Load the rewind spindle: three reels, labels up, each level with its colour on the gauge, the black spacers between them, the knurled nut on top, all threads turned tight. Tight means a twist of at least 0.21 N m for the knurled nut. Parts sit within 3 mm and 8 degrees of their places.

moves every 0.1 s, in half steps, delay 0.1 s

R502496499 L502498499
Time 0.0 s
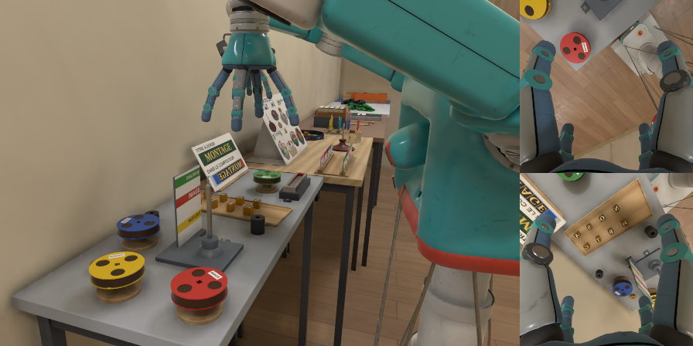C516 R489516504499600500477500403126t500427623i572500623m500572623r428500623e555478532 L497519401500600500523500597126t500573623i573500623m500427623r427500623e505476329

B500500503
B499500513
B499500527
R503496497 B498501539
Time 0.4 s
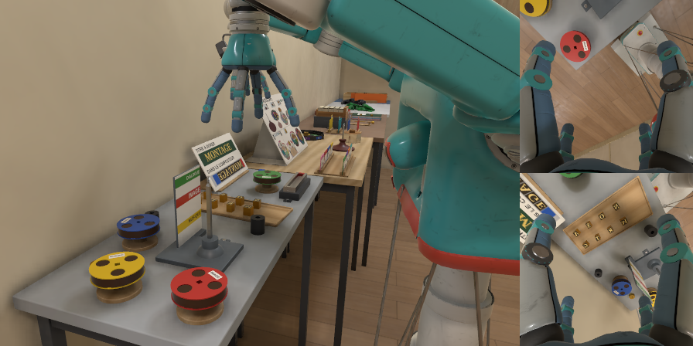C516 R487516502500600500479500402126t500427623i572500623m500572623r428500623e553478531 L497519399500600500521500598126t500573623i573500623m500427623r427500623e506476328

L503496497 B497502549
B497503559
R499500498 B497505567
L499498498 B496507572
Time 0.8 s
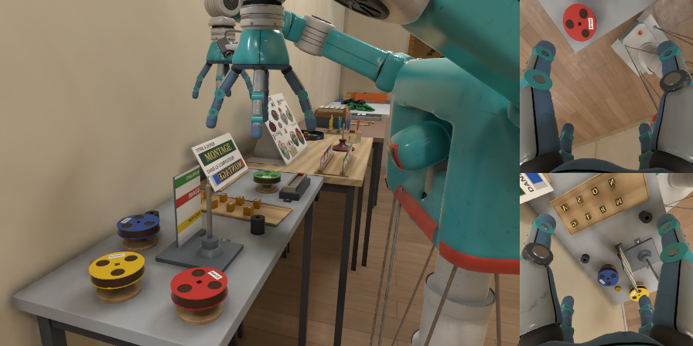C516 R476516485499600500495500400126t500427623i572500623m500572623r428500623e538478525 L502518385500600500506500600126t500573623i573500623m500427623r427500623e520476317

R499498498 B496509576
L502498499 B497512579
B497515578
B498517575
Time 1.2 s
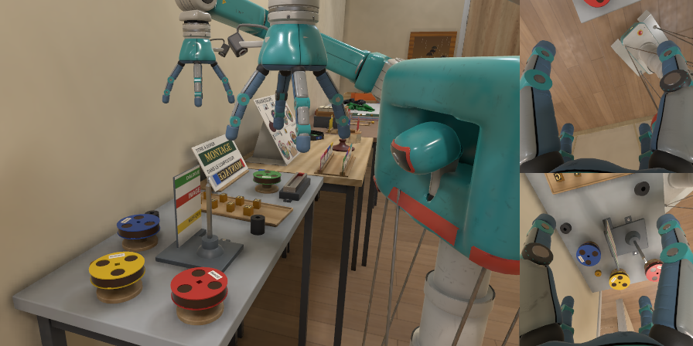C516 R464516456500600500518500402126t500427623i572500623m500572623r428500623e513478508 L513519365500600500483500598126t500573623i573500623m500427623r427500623e548476303

B499519572
B500522560
B500524547
R501498502 B501526534
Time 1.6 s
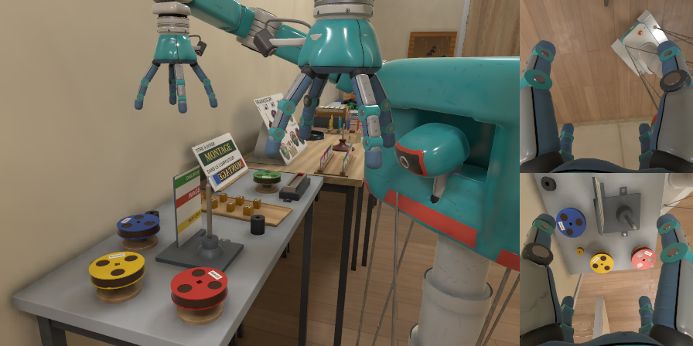C516 R459516434500600500535500406126t500427623i572500623m500572623r428500623e500478495 L523519352500600500466500594126t500573623i573500623m500427623r427500623e566476297

R501498504 B501528520
hold
R502496506 L501496504
hold
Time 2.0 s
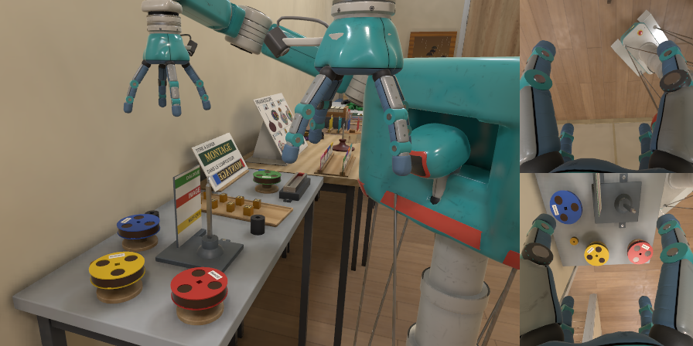C516 R458516427500600500539500408126t500427623i572500623m500572623r428500623e494478488 L525519349500600500461500592126t500573623i573500623m500427623r427500623e574476296

hold
hold
Ri502500499r498500499 B500500500
Ri508500496r492500496
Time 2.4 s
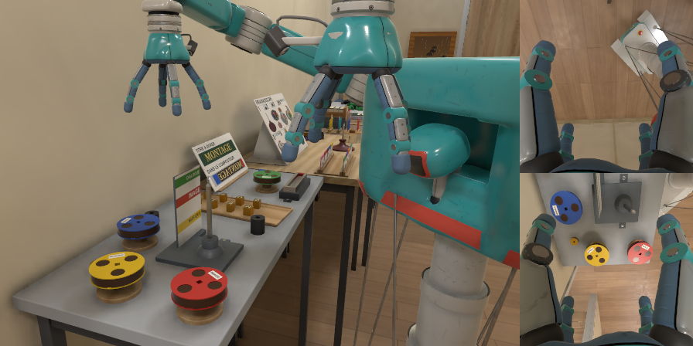C516 R458516427500600500539500408126t500427623i573500623m500572623r427500623e494478488 L525519349501600500461500592126t500573623i573500623m500427623r427500623e574476296

Ri516500491r484500491
Ri516500491r484500491
Ri515500490r485500490
Ri511500492r489500492
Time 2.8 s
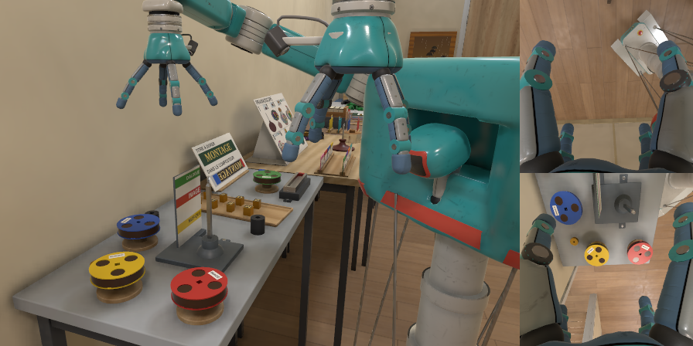C516 R458516427500600500539500408126t500427623i590500614m500572623r410500614e494478488 L525519349500600500461500592126t500573623i573500623m500427623r427500623e574476296

hold
hold
hold
R498512494499496503500t500505500m500495500
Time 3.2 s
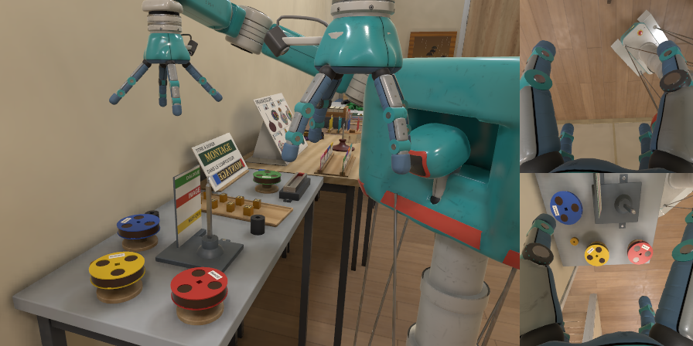C516 R458516427500600500539500408126t500427623i596500608m500572623r403500608e494478488 L525519349500600500461500592126t500573623i573500623m500427623r427500623e574476296

R492530486498488505500
R484548474497478510500t500505500m500496500
R474560461495466515500t500503501m500495501
R466572447492452518500t500512502i498500502m500482503r502500502
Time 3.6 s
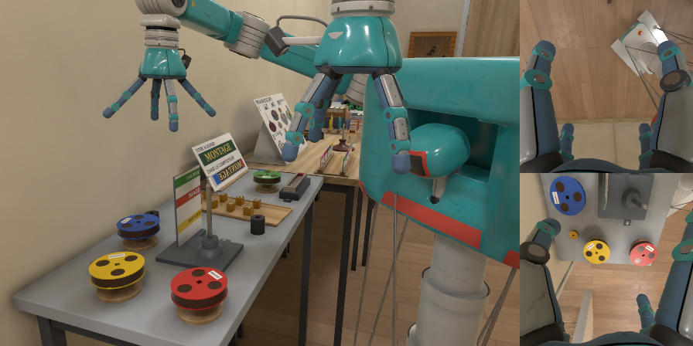C516 R454526422493600497554501416120t500433624i597500608m500567624r403500608e492483486 L525519349500600500461500592126t500573623i573500623m500427623r427500623e574476296

R462578440487442522500t500502501i499500500m500495501r501500500
R461586442481434522500t500509501i498500502m500486501r502500502
R465594449478430521500t500494498i501500499m500509497r499500499
R469598458476432520500i503500497m500510498r497500497
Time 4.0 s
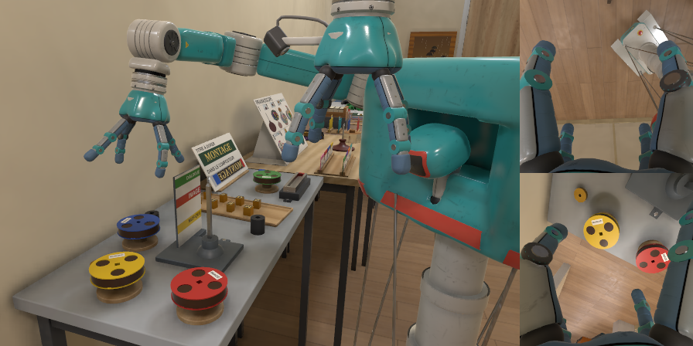C516 R445546409483596479586504450101t500441625i594500611m500555625r406500611e488495483 L525519349500600500461500592126t500573623i573500623m500427623r427500623e574476296

R475598463474438516500i503500497m500511498r497500497
R480592469478448511500
R482578477483462506500i502500498r497500497
R489558483489474504500
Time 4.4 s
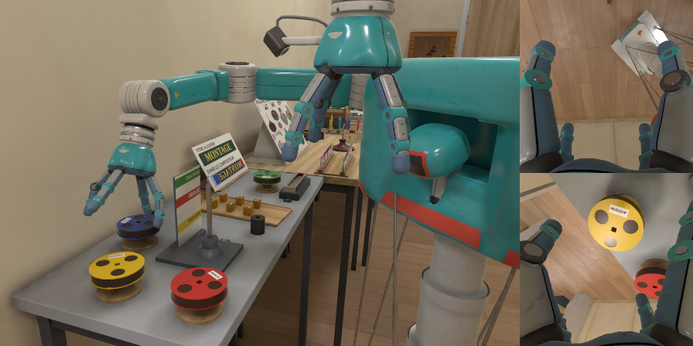C516 R439566401488590458599507486119t500434623i594500611m500566623r406500610e487512483 L525519349500600500461500592126t500573623i573500623m500427623r427500623e574476296

R494538490493484503500
R499518496
R500504500
hold
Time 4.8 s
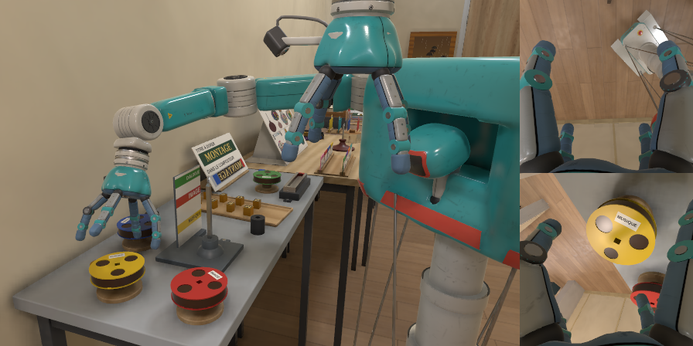C516 R438572400490588454599508493119t500433623i594500611m500566623r406500610e487516481 L525519349500600500461500592126t500573623i573500623m500427623r427500623e574476296

hold
hold
hold
R503494501
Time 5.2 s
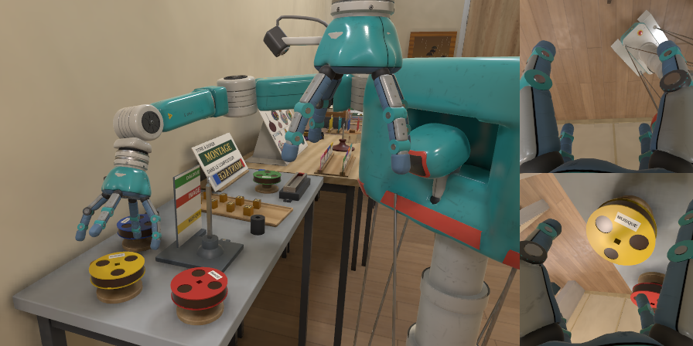C516 R438572400490588455599508493119t500433623i594500611m500566623r406500610e487516481 L525519349500600500461500592126t500573623i573500623m500427623r427500623e574476296

R503492503
hold
hold
R502496499
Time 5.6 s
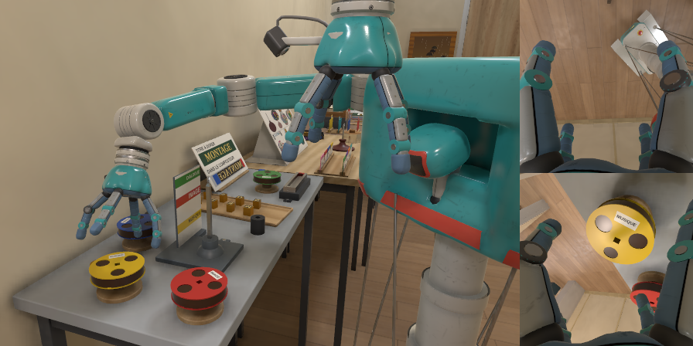C516 R438571400490588455599508493119t500433623i594500611m500566623r406500610e487516482 L525519349500600500461500592126t500573623i573500623m500427623r427500623e574476296

hold
R503502501
R501510504
R501520504
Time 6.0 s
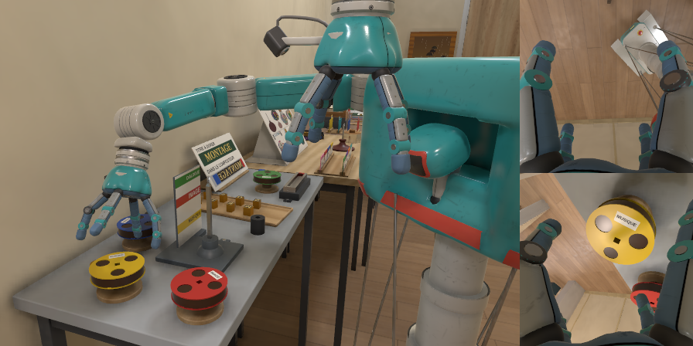C516 R438572400490588455599508493119t500433623i594500611m500566623r406500610e487516482 L525519349500600500461500592126t500573623i573500623m500427623r427500623e574476296

R501526502500498500500
R503530501
R503532501
R503530501
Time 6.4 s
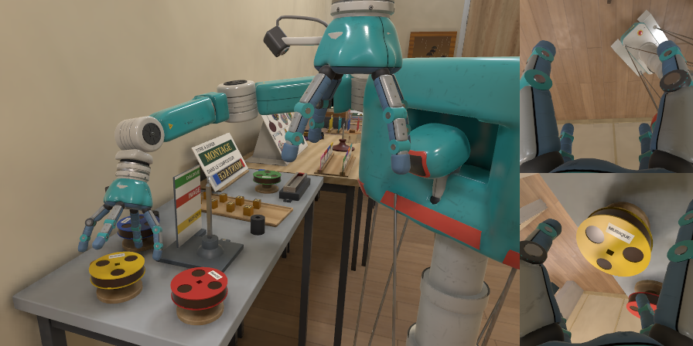C516 R438579400490589455599508493119t500433623i594500611m500566623r406500610e488520481 L525519349500600500461500592126t500573623i573500623m500427623r427500623e574476296

R503524501
R501518502
R501514502
R502508499t500509500m500493500r498500498
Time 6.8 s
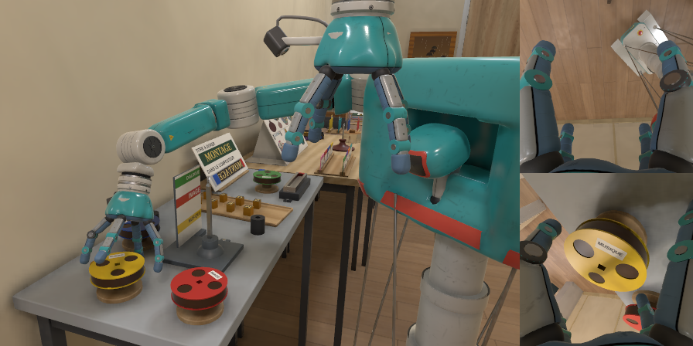C516 R438584400490589455599508493119t500433623i594500611m500566623r406500610e488522480 L525519349500600500461500592126t500573623i573500623m500427623r427500623e574476296

R502502499t500513500m500489500
R503500501m500489500
Rt500504500m500489499
Rt500495501m500499500
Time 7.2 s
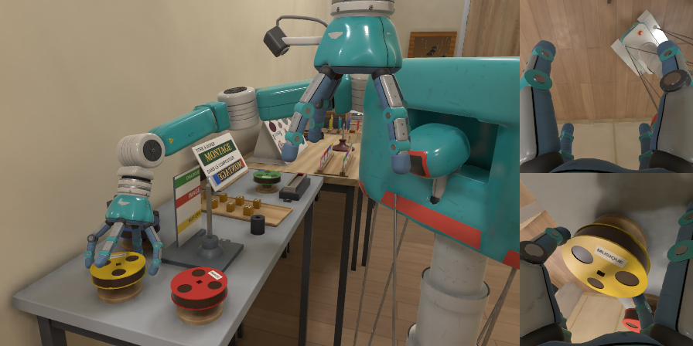C516 R438585400490589455599508493097t500444623i594500611m500554623r406500611e488523480 L525519349500600500461500592126t500573623i573500623m500427623r427500623e574476296

Rt500500501i501500499m500495501r498500499
Rt500510501i499500501m500484500r501500501
Rt500518500i496500503m500476498r504500503
Rt500516499i495500504r505500504
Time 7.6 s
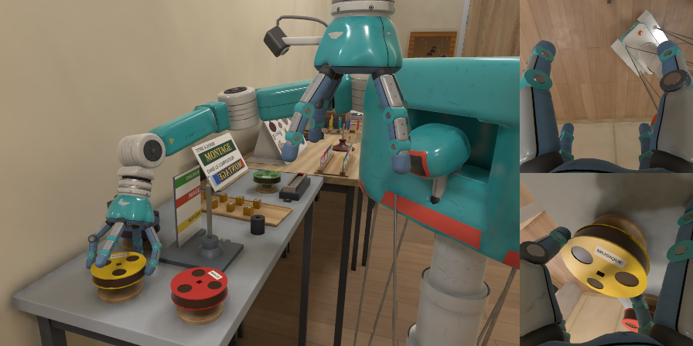C516 R438585400490589455599508493090t500444624i592500612m500547624r406500611e488523480 L525519349500600500461500592126t500573623i573500623m500427623r427500623e574476296

R502492499t500518498i495500504m500478496r505500504
R502484499i494500504r505500504
R503472501i496500503r506500504
R503464501500502500500t500516499r504500503
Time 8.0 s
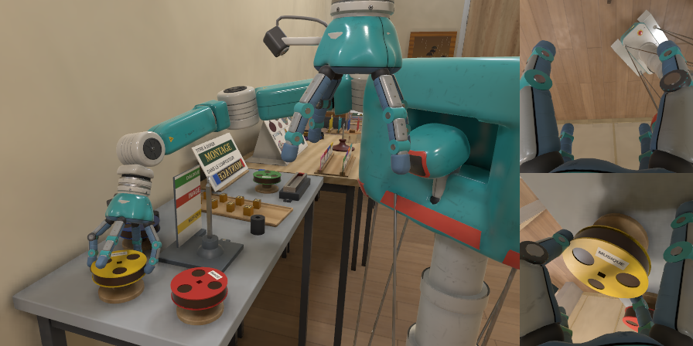C516 R438584400490589455599508493088t500447623i586500617m500548624r412500616e488523480 L525519349501600500461500592126t500573623i573500623m500427623r427500623e574476296

R504452505500506500500i498500501
R507436508498510501500i499500500r502500501
R516420513498516501500r501500500
R525410520500522500500i497500502
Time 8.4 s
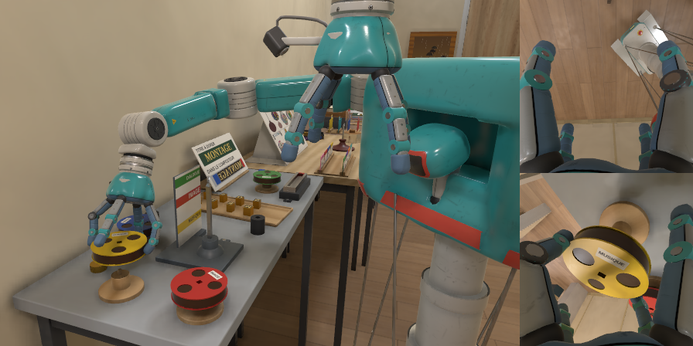C516 R440570402486588455599508486088t500447623i584500618m500548624r417500618e488514485 L525519349501600500461500592126t500573623i573500623m500427623r427500623e574476296

R534404526502526499500i495500503r502500501
R542402531500530500500r505500503
R549406537500532500500i498500501e516432554
R553412544500534500500e522432551
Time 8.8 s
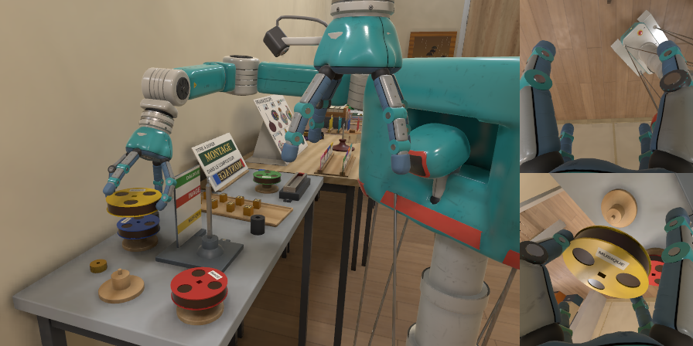C516 R447553407478588458594508467088t500447623i580500620m500548624r419500620e489504493 L525519349501600500461500592126t500573623i573500623m500427623r427500623e574476296

R561420547500534500500i499500500
R570436552501532497500
R570452554499530498500
R570480554500526500500i497500501
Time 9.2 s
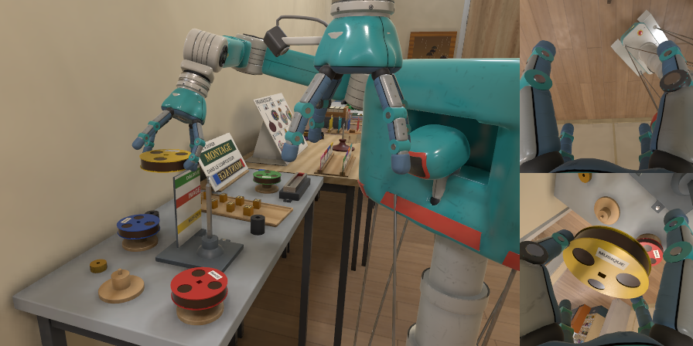C516 R462537420468588466582508443088t500447623i578500621m500548624r422500621e496490508 L525518349500600500461500592126t500573623i573500623m500427623r427500623e574477296

R564506550500520500500
R555526541499516498500
R543534533501514497500
R530530523502508499500
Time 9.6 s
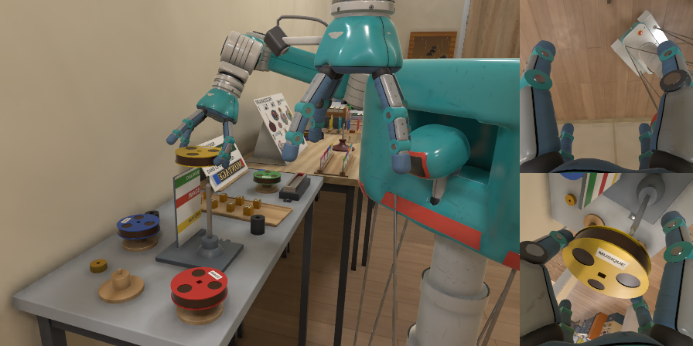C516 R473540428464588470574507433088t500447623i576500621m500548624r422500621e500489515 L525519349500600500461500592126t500573623i573500623m500427623r427500623e574477296

R518520512500504500500
hold
hold
hold
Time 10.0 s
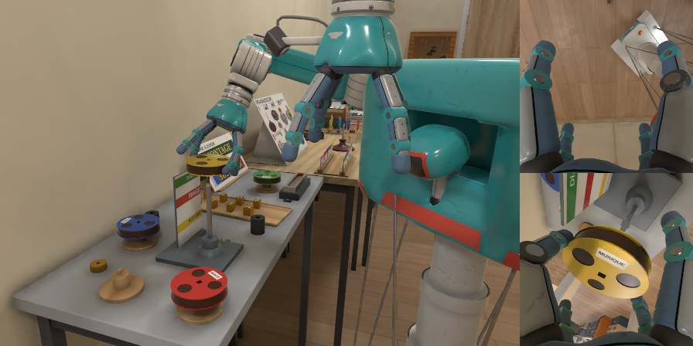C516 R476544430463588471572507431088t500447623i576500621m500548624r422500621e501490518 L525519349500600500461500592126t500573623i573500623m500427623r427500623e574477296

hold
R501500504
R500506506499500498500
R500508504
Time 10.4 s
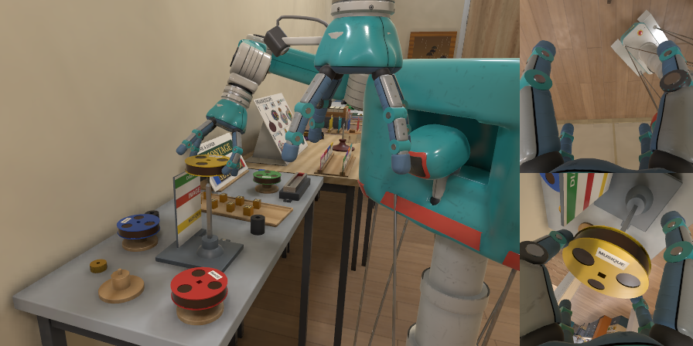C516 R476545431463588471572507431088t500447623i576500621m500548624r422500621e501491518 L525519349500600500461500592126t500573623i573500623m500427623r427500623e574477296

R501508502
R501508502
R503508501
R503508501
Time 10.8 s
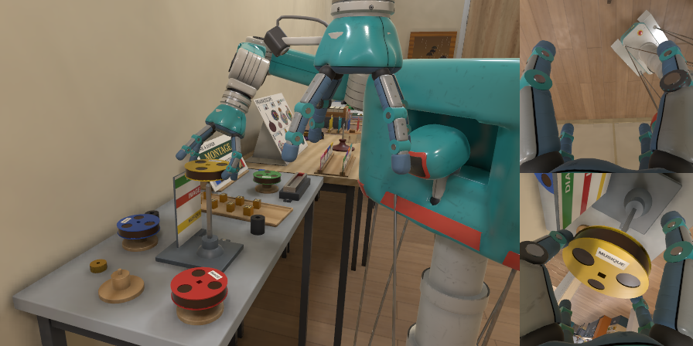C516 R475548431464589471572507431088t500447623i576500621m500548624r422500621e501492518 L525519349500600500461500592126t500573623i573500623m500427623r427500623e574477296

R503506501
hold
R503498501
hold
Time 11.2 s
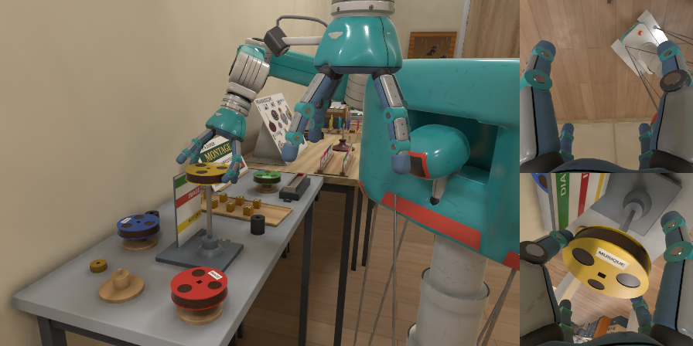C516 R475549431464589471572507431088t500447623i576500621m500548624r422500621e501493518 L525519349500600500461500592126t500573623i573500623m500427623r427500623e574477296

hold
R502504499
R502514499
R500518500e497502497
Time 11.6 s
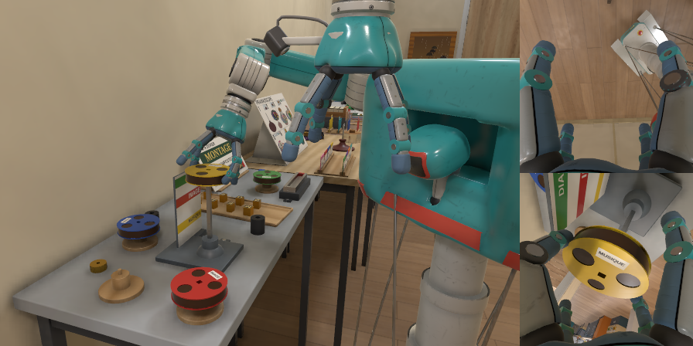C516 R475551431464589471572507431088t500447623i576500621m500548624r422500621e500494518 L525519349500600500461500592126t500573623i573500623m500427623r427500623e574477296

R500518500498500501500
R502518499
R504522500
R504524499
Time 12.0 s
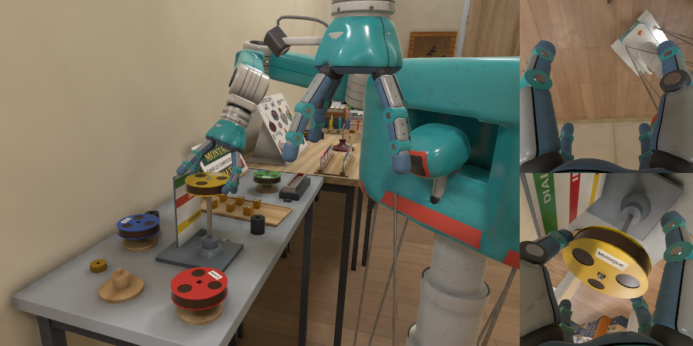C516 R475555431464588470572506431088t500447623i576500621m500548624r422500621e500494518 L525519349500600500461500592126t500573623i573500623m500427623r427500623e574476296

R507532495
R509540495
R510548492
R510552492
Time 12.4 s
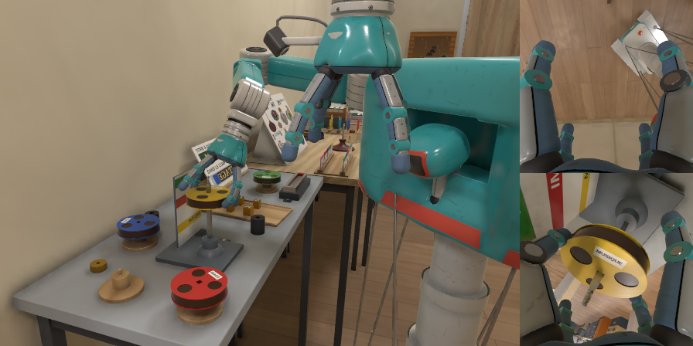C516 R476565430464588471572507431088t500444623i576500621m500545623r422500621e498500516 L525519349501600500461500592126t500573623i573500623m500427623r427500623e574476296

R510554492t500520500m500482497
R509552495e492532490
R509548495e491528488
R509542495e494522490
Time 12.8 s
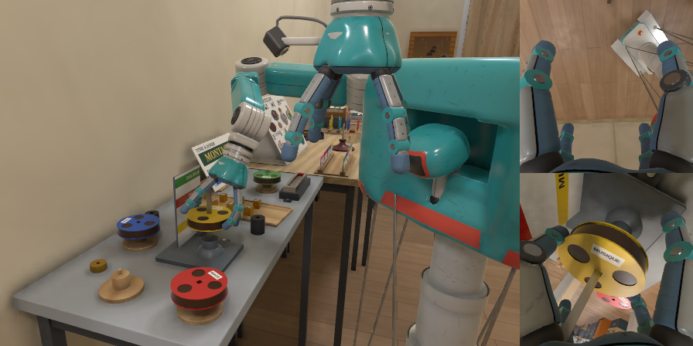C516 R476575430463588471572507431088t500442623i576500621m500543623r422500621e496506515 L525519349500600500461500592126t500573623i573500623m500427623r427500623e574476296

R509532495e495520493
R507524495m500485497
R507516495
hold
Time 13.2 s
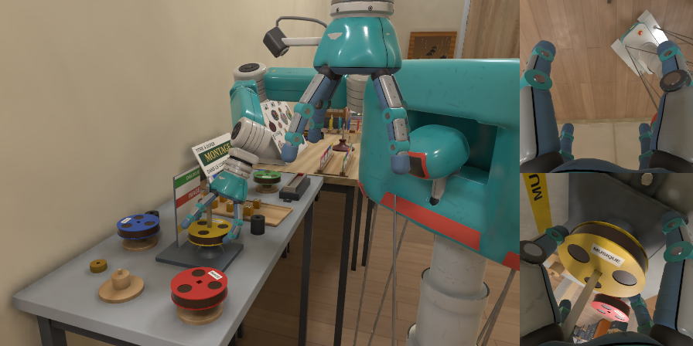C516 R476583430463588471572507431088t500442623i576500621m500543623r422500621e496510513 L525519349500600500461500592126t500573623i573500623m500427623r427500623e574477296

R509500495
hold
hold
Rt500517500m500489499
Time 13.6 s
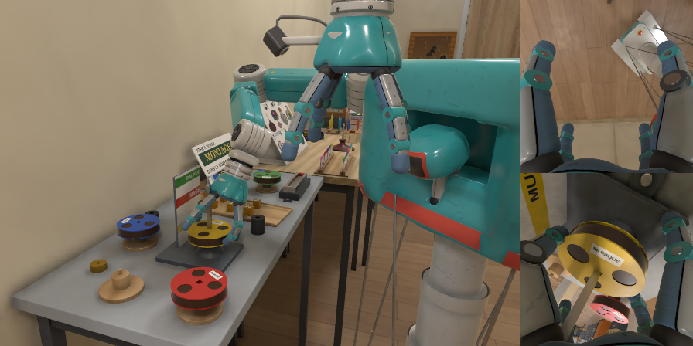C516 R476583430463588471572507431088t500441623i576500621m500543623r422500621e496511513 L525519349500600500461500592126t500573623i573500623m500427623r427500623e574477296

R507496495t500506501m500496500
Rt500499500m500501500
R507492495t500498500m500502500
R505480496t500498500m500504500
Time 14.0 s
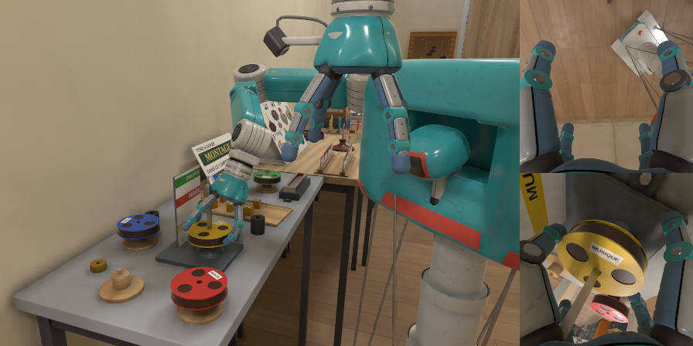C516 R477582430464588471572507431093t500437623i576500621m500543623r422500621e495510513 L525519349500600500461500592126t500573623i573500623m500427623r427500623e574477296

R504466499t500499501m500505500
R502446499t500491501i510500495m500520500r491500495
R501430502i512500494m500519500r487500491
R499414503t500496500i511500493r488500492e510446509
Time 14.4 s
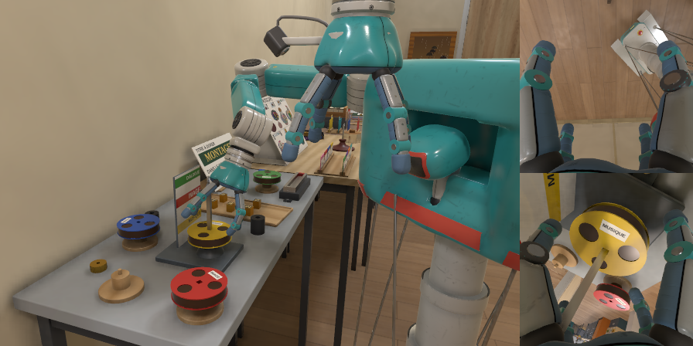C516 R477572429464588470572506431117t500429624i583500618m500559624r414500617e496505515 L525519349500600500461500592126t500573623i573500623m500427623r427500623e574477296

R501404502t500506500i513500490m500495500r490500491e512442508
R503396501t500512500m500488500e515444511
R501398502t500511499e516450507
R501410502t500509499m500489500
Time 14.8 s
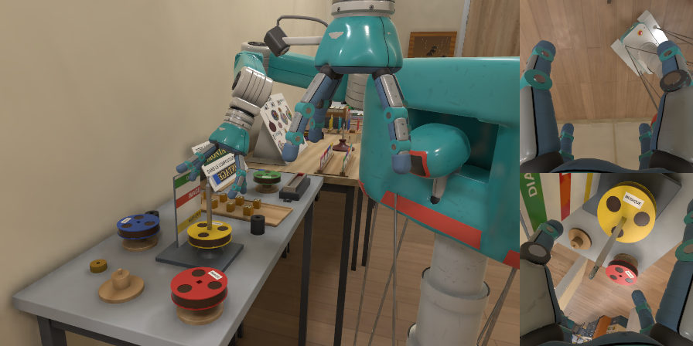C516 R477551429464588470572506431101t500439624i595500609m500553623r408500612e500492517 L525519349500600500461500592126t500573623i573500623m500427623r427500623e574476296

R501426502t500507500m500489500
R501446502t500507500m500488500
R500462500t500508500m500488500
R500478500t500509500m500489500
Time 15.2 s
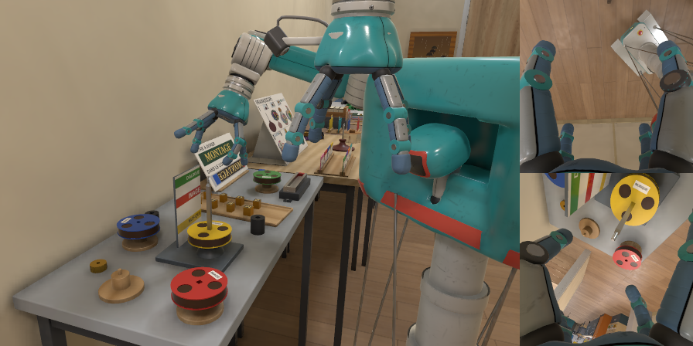C516 R477539430464588470572506431082t500447623i596500608m500542623r408500612e501488518 L525519349500600500461500592126t500573623i573500623m500427623r427500623e574476296

Rt500509500m500495500
Rt500509500m500496500
Rt500510500
Rt500502500m500497500
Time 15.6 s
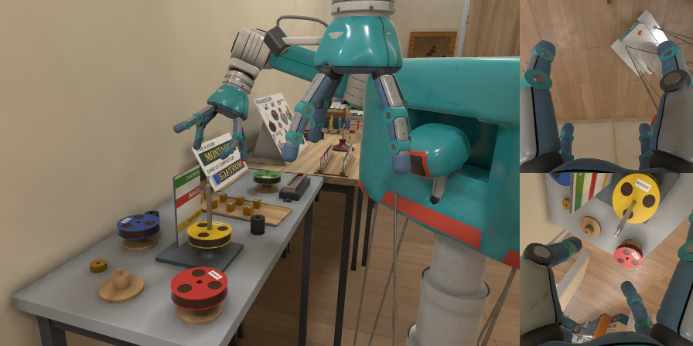C516 R477538430464588470572506431061t500460623i596500608m500534623r408500612e502487518 L525519349500600500461500592126t500573623i573500623m500427623r427500623e574476296

Rt500504499i499500501m500491498r497500497
Rt500504500i501500500m500499500r496500496
Rt500505500
R503500501t500501500m500502500
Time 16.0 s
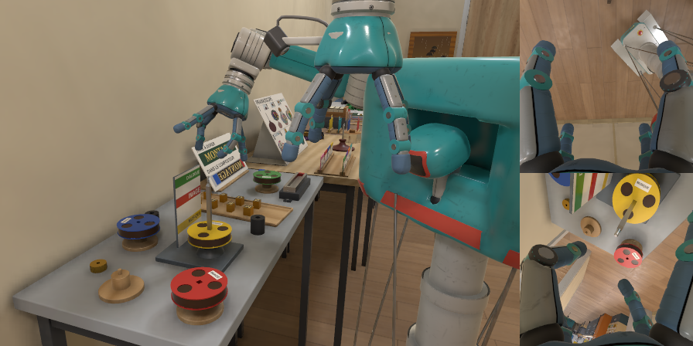C516 R477538430464588470572506431053t500464623i597500608m500530623r408500612e502487518 L525519349500600500461500592126t500573623i573500623m500427623r427500623e574476296

Rt500502500m500502500r497500497
Rt500502500
hold
R503496501
R509492507503504497500
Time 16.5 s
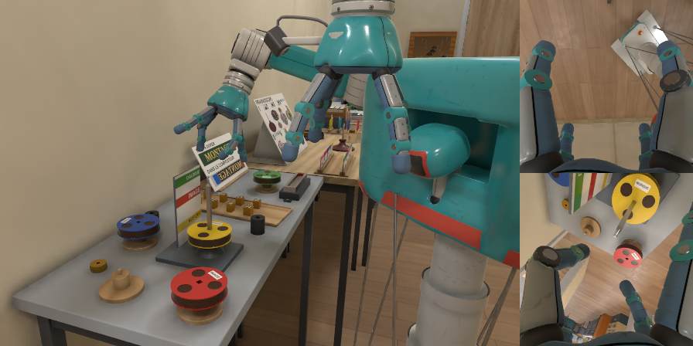C516 R477538430464588470572506431052t500467623i595500609m500532623r408500613e502487518 L525519349500600500461500592126t500573623i573500623m500427623r427500623e574476296

R518486519505512492500e501504502
R529480532509520490500e500512504
R536476544513526489500e498518505
R539472551515526488500e500516506
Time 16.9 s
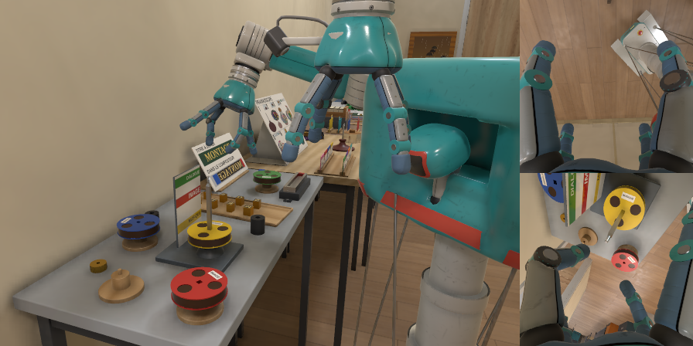C516 R481535435467592479564506424052t500467623i595500609m500532623r408500613e502488518 L525519349500600500461500592126t500573623i573500623m500427623r427500623e574476296

R537474550515524490500e500514506
R529478542514518492500e498516505
R519484527509512496500e497512503
R509492512
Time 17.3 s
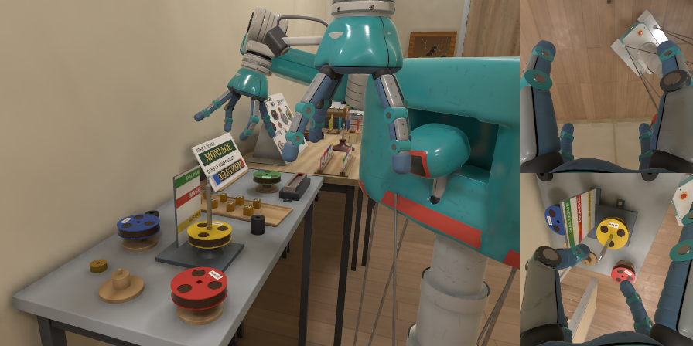C516 R488530445471595493552510415052t500467623i595500609m500532623r408500613e502492520 L525519349500600500461500592126t500573623i573500623m500427623r427500623e574476296

hold
hold
hold
R504514505499502498500
R509532512501504497500
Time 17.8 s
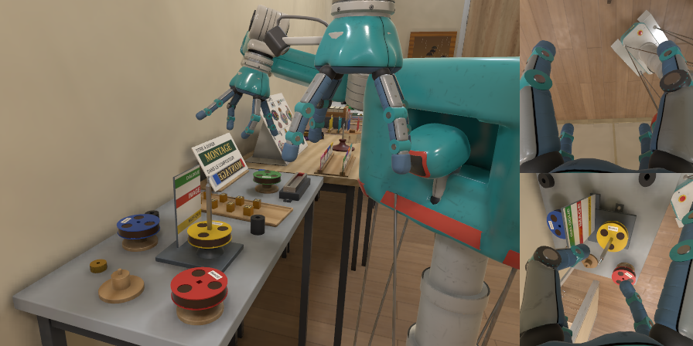C516 R489530446471595494551510415052t500467623i595500609m500532623r408500613e502492520 L525519349500600500461500592126t500573623i573500623m500427623r427500623e574476296

R514552518502506495500
R518568523504510494500
R525582531507516491500
R529594536508520488500
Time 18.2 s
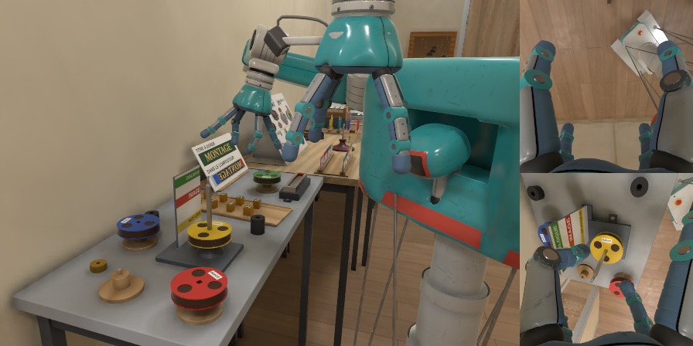C516 R492544450475597498546511412052t500467623i595500609m500532623r408500613e503498523 L525519349500600500461500592126t500573623i573500623m500427623r427500623e574476296

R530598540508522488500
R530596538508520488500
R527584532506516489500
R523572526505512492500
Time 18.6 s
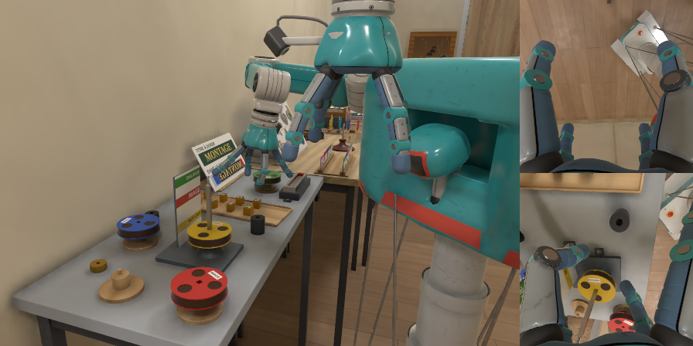C516 R498563458483598507534513407052t500467623i595500609m500532623r408500613e504505526 L525519349500600500461500592126t500573623i573500623m500427623r427500623e574476296

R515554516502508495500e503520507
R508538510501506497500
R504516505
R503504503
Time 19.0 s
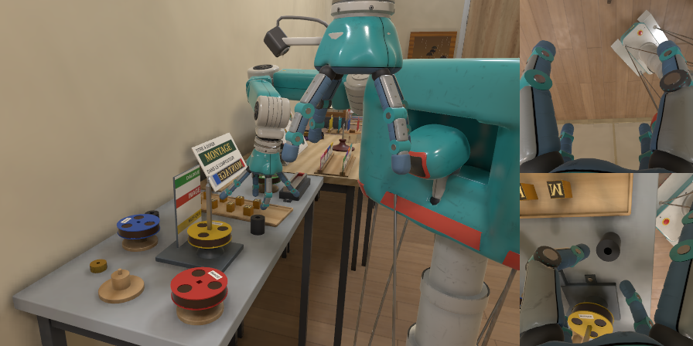C516 R501576462488599510528513405052t500467623i595500609m500532623r408500613e504511527 L525519349500600500461500592126t500573623i573500623m500427623r427500623e574477296

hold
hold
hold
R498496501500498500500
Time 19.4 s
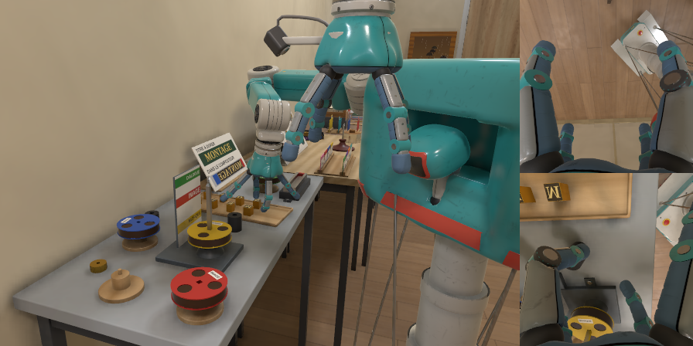C516 R501577462488599511528513405052t500467623i595500609m500532623r408500613e505511527 L525519349500600500461500592126t500573623i573500623m500427623r427500623e574477296

R484496504500492500500
R469496510500482500500
R456496513501466502500
R446498516501456502500
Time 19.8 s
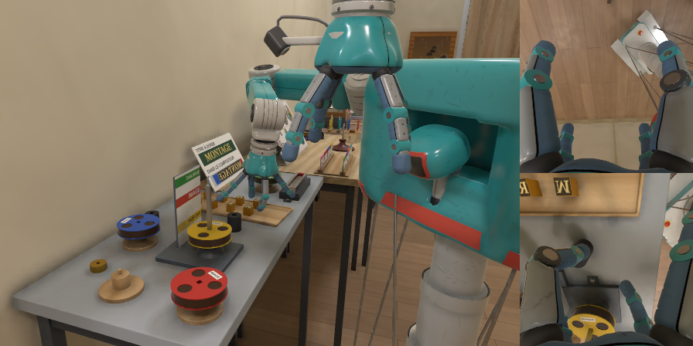C516 R496577463487599510537514408052t500467623i595500609m500532623r408500613e506509529 L525519349500600500461500592126t500573623i573500623m500427623r427500623e574477296

R452498514500464500500
R464496512498476501500
R481496505498488501500
R496498501500496500500
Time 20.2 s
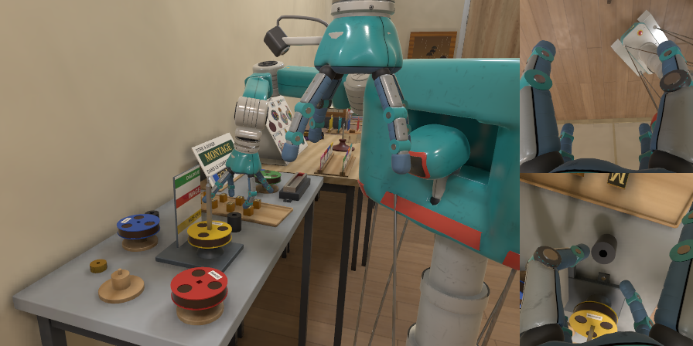C516 R487577466485599506557514419052t500467623i595500609m500532623r408500613e508507532 L525519349500600500461500592126t500573623i573500623m500427623r427500623e574477296

hold
hold
R498508501
R496520501501500502500
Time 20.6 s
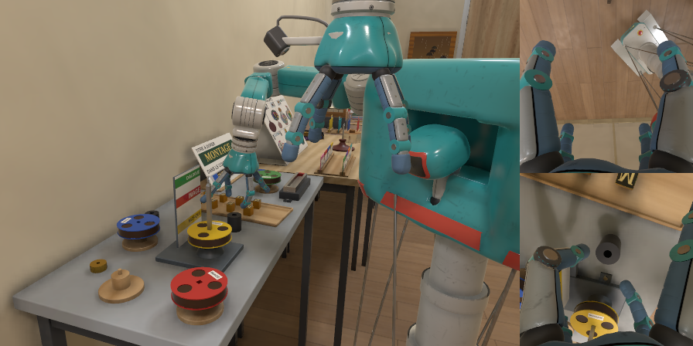C516 R486577466485599506558514420052t500467623i595500609m500532623r408500613e508508532 L525519349500600500461500592126t500573623i573500623m500427623r427500623e574477296

R496530501
R498536501
R501534502
R502528499
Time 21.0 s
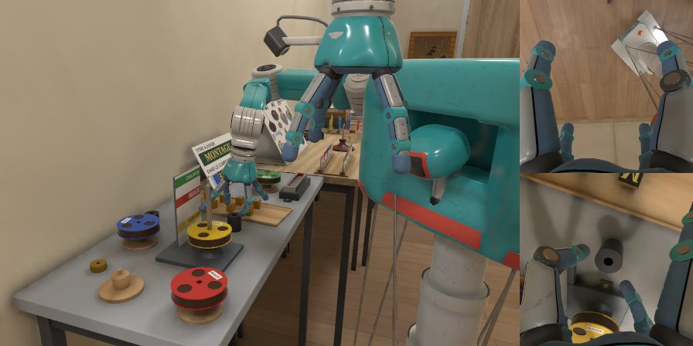C516 R485584466484599506558514420052t500467623i595500609m500532623r408500613e507512531 L525519349500600500461500592126t500573623i573500623m500427623r427500623e574477296

R502522499
R501514502t500504500i501500499m500496500r495500496
R501506502t500512500m500488500
R502502499t500512500
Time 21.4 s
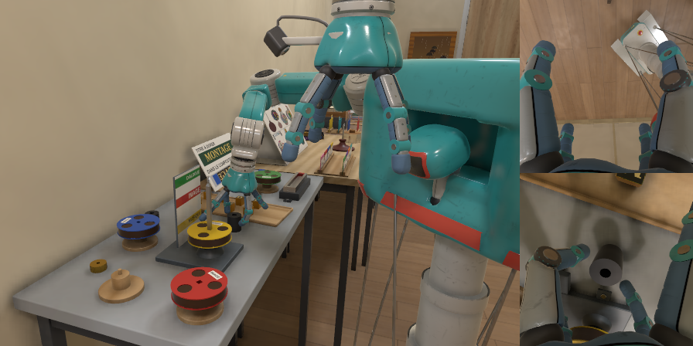C516 R485589466484599506558514420048t500469623i595500610m500531623r407500611e507514530 L525519349500600500461500592126t500573623i573500623m500427623r427500623e574477296

Rt500502499m500496499r498500498
Rt500506498i499500500m500491497r501500500
Rt500509496i497500503m500487494r504500503
Rt500510497i495500504m500487495r505500504
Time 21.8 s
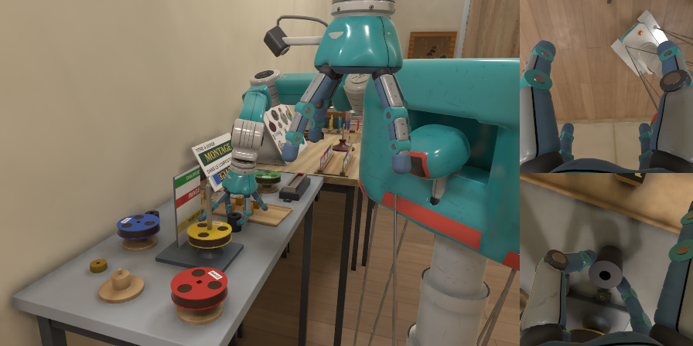C516 R485589466484599506558514420032t500477623i594500610m500522622r406500610e507515530 L525519349500600500461500592126t500573623i573500623m500427623r427500623e574477296

Ri495500504r505500504
R501486502i495500504r503500502
R500474500i495500503r502500501
R500456494
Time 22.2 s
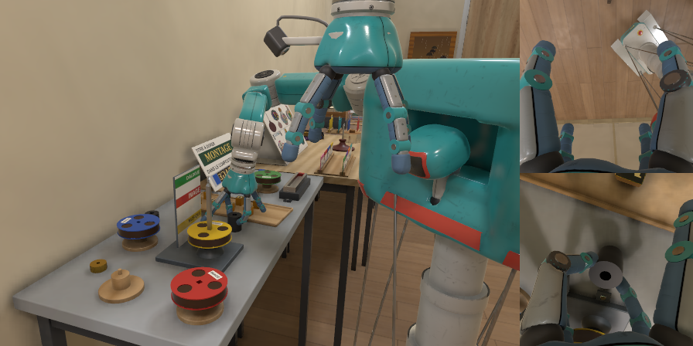C516 R485588466484599506558514420029t500479623i588500616m500521622r414500617e507513530 L525519349500600500461500592126t500573623i573500623m500427623r427500623e574477296

R499442486i498500501r503500502e493472494
R492424475i495500503r505500503e488466485 Le498498501
R489412466
R487406456
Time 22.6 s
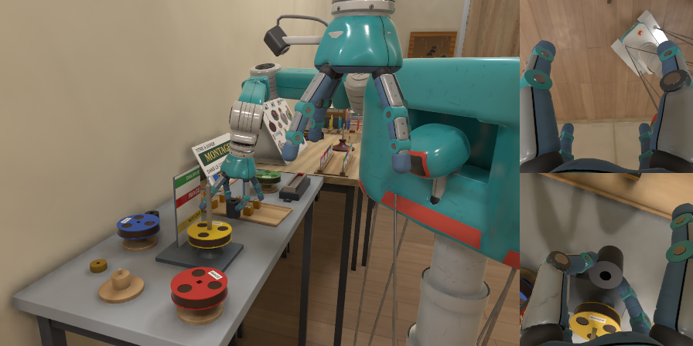C516 R484577463484599506558514420029t500479623i584500618m500521622r417500618e506509529 L525518349500600500461500592126t500573623i573500623m500427623r427500623e574476296

R484404448
R484404442i498500501r502500501
R483408440
R482414438
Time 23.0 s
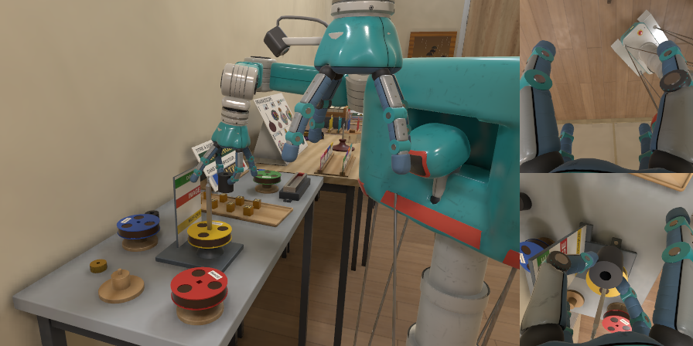C516 R481554450484599506558514420029t500479623i580500620m500521622r420500620e498502517 L525519349500600500461500592126t500573623i573500623m500427623r427500623e574476296

R482424436
R482444438
R485464446
R489488461
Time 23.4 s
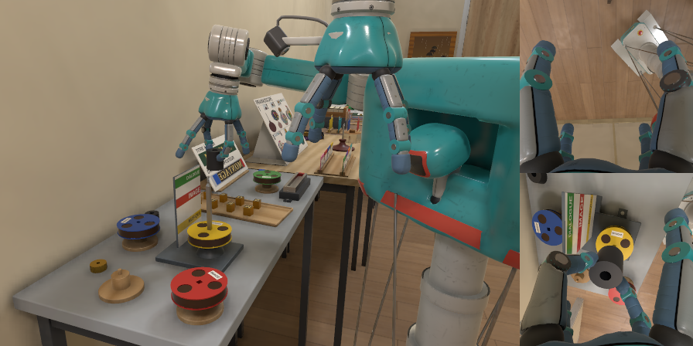C516 R476540436485599506558514420029t500479623i579500621m500521622r421500620e492499503 L525519349500600500461500592126t500573623i573500623m500427623r427500623e574476296

R492508475
R498510488
hold
hold
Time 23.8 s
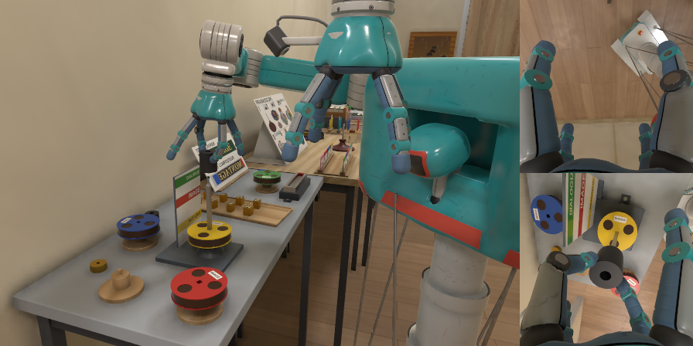C516 R475541431485599506558514420029t500479623i579500621m500521622r421500620e491500499 L525519349500600500461500592126t500573623i573500623m500427623r427500623e574476296

hold
R500502500
R499508498
R502514499
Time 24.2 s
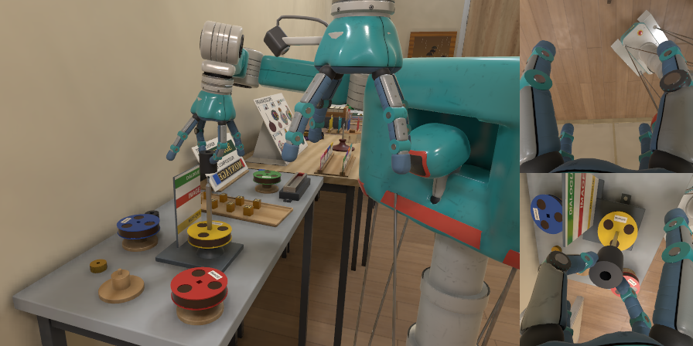C516 R475542431484599506558514420029t500479623i579500621m500521622r421500620e491500499 L525519349500600500461500592126t500573623i573500623m500427623r427500623e574476296

R503516501
R503522501
R503526501
R503530501e500506500
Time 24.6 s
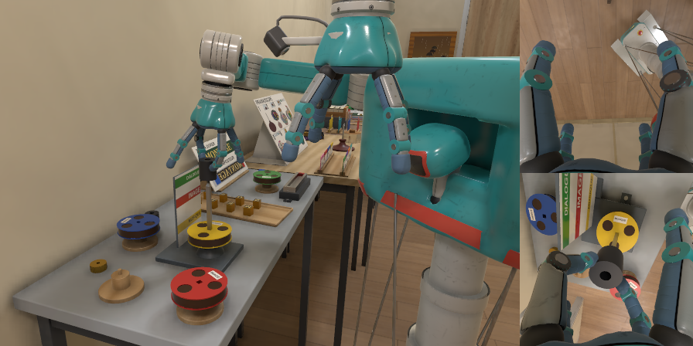C516 R475546431484599506558514420029t500479623i579500621m500521622r421500620e490503499 L525519349500600500461500592126t500573623i573500623m500427623r427500623e574476296

R502532499e500508500
R501532502e500518504
R503534501499500503500e500520504
R504532500490498513500
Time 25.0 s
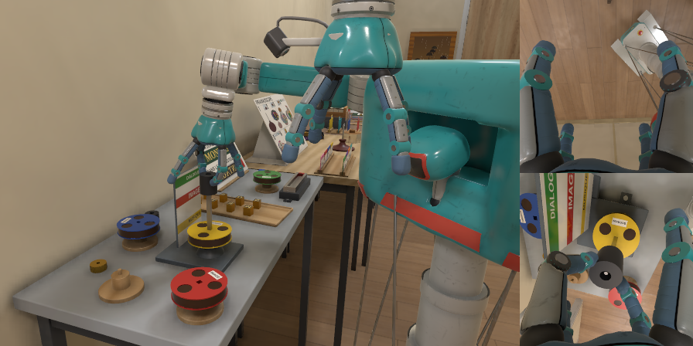C516 R474554431484599506558514420029t500479623i579500621m500521622r421500620e490506500 L525518349500600500461500592126t500573623i573500623m500427623r427500623e574476296

R507536502483496524500
R507532502480496527500
R506532500480496527500
R506534500480494527500
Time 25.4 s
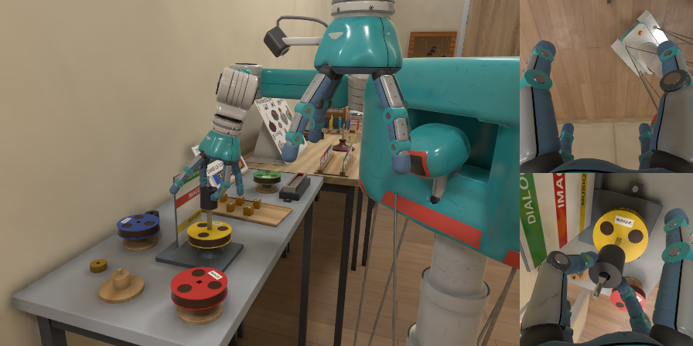C516 R475562431468595494558514420029t500479623i579500621m500521622r421500620e493510507 L525519349501600500461500592126t500573623i573500623m500427623r427500623e574476296

R508534499480494525500
R507532497486496518500
R506528498493498509500i499500500m500491496r502500501
R505522496
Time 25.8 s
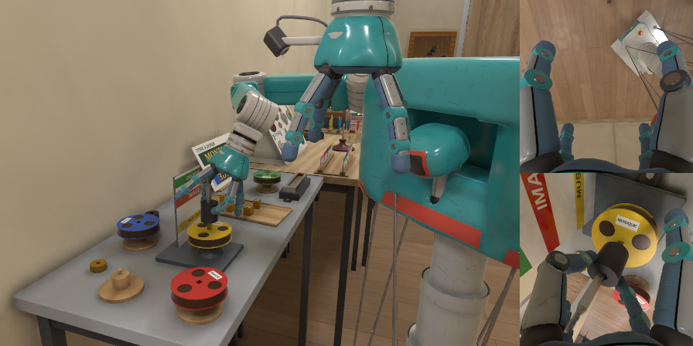C516 R475569431454587483558514420029t500477623i579500621m500519622r421500621e495515512 L525519349500600500461500592126t500573623i573500623m500427623r427500623e574476296

R503516497
Rt500511495i497500501m500492497
hold
hold
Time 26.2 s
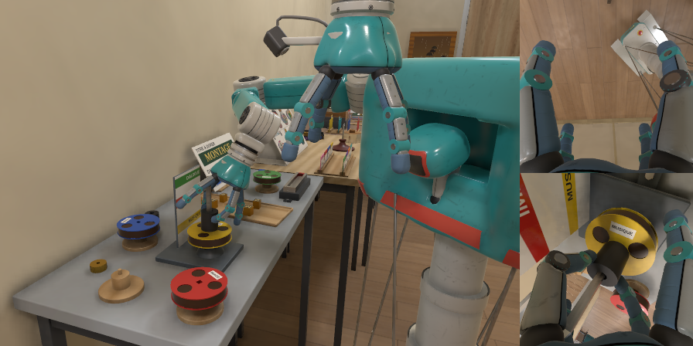C516 R475573431453587482558514420029t500477623i577500621m500519622r422500621e495518512 L525519349500600500461500592126t500573623i573500623m500427623r427500623e574476296

Rt500506498i501500500m500496499
Rt500500501m500499500
R503494497t500498500m500501500
R504492499t500498500m500503500
R502480499t500498499m500505500
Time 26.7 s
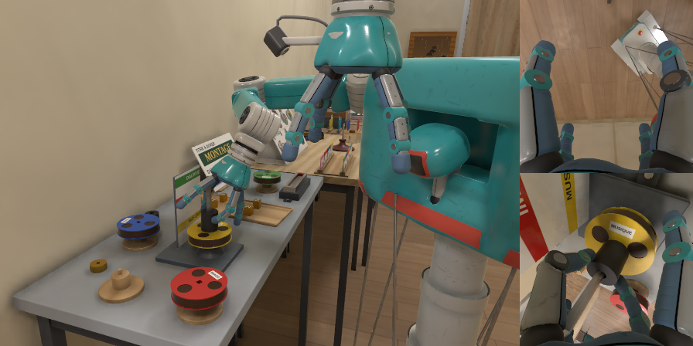C516 R475572431454587482558514420033t500474624i577500621m500520622r422500621e495518512 L525519349500600500461500592126t500573623i573500623m500427623r427500623e574476296

R503464501t500494499i505500497m500509500r495500497
R503444501t500492499i511500494m500511501r489500494e498464501
R501428502t500494500i511500493r486500491
R498412501t500498500i511500493m500506501r488500491
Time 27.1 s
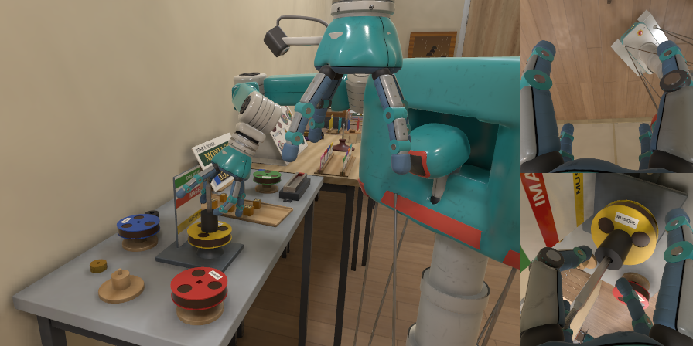C516 R476566430454587481558514420046t500468623i582500619m500527622r418500619e495514512 L525519349500600500461500592126t500573623i573500623m500427623r427500623e574476296

R500404500i508500494
R501408502i507500494r494500495
R503422501i505500496
R502442499e502466495
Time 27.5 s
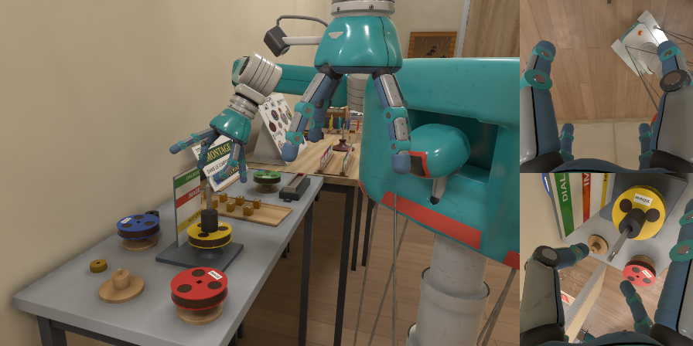C516 R476544430454587481558514420054t500466623i594500611m500533623r405500610e496502512 L525519349500600500461500592126t500573623i573500623m500427623r427500623e574476296

R500458500
R501476502
hold
hold
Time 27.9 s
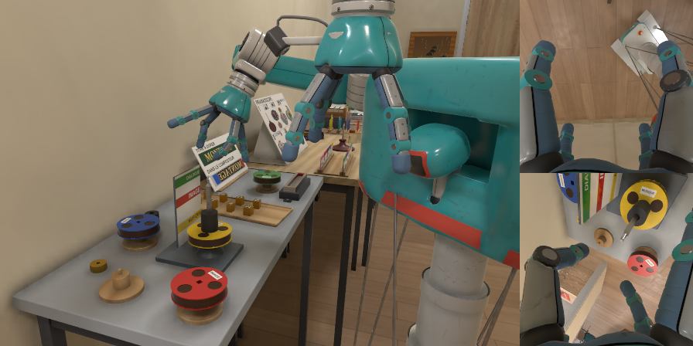C516 R476537431454587482558514420054t500466623i596500609m500533623r404500608e496498512 L525519349500600500461500592126t500573623i573500623m500427623r427500623e574476296

hold
Rt500498501i499500501m500503501r501500501
Rt500489503i493500505m500512503r507500505
Rt500477503i485500511m500525503r515500511
Rt500468499i480500512m500533499r520500512
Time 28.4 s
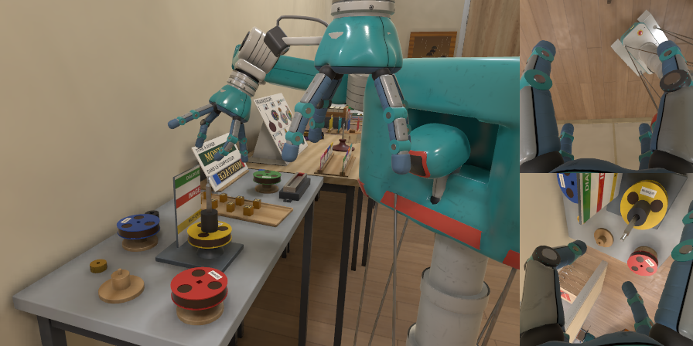C516 R476537431454587482558514420068t500459626i592500612m500540625r408500612e496498512 L525519349500600500461500592126t500573623i573500623m500427623r427500623e574476296

Ri483500510m500528497r517500510
Rt500483496i489500505
Rt500492498r505500502
hold
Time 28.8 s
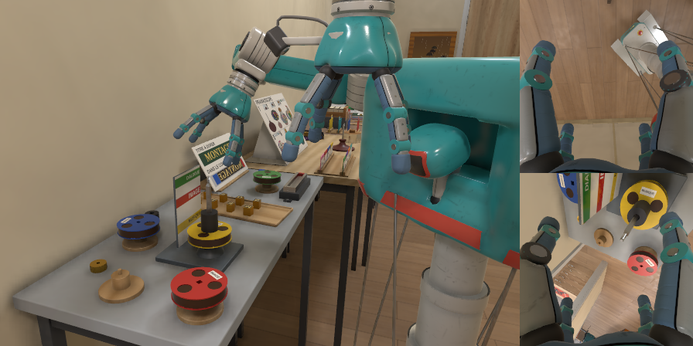C516 R476537431454587482558514420126t500428623i573500623m500572624r426500623e496498512 L525519349500600500461500592126t500573623i573500623m500427623r427500623e574476296

Rt500499500r501500500
R502504495500502500500t500511500i492500500m500492500r508500500
R502514484501504497500t500509501i496500501m500496501r504500501
R501524470504506494500t500506502i491500503m500492503r508500503
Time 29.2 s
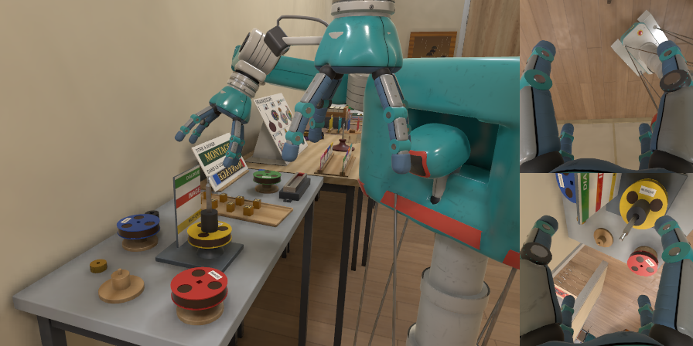C516 R476539429454587483557514419119t500435624i567500624m500567624r433500624e495499510 L525519349500600500461500592126t500573623i573500623m500427623r427500623e574476296

R500534455505512490500t500501499i496500499m500497499r504500499
R500544438506518483500t500501499i498500499m500498499r502500499
R500550423506524476500i500500498m500501498r500500498
R501554414506528472500t500502500i498500499m500499499r503500499
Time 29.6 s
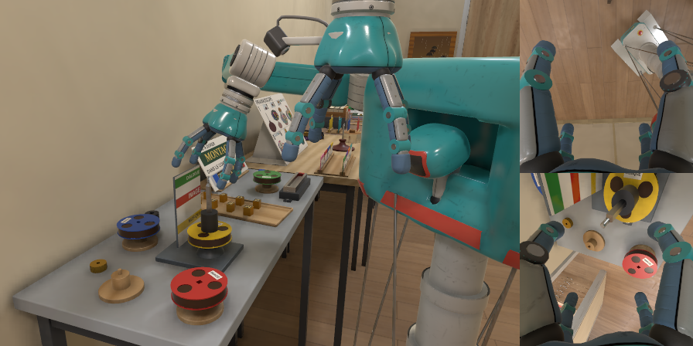C516 R475547418462592490550511414114t500436623i563500624m500564624r436500624e490503498 L525519349500600500461500592126t500573623i573500623m500427623r427500623e574476296

R500556412507532467500t500503500m500497499
R499556415504532466500t500501500i499500500m500501500r501500500
R500558416501530470500t500504500i493500501m500494501r506500501
R499556425499526475500t500501500i499500500m500498500r501500500
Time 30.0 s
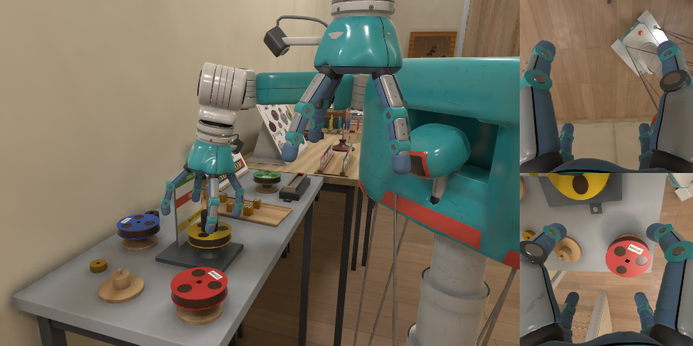C516 R476562397488599501528504404110t500439623i560500623m500563624r439500623e488514469 L525519349500600500461500592126t500573623i573500623m500427623r427500623e574476296

R500550440497520480500t500502501i494500501m500494501r506500501
R500542457497514486500t500499500i503500500m500501500r498500500
R501532474499508492500m500502499
R501520485499504496500m500502499r497500499
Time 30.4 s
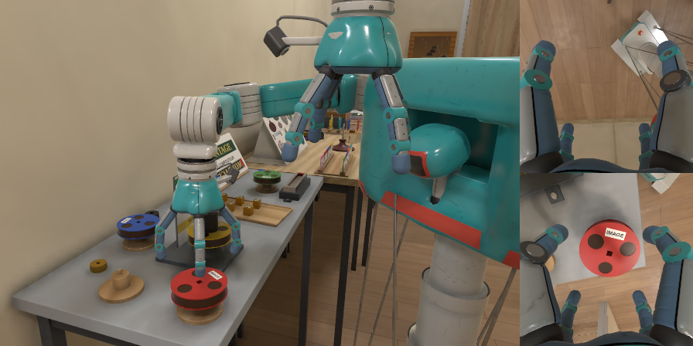C516 R476571387499600501517501402106t500440624i559500624m500559624r442500624e490519459 L525519349500600500461500592126t500573623i573500623m500427623r427500623e574476296

hold
hold
hold
hold
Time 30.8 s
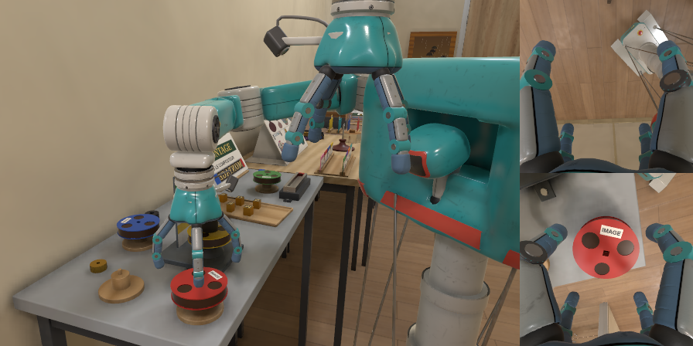C516 R476573386500600500516500401108t500440623i561500624m500561623r440500623e491521457 L525519349500600500461500592126t500573623i573500623m500427623r427500623e574476296

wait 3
R501506502
R503518501
R503528501
R503532501
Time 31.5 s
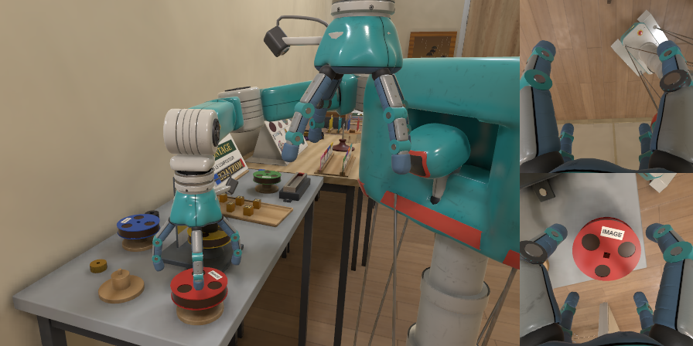C516 R476575386500600500516500401108t500440623i561500624m500561623r440500623e491522457 L525519349500600500461500592126t500573623i573500623m500427623r427500623e574476296

R503530501
R503524501
R501518502
R501512502500502500500t500505500i497500500m500496500r505500500
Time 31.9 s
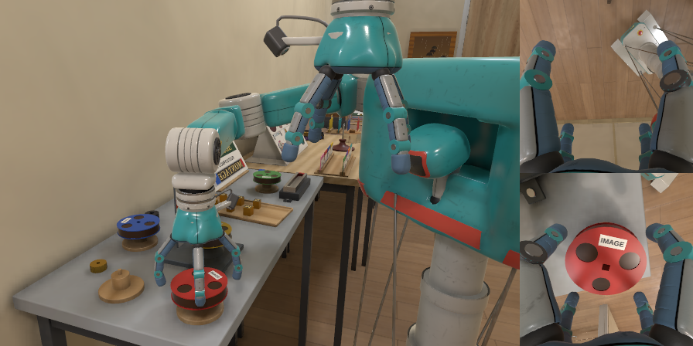C516 R476583386500600500517500401108t500440623i561500624m500561623r440500623e492526457 L525519349500600500461500592126t500573623i573500623m500427623r427500623e574476296

R500506500t500513500i489500500m500488500r512500500
R502502499m500488500r513500500
Ri490500500m500490500r505500500
Rt500493500i501500500m500499500
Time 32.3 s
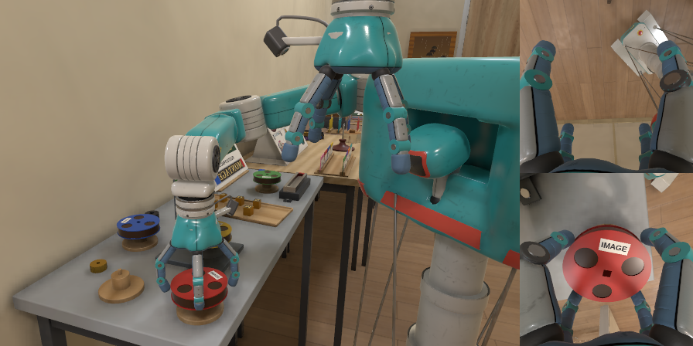C516 R476585386500600500516500401090t500449623i553500624m500553623r449500623e492527456 L525519349500600500461500592126t500573623i573500623m500427623r427500623e574476296

Rt500501500i491500500m500489500r512500500
Rt500510500i479500498m500478498r523500498
Rt500517499i472500496m500472496r529500495
Rm500473496
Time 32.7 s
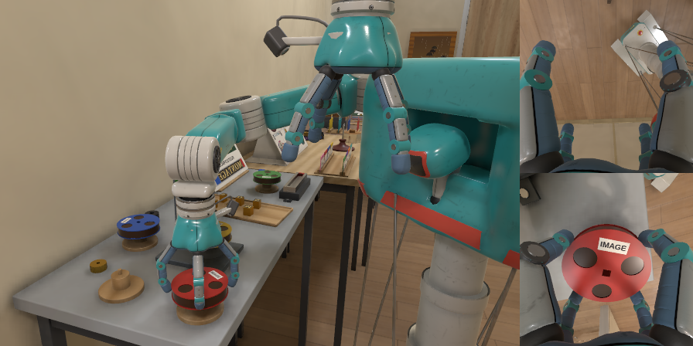C516 R476585386500600500516500401089t500448624i552500623m500550623r450500623e492527456 L525519349500600500461500592126t500573623i573500623m500427623r427500623e574476296

R501488502
R501478502
R501464502500498500500
R501454504500496500500
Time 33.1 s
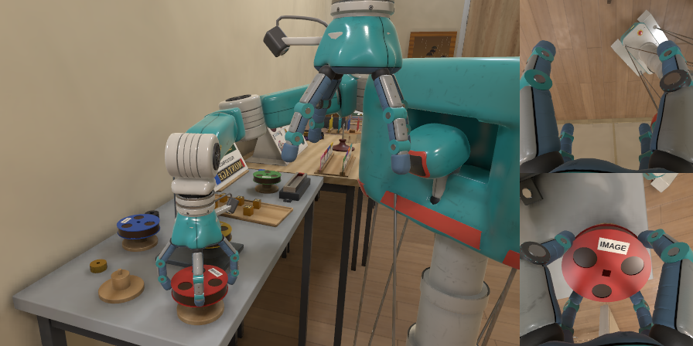C516 R476582386500600500516500401088t500448624i551500623m500550623r450500623e491525457 L525519349500600500461500592126t500573623i573500623m500427623r427500623e574476296

R501440514500492500500
R502422527500486500500
R500410545500480500500
R500406560500476500500
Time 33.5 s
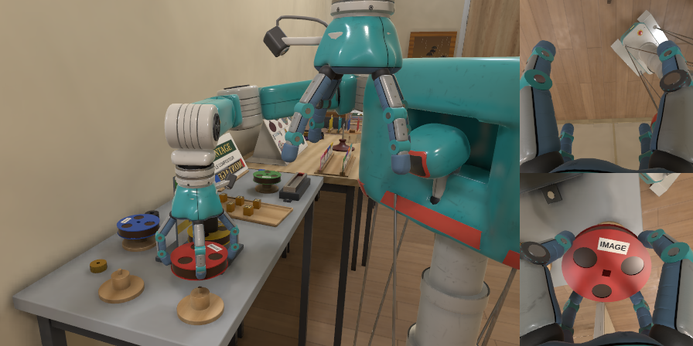C516 R476568390500600500524500403088t500448624i551500623m500550623r450500623e489517463 L525519349500600500461500592126t500573623i573500623m500427623r427500623e574476296

R499408575500472500500
R498412584500470500500
R499424592500470500500
R500436599500472500500e506448594 Le500500500
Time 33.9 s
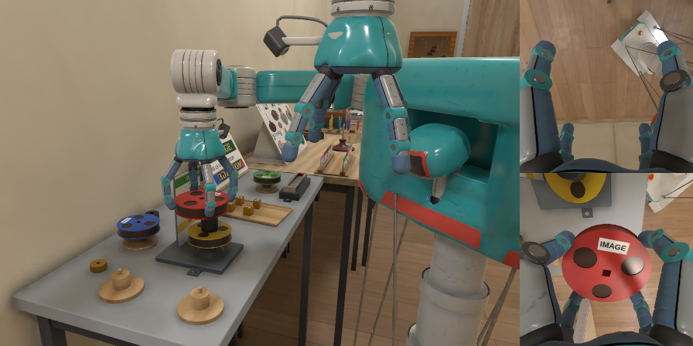C516 R475549407500600500544500410088t500448624i551500623m500550623r450500623e487508480 L525519349501600500461500592126t500573623i573500623m500427623r427500623e574476296

R501454596502476499500e513454594
R500474588502482499500e516474580
R500498566500488500500e514500563
R500512543500492500500e510508543
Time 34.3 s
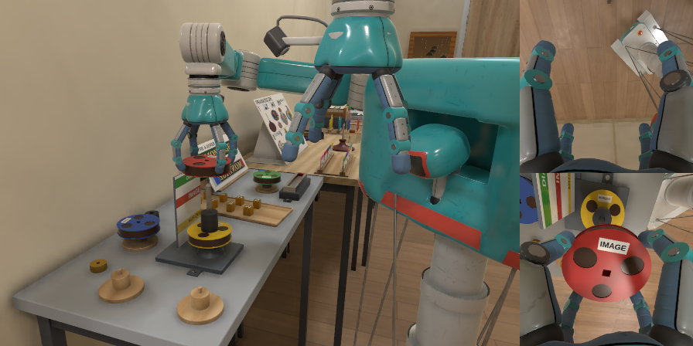C516 R475542427500600500558500419088t500448624i551500623m500550623r450500623e490502498 L525519349500600500461500592126t500573623i573500623m500427623r427500623e574477296

R502512521
R503504507
hold
hold
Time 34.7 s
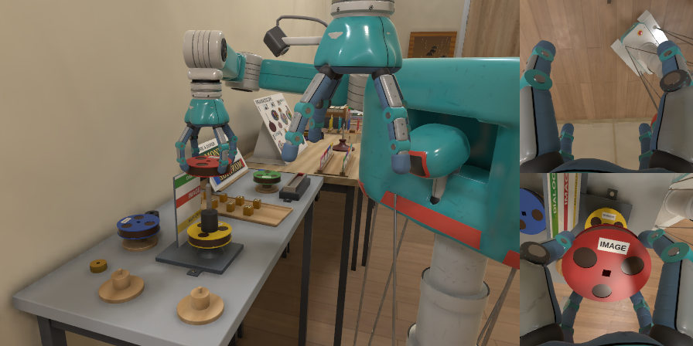C516 R475544431500600500560500420088t500448624i551500623m500550623r450500623e491502501 L525519349500600500461500592126t500573623i573500623m500427623r427500623e574476296

R500502500
R498508501502500499500
R500510500
R502510499
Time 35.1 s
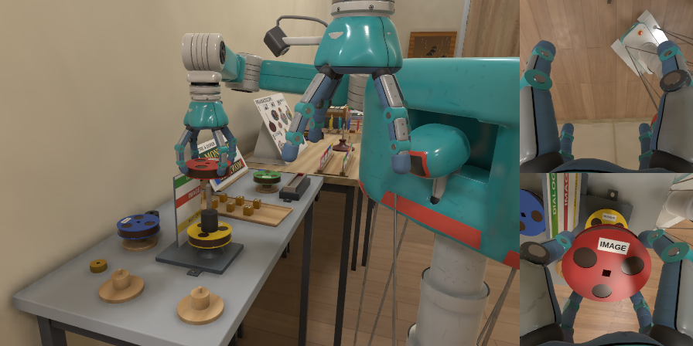C516 R474546431500600501560501420088t500448624i551500623m500550623r450500623e491503500 L525519349500600500461500592126t500573623i573500623m500427623r427500623e574476296

R502508499
R503506501
R503502501
hold
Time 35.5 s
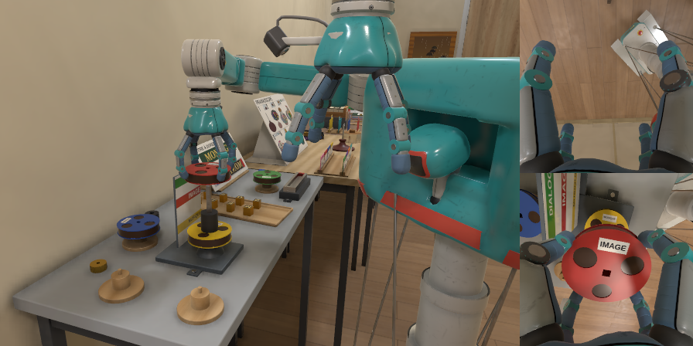C516 R474549431500600501560501420088t500448624i551500623m500550623r450500623e491504500 L525519349500600500461500592126t500573623i573500623m500427623r427500623e574476296

hold
R502504499
R502512499
R503516501i473501496r528501495
R503516501i473501496r528501495
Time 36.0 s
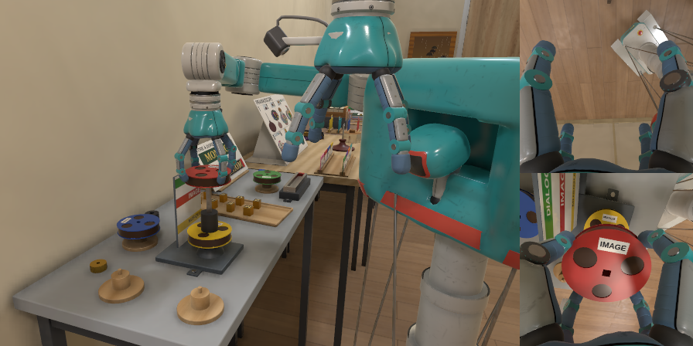C516 R474550431500600501560501420088t500448624i551500623m500550623r450500623e490505500 L525519349500600500461500592126t500573623i573500623m500427623r427500623e574476296

R503516501i473501496r528501495
R503518501i473501496r528501495
R503522501i473501496r528501495
R502526499500502500500i473501496r528501495
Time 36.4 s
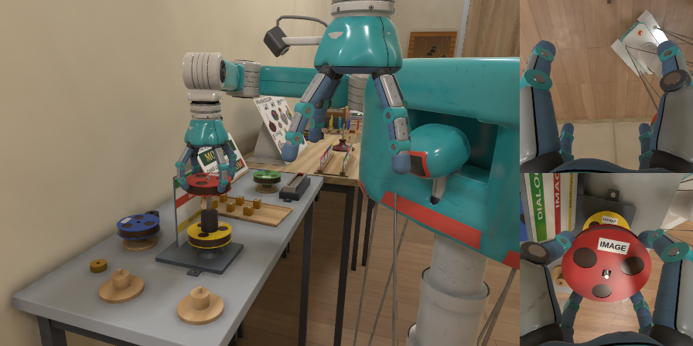C516 R474555431500600501560501420088t500448624i551500623m500550623r450500623e490507501 L525519349500600500461500592126t500573623i573500623m500427623r427500623e574476296

R502530499i473501496r528501495
R503532501i473501496r528501495
R503530501i473501497r528501496
R502524499i473501497r528501496
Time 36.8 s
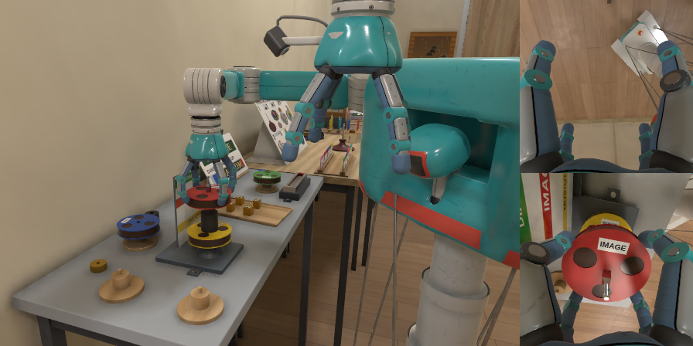C516 R474563431500600501560501420088t500448624i551500623m500550623r450500623e491512501 L525519349500600500461500592126t500573623i573500623m500427623r427500623e574476296

R503518501i473501496r528501495
R503510501i473501496r528501495
R502504499i473502496r528501495
Ri473502497r528502495
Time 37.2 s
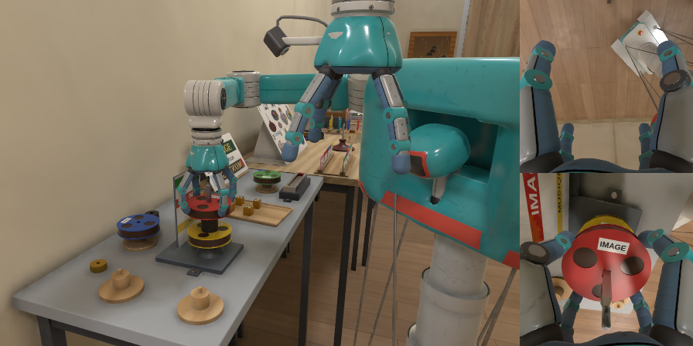C516 R474567431500600501560501420088t500448624i551500623m500550623r450500623e491513501 L525519349500600500461500592126t500573623i573500623m500427623r427500623e574476296

R503496501i473502497r528502496
Ri473502496r528502495
Rt500511500i479501499m500480498r521501498
Rt500504500i493500500m500493500r507500500
Rt500499500i501500500m500501500r499500500
R502494499t500498500i502500500m500502500r498500500
R502490499t500497500i503500500m500503500r497500500
R502478499t500496500i504500500m500504500r496500500
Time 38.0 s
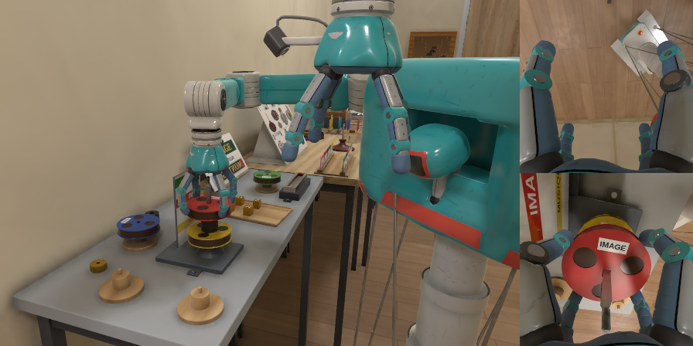C516 R474567431500600501560501420093t500446624i554500623m500552623r448500623e491513501 L525519349500600500461500592126t500573623i573500623m500427623r427500623e574476296

R501462502t500495500i505500500m500506500r494500500
R500440504t500497500i503500500
R498422505501500502500t500508500i496500500m500495500r505500500
R490406513501502504500t500516500i489500500m500488500r512500500
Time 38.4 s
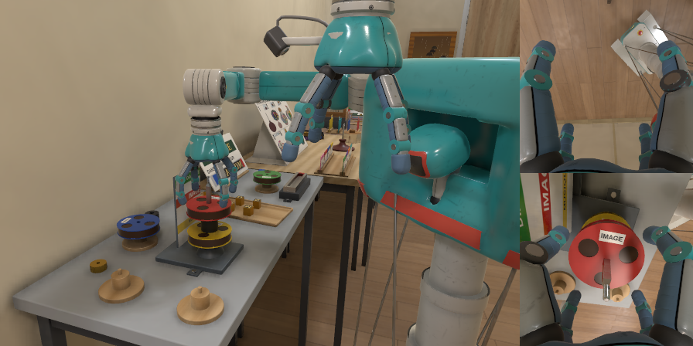C516 R474559431500600501560501420102t500442624i558500623m500557623r443500623e491510501 L525519349500600500461500592126t500573623i573500623m500427623r427500623e574476296

R483402522t500513500i489500500r512500500
R471416537499502503500t500507499i489500500m500488500r512500500
R459440548500502504500i488500500m500488500r512500500
R445470562502504506500t500502500i488500500m500488500r512500500
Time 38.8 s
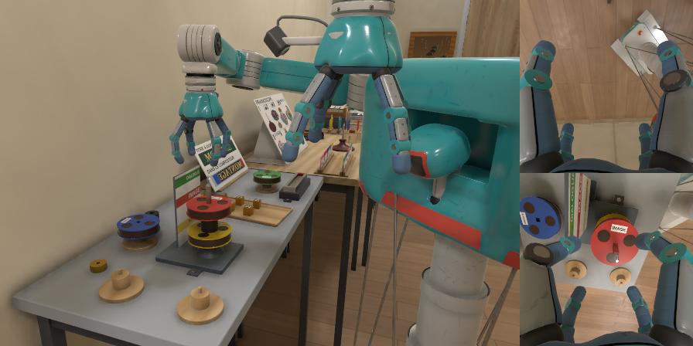C516 R470540436498600501558502419076t500456624i547500623m500545623r455500623e492500503 L525519348500600500461500592126t500573623i573500623m500427623r427500623e574476296

R436496572502504506500t500505500i488500500m500495500r505500500
R433522577500504504500t500511500i495500500m500495500r505500500
R433540577500504506500t500505500m500498500r502500500
R436556574t500504499i491500498m500489498r510500498
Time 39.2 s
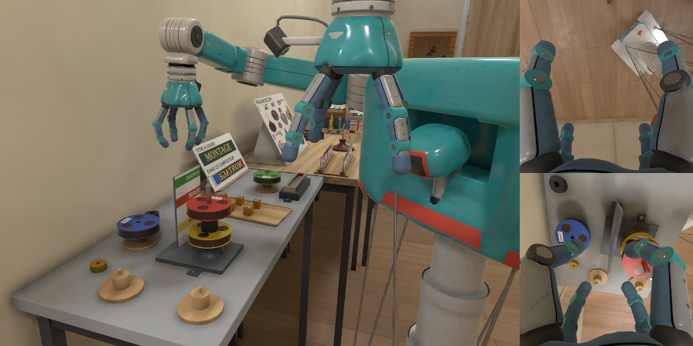C516 R457539450495600501556504417060t500462623i534500623m500536623r465500623e495500511 L525519349500600500461500592126t500573623i573500623m500427623r427500623e574476296

R439566569500502506500t500503500i498500500m500497500r502500500
R443572563501504508500t500507499i492500498m500492498r508500498
R448578561501504508500t500502501i502500501m500502501r498500501
R454584554500504506500
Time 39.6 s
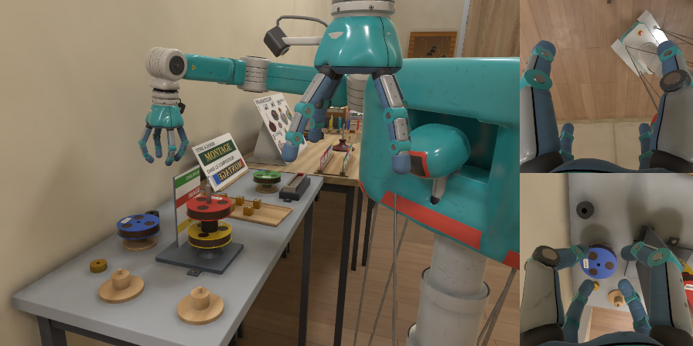C516 R443553466490599502554507416048t500468623i530500623m500529623r470500622e498505517 L525519349500600500461500592126t500573623i573500623m500427623r427500623e574476296

R460588547501504504500t500499500m500504501
R471584535501502504500i502500500
R480574525
R490554513499502503500
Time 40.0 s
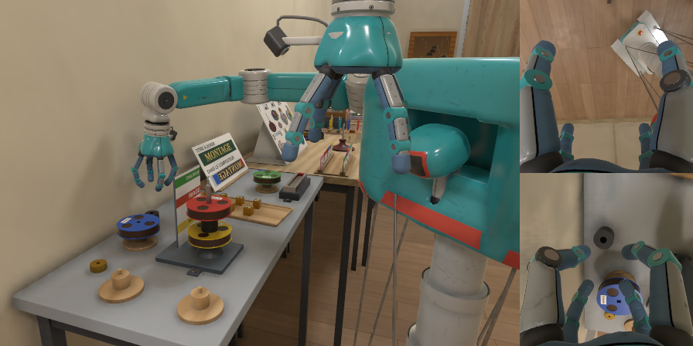C516 R433572476487599503552510415049t500468623i531500624m500531623r469500623e498513518 L525519349500600500461500592126t500573623i573500623m500427623r427500623e574476296

R498536505499502503500
R501518502
hold
hold
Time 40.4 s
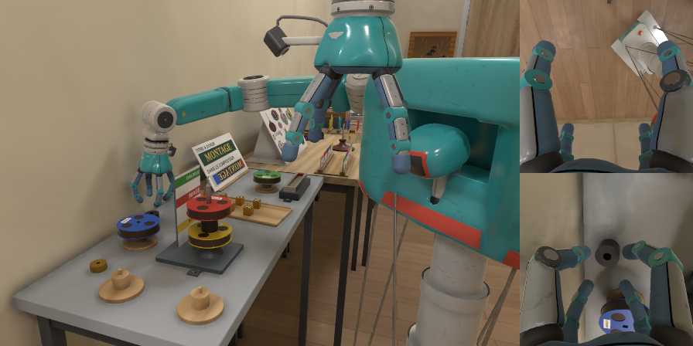C516 R432582478486599503551510414050t500469623i532500623m500532623r469500623e498517517 L525519349500600500461500592126t500573623i573500623m500427623r427500623e574476296

hold
R499506498
R496516495
R496526495
R497530499
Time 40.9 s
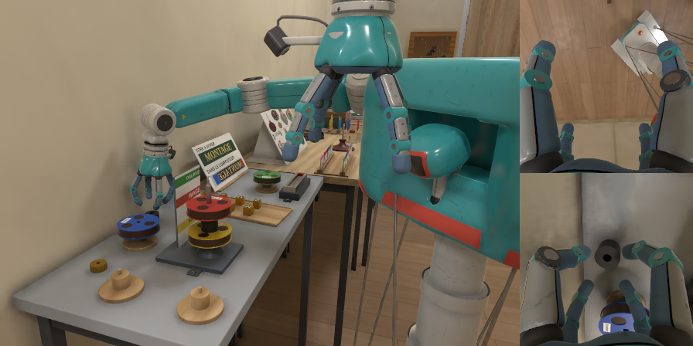C516 R431584477486599503551510414050t500469623i532500623m500532623r469500623e498519516 L525519349500600500461500592126t500573623i573500623m500427623r427500623e574476296

R500530500503498501500
R500526500
R502518499500500500500
R502512499t500503500i496500500m500495500r505500500
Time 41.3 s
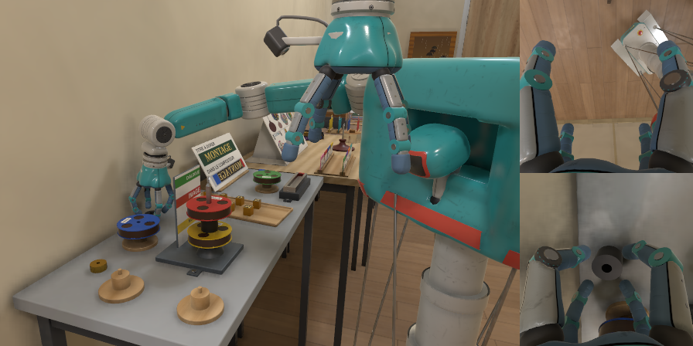C516 R431591477486599504551511415050t500469623i532500623m500532623r468500623e497523514 L525519349500600500461500592126t500573623i573500623m500427623r427500623e574476296

R501504502t500511500i488500500m500487500r512500500
R501500502t500511500i488500500m500488500
Rt500502500i496500499m500496499r504500499
R502498499t500504498i492500496m500491496r509500496
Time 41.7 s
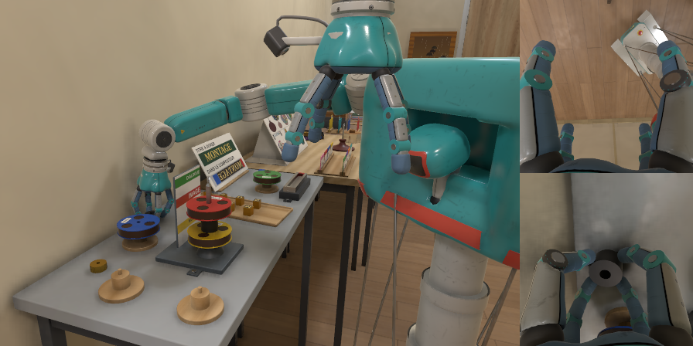C516 R430593477486599504551511415034t500477623i524500624m500523624r477500624e497523514 L525519349500600500461500592126t500573623i573500623m500427623r427500623e574476296

Rt500508496i488500494m500487494r513500494
Rt500509497i487500495m500487495r513500495
R503494501t500508497i488500496
R503486501
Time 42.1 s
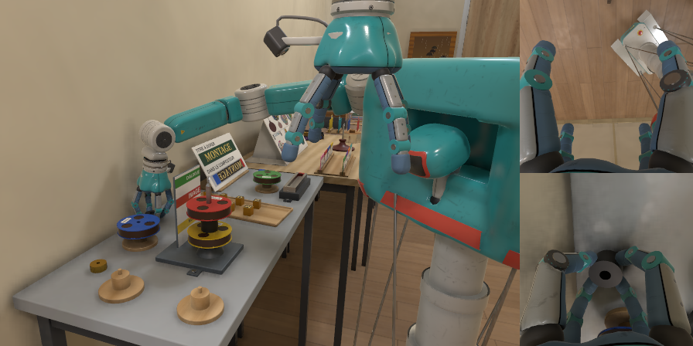C516 R431593477486599504551511415031t500478622i522500622m500521623r479500622e497523514 L525519349500600500461500592126t500573623i573500623m500427623r427500623e574476296

R502474499e502482506
R505458496e500474506
R511444489
R521426481
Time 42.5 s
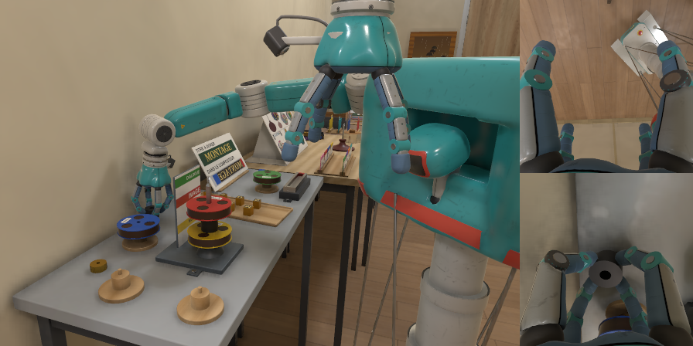C516 R431586476486599504551511415030t500478622i522500623m500521623r479500622e497518515 L525519349500600500461500592126t500573623i573500623m500427623r427500623e574476296

R528416472
R535410463
R544408457
R548412453
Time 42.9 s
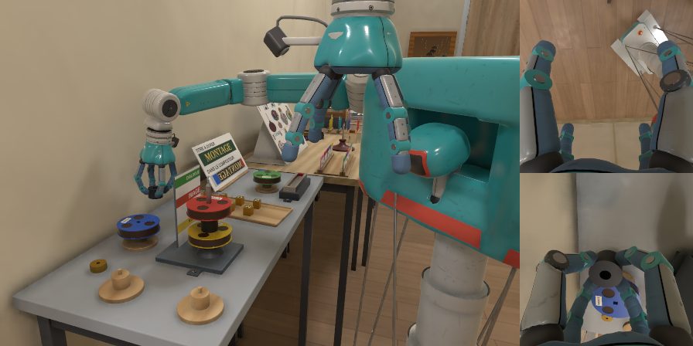C516 R436571470485599504551511415030t500478622i522500623m500521623r479500622e498512517 L525519349501600500461500592126t500573623i573500623m500427623r427500623e574476296

R551416448
R554422445
R559430441
R563438435
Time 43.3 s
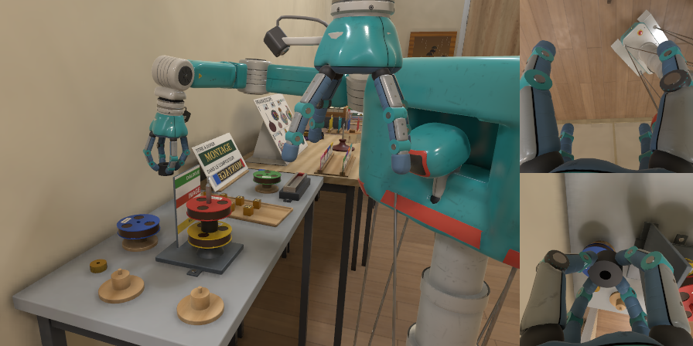C516 R447553459485599504551511415030t500478622i522500623m500521623r479500622e497505516 L525519349501600500461500592126t500573623i573500623m500427623r427500623e574476296

R568448433
R571464429
R571478428
R563494435
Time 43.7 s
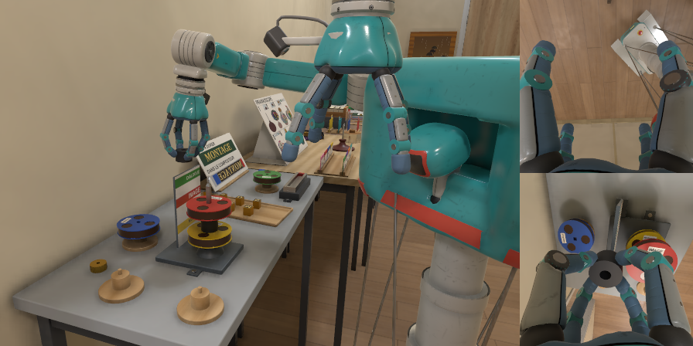C516 R464542442486599504551511415030t500478622i522500623m500521623r479500622e493501507 L525519349500600500461500592126t500573623i573500623m500427623r427500623e574476296

R553506447e487500466
R539510463
R527510475
R515506488i488499495r511499496
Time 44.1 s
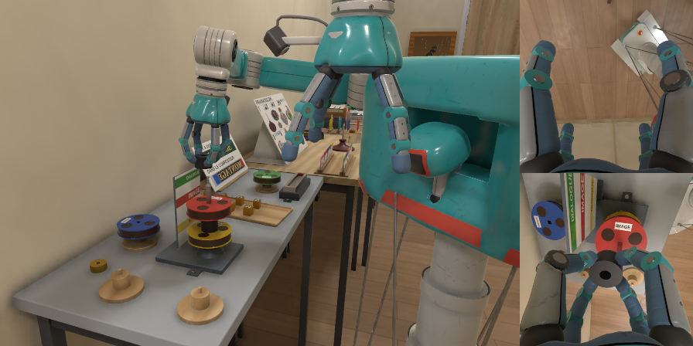C516 R473543432486599504551511415030t500478622i522500623m500521623r479500622e491501501 L525518349500600500461500592126t500573623i573500623m500427623r427500623e574476296

hold
hold
R501502504
R501508504i488499495r511499495
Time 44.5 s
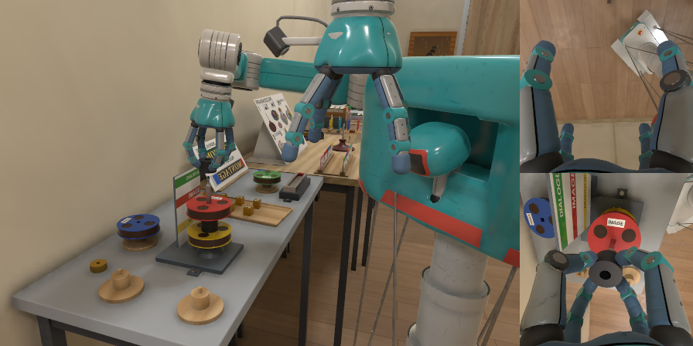C516 R475544431486599504551511415030t500478622i522500623m500521623r479500623e491502500 L525519349500600500461500592126t500573623i573500623m500427623r427500623e574476296

R503510503i488499495r511499495
R503512501i489499495r511499495
R501516502i488499495r511499495
R503520501i488499495m501488495r511499495
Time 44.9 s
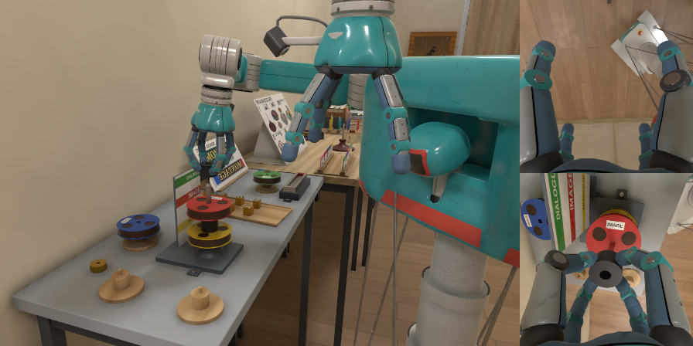C516 R475548431486599504551511415030t500478622i522500622m500521623r479500622e491504500 L525519349500600500461500592126t500573623i573500623m500427623r427500623e574476296

R503524501i489499496r511499496
R502528499i489499495m501489495r511499496
R502530499i489498495m501489495r511498496
R503530501i489498495m501489495r511498495
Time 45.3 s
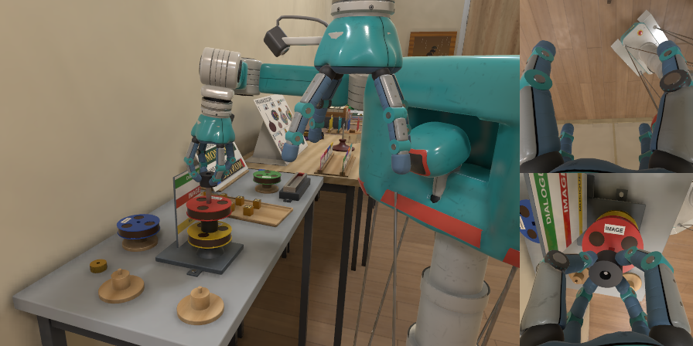C516 R475554431486599504551511415030t500478622i522500622m500521623r479500623e491507501 L525519349500600500461500592126t500573623i573500623m500427623r427500623e574476296

R503528501t500508497i489498496r511498496
R501524502i489498496m501489496r511498496
R501518502i489498496m501489496r511498496
R502512499i488498496m501489496r511498496
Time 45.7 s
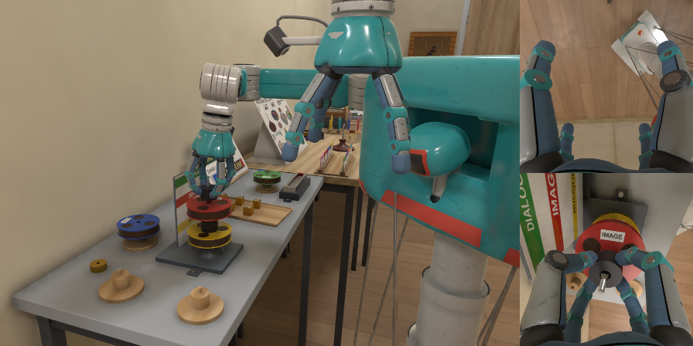C516 R475560431486599504551511415030t500478622i522500622m500522623r479500623e491510501 L525519349500600500461500592126t500573623i573500623m500427623r427500623e574476296

R502504499i488498495m501488495r511498495
Ri488498495m501488495r511498495
Ri489498495m501488495r511498495
Rt500508496i489498495m501488495r511498496
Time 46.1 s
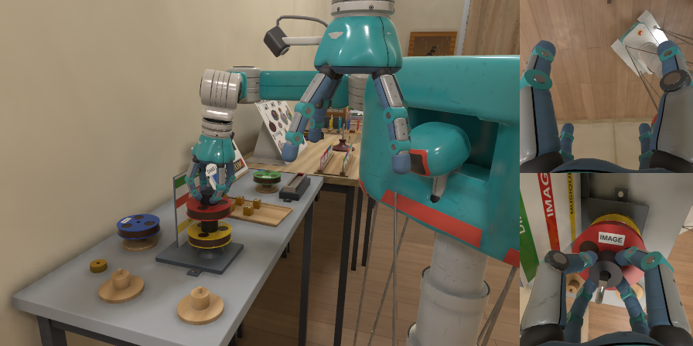C516 R475562431486599504551511415030t500478622i522500623m500522623r479500623e491510501 L525519349500600500461500592126t500573623i573500623m500427623r427500623e574476296

Rt500506498i491499497m501491497r508499497
Rt500502499i497500499m500497499r503500499
R503494501t500499500i501500500m500501500r499500500
Rt500498500i502500500m500502500r498500500
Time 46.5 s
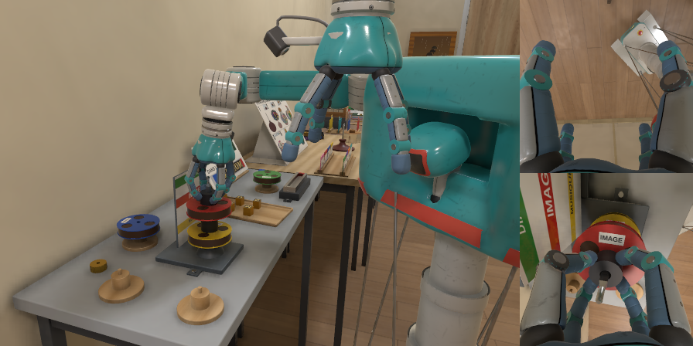C516 R475561431486599504551511415033t500477622i523500623m500523623r478500623e491510501 L525519349500600500461500592126t500573623i573500623m500427623r427500623e574476296

R501492502t500497500i503500500m500503500r497500500
R501478502t500496500i504500500m500504500r496500500
R501460502t500496500m500505500r495500500
R503440507t500489500i511500500m500512500r488500500
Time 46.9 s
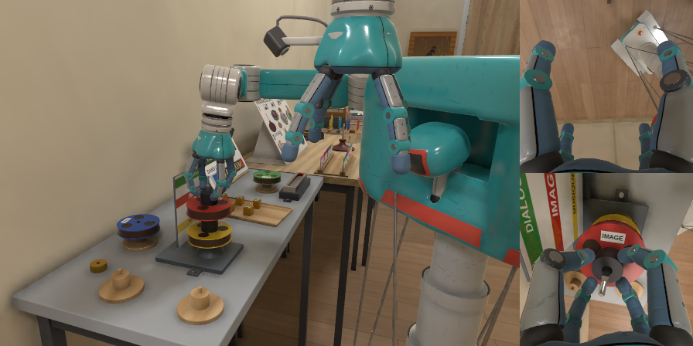C516 R474557431486599504551511415041t500473623i527500623m500527623r474500623e491508501 L525519349500600500461500592126t500573623i573500623m500427623r427500623e574476296

R503430520500502500500t500481500i519500500m500519500r480500500
R507432540499502498500t500475500i525500500m500525500r475500500
R510446565499502498500t500476500i526500500m500526500r474500500
R513468589499502498500
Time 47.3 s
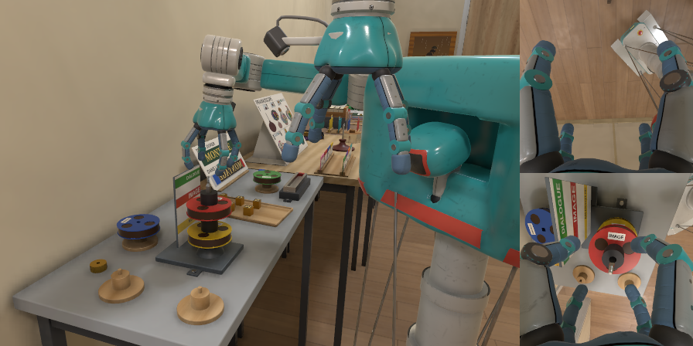C516 R476544440487599503550510414091t500447623i551500624m500551624r449500624e494501509 L525519348500600500461500592126t500573623i573500623m500427623r427500623e574476296

R516488608500504496500
R520506612500504496500
R522520612499504496500
R524528611499504496500
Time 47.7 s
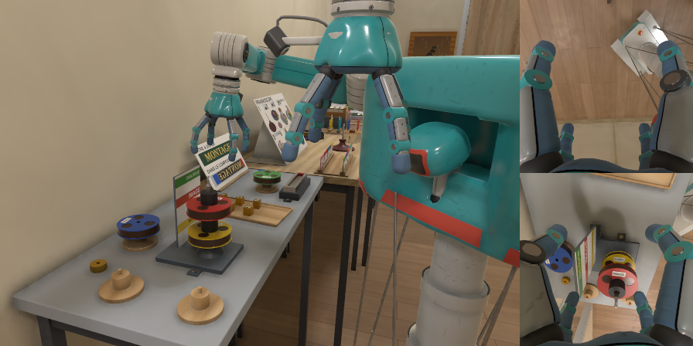C516 R479545464489599503548508413108t500440623i560500623m500561624r440500623e508497530 L525519349501600500461500592126t500573623i573500623m500427623r427500623e574476296

R526532610498506494500
R529534607498506494500
R530538606500504496500
R532540605500504496500
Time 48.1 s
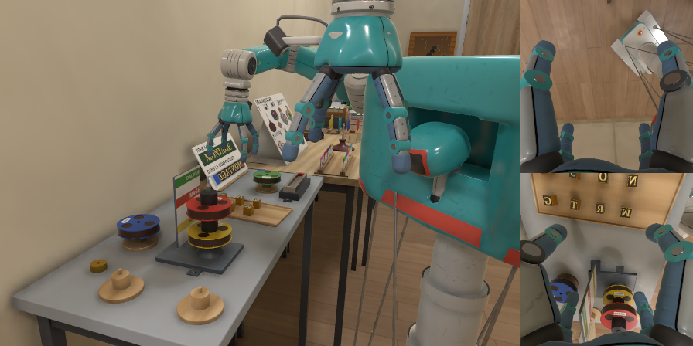C516 R485553487493600502545505411108t500440623i561500623m500561623r439500623e530487544 L525519349500600500461500592126t500573623i573500623m500427623r427500623e574476296

R534540605498506494500e589454519
R536538604e583458511
R539538601499504496500
R542538604499506496500
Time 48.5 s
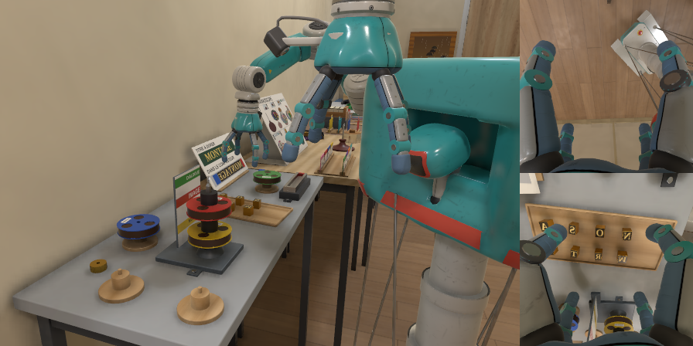C516 R493562510496600501542503409108t500440623i561500623m500561623r439500623e548477547 L525518349500600500461500592126t500573623i573500623m500427623r427500623e574476296

R542538604499504496500
R545534600499504496500
R546530596
R544524590501502497500
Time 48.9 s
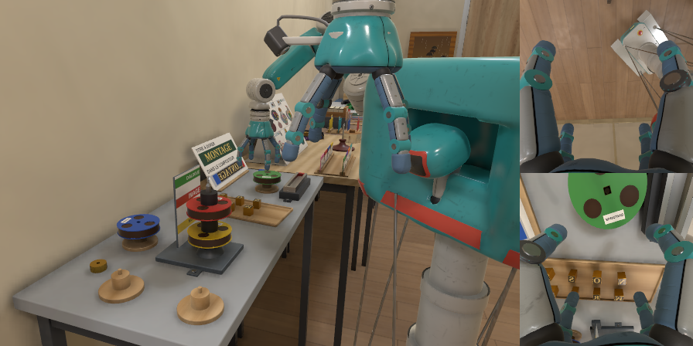C516 R502570529498600500539501408108t500440623i561500623m500561623r439500623e556472546 L525518349500600500461500592126t500573623i573500623m500427623r427500623e574476296

R538518575501502497500e522498500
R531512557499502498500
R521506537
R512500519
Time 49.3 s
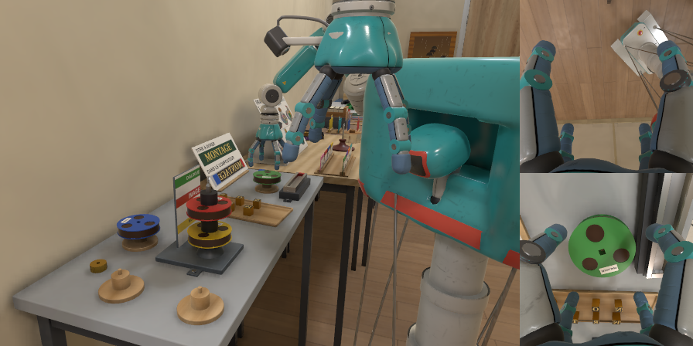C516 R510574545499600500538500408108t500440623i561500623m500561623r439500623e562470545 L525519349500600500461500592126t500573623i573500623m500427623r427500623e574476296

hold
hold
R500498500
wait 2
R500498500
R500500500
hold
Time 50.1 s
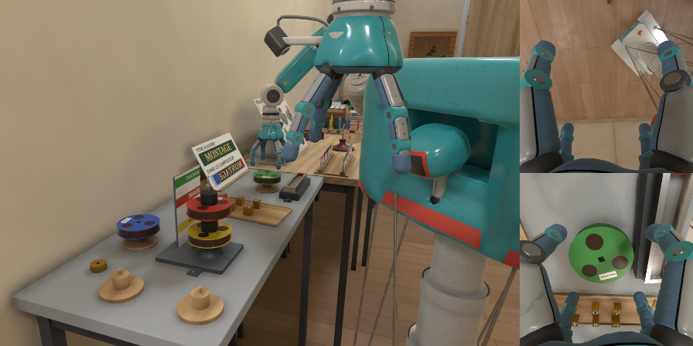C516 R510574546500600500538500408108t500440623i561500623m500561623r439500623e562470545 L525519349500600500461500592126t500573623i573500623m500427623r427500623e574476296

hold
hold
R495506498
R489516494
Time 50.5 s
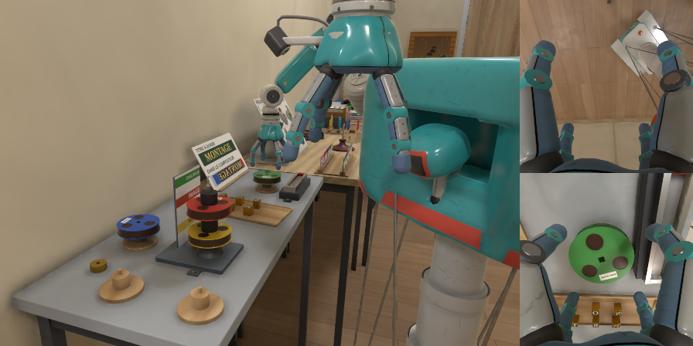C516 R510574546500600500538500408108t500440623i561500623m500561623r439500623e562470545 L525519349500600500461500592126t500573623i573500623m500427623r427500623e574476296

R489524494
R494530496
R499530498
R500526500
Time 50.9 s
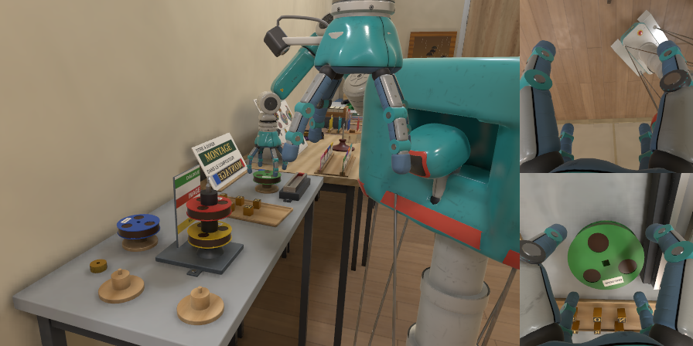C516 R508581544500600500538500408108t500440623i561500623m500561623r439500623e556474546 L525519349500600500461500592126t500573623i573500623m500427623r427500623e574476296

R500518500
R500512500t500507500i496500500m500497500r504500500
R500506500t500514500i488500500m500489500r512500500
R502502499i488500500m500489500r512500500
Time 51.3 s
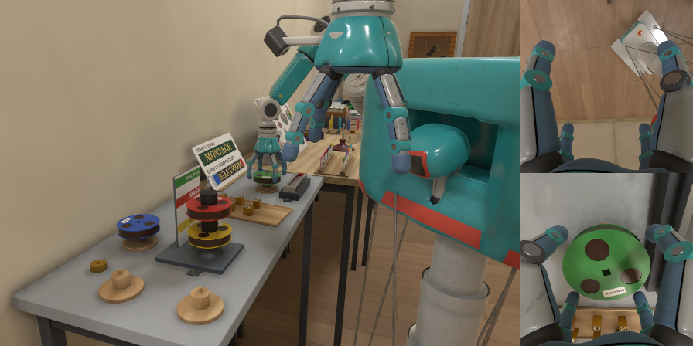C516 R507585544500600500538500408103t500443623i559500623m500559623r441500623e554475547 L525519349500600500461500592126t500573623i573500623m500427623r427500623e574476296

Rt500507500i495500500m500490500r505500500
Rt500498501i495500501m500496501r504500501
Rt500506501i484500500m500486500r515500500
Rt500515499i474500497m500476498r525500497
R501496502i475500497
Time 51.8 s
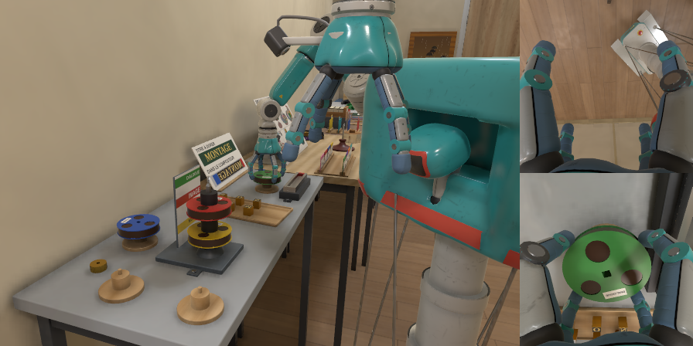C516 R508585544500600500538500408089t500449624i551500624m500552624r449500624e553475547 L525519349500600500461500592126t500573623i573500623m500427623r427500623e574476296

R501488502m500477498
R500478500
R496468491i476499497r524499497
R490464480500502500500i476499497r524499497
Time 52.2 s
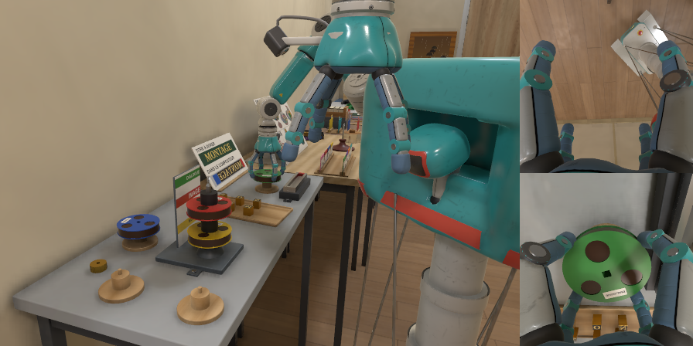C516 R508583544500600500538500408088t500450624i551500623m500551624r450500623e555474547 L525519349500600500461500592126t500573623i573500623m500427623r427500623e574476296

R481458462
R471452442500504500500
R463450422500504500500i476499497r524499497e491508504
R459450411500504500500i476499497r524499497
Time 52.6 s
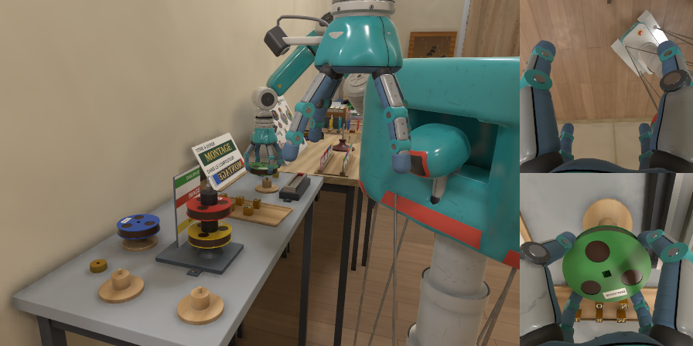C516 R502573534500600500536500407088t500450623i551500623m500551624r450500623e556473546 L525518349500600500461500592126t500573623i573500623m500427623r427500623e574476296

R458450407500506500500i476498497r524498497
R459450404500508500500i476498497r524498497
R462452401500508500500i476498497r524498497
R464454400500508500500i476498497r524498497
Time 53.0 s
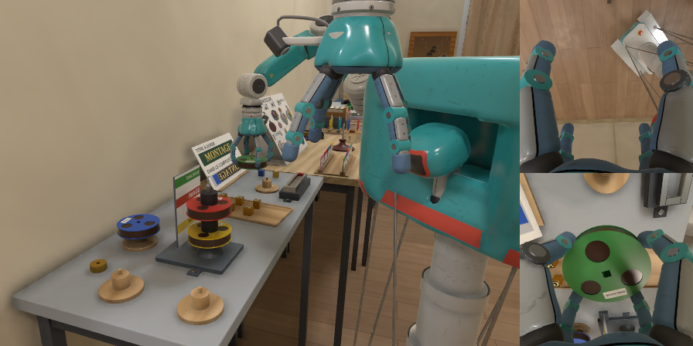C516 R493562513500600500532500405088t500450623i551500623m500551624r450500623e547478547 L525519349500600500461500592126t500573623i573500623m500427623r427500623e574476296

R465456400500508500500i476498497r524498497
R467458397498508501500i476498497r524498497
R468460396498508501500i476498497r524498497
R470462396500508500500i476498497r524498497
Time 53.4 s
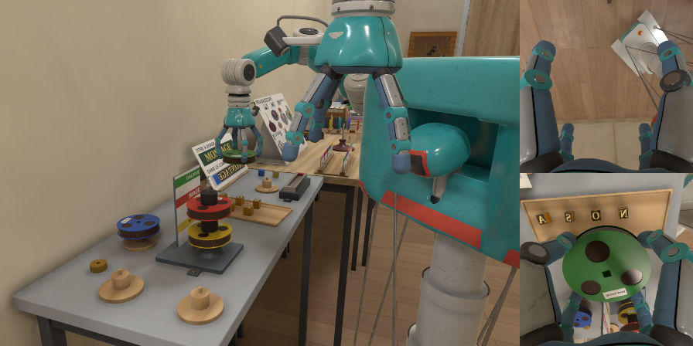C516 R486555493500600500527500404088t500450623i551500623m500551624r450500623e534485545 L525519349500600500461500592126t500573623i573500623m500427623r427500623e574476296

R474464394500508500500i476497497r524497497
R475466392500508500500i476497497r524497497e406536435
R479468390500508500500i476497497r524497497
R481470389498506501500i476497497r524497497
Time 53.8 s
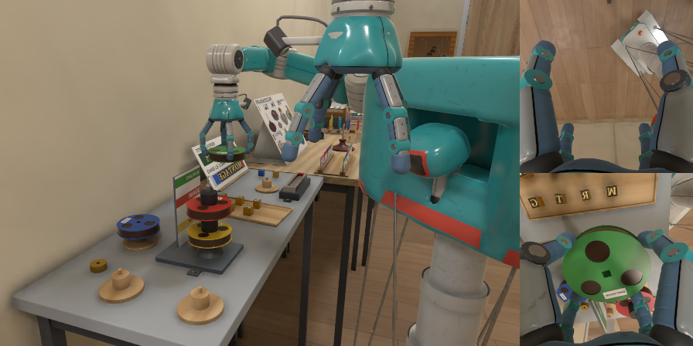C516 R480547470500600500521500402088t500450623i551500623m500551624r450500623e513496534 L525519349500600500461500592126t500573623i573500623m500427623r427500623e574476296

R485478390498506501500i476497497r524497497
R487484394500506500500i476497497r524497497
R490492403500504500500i476497497r524497497
R494500419i476496497r524496497
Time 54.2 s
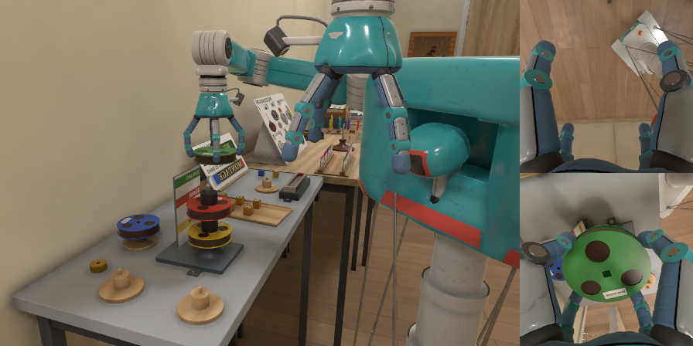C516 R475543443501600500516500401088t500450623i551500623m500551624r450500623e494501509 L525519349500600500461500592126t500573623i573500623m500427623r427500623e574476296

R497506441499502503500i476496497r524496497
R498508462i476496497r524496497
R502504482i476496497r524496497
R502500495i476496497r524496497
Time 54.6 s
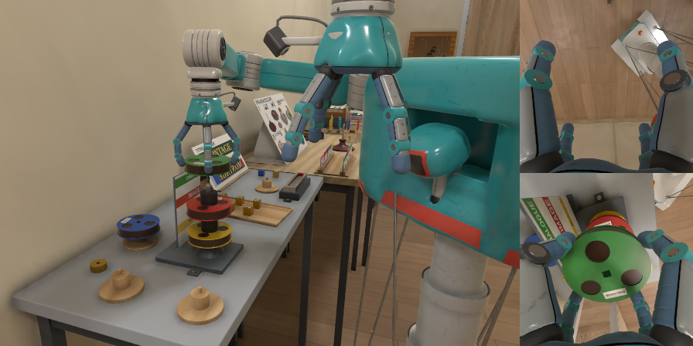C516 R474545431500600500514500401088t500450623i551500623m500551624r450500623e491502501 L525519349500600500461500592126t500573623i573500623m500427623r427500623e574476296

Ri476496497r524496497
Ri476496497r524496497
Ri476496497r524496497
Ri476495497r524495497
Ri476495497r524495497
R503496503i476495497r524495497
Ri476495497r524495497
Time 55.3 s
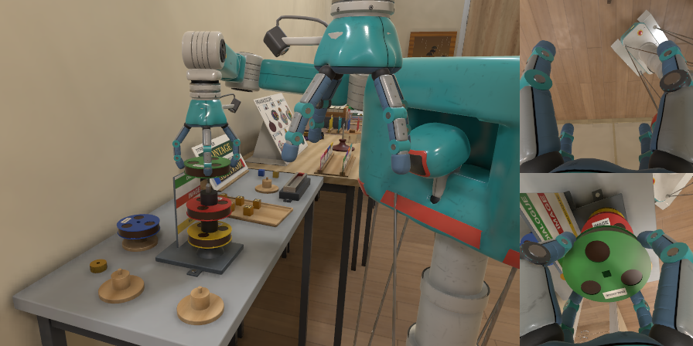C516 R474545431500600500515500401088t500450623i551500623m500551624r450500623e491502501 L525519349500600500461500592126t500573623i573500623m500427623r427500623e574476296

Ri476495497r524495497
Ri476495497r524495497
Rt500514499i476495497r524495497
R502498499i476495497r524495497
R504502499500502500500i476495497r524495497
R504506499i476495497m500478498r524495497
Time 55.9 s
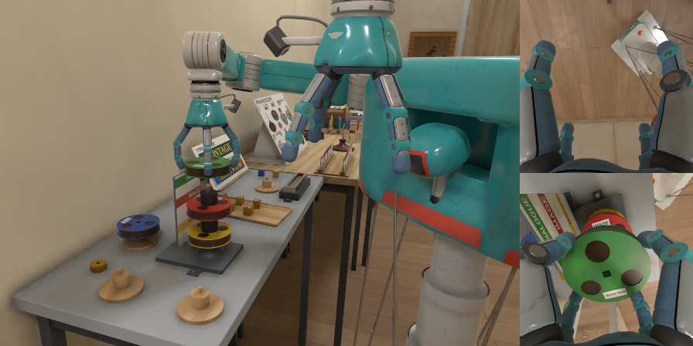C516 R475545431500600500514500401088t500450624i551500623m500551624r450500623e491503501 L525519349500600500461500592126t500573623i573500623m500427623r427500623e574476296

R502506499498500501500i476495497r524495497
R503506501i476495497r524495497
R503506501i476495497r524495497
R503504501t500515499i476494497r524494497
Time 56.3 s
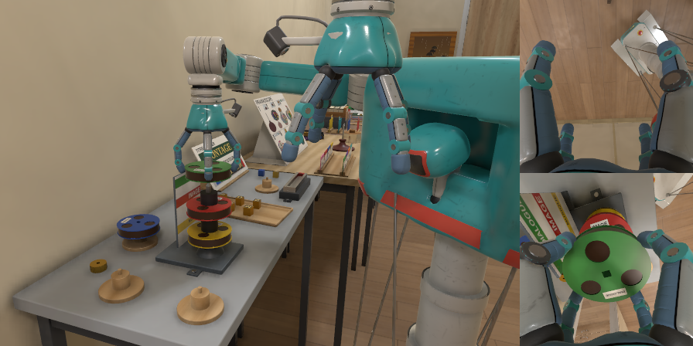C516 R475548431499600499514499401088t500450624i551500623m500551624r450500623e491504501 L525519349500600500461500592126t500573623i573500623m500427623r427500623e574476296

Ri476494497r524494497
Ri476494497r524494497
Ri475494497r524494497
Ri475494497r524494497
R501500502i476494497r524494497
R500508500i476494497r524494497
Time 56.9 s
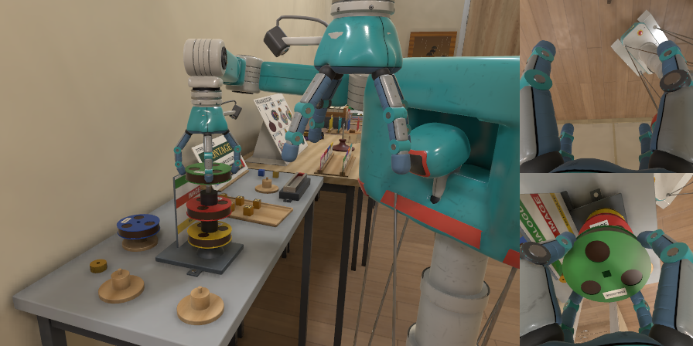C516 R475548431500600499514499401088t500450624i551500623m500551624r450500623e491504501 L525519349500600500461500592126t500573623i573500623m500427623r427500623e574476296

R500514500i476494497m500479498r524494497
R502516499i475494497r524494497
R502516499i475494497r524494497
R503516501i476494497r524494497
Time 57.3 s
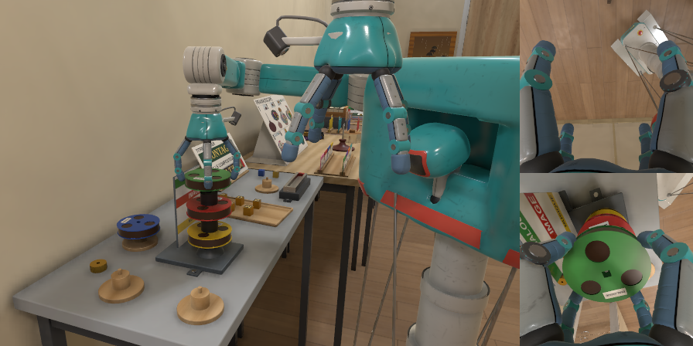C516 R474552431500600499514500401088t500450624i551500623m500551624r450500623e491506502 L525519349500600500461500592126t500573623i573500623m500427623r427500623e574476296

R502516499i475494497r524494497
R501514497i475494497r524494497
R502506499i475494497r524494497
R502500499i475494497r524494497
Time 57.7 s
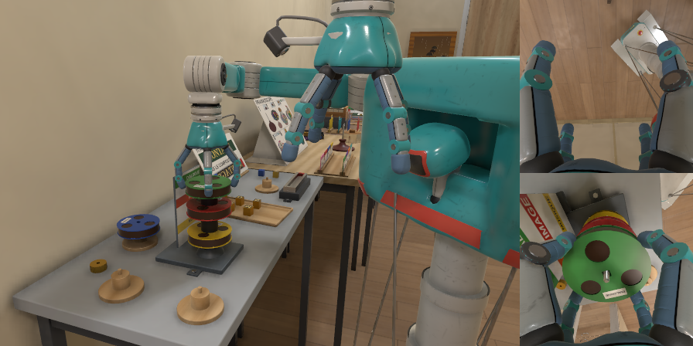C516 R474556431500600500514500401088t500450624i551500623m500551624r450500623e491508502 L525519349500600500461500592126t500573623i573500623m500427623r427500623e574476296

Ri475493497m500480499r524493497
Rt500516499i475493497r524493497
Ri475493497r524493497
Rt500508500i487497500m500490500r512497500
Rt500499500i500500501m500499500r500500501
R502494499t500498500i501500500m500501500r499500500
Rt500498500i502500500m500503500r498500500
R502484499t500497500i503500500m500504500r497500500
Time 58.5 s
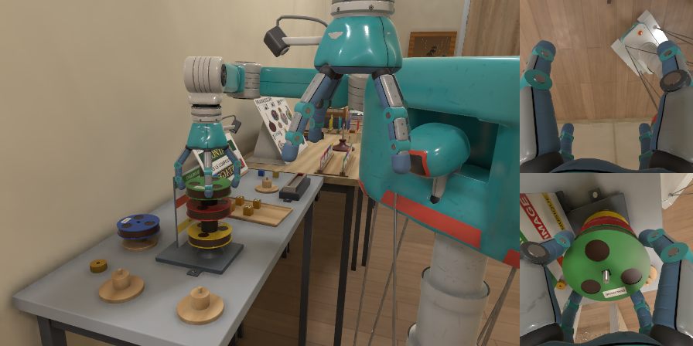C516 R474556431500600499514499401093t500447624i553500624m500553624r447500624e491508502 L525519349500600500461500592126t500573623i573500623m500427623r427500623e574476296

R500468500t500494500i505500500m500506500r494500500
R501448502m500504500
R501432502t500497499m500502499r497500499
R501430502i501500499
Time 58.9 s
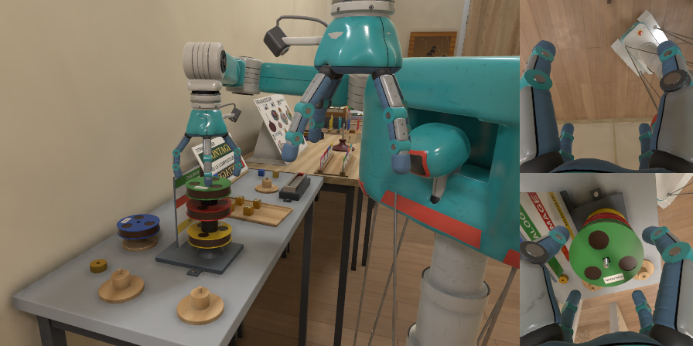C516 R474548431500600499514499401103t500442624i557500624m500558624r443500624e491505501 L525519349500600500461500592126t500573623i573500623m500427623r427500623e574476296

R503442501e502466495
R503464501e503470497
R503484501
hold
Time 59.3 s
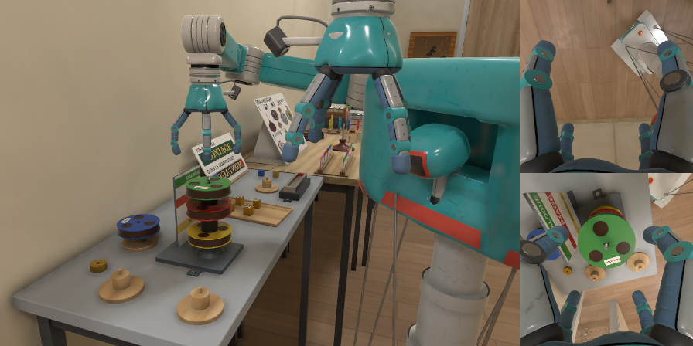C516 R474537431500600499514499401103t500441623i558500623m500558623r442500623e491498500 L525519349500600500461500592126t500573623i573500623m500427623r427500623e574476296

hold
R500496500 B500500501
B500500510
B500500527
R504498499 B500500545
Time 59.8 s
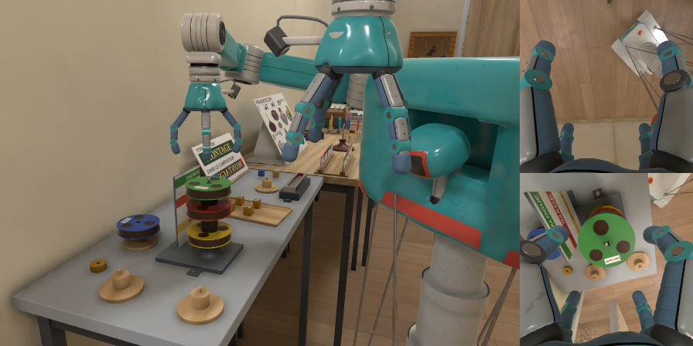C516 R474537430500600499515499401103t500441623i558500623m500558623r442500623e491497500 L525519348500600500461500592126t500573623i573500623m500427623r427500623e575476296

L504498499 B500502555
L501498497 B500504559
B500505557
R499498498 B500507548
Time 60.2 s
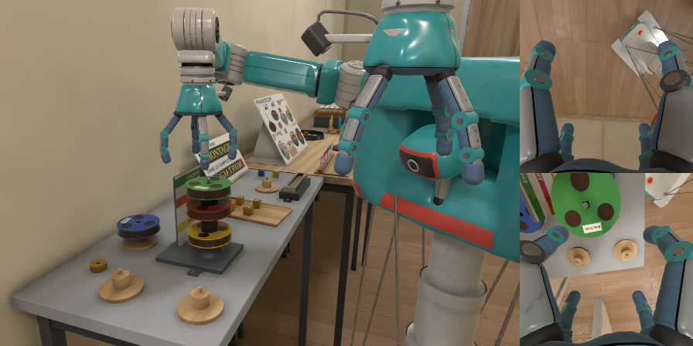C516 R473537412500600499529499404103t500441623i558500623m500558623r442500623e479497483 L536519339500600500447500585126t500573623i573500623m500427623r427500623e593476294

R500498500 B500510531
B500511513
R500498504 L499498503
hold
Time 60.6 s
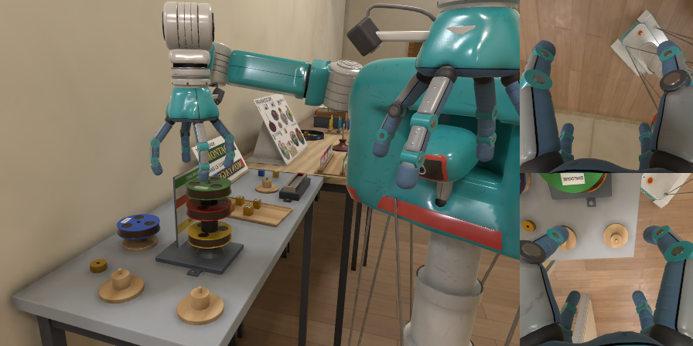C516 R473538399500600499539499408103t500441623i558500623m500558623r442500623e471497471 L543519333500600500439500579126t500573623i573500623m500427623r427500623e605476295

R504496505500500500500
hold
R500498500
hold
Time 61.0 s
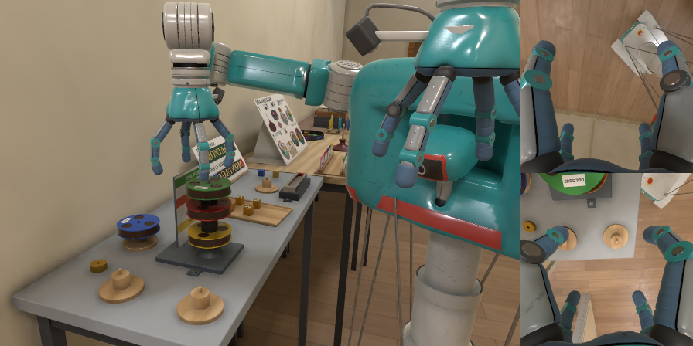C516 R473537399500600499539499408103t500441623i558500623m500558623r442500623e471497471 L544519333500600500439500579126t500573623i573500623m500427623r427500623e604476295

hold
hold
hold
R491508505500490500500t500506500i495500500m500495500r505500500 B500500500
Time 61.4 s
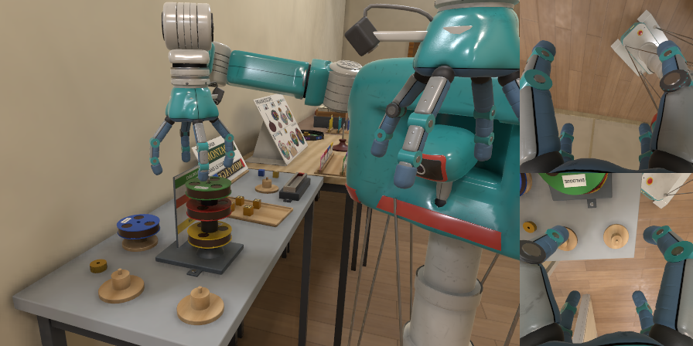C516 R473537400500600499539499408103t500441623i558500623m500558623r442500623e472497471 L544519333500600500439500579126t500573623i573500623m500427623r427500623e604476295

R480520510500476500500t500513500i487500500m500487500r512500500
R466534513500458500500i487500500r512500500
R456542519500440500500t500508500i488500500m500488500r512500500
R447544523500420500500t500504500i488500500m500488500r512500500
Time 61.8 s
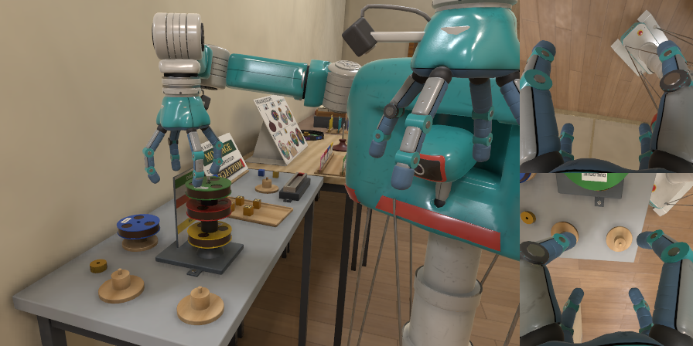C516 R467543402500600500560500420080t500453623i546500623m500547623r453500623e471502474 L543519333500600500439500579126t500573623i573500623m500427623r427500623e604476294

R442546522500404500500t500503500i488500500m500488500r512500500
R441546521500398500500t500505500i488500500m500488500r512500500
R444542522498396501500t500511500i495500500m500495500r505500500
R448538520498394501500t500512500i495500500m500495500r505500500
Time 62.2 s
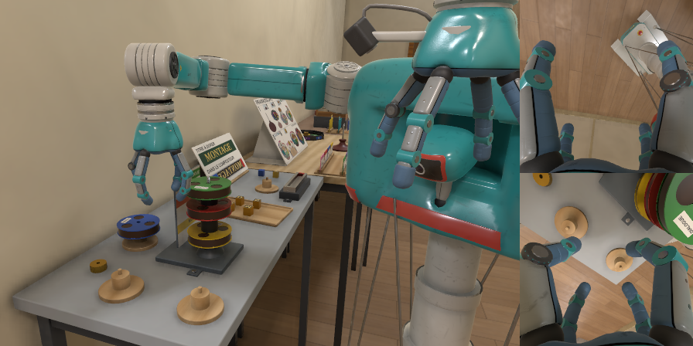C516 R454554406501600500597499478062t500458623i533500623m500534623r466500623e471507477 L543519333500600500439500579126t500573623i573500623m500427623r427500623e604476295

R448536520499394503500t500506500i499500500m500499500r501500500
R448536520501394502500t500503499i490500498m500490498r510500498
R448538520500394500500t500503500i498500500m500498500r503500500
R447538518498394501500t500504500i495500499m500495499r505500499
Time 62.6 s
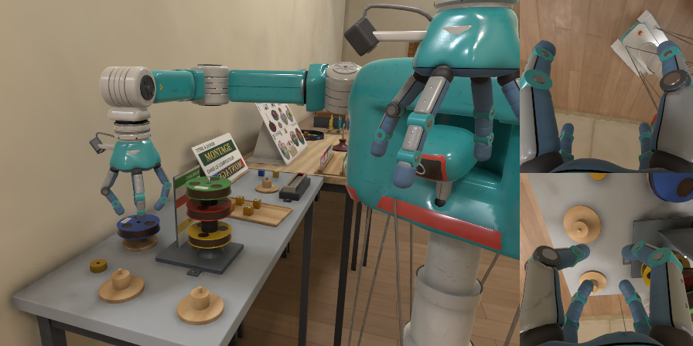C516 R444562410500600500589500545050t500467623i530500623m500530623r470500623e471510477 L543519333500600500439500579126t500573623i573500623m500427623r427500623e604476295

R444540522498394501500t500511497i487500495m500487495r513500495
R442542522500398500500t500501500i499500500m500499500r501500500
R442546522500400500500i505500502m500505502r495500502
R448548520498412501500t500496502
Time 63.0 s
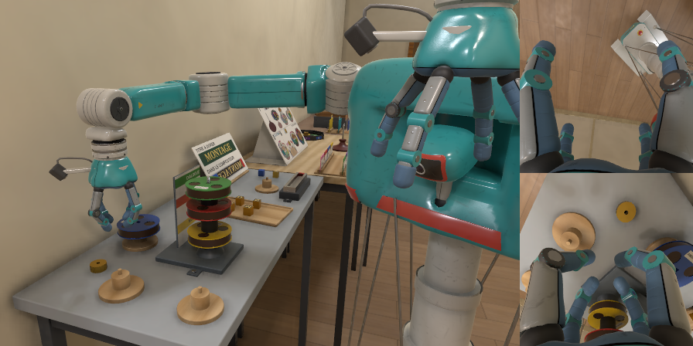C516 R430572415501600500523499597035t500474622i522500621m500522621r478500621e471516474 L543519333500600500439500579126t500573623i573500623m500427623r427500623e604476295

R453544518498430501500
R465534516499450503500
R478524511499468503500
R491512505500484500500i501500500
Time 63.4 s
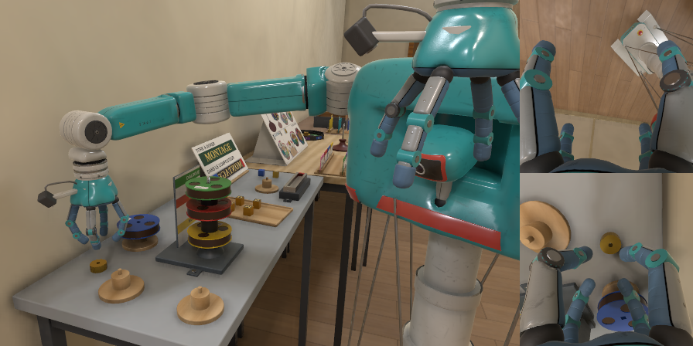C516 R421581419500600500479500598044t500471623i528500623m500528623r471500623e471519470 L543519333500600500439500579126t500573623i573500623m500427623r427500623e604476295

hold
hold
hold
hold
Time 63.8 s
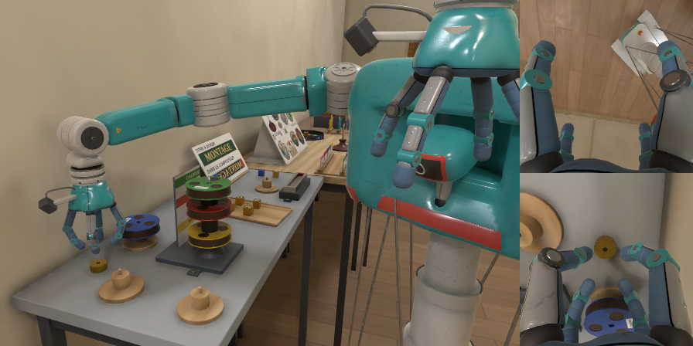C516 R420583419500600500472500596045t500471623i529500623m500529623r471500623e471520469 L543519333500600500439500579126t500573623i573500623m500427623r427500623e604476295

hold
R499506496
R498518494
R500526494
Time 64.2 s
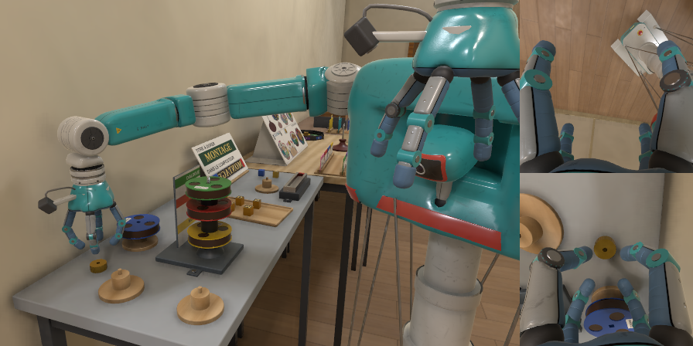C516 R419584418500600500472500596045t500471623i529500623m500529623r471500623e472521467 L543518333500600500439500579126t500573623i573500623m500427623r427500623e604476295

R500530496501502502500
R501528497
R501524502
R501518502
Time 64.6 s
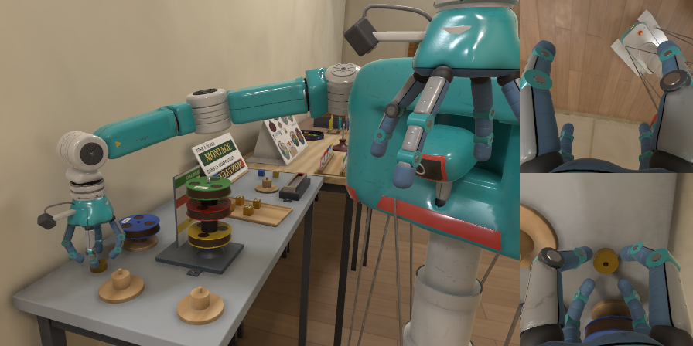C516 R419591418500600500473500596045t500471623i529500623m500529623r471500623e472525465 L543519333500600500439500579126t500573623i573500623m500427623r427500623e604476295

R503512501t500504500i496500500m500496500r505500500
R503504501t500512500i488500500m500488500r512500500
R501500502t500512500i488500500m500488500r512500500
Rt500504499i494500498m500494498r506500498
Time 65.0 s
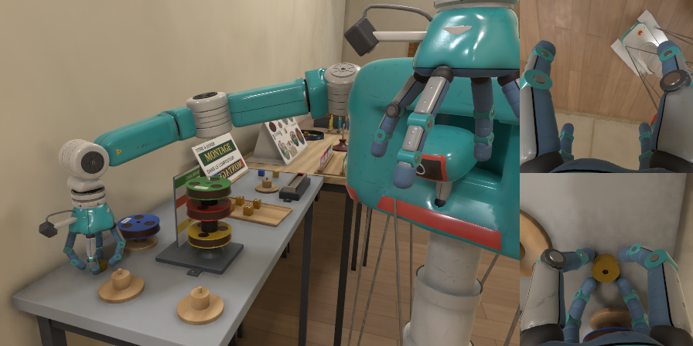C516 R419594418500600500473500596036t500475623i526500623m500525624r475500624e472526465 L543519333500600500439500579126t500573623i573500623m500427623r427500623e604476295

Rt500505497i491500496m500490495r510500495
Rt500509495i487500493m500486492r515500492
Rm500487494
hold
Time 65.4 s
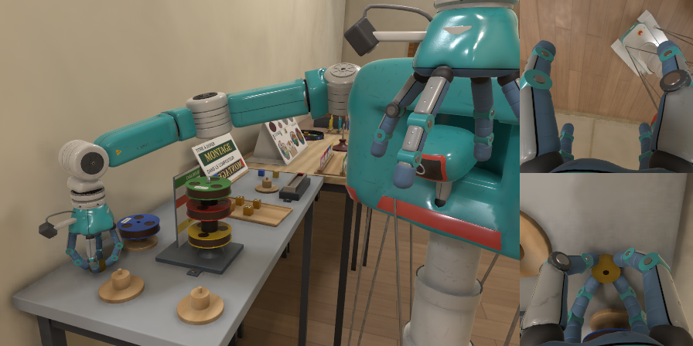C516 R419594418500600500473500596026t500480623i519500622m500519622r480500623e472526465 L543519333500600500439500579126t500573623i573500623m500427623r427500623e604476295

Rt500509496
hold
Ri488500494m500487494
Ri487500494r515500493
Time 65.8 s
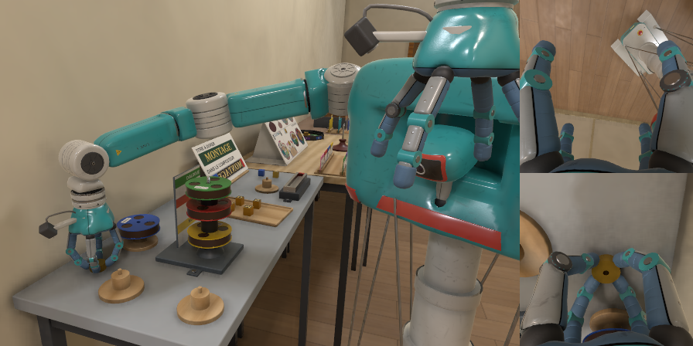C516 R419594418500600500473500596025t500480622i519500622m500519622r480500622e472526465 L543519333500600500439500579126t500573623i573500623m500427623r427500623e604476295

Rt500510495m500486494
hold
hold
R502484499500496500500
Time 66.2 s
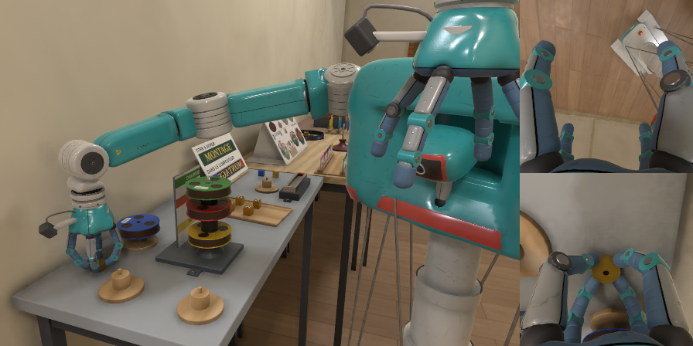C516 R419594418500600500473500596025t500481622i519500622m500519622r480500622e472526465 L543519333500600500439500579126t500573623i573500623m500427623r427500623e604476295

R503468501500490500500
R510450503498476501500
R519434505498458501500
R533416509500432500500
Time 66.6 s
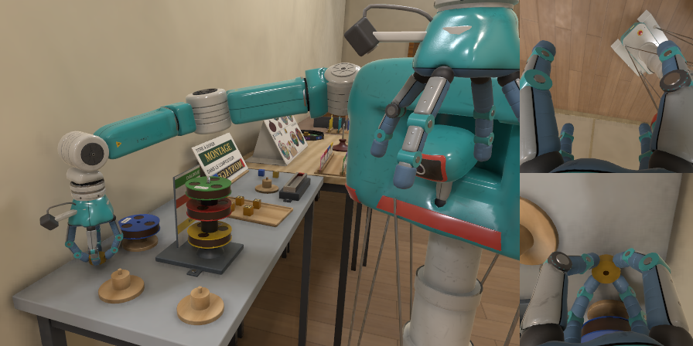C516 R420588418499600500464500593025t500481622i519500622m500519622r480500622e472523467 L543519333500600500439500579126t500573623i573500623m500427623r427500623e604476295

R549406511500408500500
R560408516500394500500
R565416518502388499500
R569426518501386497500
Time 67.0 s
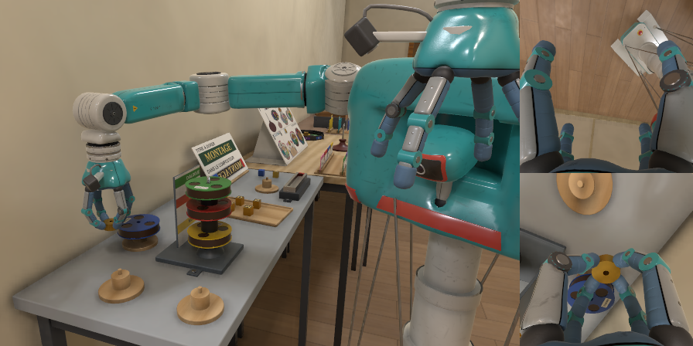C516 R429570420499600500415499553025t500481622i519500622m500519622r480500622e472513479 L543519333501600500439500579126t500573623i573500623m500427623r427500623e604476295

R572432519501386497500
R576436520500386500500
R581440520499386498500
R589448524501388497500
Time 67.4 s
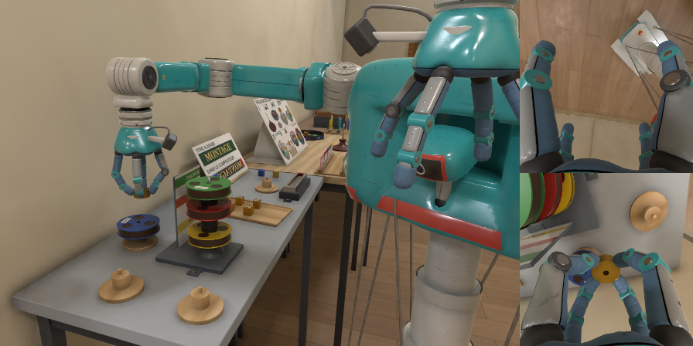C516 R447554424499600500408499460025t500481622i519500622m500519622r480500622e475503493 L543519333501600500439500579126t500573623i573500623m500427623r427500623e604476295

R595454523502390499500
R593466524500408500500e520474540
R583480521499428498500i487499495m499486494r515499493e517480534
R564492516501452497500i488499495m499486494r515499493e512486519
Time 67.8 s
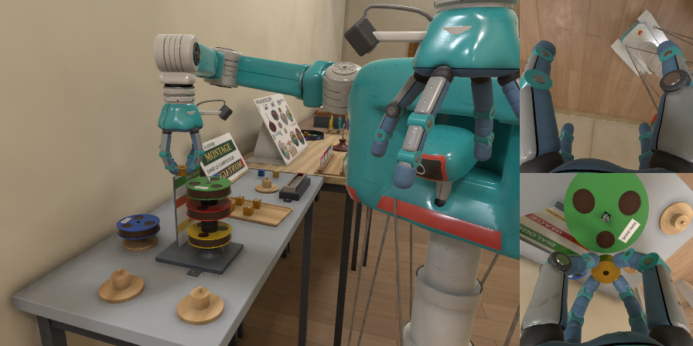C516 R467545429499600500460499408025t500481622i519500622m500519622r480500622e479498501 L544518333500600500439500579126t500573623i573500623m500427623r427500623e604476295

R543500511501472497500i487499494m499486493r515499493
R522500507500488500500i487499494m499486493r515499493
Ri487499494m499486493r515499493
Ri487499494m499486494r515499493
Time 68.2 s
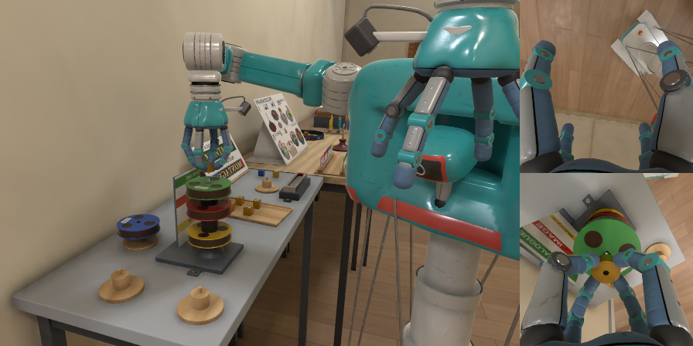C516 R475546431499600500478500402025t500481622i519500622m500519622r480500622e480497503 L543519333500600500439500579126t500573623i573500623m500427623r427500623e604476295

Ri487499494m499486494r515499493
Ri487498494m499486494r515498493
Ri487498494m499486493r515498493
Ri487498494m499486493r515498493
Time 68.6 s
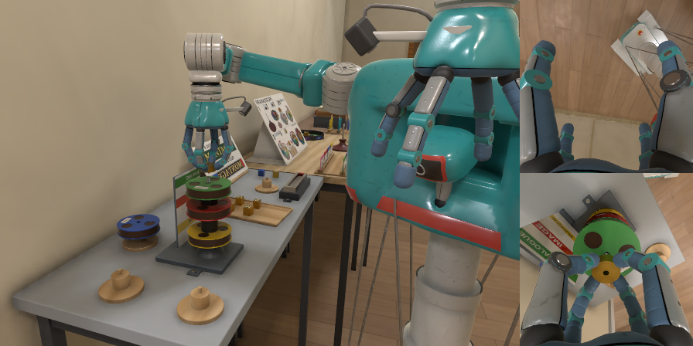C516 R475546431499600500478500402025t500481622i519500622m500519622r480500622e480497503 L543519333500600500439500579126t500573623i573500623m500427623r427500623e604476295

R502498499i487498494m499486493r515498493
Ri487498494m499486494r515498493
Ri487498494m499486494r515498493
Ri487498494m499486494r515498493
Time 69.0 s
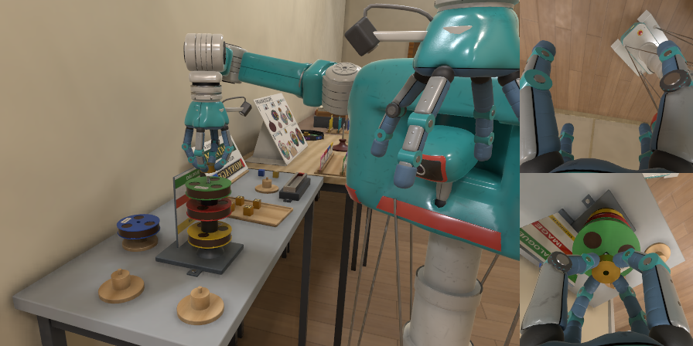C516 R475546431499600500478500403025t500481622i519500622m500519622r480500622e480497503 L544519333500600500439500579126t500573623i573500623m500427623r427500623e604476295

Ri487498494m499486493r515498493
R503500501i487498494m499486493r515498493
R503504501i487498494m499486493r515498493
R503508501i487498494m499486494r515498493
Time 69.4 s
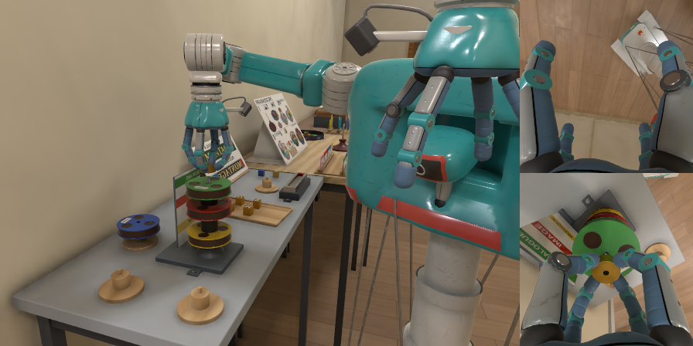C516 R475546431499600500478500403025t500481622i519500622m500519622r480500622e480497503 L544519333500600500439500579126t500573623i573500623m500427623r427500623e604476295

R501508502i487498494m499486494r515498493
R501508502i487498494m499486494r515498493
R503508501i487498494m499486493r515498493
R503506501i487498494m499486493r515498493
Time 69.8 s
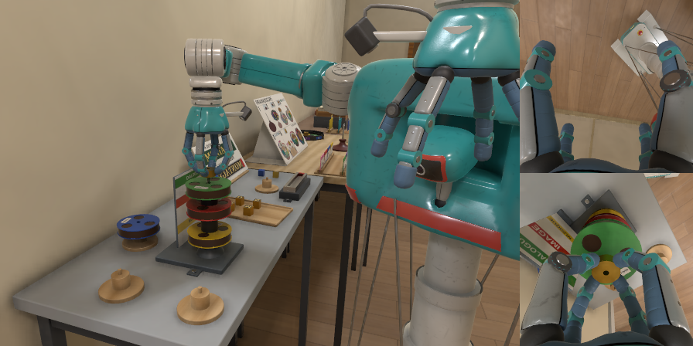C516 R475549431499600500478500403025t500481622i519500622m500519622r480500622e480498503 L544519333500600500439500579126t500573623i573500623m500427623r427500623e604476295

Ri488498494m498486493r515498493
Ri488498494m498486494r515498493
Ri488498494m498486494r515498493
Ri488498495m498486494r515498493
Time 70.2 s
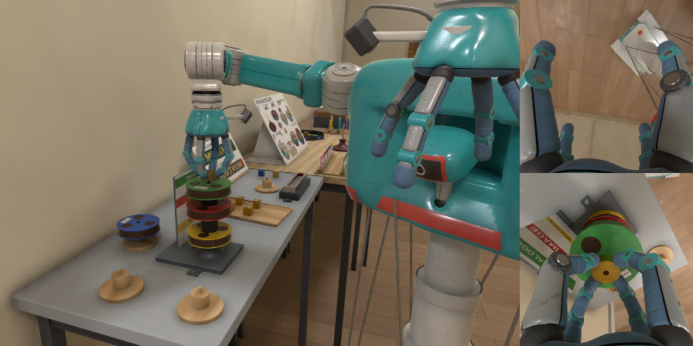C516 R475550431499600500478500403025t500481622i519500622m500519622r480500622e480498503 L544519333500600500439500579126t500573623i573500623m500427623r427500623e604476295

R503498501i488498495m498486494r515498493
R503502501i488498495m498486494r515498493
R501504502i488498495m498486494r515498493
R503506501i488498495m498486494r515498493
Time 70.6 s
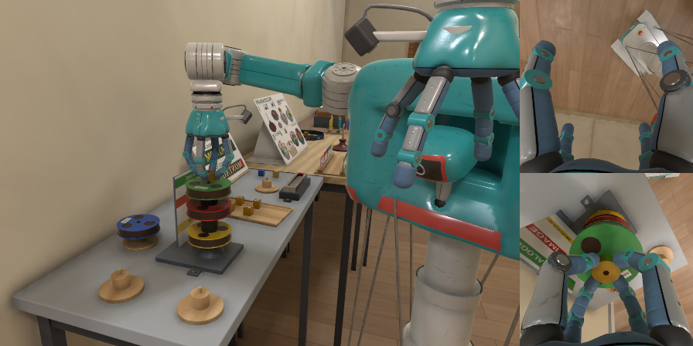C516 R475550431499600500478500403025t500481622i519500622m500519622r480500622e480499503 L543519333500600500439500579126t500573623i573500623m500427623r427500623e604476295

R503504501500524500500i488498495m498486494r515498493
R503500501500568500500i488498494m498486493r515498492
R503498501500600500500i488498495m498486494r515498493
R503498501500608500500i488498495m498486494r515498493
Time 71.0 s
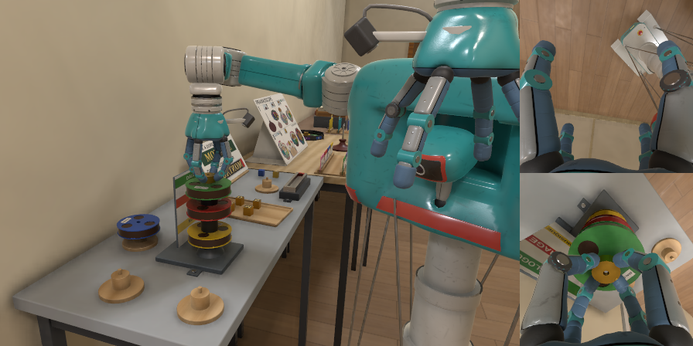C516 R475551431499600500447500415025t500481622i519500622m500519622r480500622e480499503 L543519333500600500439500579126t500573623i573500623m500427623r427500623e604476295

R504498500500610500500i488498495m498486494r515498493
R504498499500610500500i488498494m498486493r515498493
R504498499500612500500i488498494m498486493r515498493e500492500
R504498499500610500500i488498495m498486494r515498493
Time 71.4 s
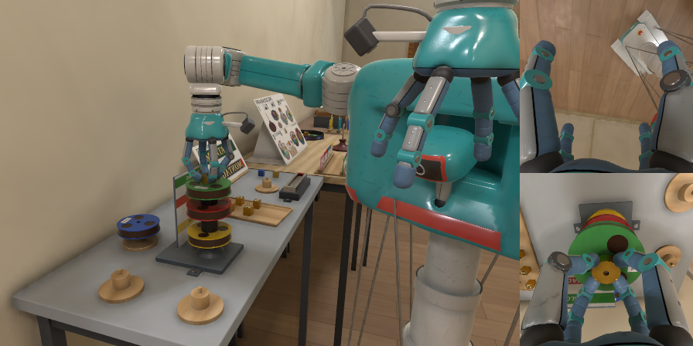C516 R475551431500600501404500471025t500481622i519500622m500519622r480500622e480499503 L543519333500600500439500579126t500573623i573500623m500427623r427500623e604476295

R504498499500610500500i488498495m498486494r515498493
R504498499500610500500i488498495m498486494r515498493
R502498499500612500500i488498495m498486494r515498493
R502498499500610500500i488498495m498486494r515498493
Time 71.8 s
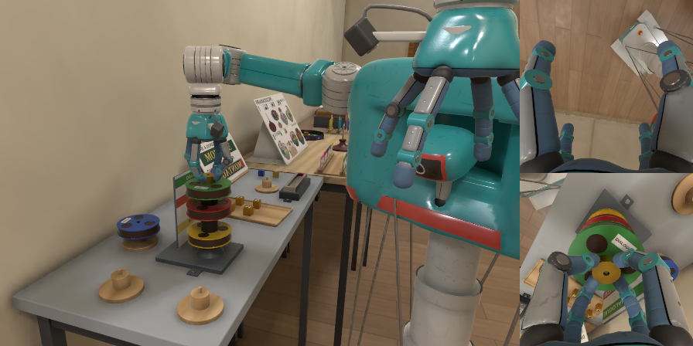C516 R475551431500600501414500552025t500481622i519500622m500520622r481500622e480498503 L543519333500600500439500579126t500573623i573500623m500427623r427500623e604476295

R502498499500610500500i488498495m498486494r515498493e502490499
R502498499500610500500i488498495m498486494r515498493
R502498499500612500500i488498494m498486493r515498493
R502498499500612500500i488498494m498486493r515498493
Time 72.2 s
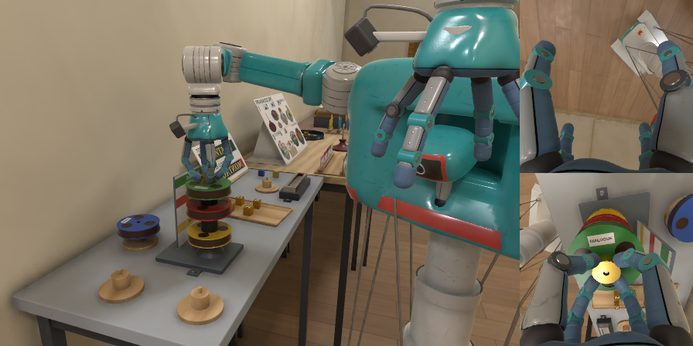C516 R474551431501600500490500600025t500481622i519500622m500520622r481500622e480496503 L544519333500600500439500579126t500573623i573500623m500427623r427500623e604476295

R502498499500610500500i488498494m498486493r515498493
R502498499500610500500i488498495m498486494r515498493
R502498499500610500500i488498495m498486494r515498493
R502498499500610500500i488498495m498486494r515498493
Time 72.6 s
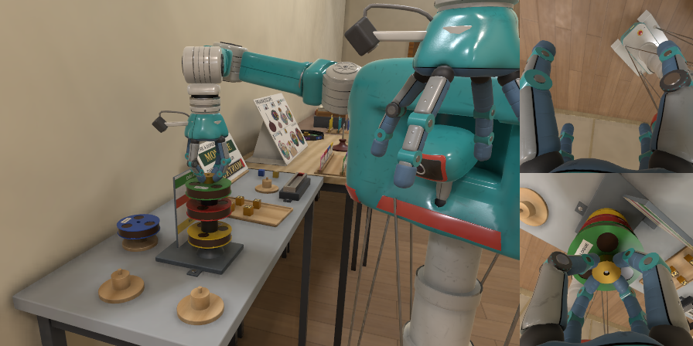C516 R474551431501600500567500574025t500481622i519500622m500519622r481500622e480496503 L544518333500600500439500579126t500573623i573500623m500427623r427500623e604476295

R502498499500610500500i487498494m498486493r515498493e502492499
R502498499501612502500i487498494m498486493r515498493
R502498499501612502500i487498494m498486493r515498493
R503498501500612500500i487498495m498486494r515498493
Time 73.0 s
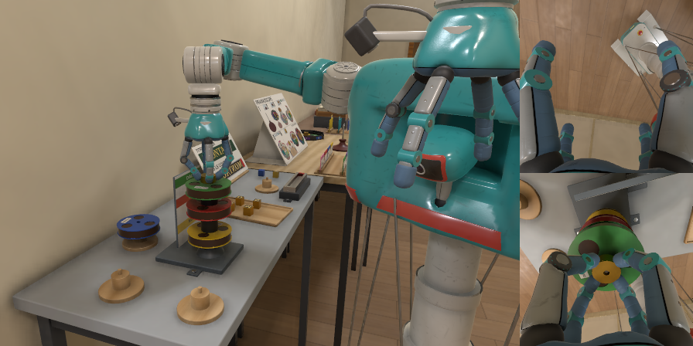C516 R474551431500600499600500501025t500481622i519500622m500519622r481500622e481495503 L544518333500600500439500579126t500573623i573500623m500427623r427500623e604476295

R503498501500612500500i487498494m498486494r515498493
R503498501500610500500i488497495m498486494r515498493
R503498501500610500500t500505498i494499498m499493497r508499497
R503498501500610500500t500501500i499500500m500499500r501500500e501490497
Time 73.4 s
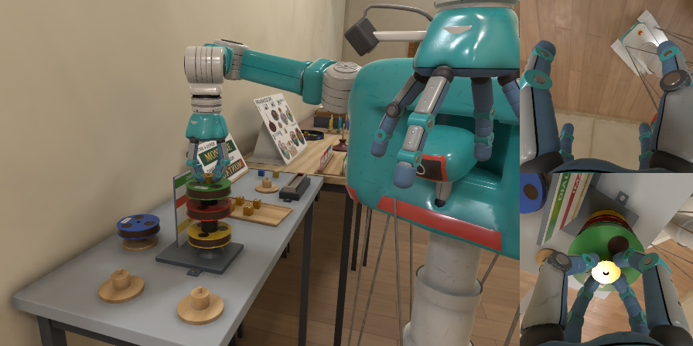C516 R475551431499600499575500434025t500481622i519500622m500519622r481500622e481495504 L543519333500600500439500579126t500573623i573500623m500427623r427500623e604476295

R503498501502586499500t500499500i502500500m500501500r499500500
R503498501500542500500t500497500i503500500m500503500r498500500
R501500502500512500500t500497500i504500500m500503500r497500500
R501498502i503500500m500503500
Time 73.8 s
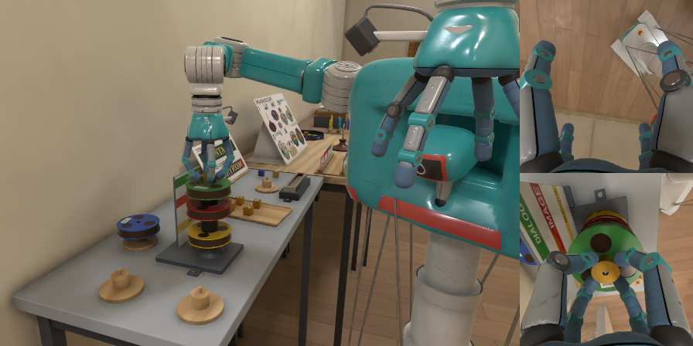C516 R475551431499600500525500403029t500479622i521500622m500521623r478500623e481493503 L544519333500600500439500579126t500573623i573500623m500427623r427500623e604476295

Ri502500500r498500500
R502496499500474500500t500498500i502500500m500502500r498500500
R502496499500430500500t500498500i502500500m500502500r498500500
R501496502497402499500t500498500m500502500r498500500
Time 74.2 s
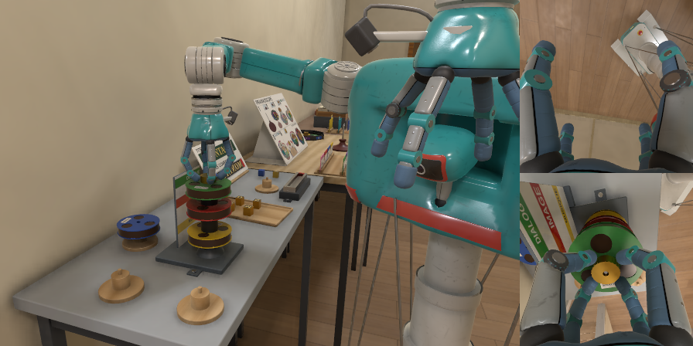C516 R475551431499600500538500408035t500476623i524500622m500524623r476500623e481494503 L544519333500600500439500579126t500573623i573500623m500427623r427500623e604476295

R501496502497392499500
R501496502500390500500i501500500
R502496499501388502500
R502496499498390501500
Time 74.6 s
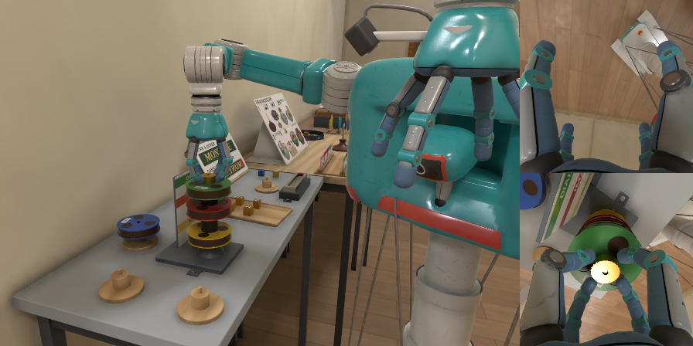C516 R475551431500600499593500464038t500474623i526500622m500526623r474500623e481495503 L544518333500600500439500579126t500573623i573500623m500427623r427500623e604476295

R500496500500390500500e500498500
R501494502500390500500
R502496499498388501500
R501498502498390501500
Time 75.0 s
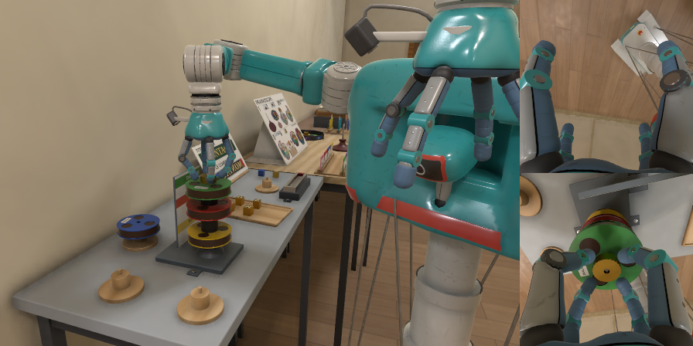C516 R475551431501600499589500545038t500474623i526500623m500526623r474500623e480495503 L544519333500600500439500579126t500573623i573500623m500427623r427500623e604476295

R501498502500390500500
R501496502500390500500
R500498500500390500500
R501498502500390500500e499498498
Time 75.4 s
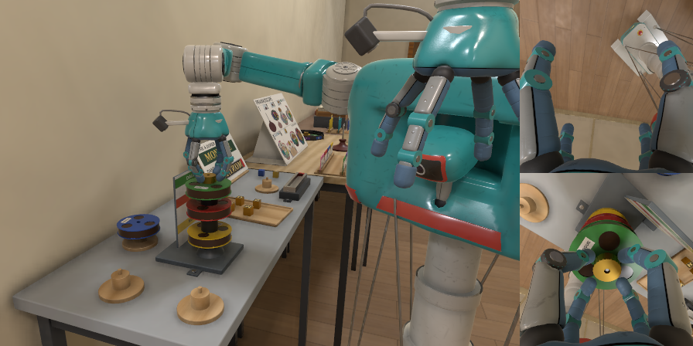C516 R475551431501600500537500593038t500474623i526500623m500526623r474500623e480497503 L544518333500600500439500579126t500573623i573500623m500427623r427500623e604476295

R503498501499390498500
R503496501497388499500
R502498499498390501500
R501498502500390500500
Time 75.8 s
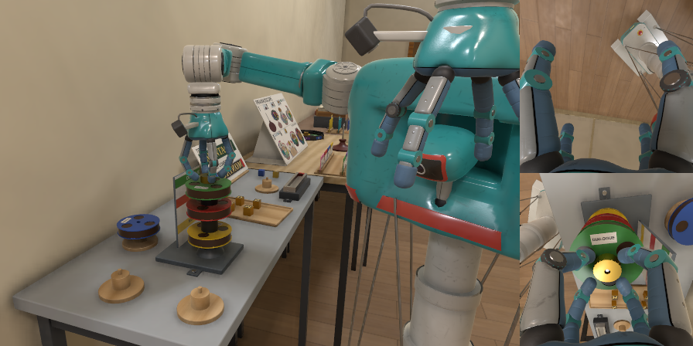C516 R475551431501600500447501585038t500474623i526500623m500526623r474500623e480497503 L544519333500600500439500579126t500573623i573500623m500427623r427500623e604476295

R503498501500388500500
R503496501498390501500
R501496502498390501500e501498497
R501498502500388500500
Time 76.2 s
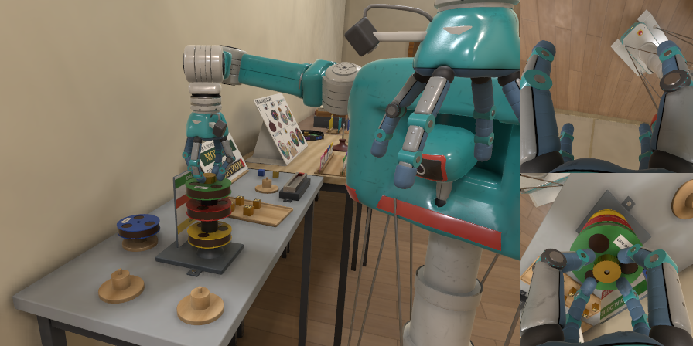C516 R475551431500600500402500519038t500474623i526500623m500526623r474500623e480498503 L544519333500600500439500579126t500573623i573500623m500427623r427500623e604476295

R500498500500390500500
R500498500500390500500
R501498502500390500500
R503496501500388500500t500507500i493500500m500493500r508500500
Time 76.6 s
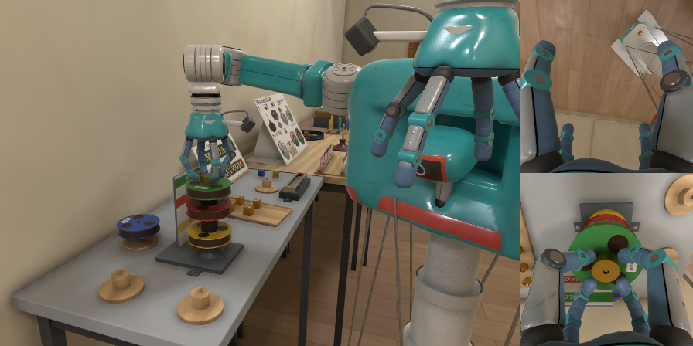C516 R475551431500600501414500449038t500474623i526500623m500526623r474500623e480499503 L544518333500600500439500579126t500573623i573500623m500427623r427500623e604476295

R503496501500390500500t500501500i498500500m500498500r503500500e501496502
R503498501500414500500t500505498i492500497m500492497r508500497
R500498500500458500500t500504500i496500500m500496500r505500500
R502498499t500503501i498500501m500502501r499500500
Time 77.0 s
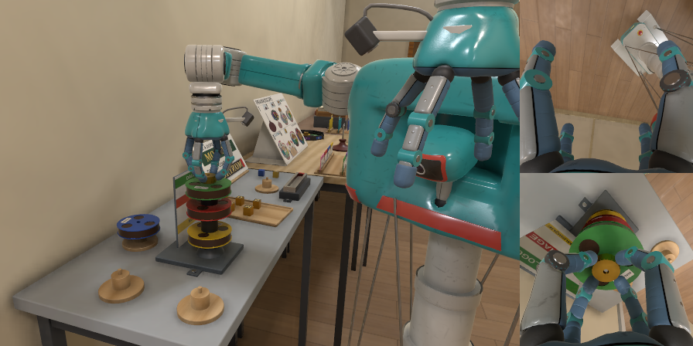C516 R475551431499600500477500403030t500478622i521500622m500521622r478500622e480499503 L544518333500600500439500579126t500573623i573500623m500427623r427500623e604476295

Rt500499500i499500500m500498500r503500499
Rt500504497i492500496m500491496r510500495
R500498500498526501500t500509495i487500493m500485493r517500492
R501498502500568500500i487500494
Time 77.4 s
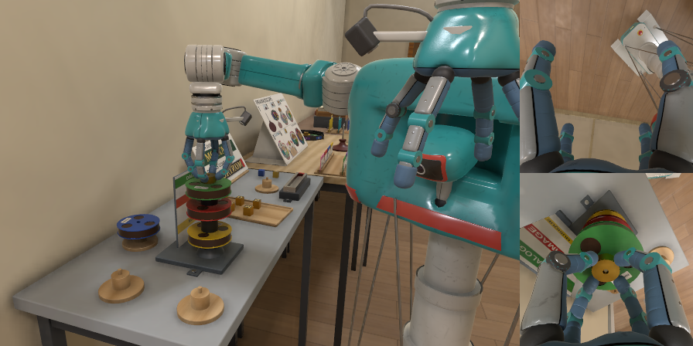C516 R475551431499600500476500403028t500479622i520500622m500520622r479500622e480499503 L543519333500600500439500579126t500573623i573500623m500427623r427500623e604476295

R503496501500598500500m500488495
R503496501500610500500r514500494
R503496501500612500500
R503496501500612500500
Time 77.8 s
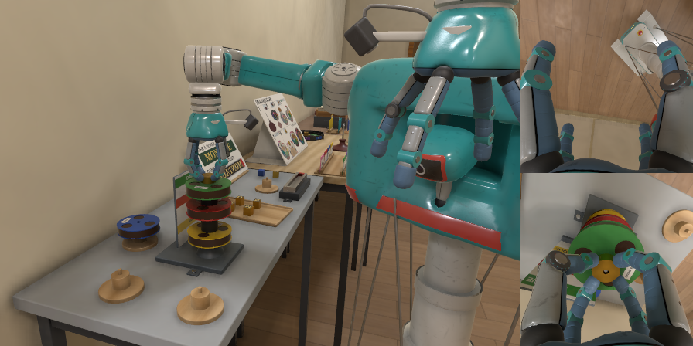C516 R474551431500600500417500444026t500480622i519500621m500520622r480500622e480499503 L543519333500600500439500579126t500573623i573500623m500427623r427500623e604476295

R503496501500610500500
R503496501500610500500e502490499
R503496501500610500500
R503496501500610500500
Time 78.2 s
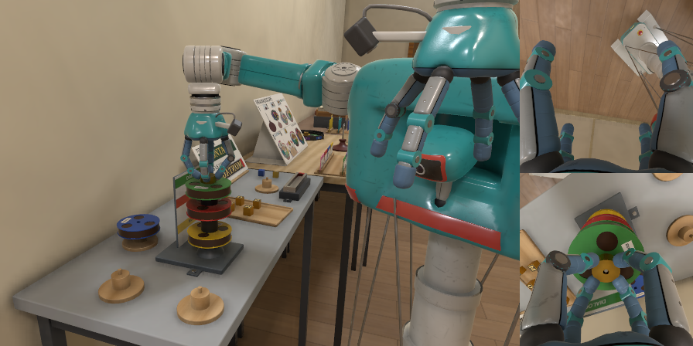C516 R474551431500600500401500513026t500480622i519500621m500520622r480500622e480498503 L543519333500600500439500579126t500573623i573500623m500427623r427500623e604476295

R503496501502610499500
R504496500502612499500
R504496499500610500500
R504496499500610500500
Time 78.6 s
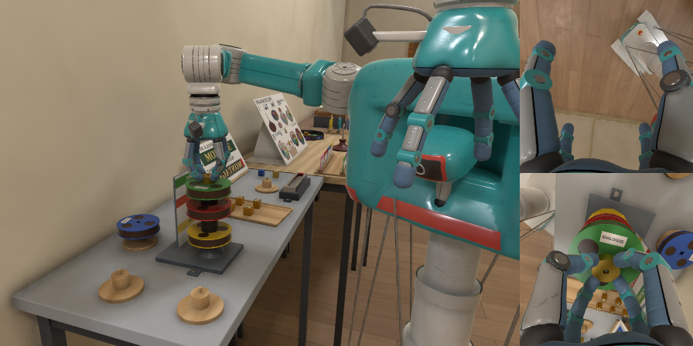C516 R474551431501600501442500582026t500480622i519500621m500520622r480500622e480498503 L543519333500600500439500579126t500573623i573500623m500427623r427500623e604476295

R504496499500610500500e502490499
R502498499501610502500
R502496499501612502500
R502496499500612500500
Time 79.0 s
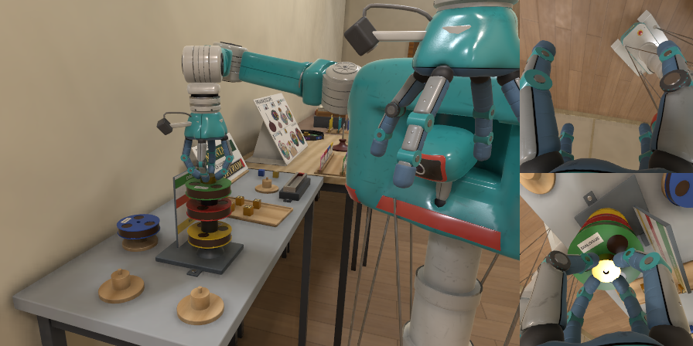C516 R474551431501600500531500595026t500480622i519500622m500520622r480500622e480496503 L544518333500600500439500579126t500573623i573500623m500427623r427500623e604476295

R502498499500612500500i487499494m500489496r514499494
R502498499500612500500
R502496499500610500500
R502498499500610500500e502490499
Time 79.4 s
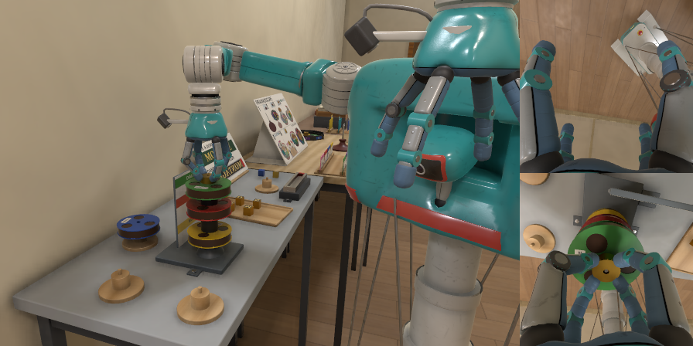C516 R475551431501600499591500540026t500480622i520500622m500520622r480500622e480496504 L544518333500600500439500579126t500573623i573500623m500427623r427500623e604476295

R502498499500610500500
R502496499500610500500
R502498499500610500500i487499493r514499493
R502498499503612501500i487499493r514499493
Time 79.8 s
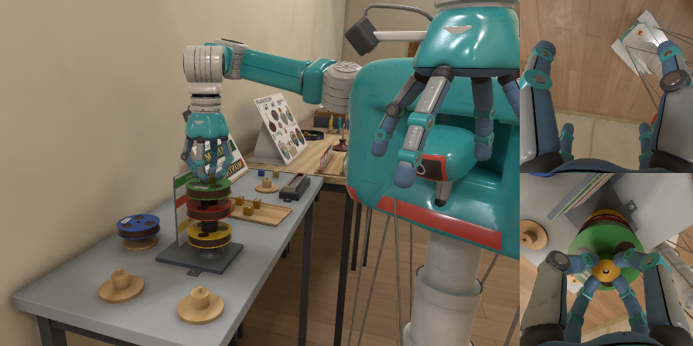C516 R475551431500600499595499470026t500480622i520500622m500519622r480500622e481494504 L544519333500600500439500579126t500573623i573500623m500427623r427500623e604476295

R502498499502612499500t500504498i493499497m500495498r507499497
R502498499500610500500t500501500i500500501m500500501r500500501
R503498501500586500500t500499500i501500500m500502500r498500500
R503498501500542500500t500498500i502500500m500503500r497500500
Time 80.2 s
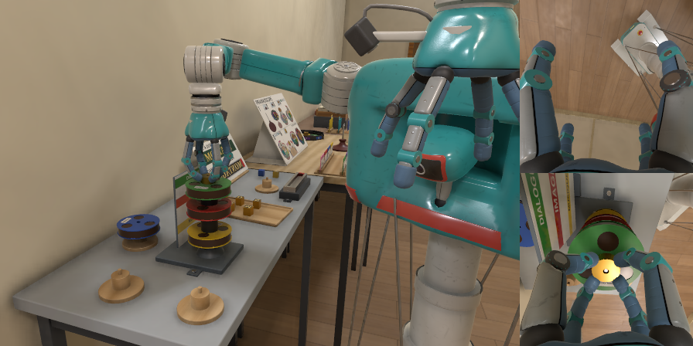C516 R475551431499600499535500406028t500479622i521500622m500520623r479500623e481494503 L544519333500600500439500579126t500573623i573500623m500427623r427500623e604476295

Rt500498500i502500500
Ri502500500m500502500
Rt500499500i502500500m500503500r498500500
R501496502500476500500t500498500i503500500m500503500r497500500
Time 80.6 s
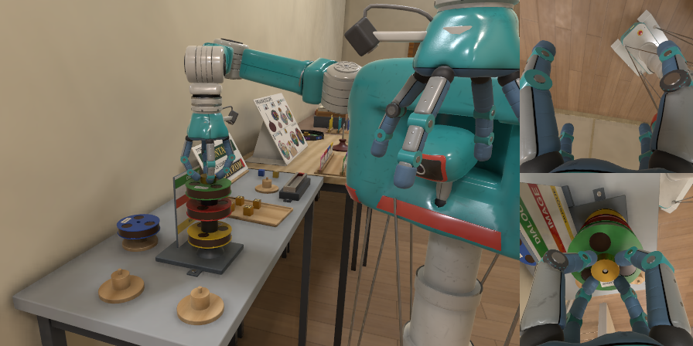C516 R475551431500600499525499403032t500477622i522500622m500522623r477500622e481494503 L544519333500600500439500579126t500573623i573500623m500427623r427500623e604476295

R501496502500432500500t500498501i503500501e501498502
R501498502500400500500t500498501m500502501r498500501
R502498499500390500500i502500501
R502498499500390500500
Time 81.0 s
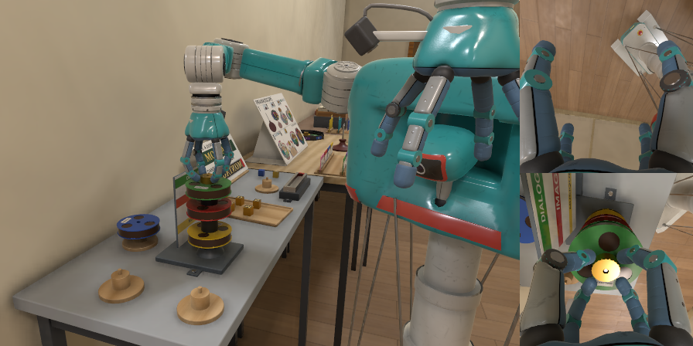C516 R475551431500600499571500430038t500474623i525500623m500525623r474500623e480495503 L544518333500600500439500579126t500573623i573500623m500427623r427500623e604476295

R501498502498390501500t500499500
R501498502498390501500e502500506
R501496502500390500500
R503496501500388500500
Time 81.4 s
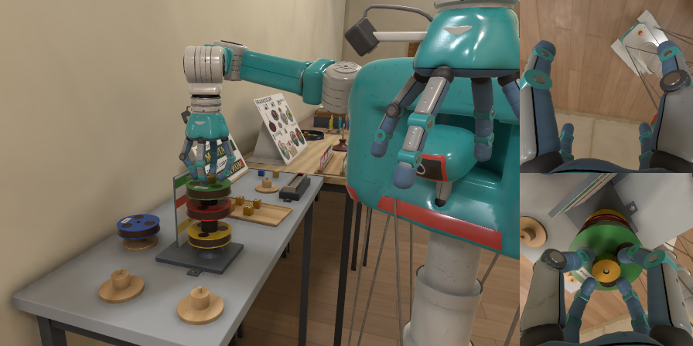C516 R475551431500600499600500494039t500474623i526500623m500526623r474500623e481495504 L544519333500600500439500579126t500573623i573500623m500427623r427500623e604476295

R502498499500388500500
R500498500498390501500e500500500
R501498502498390501500
R501496502500390500500
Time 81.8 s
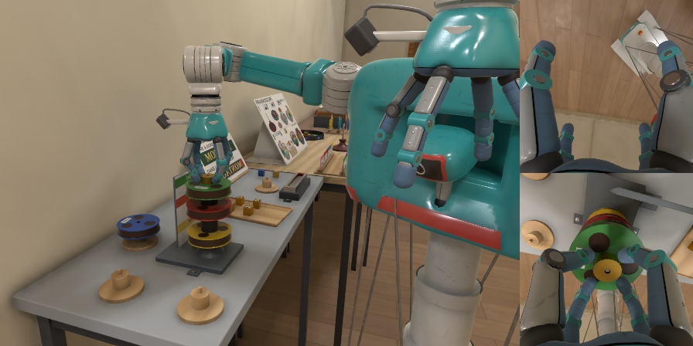C516 R475551431501600499571500570039t500473623i526500623m500526623r474500623e480496503 L543518333500600500439500579126t500573623i573500623m500427623r427500623e604476295

R503498501500390500500
R501498502500390500500
R501496502500388500500
R503496501499388498500e499500498
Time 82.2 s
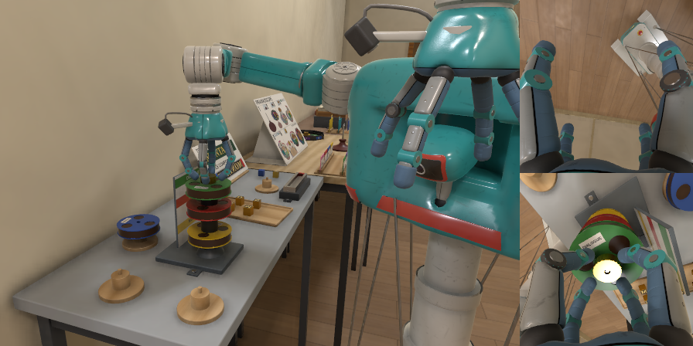C516 R475551431501600500486500599039t500473623i526500623m500526623r474500623e480497503 L543519333500600500439500579126t500573623i573500623m500427623r427500623e604476295

R502498499499390498500
R500498500498390501500
R501498502498390501500
R503498501500390500500
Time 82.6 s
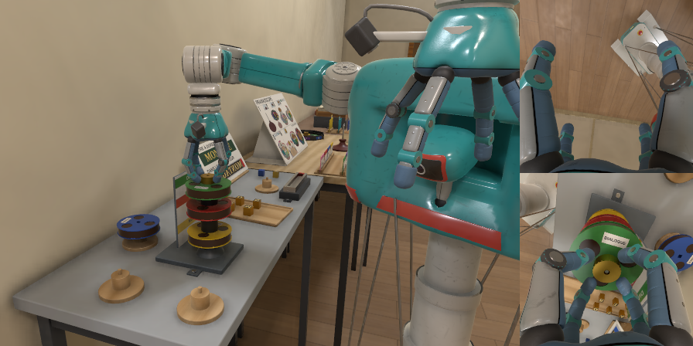C516 R475551431501600500417500556039t500473623i526500623m500526623r474500623e480498503 L544519333500600500439500579126t500573623i573500623m500427623r427500623e604476295

R503498501500390500500
R500498500500388500500e500498500
R501496502498388501500
R503496501498390501500
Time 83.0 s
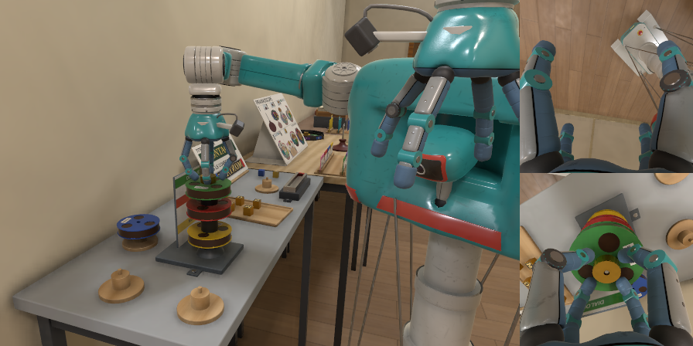C516 R475551431500600501403500477039t500473623i526500623m500526623r474500623e480498503 L543519333500600500439500579126t500573623i573500623m500427623r427500623e604476295

R503498501500392500500
R501498502500390500500t500508500i492500500m500494500r506500500
R500496500500390500500t500510500i490500500
R501498502500414500500t500505500i495500500m500494500r506500500
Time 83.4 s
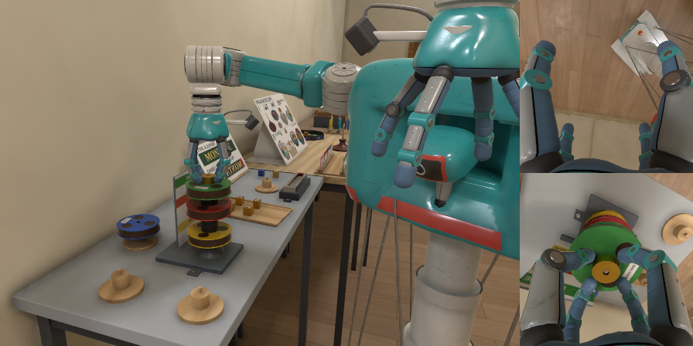C516 R475551431500600500442500418037t500475623i525500623m500525624r475500623e480499503 L544518333500600500439500579126t500573623i573500623m500427623r427500623e604476295

R503498501500458500500t500499500i495500500m500494500r506500500
R500498500t500504498i495500498m500495498r506500498
R500498500500498500500t500509496i489500495m500489495r511500495
Rt500510496i488500494m500489494r512500494
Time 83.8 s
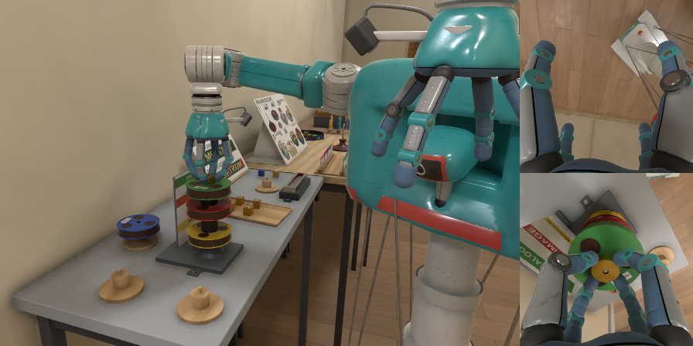C516 R475551431499600500478500402027t500479623i519500624m500520624r479500624e480500503 L544519333500600500439500579126t500573623i573500623m500427623r427500623e604476295

hold
R500498500500526500500
R500498500500570500500e501492502
R503496501500600500500
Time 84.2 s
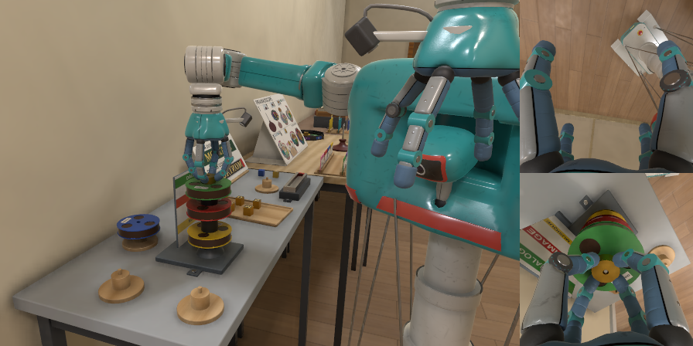C516 R475551431500600500464500407026t500480623i519500623m500519623r480500623e480499503 L544518333500600500439500579126t500573623i573500623m500427623r427500623e604476295

R503496501500608500500
R501498502500610500500
R501496502500610500500
R503496501500612500500
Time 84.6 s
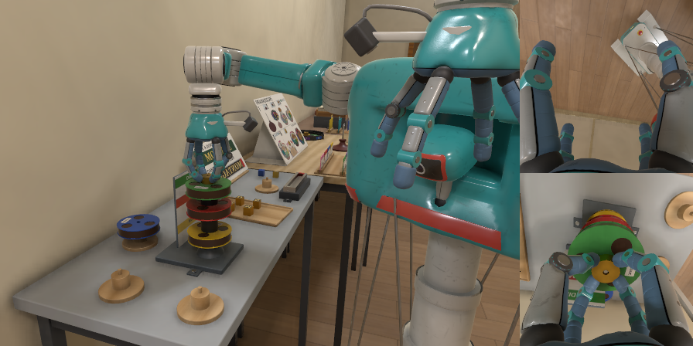C516 R475551431500600500408500462026t500481623i519500623m500520623r480500623e480499503 L544519333500600500439500579126t500573623i573500623m500427623r427500623e604476295

R503498501502612499500e500490496
R503498501502610499500i488499494m500489495r512499494
R503496501501610502500t500509496i487499494m500488495r513499494
R503496501501610502500t500510496i487499494m500487494r514499493
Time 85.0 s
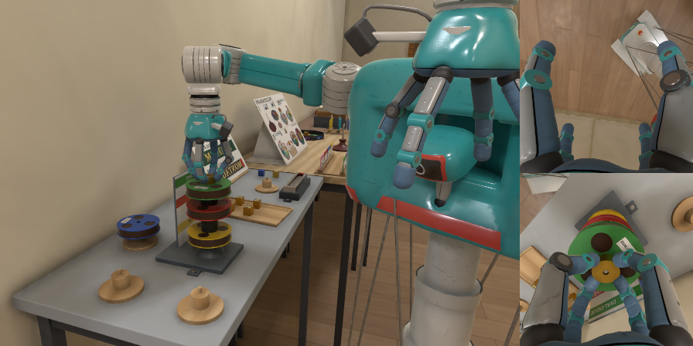C516 R474551431501600501406501533026t500481623i519500623m500520623r480500623e480498503 L543519333500600500439500579126t500573623i573500623m500427623r427500623e604476295

R503498501500612500500t500511495i485499493m500485493r516499493
R503498501500612500500i484499492r516499492
R504496500500610500500t500511495i484499492m500484493r516499492
R504496500500610500500i484499492r516499492
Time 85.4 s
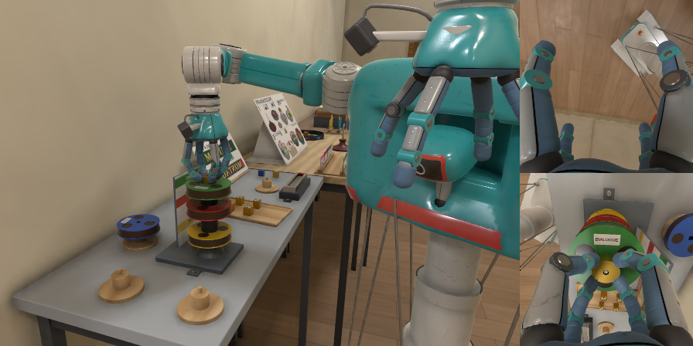C516 R474551431501600500471500596025t500481623i519500623m500520623r480500623e480497503 L543518333500600500439500579126t500573623i573500623m500427623r427500623e604476295

R504496500500610500500i484499492r516499492e502492499
R504496500502610499500i484499493r516499493
R504496500502610499500i484499493m500485493r516499493
R504498499500610500500i484499492r516499493
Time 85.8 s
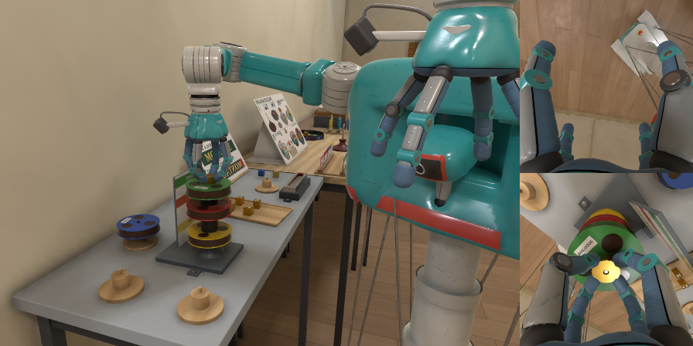C516 R474551431501600500550500586025t500481623i519500623m500519623r480500623e480496503 L543518333500600500439500579126t500573623i573500623m500427623r427500623e604476295

R504498499500610500500i484498492r516498493
R504496499500610500500i484498492r516498493
R504498499500612500500i484498492r516498492e502490499
R504498499500612500500i484498492r516498492
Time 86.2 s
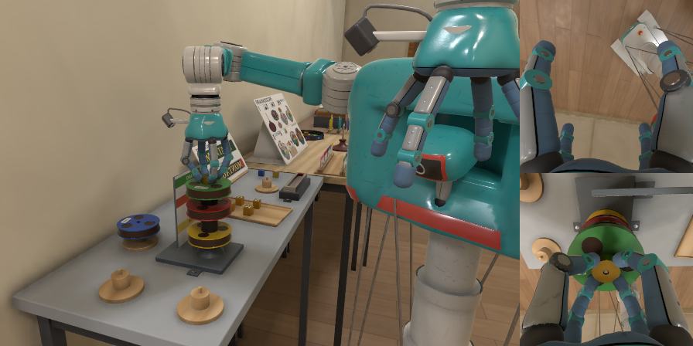C516 R474551431500600499595500531025t500481623i519500623m500519623r480500623e480496504 L543519333500600500439500579126t500573623i573500623m500427623r427500623e604476295

R504496499500610500500i484498492r516498492
R502498499500610500500i484498492r516498492
R502498499500610500500i484498492r516498492
R502498499502610499500t500506498i492499497m500492497r508499497
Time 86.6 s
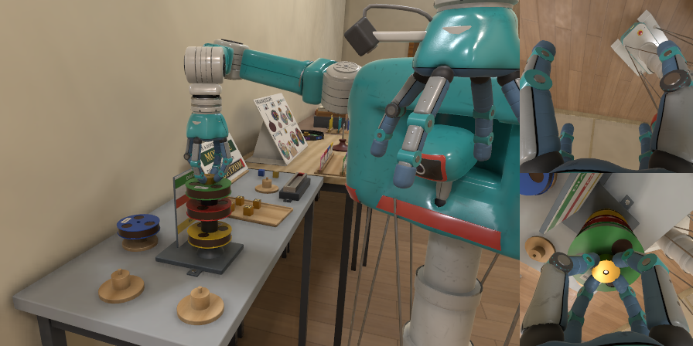C516 R475551431500600499587500450025t500481623i519500623m500519623r480500623e481495504 L543519333500600500439500579126t500573623i573500623m500427623r427500623e604476295

R502498499502610499500t500499500i500500501m500499500r501500500
R502498499500586500500t500498500i502500500m500501500r499500500
R502498499500542500500t500498500i503500500m500503500r498500500
Rt500497499i503500499m500504499r496500499
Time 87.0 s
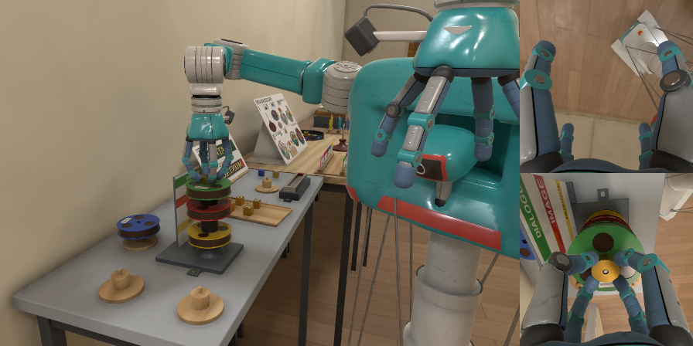C516 R475551431499600500526500403029t500478623i520500623m500520623r479500623e480495503 L544519333500600500439500579126t500573623i573500623m500427623r427500623e604476295

Rt500496500i505500500m500505500r495500500
Rt500496500m500504500r496500500
hold
R501498502498486501500i502500500m500502500
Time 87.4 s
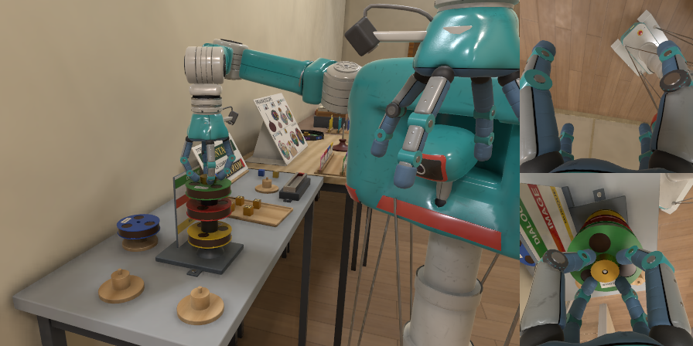C516 R475551431500600500525500403036t500475623i524500623m500525623r475500623e480495503 L544519333500600500439500579126t500573623i573500623m500427623r427500623e604476295

R501498502498446501500e503494501
R501496502500408500500
R503496501500392500500
R503498501500388500500
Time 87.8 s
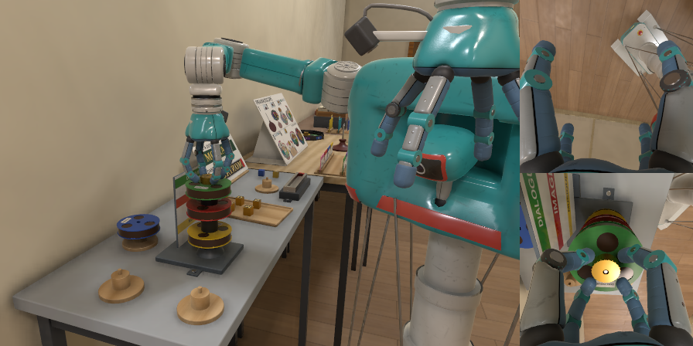C516 R475551431500600499558500419039t500474623i526500623m500526623r474500623e481494503 L544518333500600500439500579126t500573623i573500623m500427623r427500623e604476295

R501498502500390500500
R500498500500390500500
R500498500498388501500
R501496502498388501500e502498499
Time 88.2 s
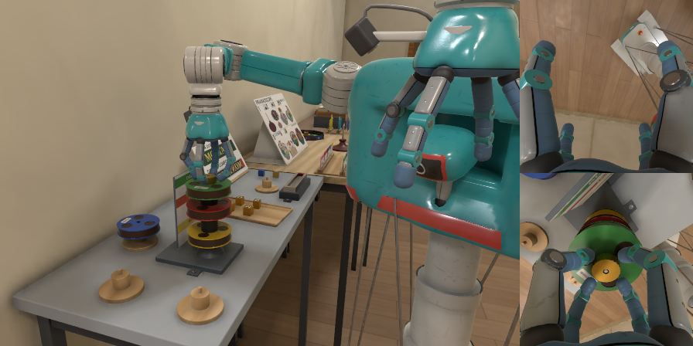C516 R475552431500600500599500488040t500474623i526500623m500526623r474500623e480495503 L544519333500600500439500579126t500573623i573500623m500427623r427500623e604476295

R503496501500390500500
R503496501500390500500
R501498502499390498500
R500498500500388500500
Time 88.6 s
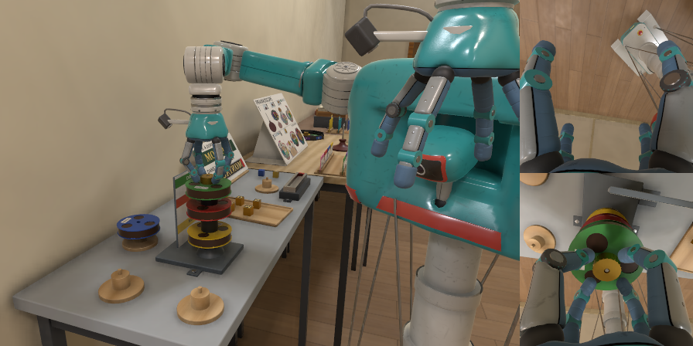C516 R475551431501600500569500573040t500474623i526500623m500526623r474500623e480496503 L544518333500600500439500579126t500573623i573500623m500427623r427500623e604476295

R502498499498388501500
R503498501498390501500e500502500
R501498502500390500500
R501498502500390500500
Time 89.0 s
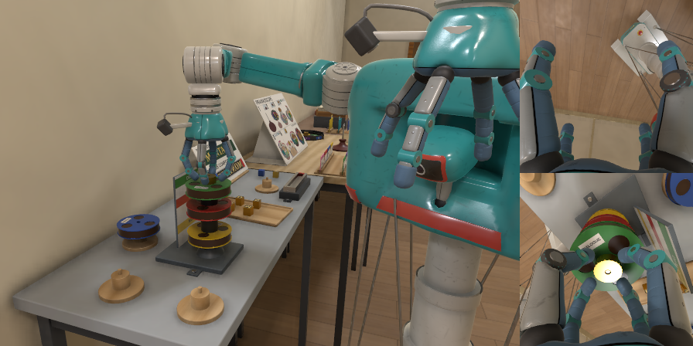C516 R475551431501600500502500600040t500474623i526500623m500526623r474500623e480497503 L544518333500600500439500579126t500573623i573500623m500427623r427500623e604476295

R501498502500390500500
R503496501500390500500e500498500
R502496499499390498500
R500498500497390499500
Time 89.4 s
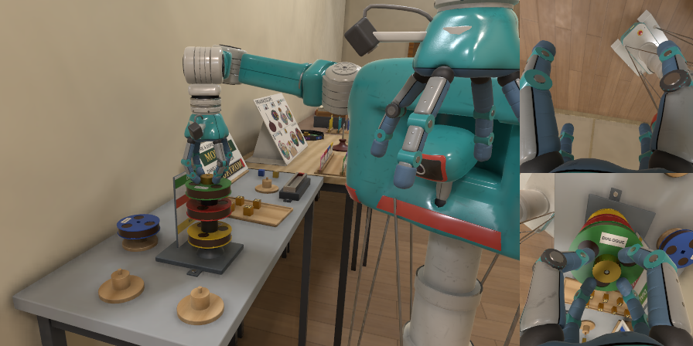C516 R475551431500600501421500562040t500474623i526500623m500526623r474500623e480498503 L544519333500600500439500579126t500573623i573500623m500427623r427500623e604476295

R501498502498390501500
R501498502500388500500
R503498501500388500500
R503498501500390500500e500500500
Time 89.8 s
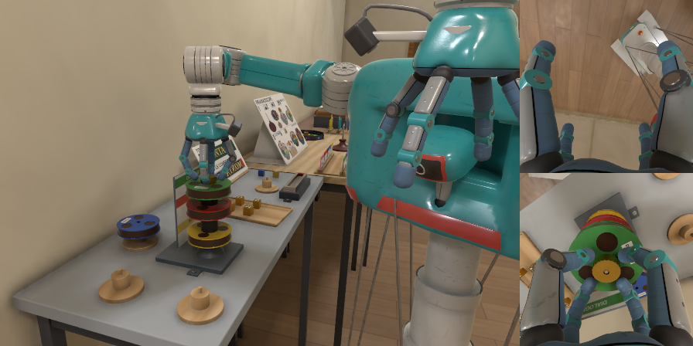C516 R475551431500600501400500493040t500474623i526500623m500526623r474500623e480499503 L544518333500600500439500579126t500573623i573500623m500427623r427500623e604476295

R501496502498390501500
R500496500498390501500t500506500i495500500m500495500r505500500
R503498501500390500500t500510500m500490500
R503498501500402500500t500505500i495500500m500493500r505500500
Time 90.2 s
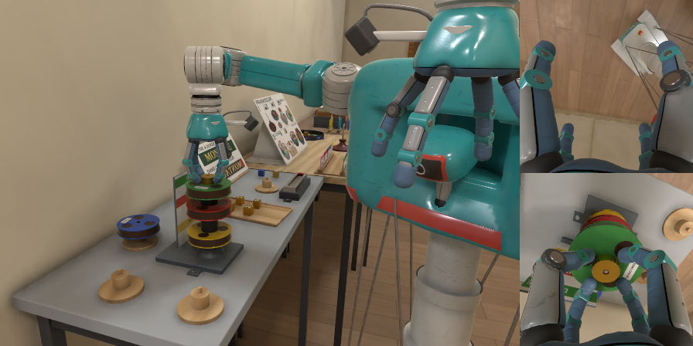C516 R475551431499600500446500416034t500477623i524500623m500524623r476500623e480500503 L544518333500600500439500579126t500573623i573500623m500427623r427500623e604476295

R501498502500444500500t500505500i495500500m500495500r505500500
Rt500500499i495500500m500500499r501500500
R502498499500498500500t500503499i497500499m500496499r503500499
Rt500507497i492500496m500489496r509500496
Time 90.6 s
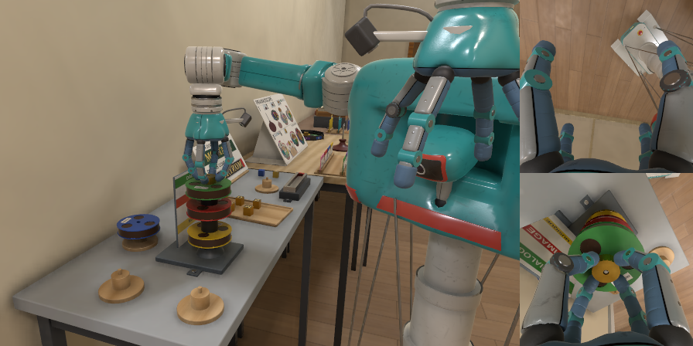C516 R475551431500600500478500402028t500479624i520500624m500521623r478500624e480500503 L544519333500600500439500579126t500573623i573500623m500427623r427500623e604476295

R500498500500514500500t500510496i490500495m500486494r513500494
R500498500500556500500
R500496500500592500500m500488495e501488497
R501496502500608500500
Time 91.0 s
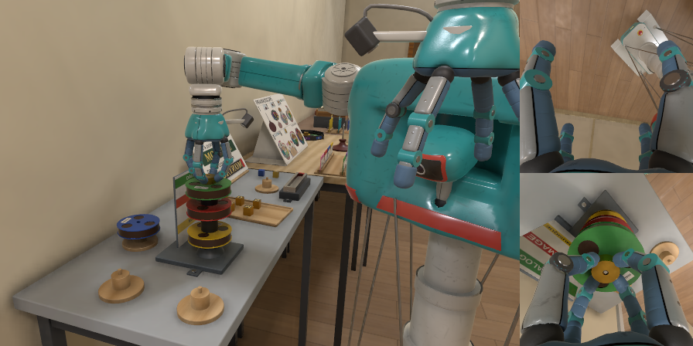C516 R475552431500600500452500412025t500481623i519500623m500519623r480500623e480499503 L544519333500600500439500579126t500573623i573500623m500427623r427500623e604476295

R503496501501610502500
R503496501501610502500
R501498502500612500500
R503496501500612500500
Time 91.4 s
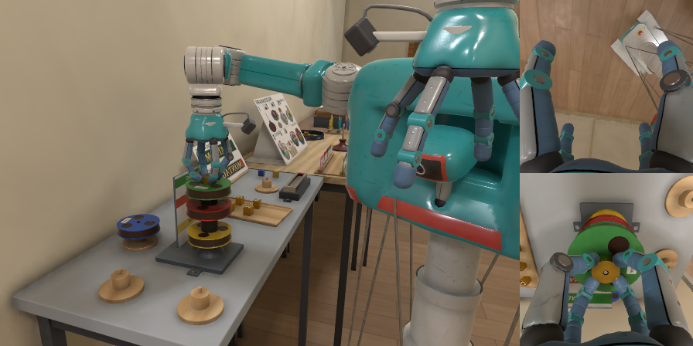C516 R475552431499600501406500465026t500481623i519500623m500520623r480500623e480499503 L543519333500600500439500579126t500573623i573500623m500427623r427500623e604476295

R503496501500610500500
R503498501500610500500t500509496i490500495m500487494
R503498501500610500500t500510495i489500494m500485493r513500494e501492497
R503496501500610500500
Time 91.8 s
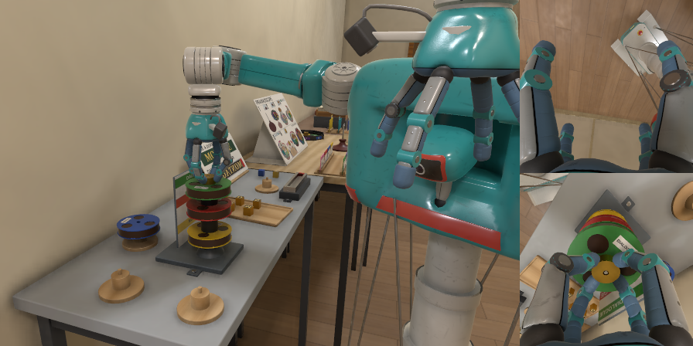C516 R474552431500600500417500555025t500481623i519500622m500520623r480500623e480498503 L543519333500600500439500579126t500573623i573500623m500427623r427500623e604476295

R503496501500610500500t500511495i487500494m500483492r515500493
R503496501500612500500t500512495i486500494r516500493
R504496500500612500500
R504496500500610500500r515500493
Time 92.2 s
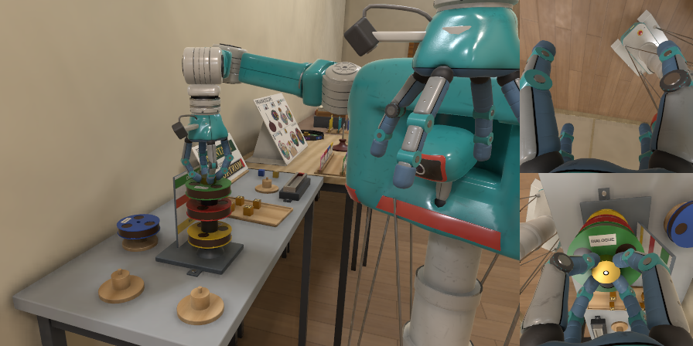C516 R474552431501600500474500597025t500481623i519500622m500519623r480500623e480497503 L543519333500600500439500579126t500573623i573500623m500427623r427500623e604476295

R504496500500610500500
R504496500500610500500e502490499
R504498500500612500500
R504496499500612500500
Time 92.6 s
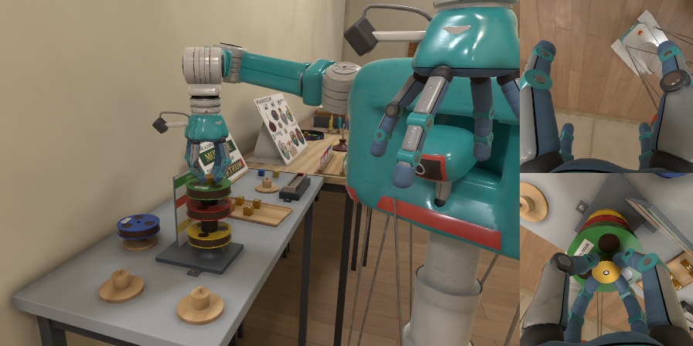C516 R474552431500600499562500578025t500481623i519500622m500519623r480500623e480496504 L543518333500600500439500579126t500573623i573500623m500427623r427500623e604476295

R504496499500610500500
R504498499500610500500
R504498499500610500500
R504496499500610500500
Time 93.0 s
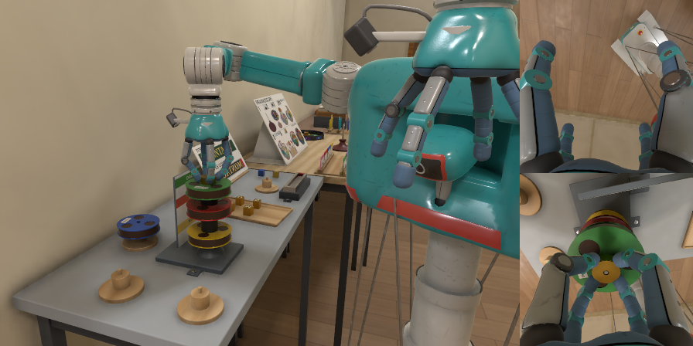C516 R474552431500600499600500506025t500481623i519500622m500519623r480500623e481496504 L543519333500600500439500579126t500573623i573500623m500427623r427500623e604476295

R502496499500610500500e501492497
R502498499500610500500
R502498499500610500500t500508496i491500496m500489495r510500496
R502498499500610500500t500502499i498500499m500497499r502500499
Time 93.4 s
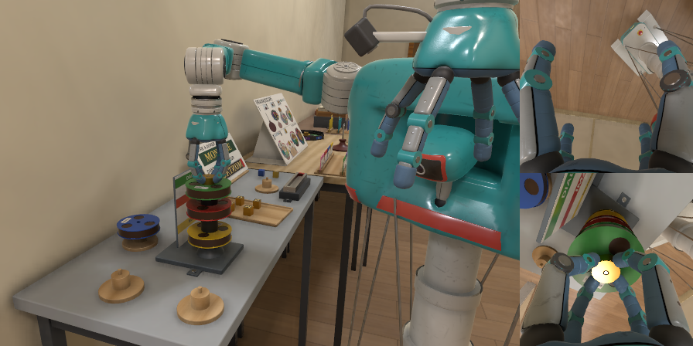C516 R475552431499600499572500431025t500481623i519500622m500519623r480500623e481495503 L544519333500600500439500579126t500573623i573500623m500427623r427500623e604476295

R502498499500598500500t500499500i501500500m500501500r499500500
R502498499500556500500t500498500i502500500m500502500r498500500
Rt500497500i503500500m500503500r497500500
Rt500495500i505500500m500505500r495500500
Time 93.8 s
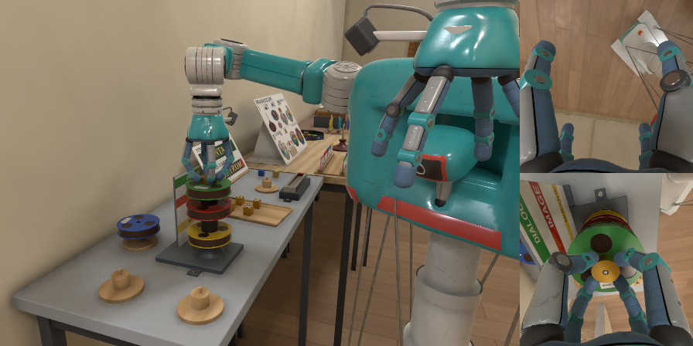C516 R475552431499600500525500403029t500479624i520500623m500521623r478500623e481495503 L544518333500600500439500579126t500573623i573500623m500427623r427500623e604476295

Rt500495500m500505500
R501496502500498500500i504500500
R501496502500466500500r499500500
R501498502500418500500e501498502
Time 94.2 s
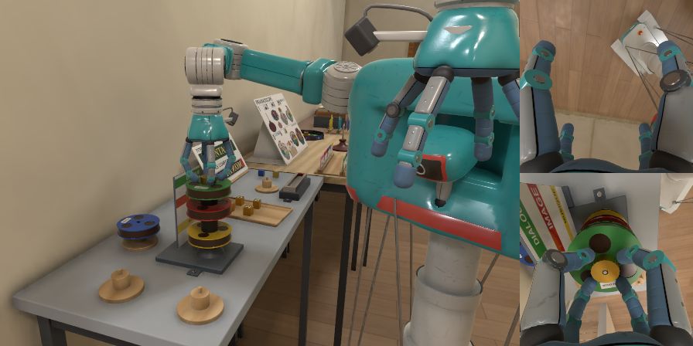C516 R475552431499600500525500403039t500473624i525500623m500525623r474500623e481495503 L544519333500600500439500579126t500573623i573500623m500427623r427500623e604476295

R501498502500390500500
R502496499500384500500
R502498499500384500500
R501498502500382500500
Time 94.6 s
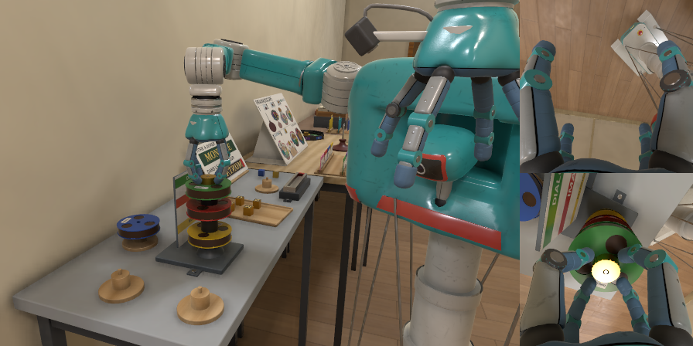C516 R475552431500600500583500444040t500473624i526500623m500526623r474500623e480495503 L544519333500600500439500579126t500573623i573500623m500427623r427500623e604476295

R501498502499382498500
R501496502497382499500e502498499
R501498502498384501500
R503496501498384501500
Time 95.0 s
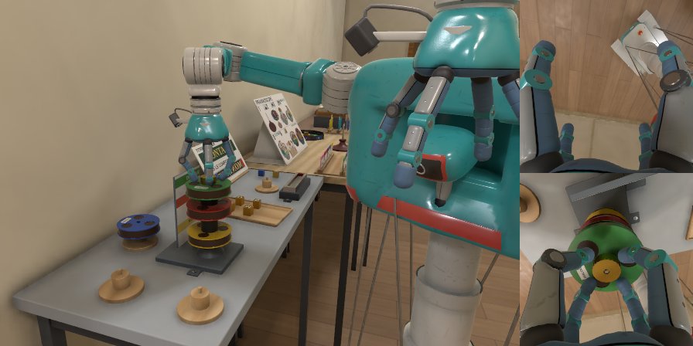C516 R475552431501600499592500539040t500473624i526500623m500526623r474500623e481496503 L544519333500600500439500579126t500573623i573500623m500427623r427500623e604476295

R503498501500384500500
R500498500500384500500
R500498500500382500500
R503496501498382501500e501498502
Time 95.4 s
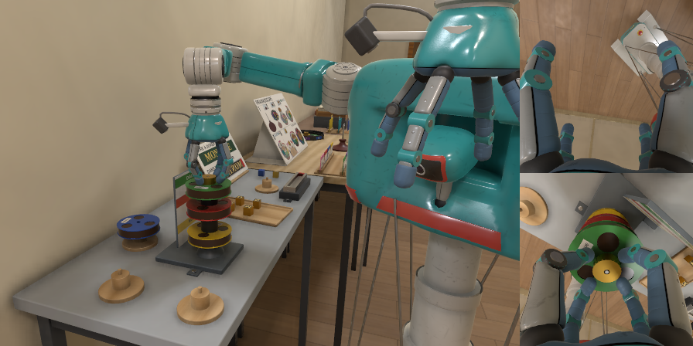C516 R475552431501600500530500596040t500473624i526500623m500526623r474500623e480497503 L544518333500600500439500579126t500573623i573500623m500427623r427500623e604476295

R503498501498384501500
R501498502500384500500
R501498502500382500500
R500498500499382498500
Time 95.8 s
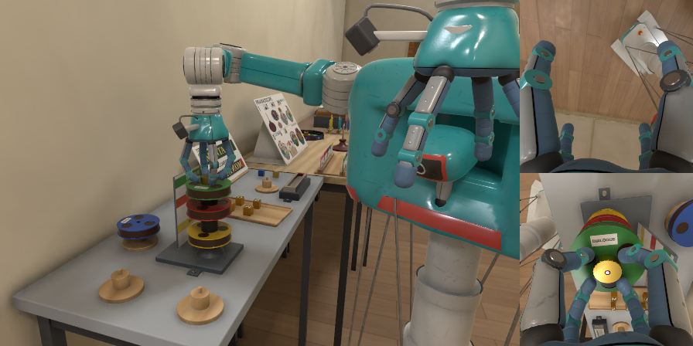C516 R475552431501600500445500584040t500473624i526500623m500526623r474500623e480498503 L544519333500600500439500579126t500573623i573500623m500427623r427500623e604476295

R502496499500382500500
R503496501498384501500e501500502
R503498501498384501500
R501498502500382500500
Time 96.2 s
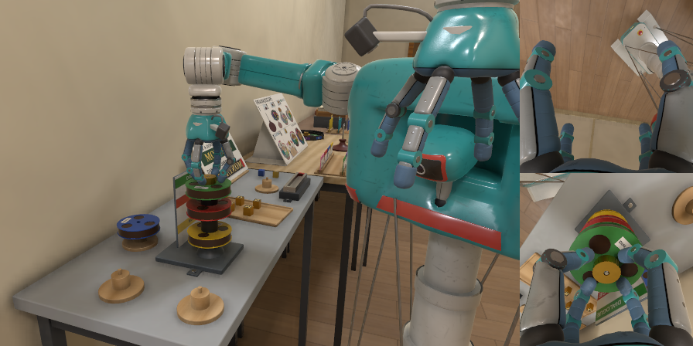C516 R475552431500600500402500522040t500473624i526500623m500526623r474500623e480498503 L544518333500600500439500579126t500573623i573500623m500427623r427500623e604476295

R501498502500382500500
R501498502500384500500t500503499i499500500m500498500r501500500
R503498501500384500500t500506499i491500500m500495500r510500500e501498502
R502496499500384500500t500506500i490500500m500495500
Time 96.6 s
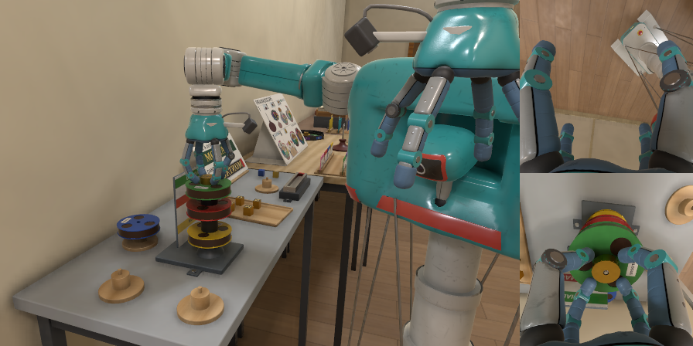C516 R475552431500600500428500431038t500474623i526500623m500525623r474500623e480499503 L544519333500600500439500579126t500573623i573500623m500427623r427500623e604476295

R500496500500416500500i496500500m500495500r505500500
R503498501500464500500t500504500i496500500m500495500r500500499
R503498501t500500499i500500499m500495500r500500499
Rt500505498i492500497m500493497r511500496
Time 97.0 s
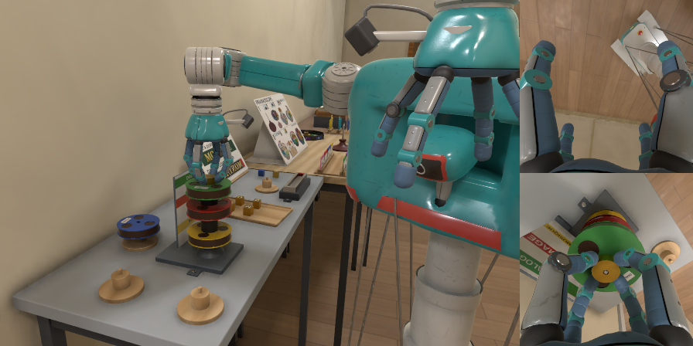C516 R475552431499600500468500405028t500479623i520500623m500521623r479500624e480499503 L544518333500600500439500579126t500573623i573500623m500427623r427500623e604476295

Rt500511495i484500492m500485492r520500491
R501498502500534500500t500512495i483500492m500485491
R503498501500580500500m500485492
R503496501500608500500
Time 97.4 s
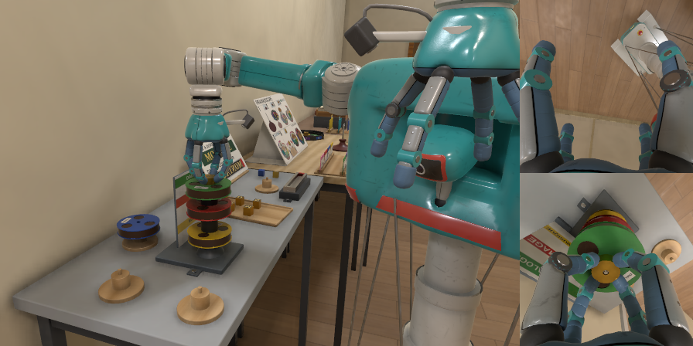C516 R475552431499600500459500409025t500481623i519500623m500519623r480500623e480500503 L543519333500600500439500579126t500573623i573500623m500427623r427500623e604476295

R503496501500614500500i483500492r519500491
R503496501500616500500t500511495m500484492e501490497
R503496501500614500500t500510495i484500492
R503496501500614500500t500512494i481500491m500483491r521500490
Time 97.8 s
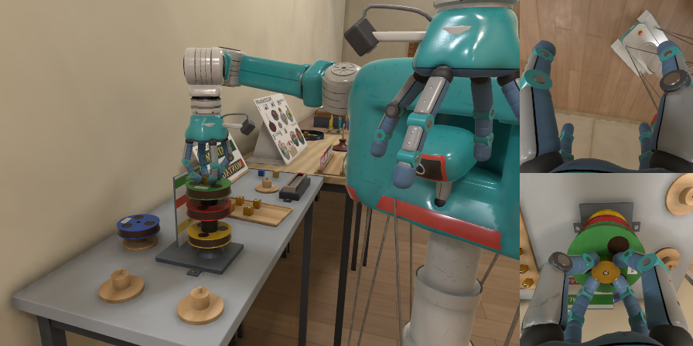C516 R475552431500600501405500469025t500481623i518500623m500519622r480500623e480499503 L543519333500600500439500579126t500573623i573500623m500427623r427500623e604476295

R503496501500616500500t500513493i479500489m500480489r523500488
R503496501500614500500t500514493i478500488m500479489r524500488
R503496501500614500500
R503496501501616502500
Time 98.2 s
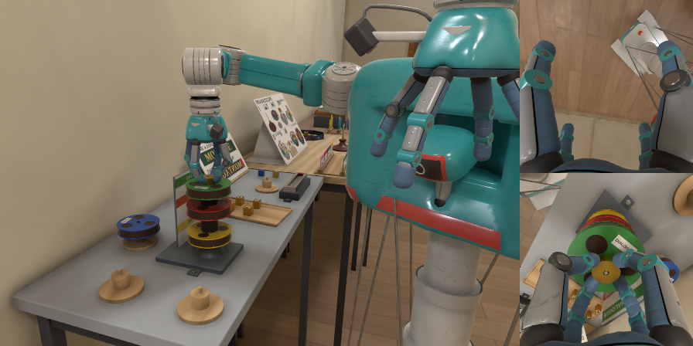C516 R474552431501600500414501551025t500481622i518500623m500519622r481500623e480498503 L543519333500600500439500579126t500573623i573500623m500427623r427500623e604476295

R504496500501616502500r524500487e501492497
R504498500500614500500m500480489r523500487
R502496499500614500500t500513494i479500489r522500489
R504496499500614500500t500514493i478500488m500479489r523500487
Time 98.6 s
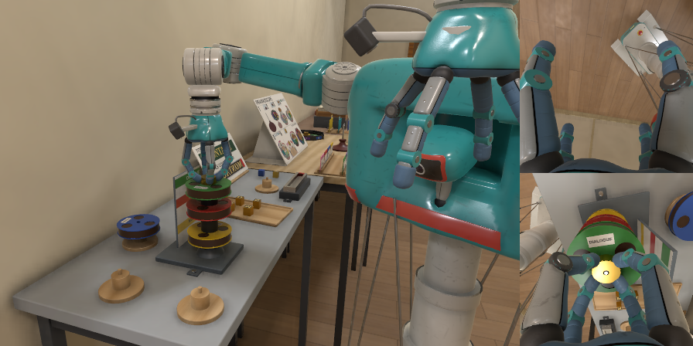C516 R474552431501600500483500599024t500481622i519500623m500519622r481500623e480497503 L543519333501600500439500579126t500573623i573500623m500427623r427500623e604476295

R504498499500616500500
R504498499500616500500
R504496499500616500500e502490499
R502496499500608500500
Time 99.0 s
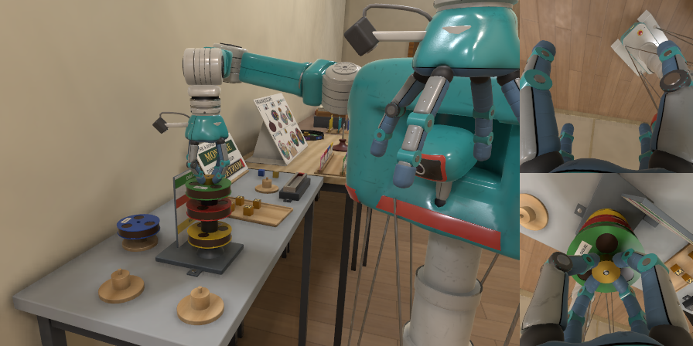C516 R474552431501600499572500570024t500481622i519500623m500519622r481500623e480496504 L543518333500600500439500579126t500573623i573500623m500427623r427500623e604476295

R502498499500600500500
R502498499500588500500
R502496499502578499500
R502496499502564499500
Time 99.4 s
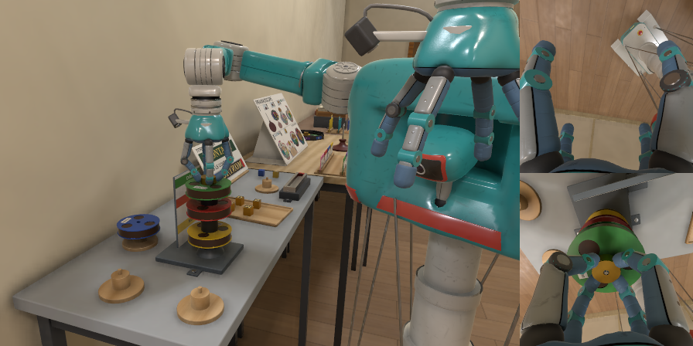C516 R475552431500600499600500507024t500481622i519500623m500519622r481500623e480496503 L544518333500600500439500579126t500573623i573500623m500427623r427500623e604476295

R502498499500552500500
R503496501498534501500
hold
R502498499500506500500
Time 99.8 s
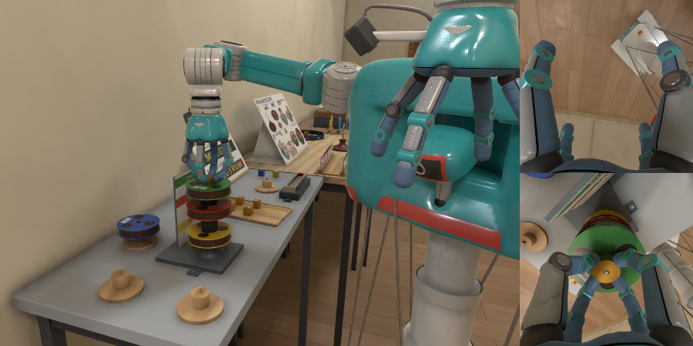C516 R475552431500600499597500477024t500481622i519500623m500518622r482500623e481495504 L543518333500600500439500579126t500573623i573500623m500427623r427500623e604476295

hold
Rt500513494i479500489m500482490r520500490
R502496499t500506497i490500496m500491496r509500496
Rt500499500i500500501m500501500r499500500
R503494501t500498500i501500500m500502500r498500500
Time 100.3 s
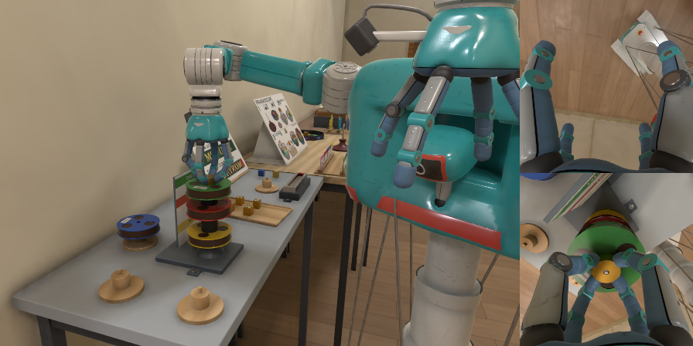C516 R475552431500600499597500476025t500480623i520500623m500519622r481500623e480495503 L543519333500600500439500579126t500573623i573500623m500427623r427500623e604476295

R503494501t500497500i502500500m500503500r497500500
R503484501t500497500i503500499m500503500r497500500
R503470501t500491500i510500499m500509500r490500500
R508452499t500483500i518500499m500517500r482500500
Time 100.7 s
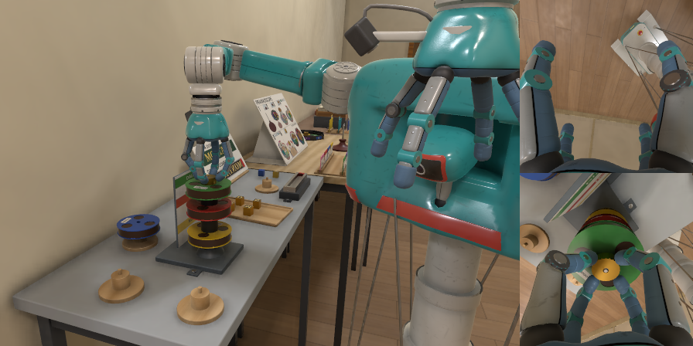C516 R475550431500600499597500475033t500476623i523500623m500522623r478500623e481494504 L543519333500600500439500579126t500573623i573500623m500427623r427500623e604476295

R515436494t500484500i517500500m500518500r482500500
R525430492
R534434489m500507500
R534450489i503500500e498478484
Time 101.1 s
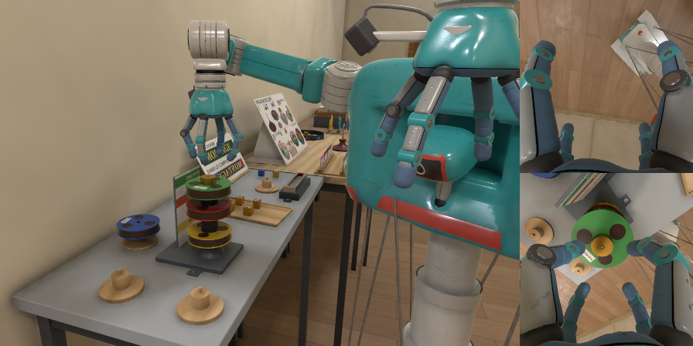C516 R479537430500600499597500475067t500459623i540500623m500540623r460500623e481490502 L544519333500600500439500579126t500573623i573500623m500427623r427500623e604476295

R531466490
R519482495
R508492499
hold
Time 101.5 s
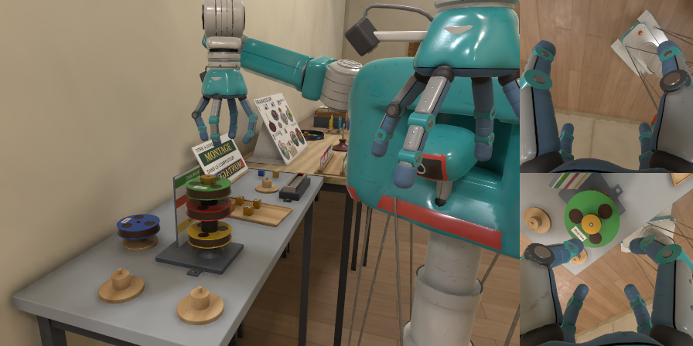C516 R484531428500600499597500475069t500459623i541500623m500541623r458500623e481488500 L544519333500600500439500579126t500573623i573500623m500427623r427500623e604476295

hold
hold
hold
hold
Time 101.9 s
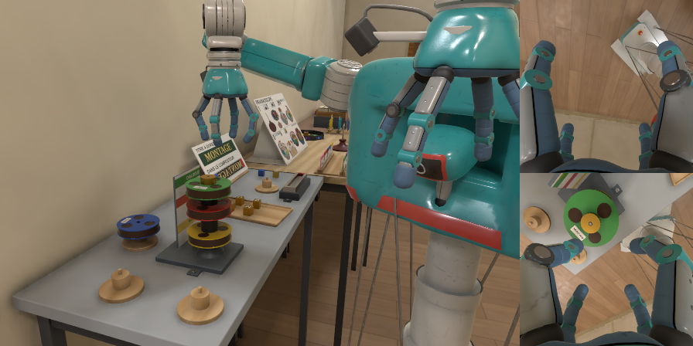C516 R484531428500600499597500475069t500459623i542500623m500541623r458500623e481488500 L544519333500600500439500579126t500573623i573500623m500427623r427500623e604476295

hold
hold
hold
hold
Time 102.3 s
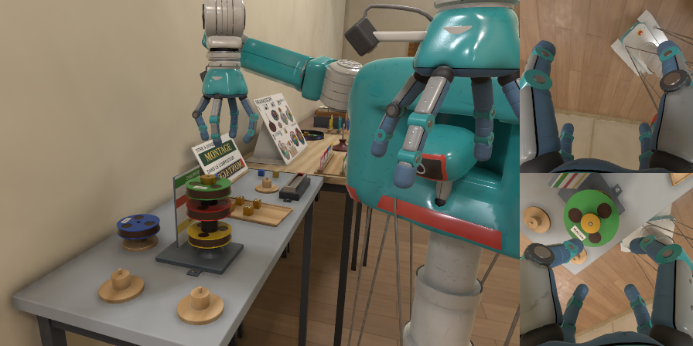C516 R484531428500600499597500475069t500459623i542500623m500541623r458500623e481488500 L544519333500600500439500579126t500573623i573500623m500427623r427500623e604476295

done
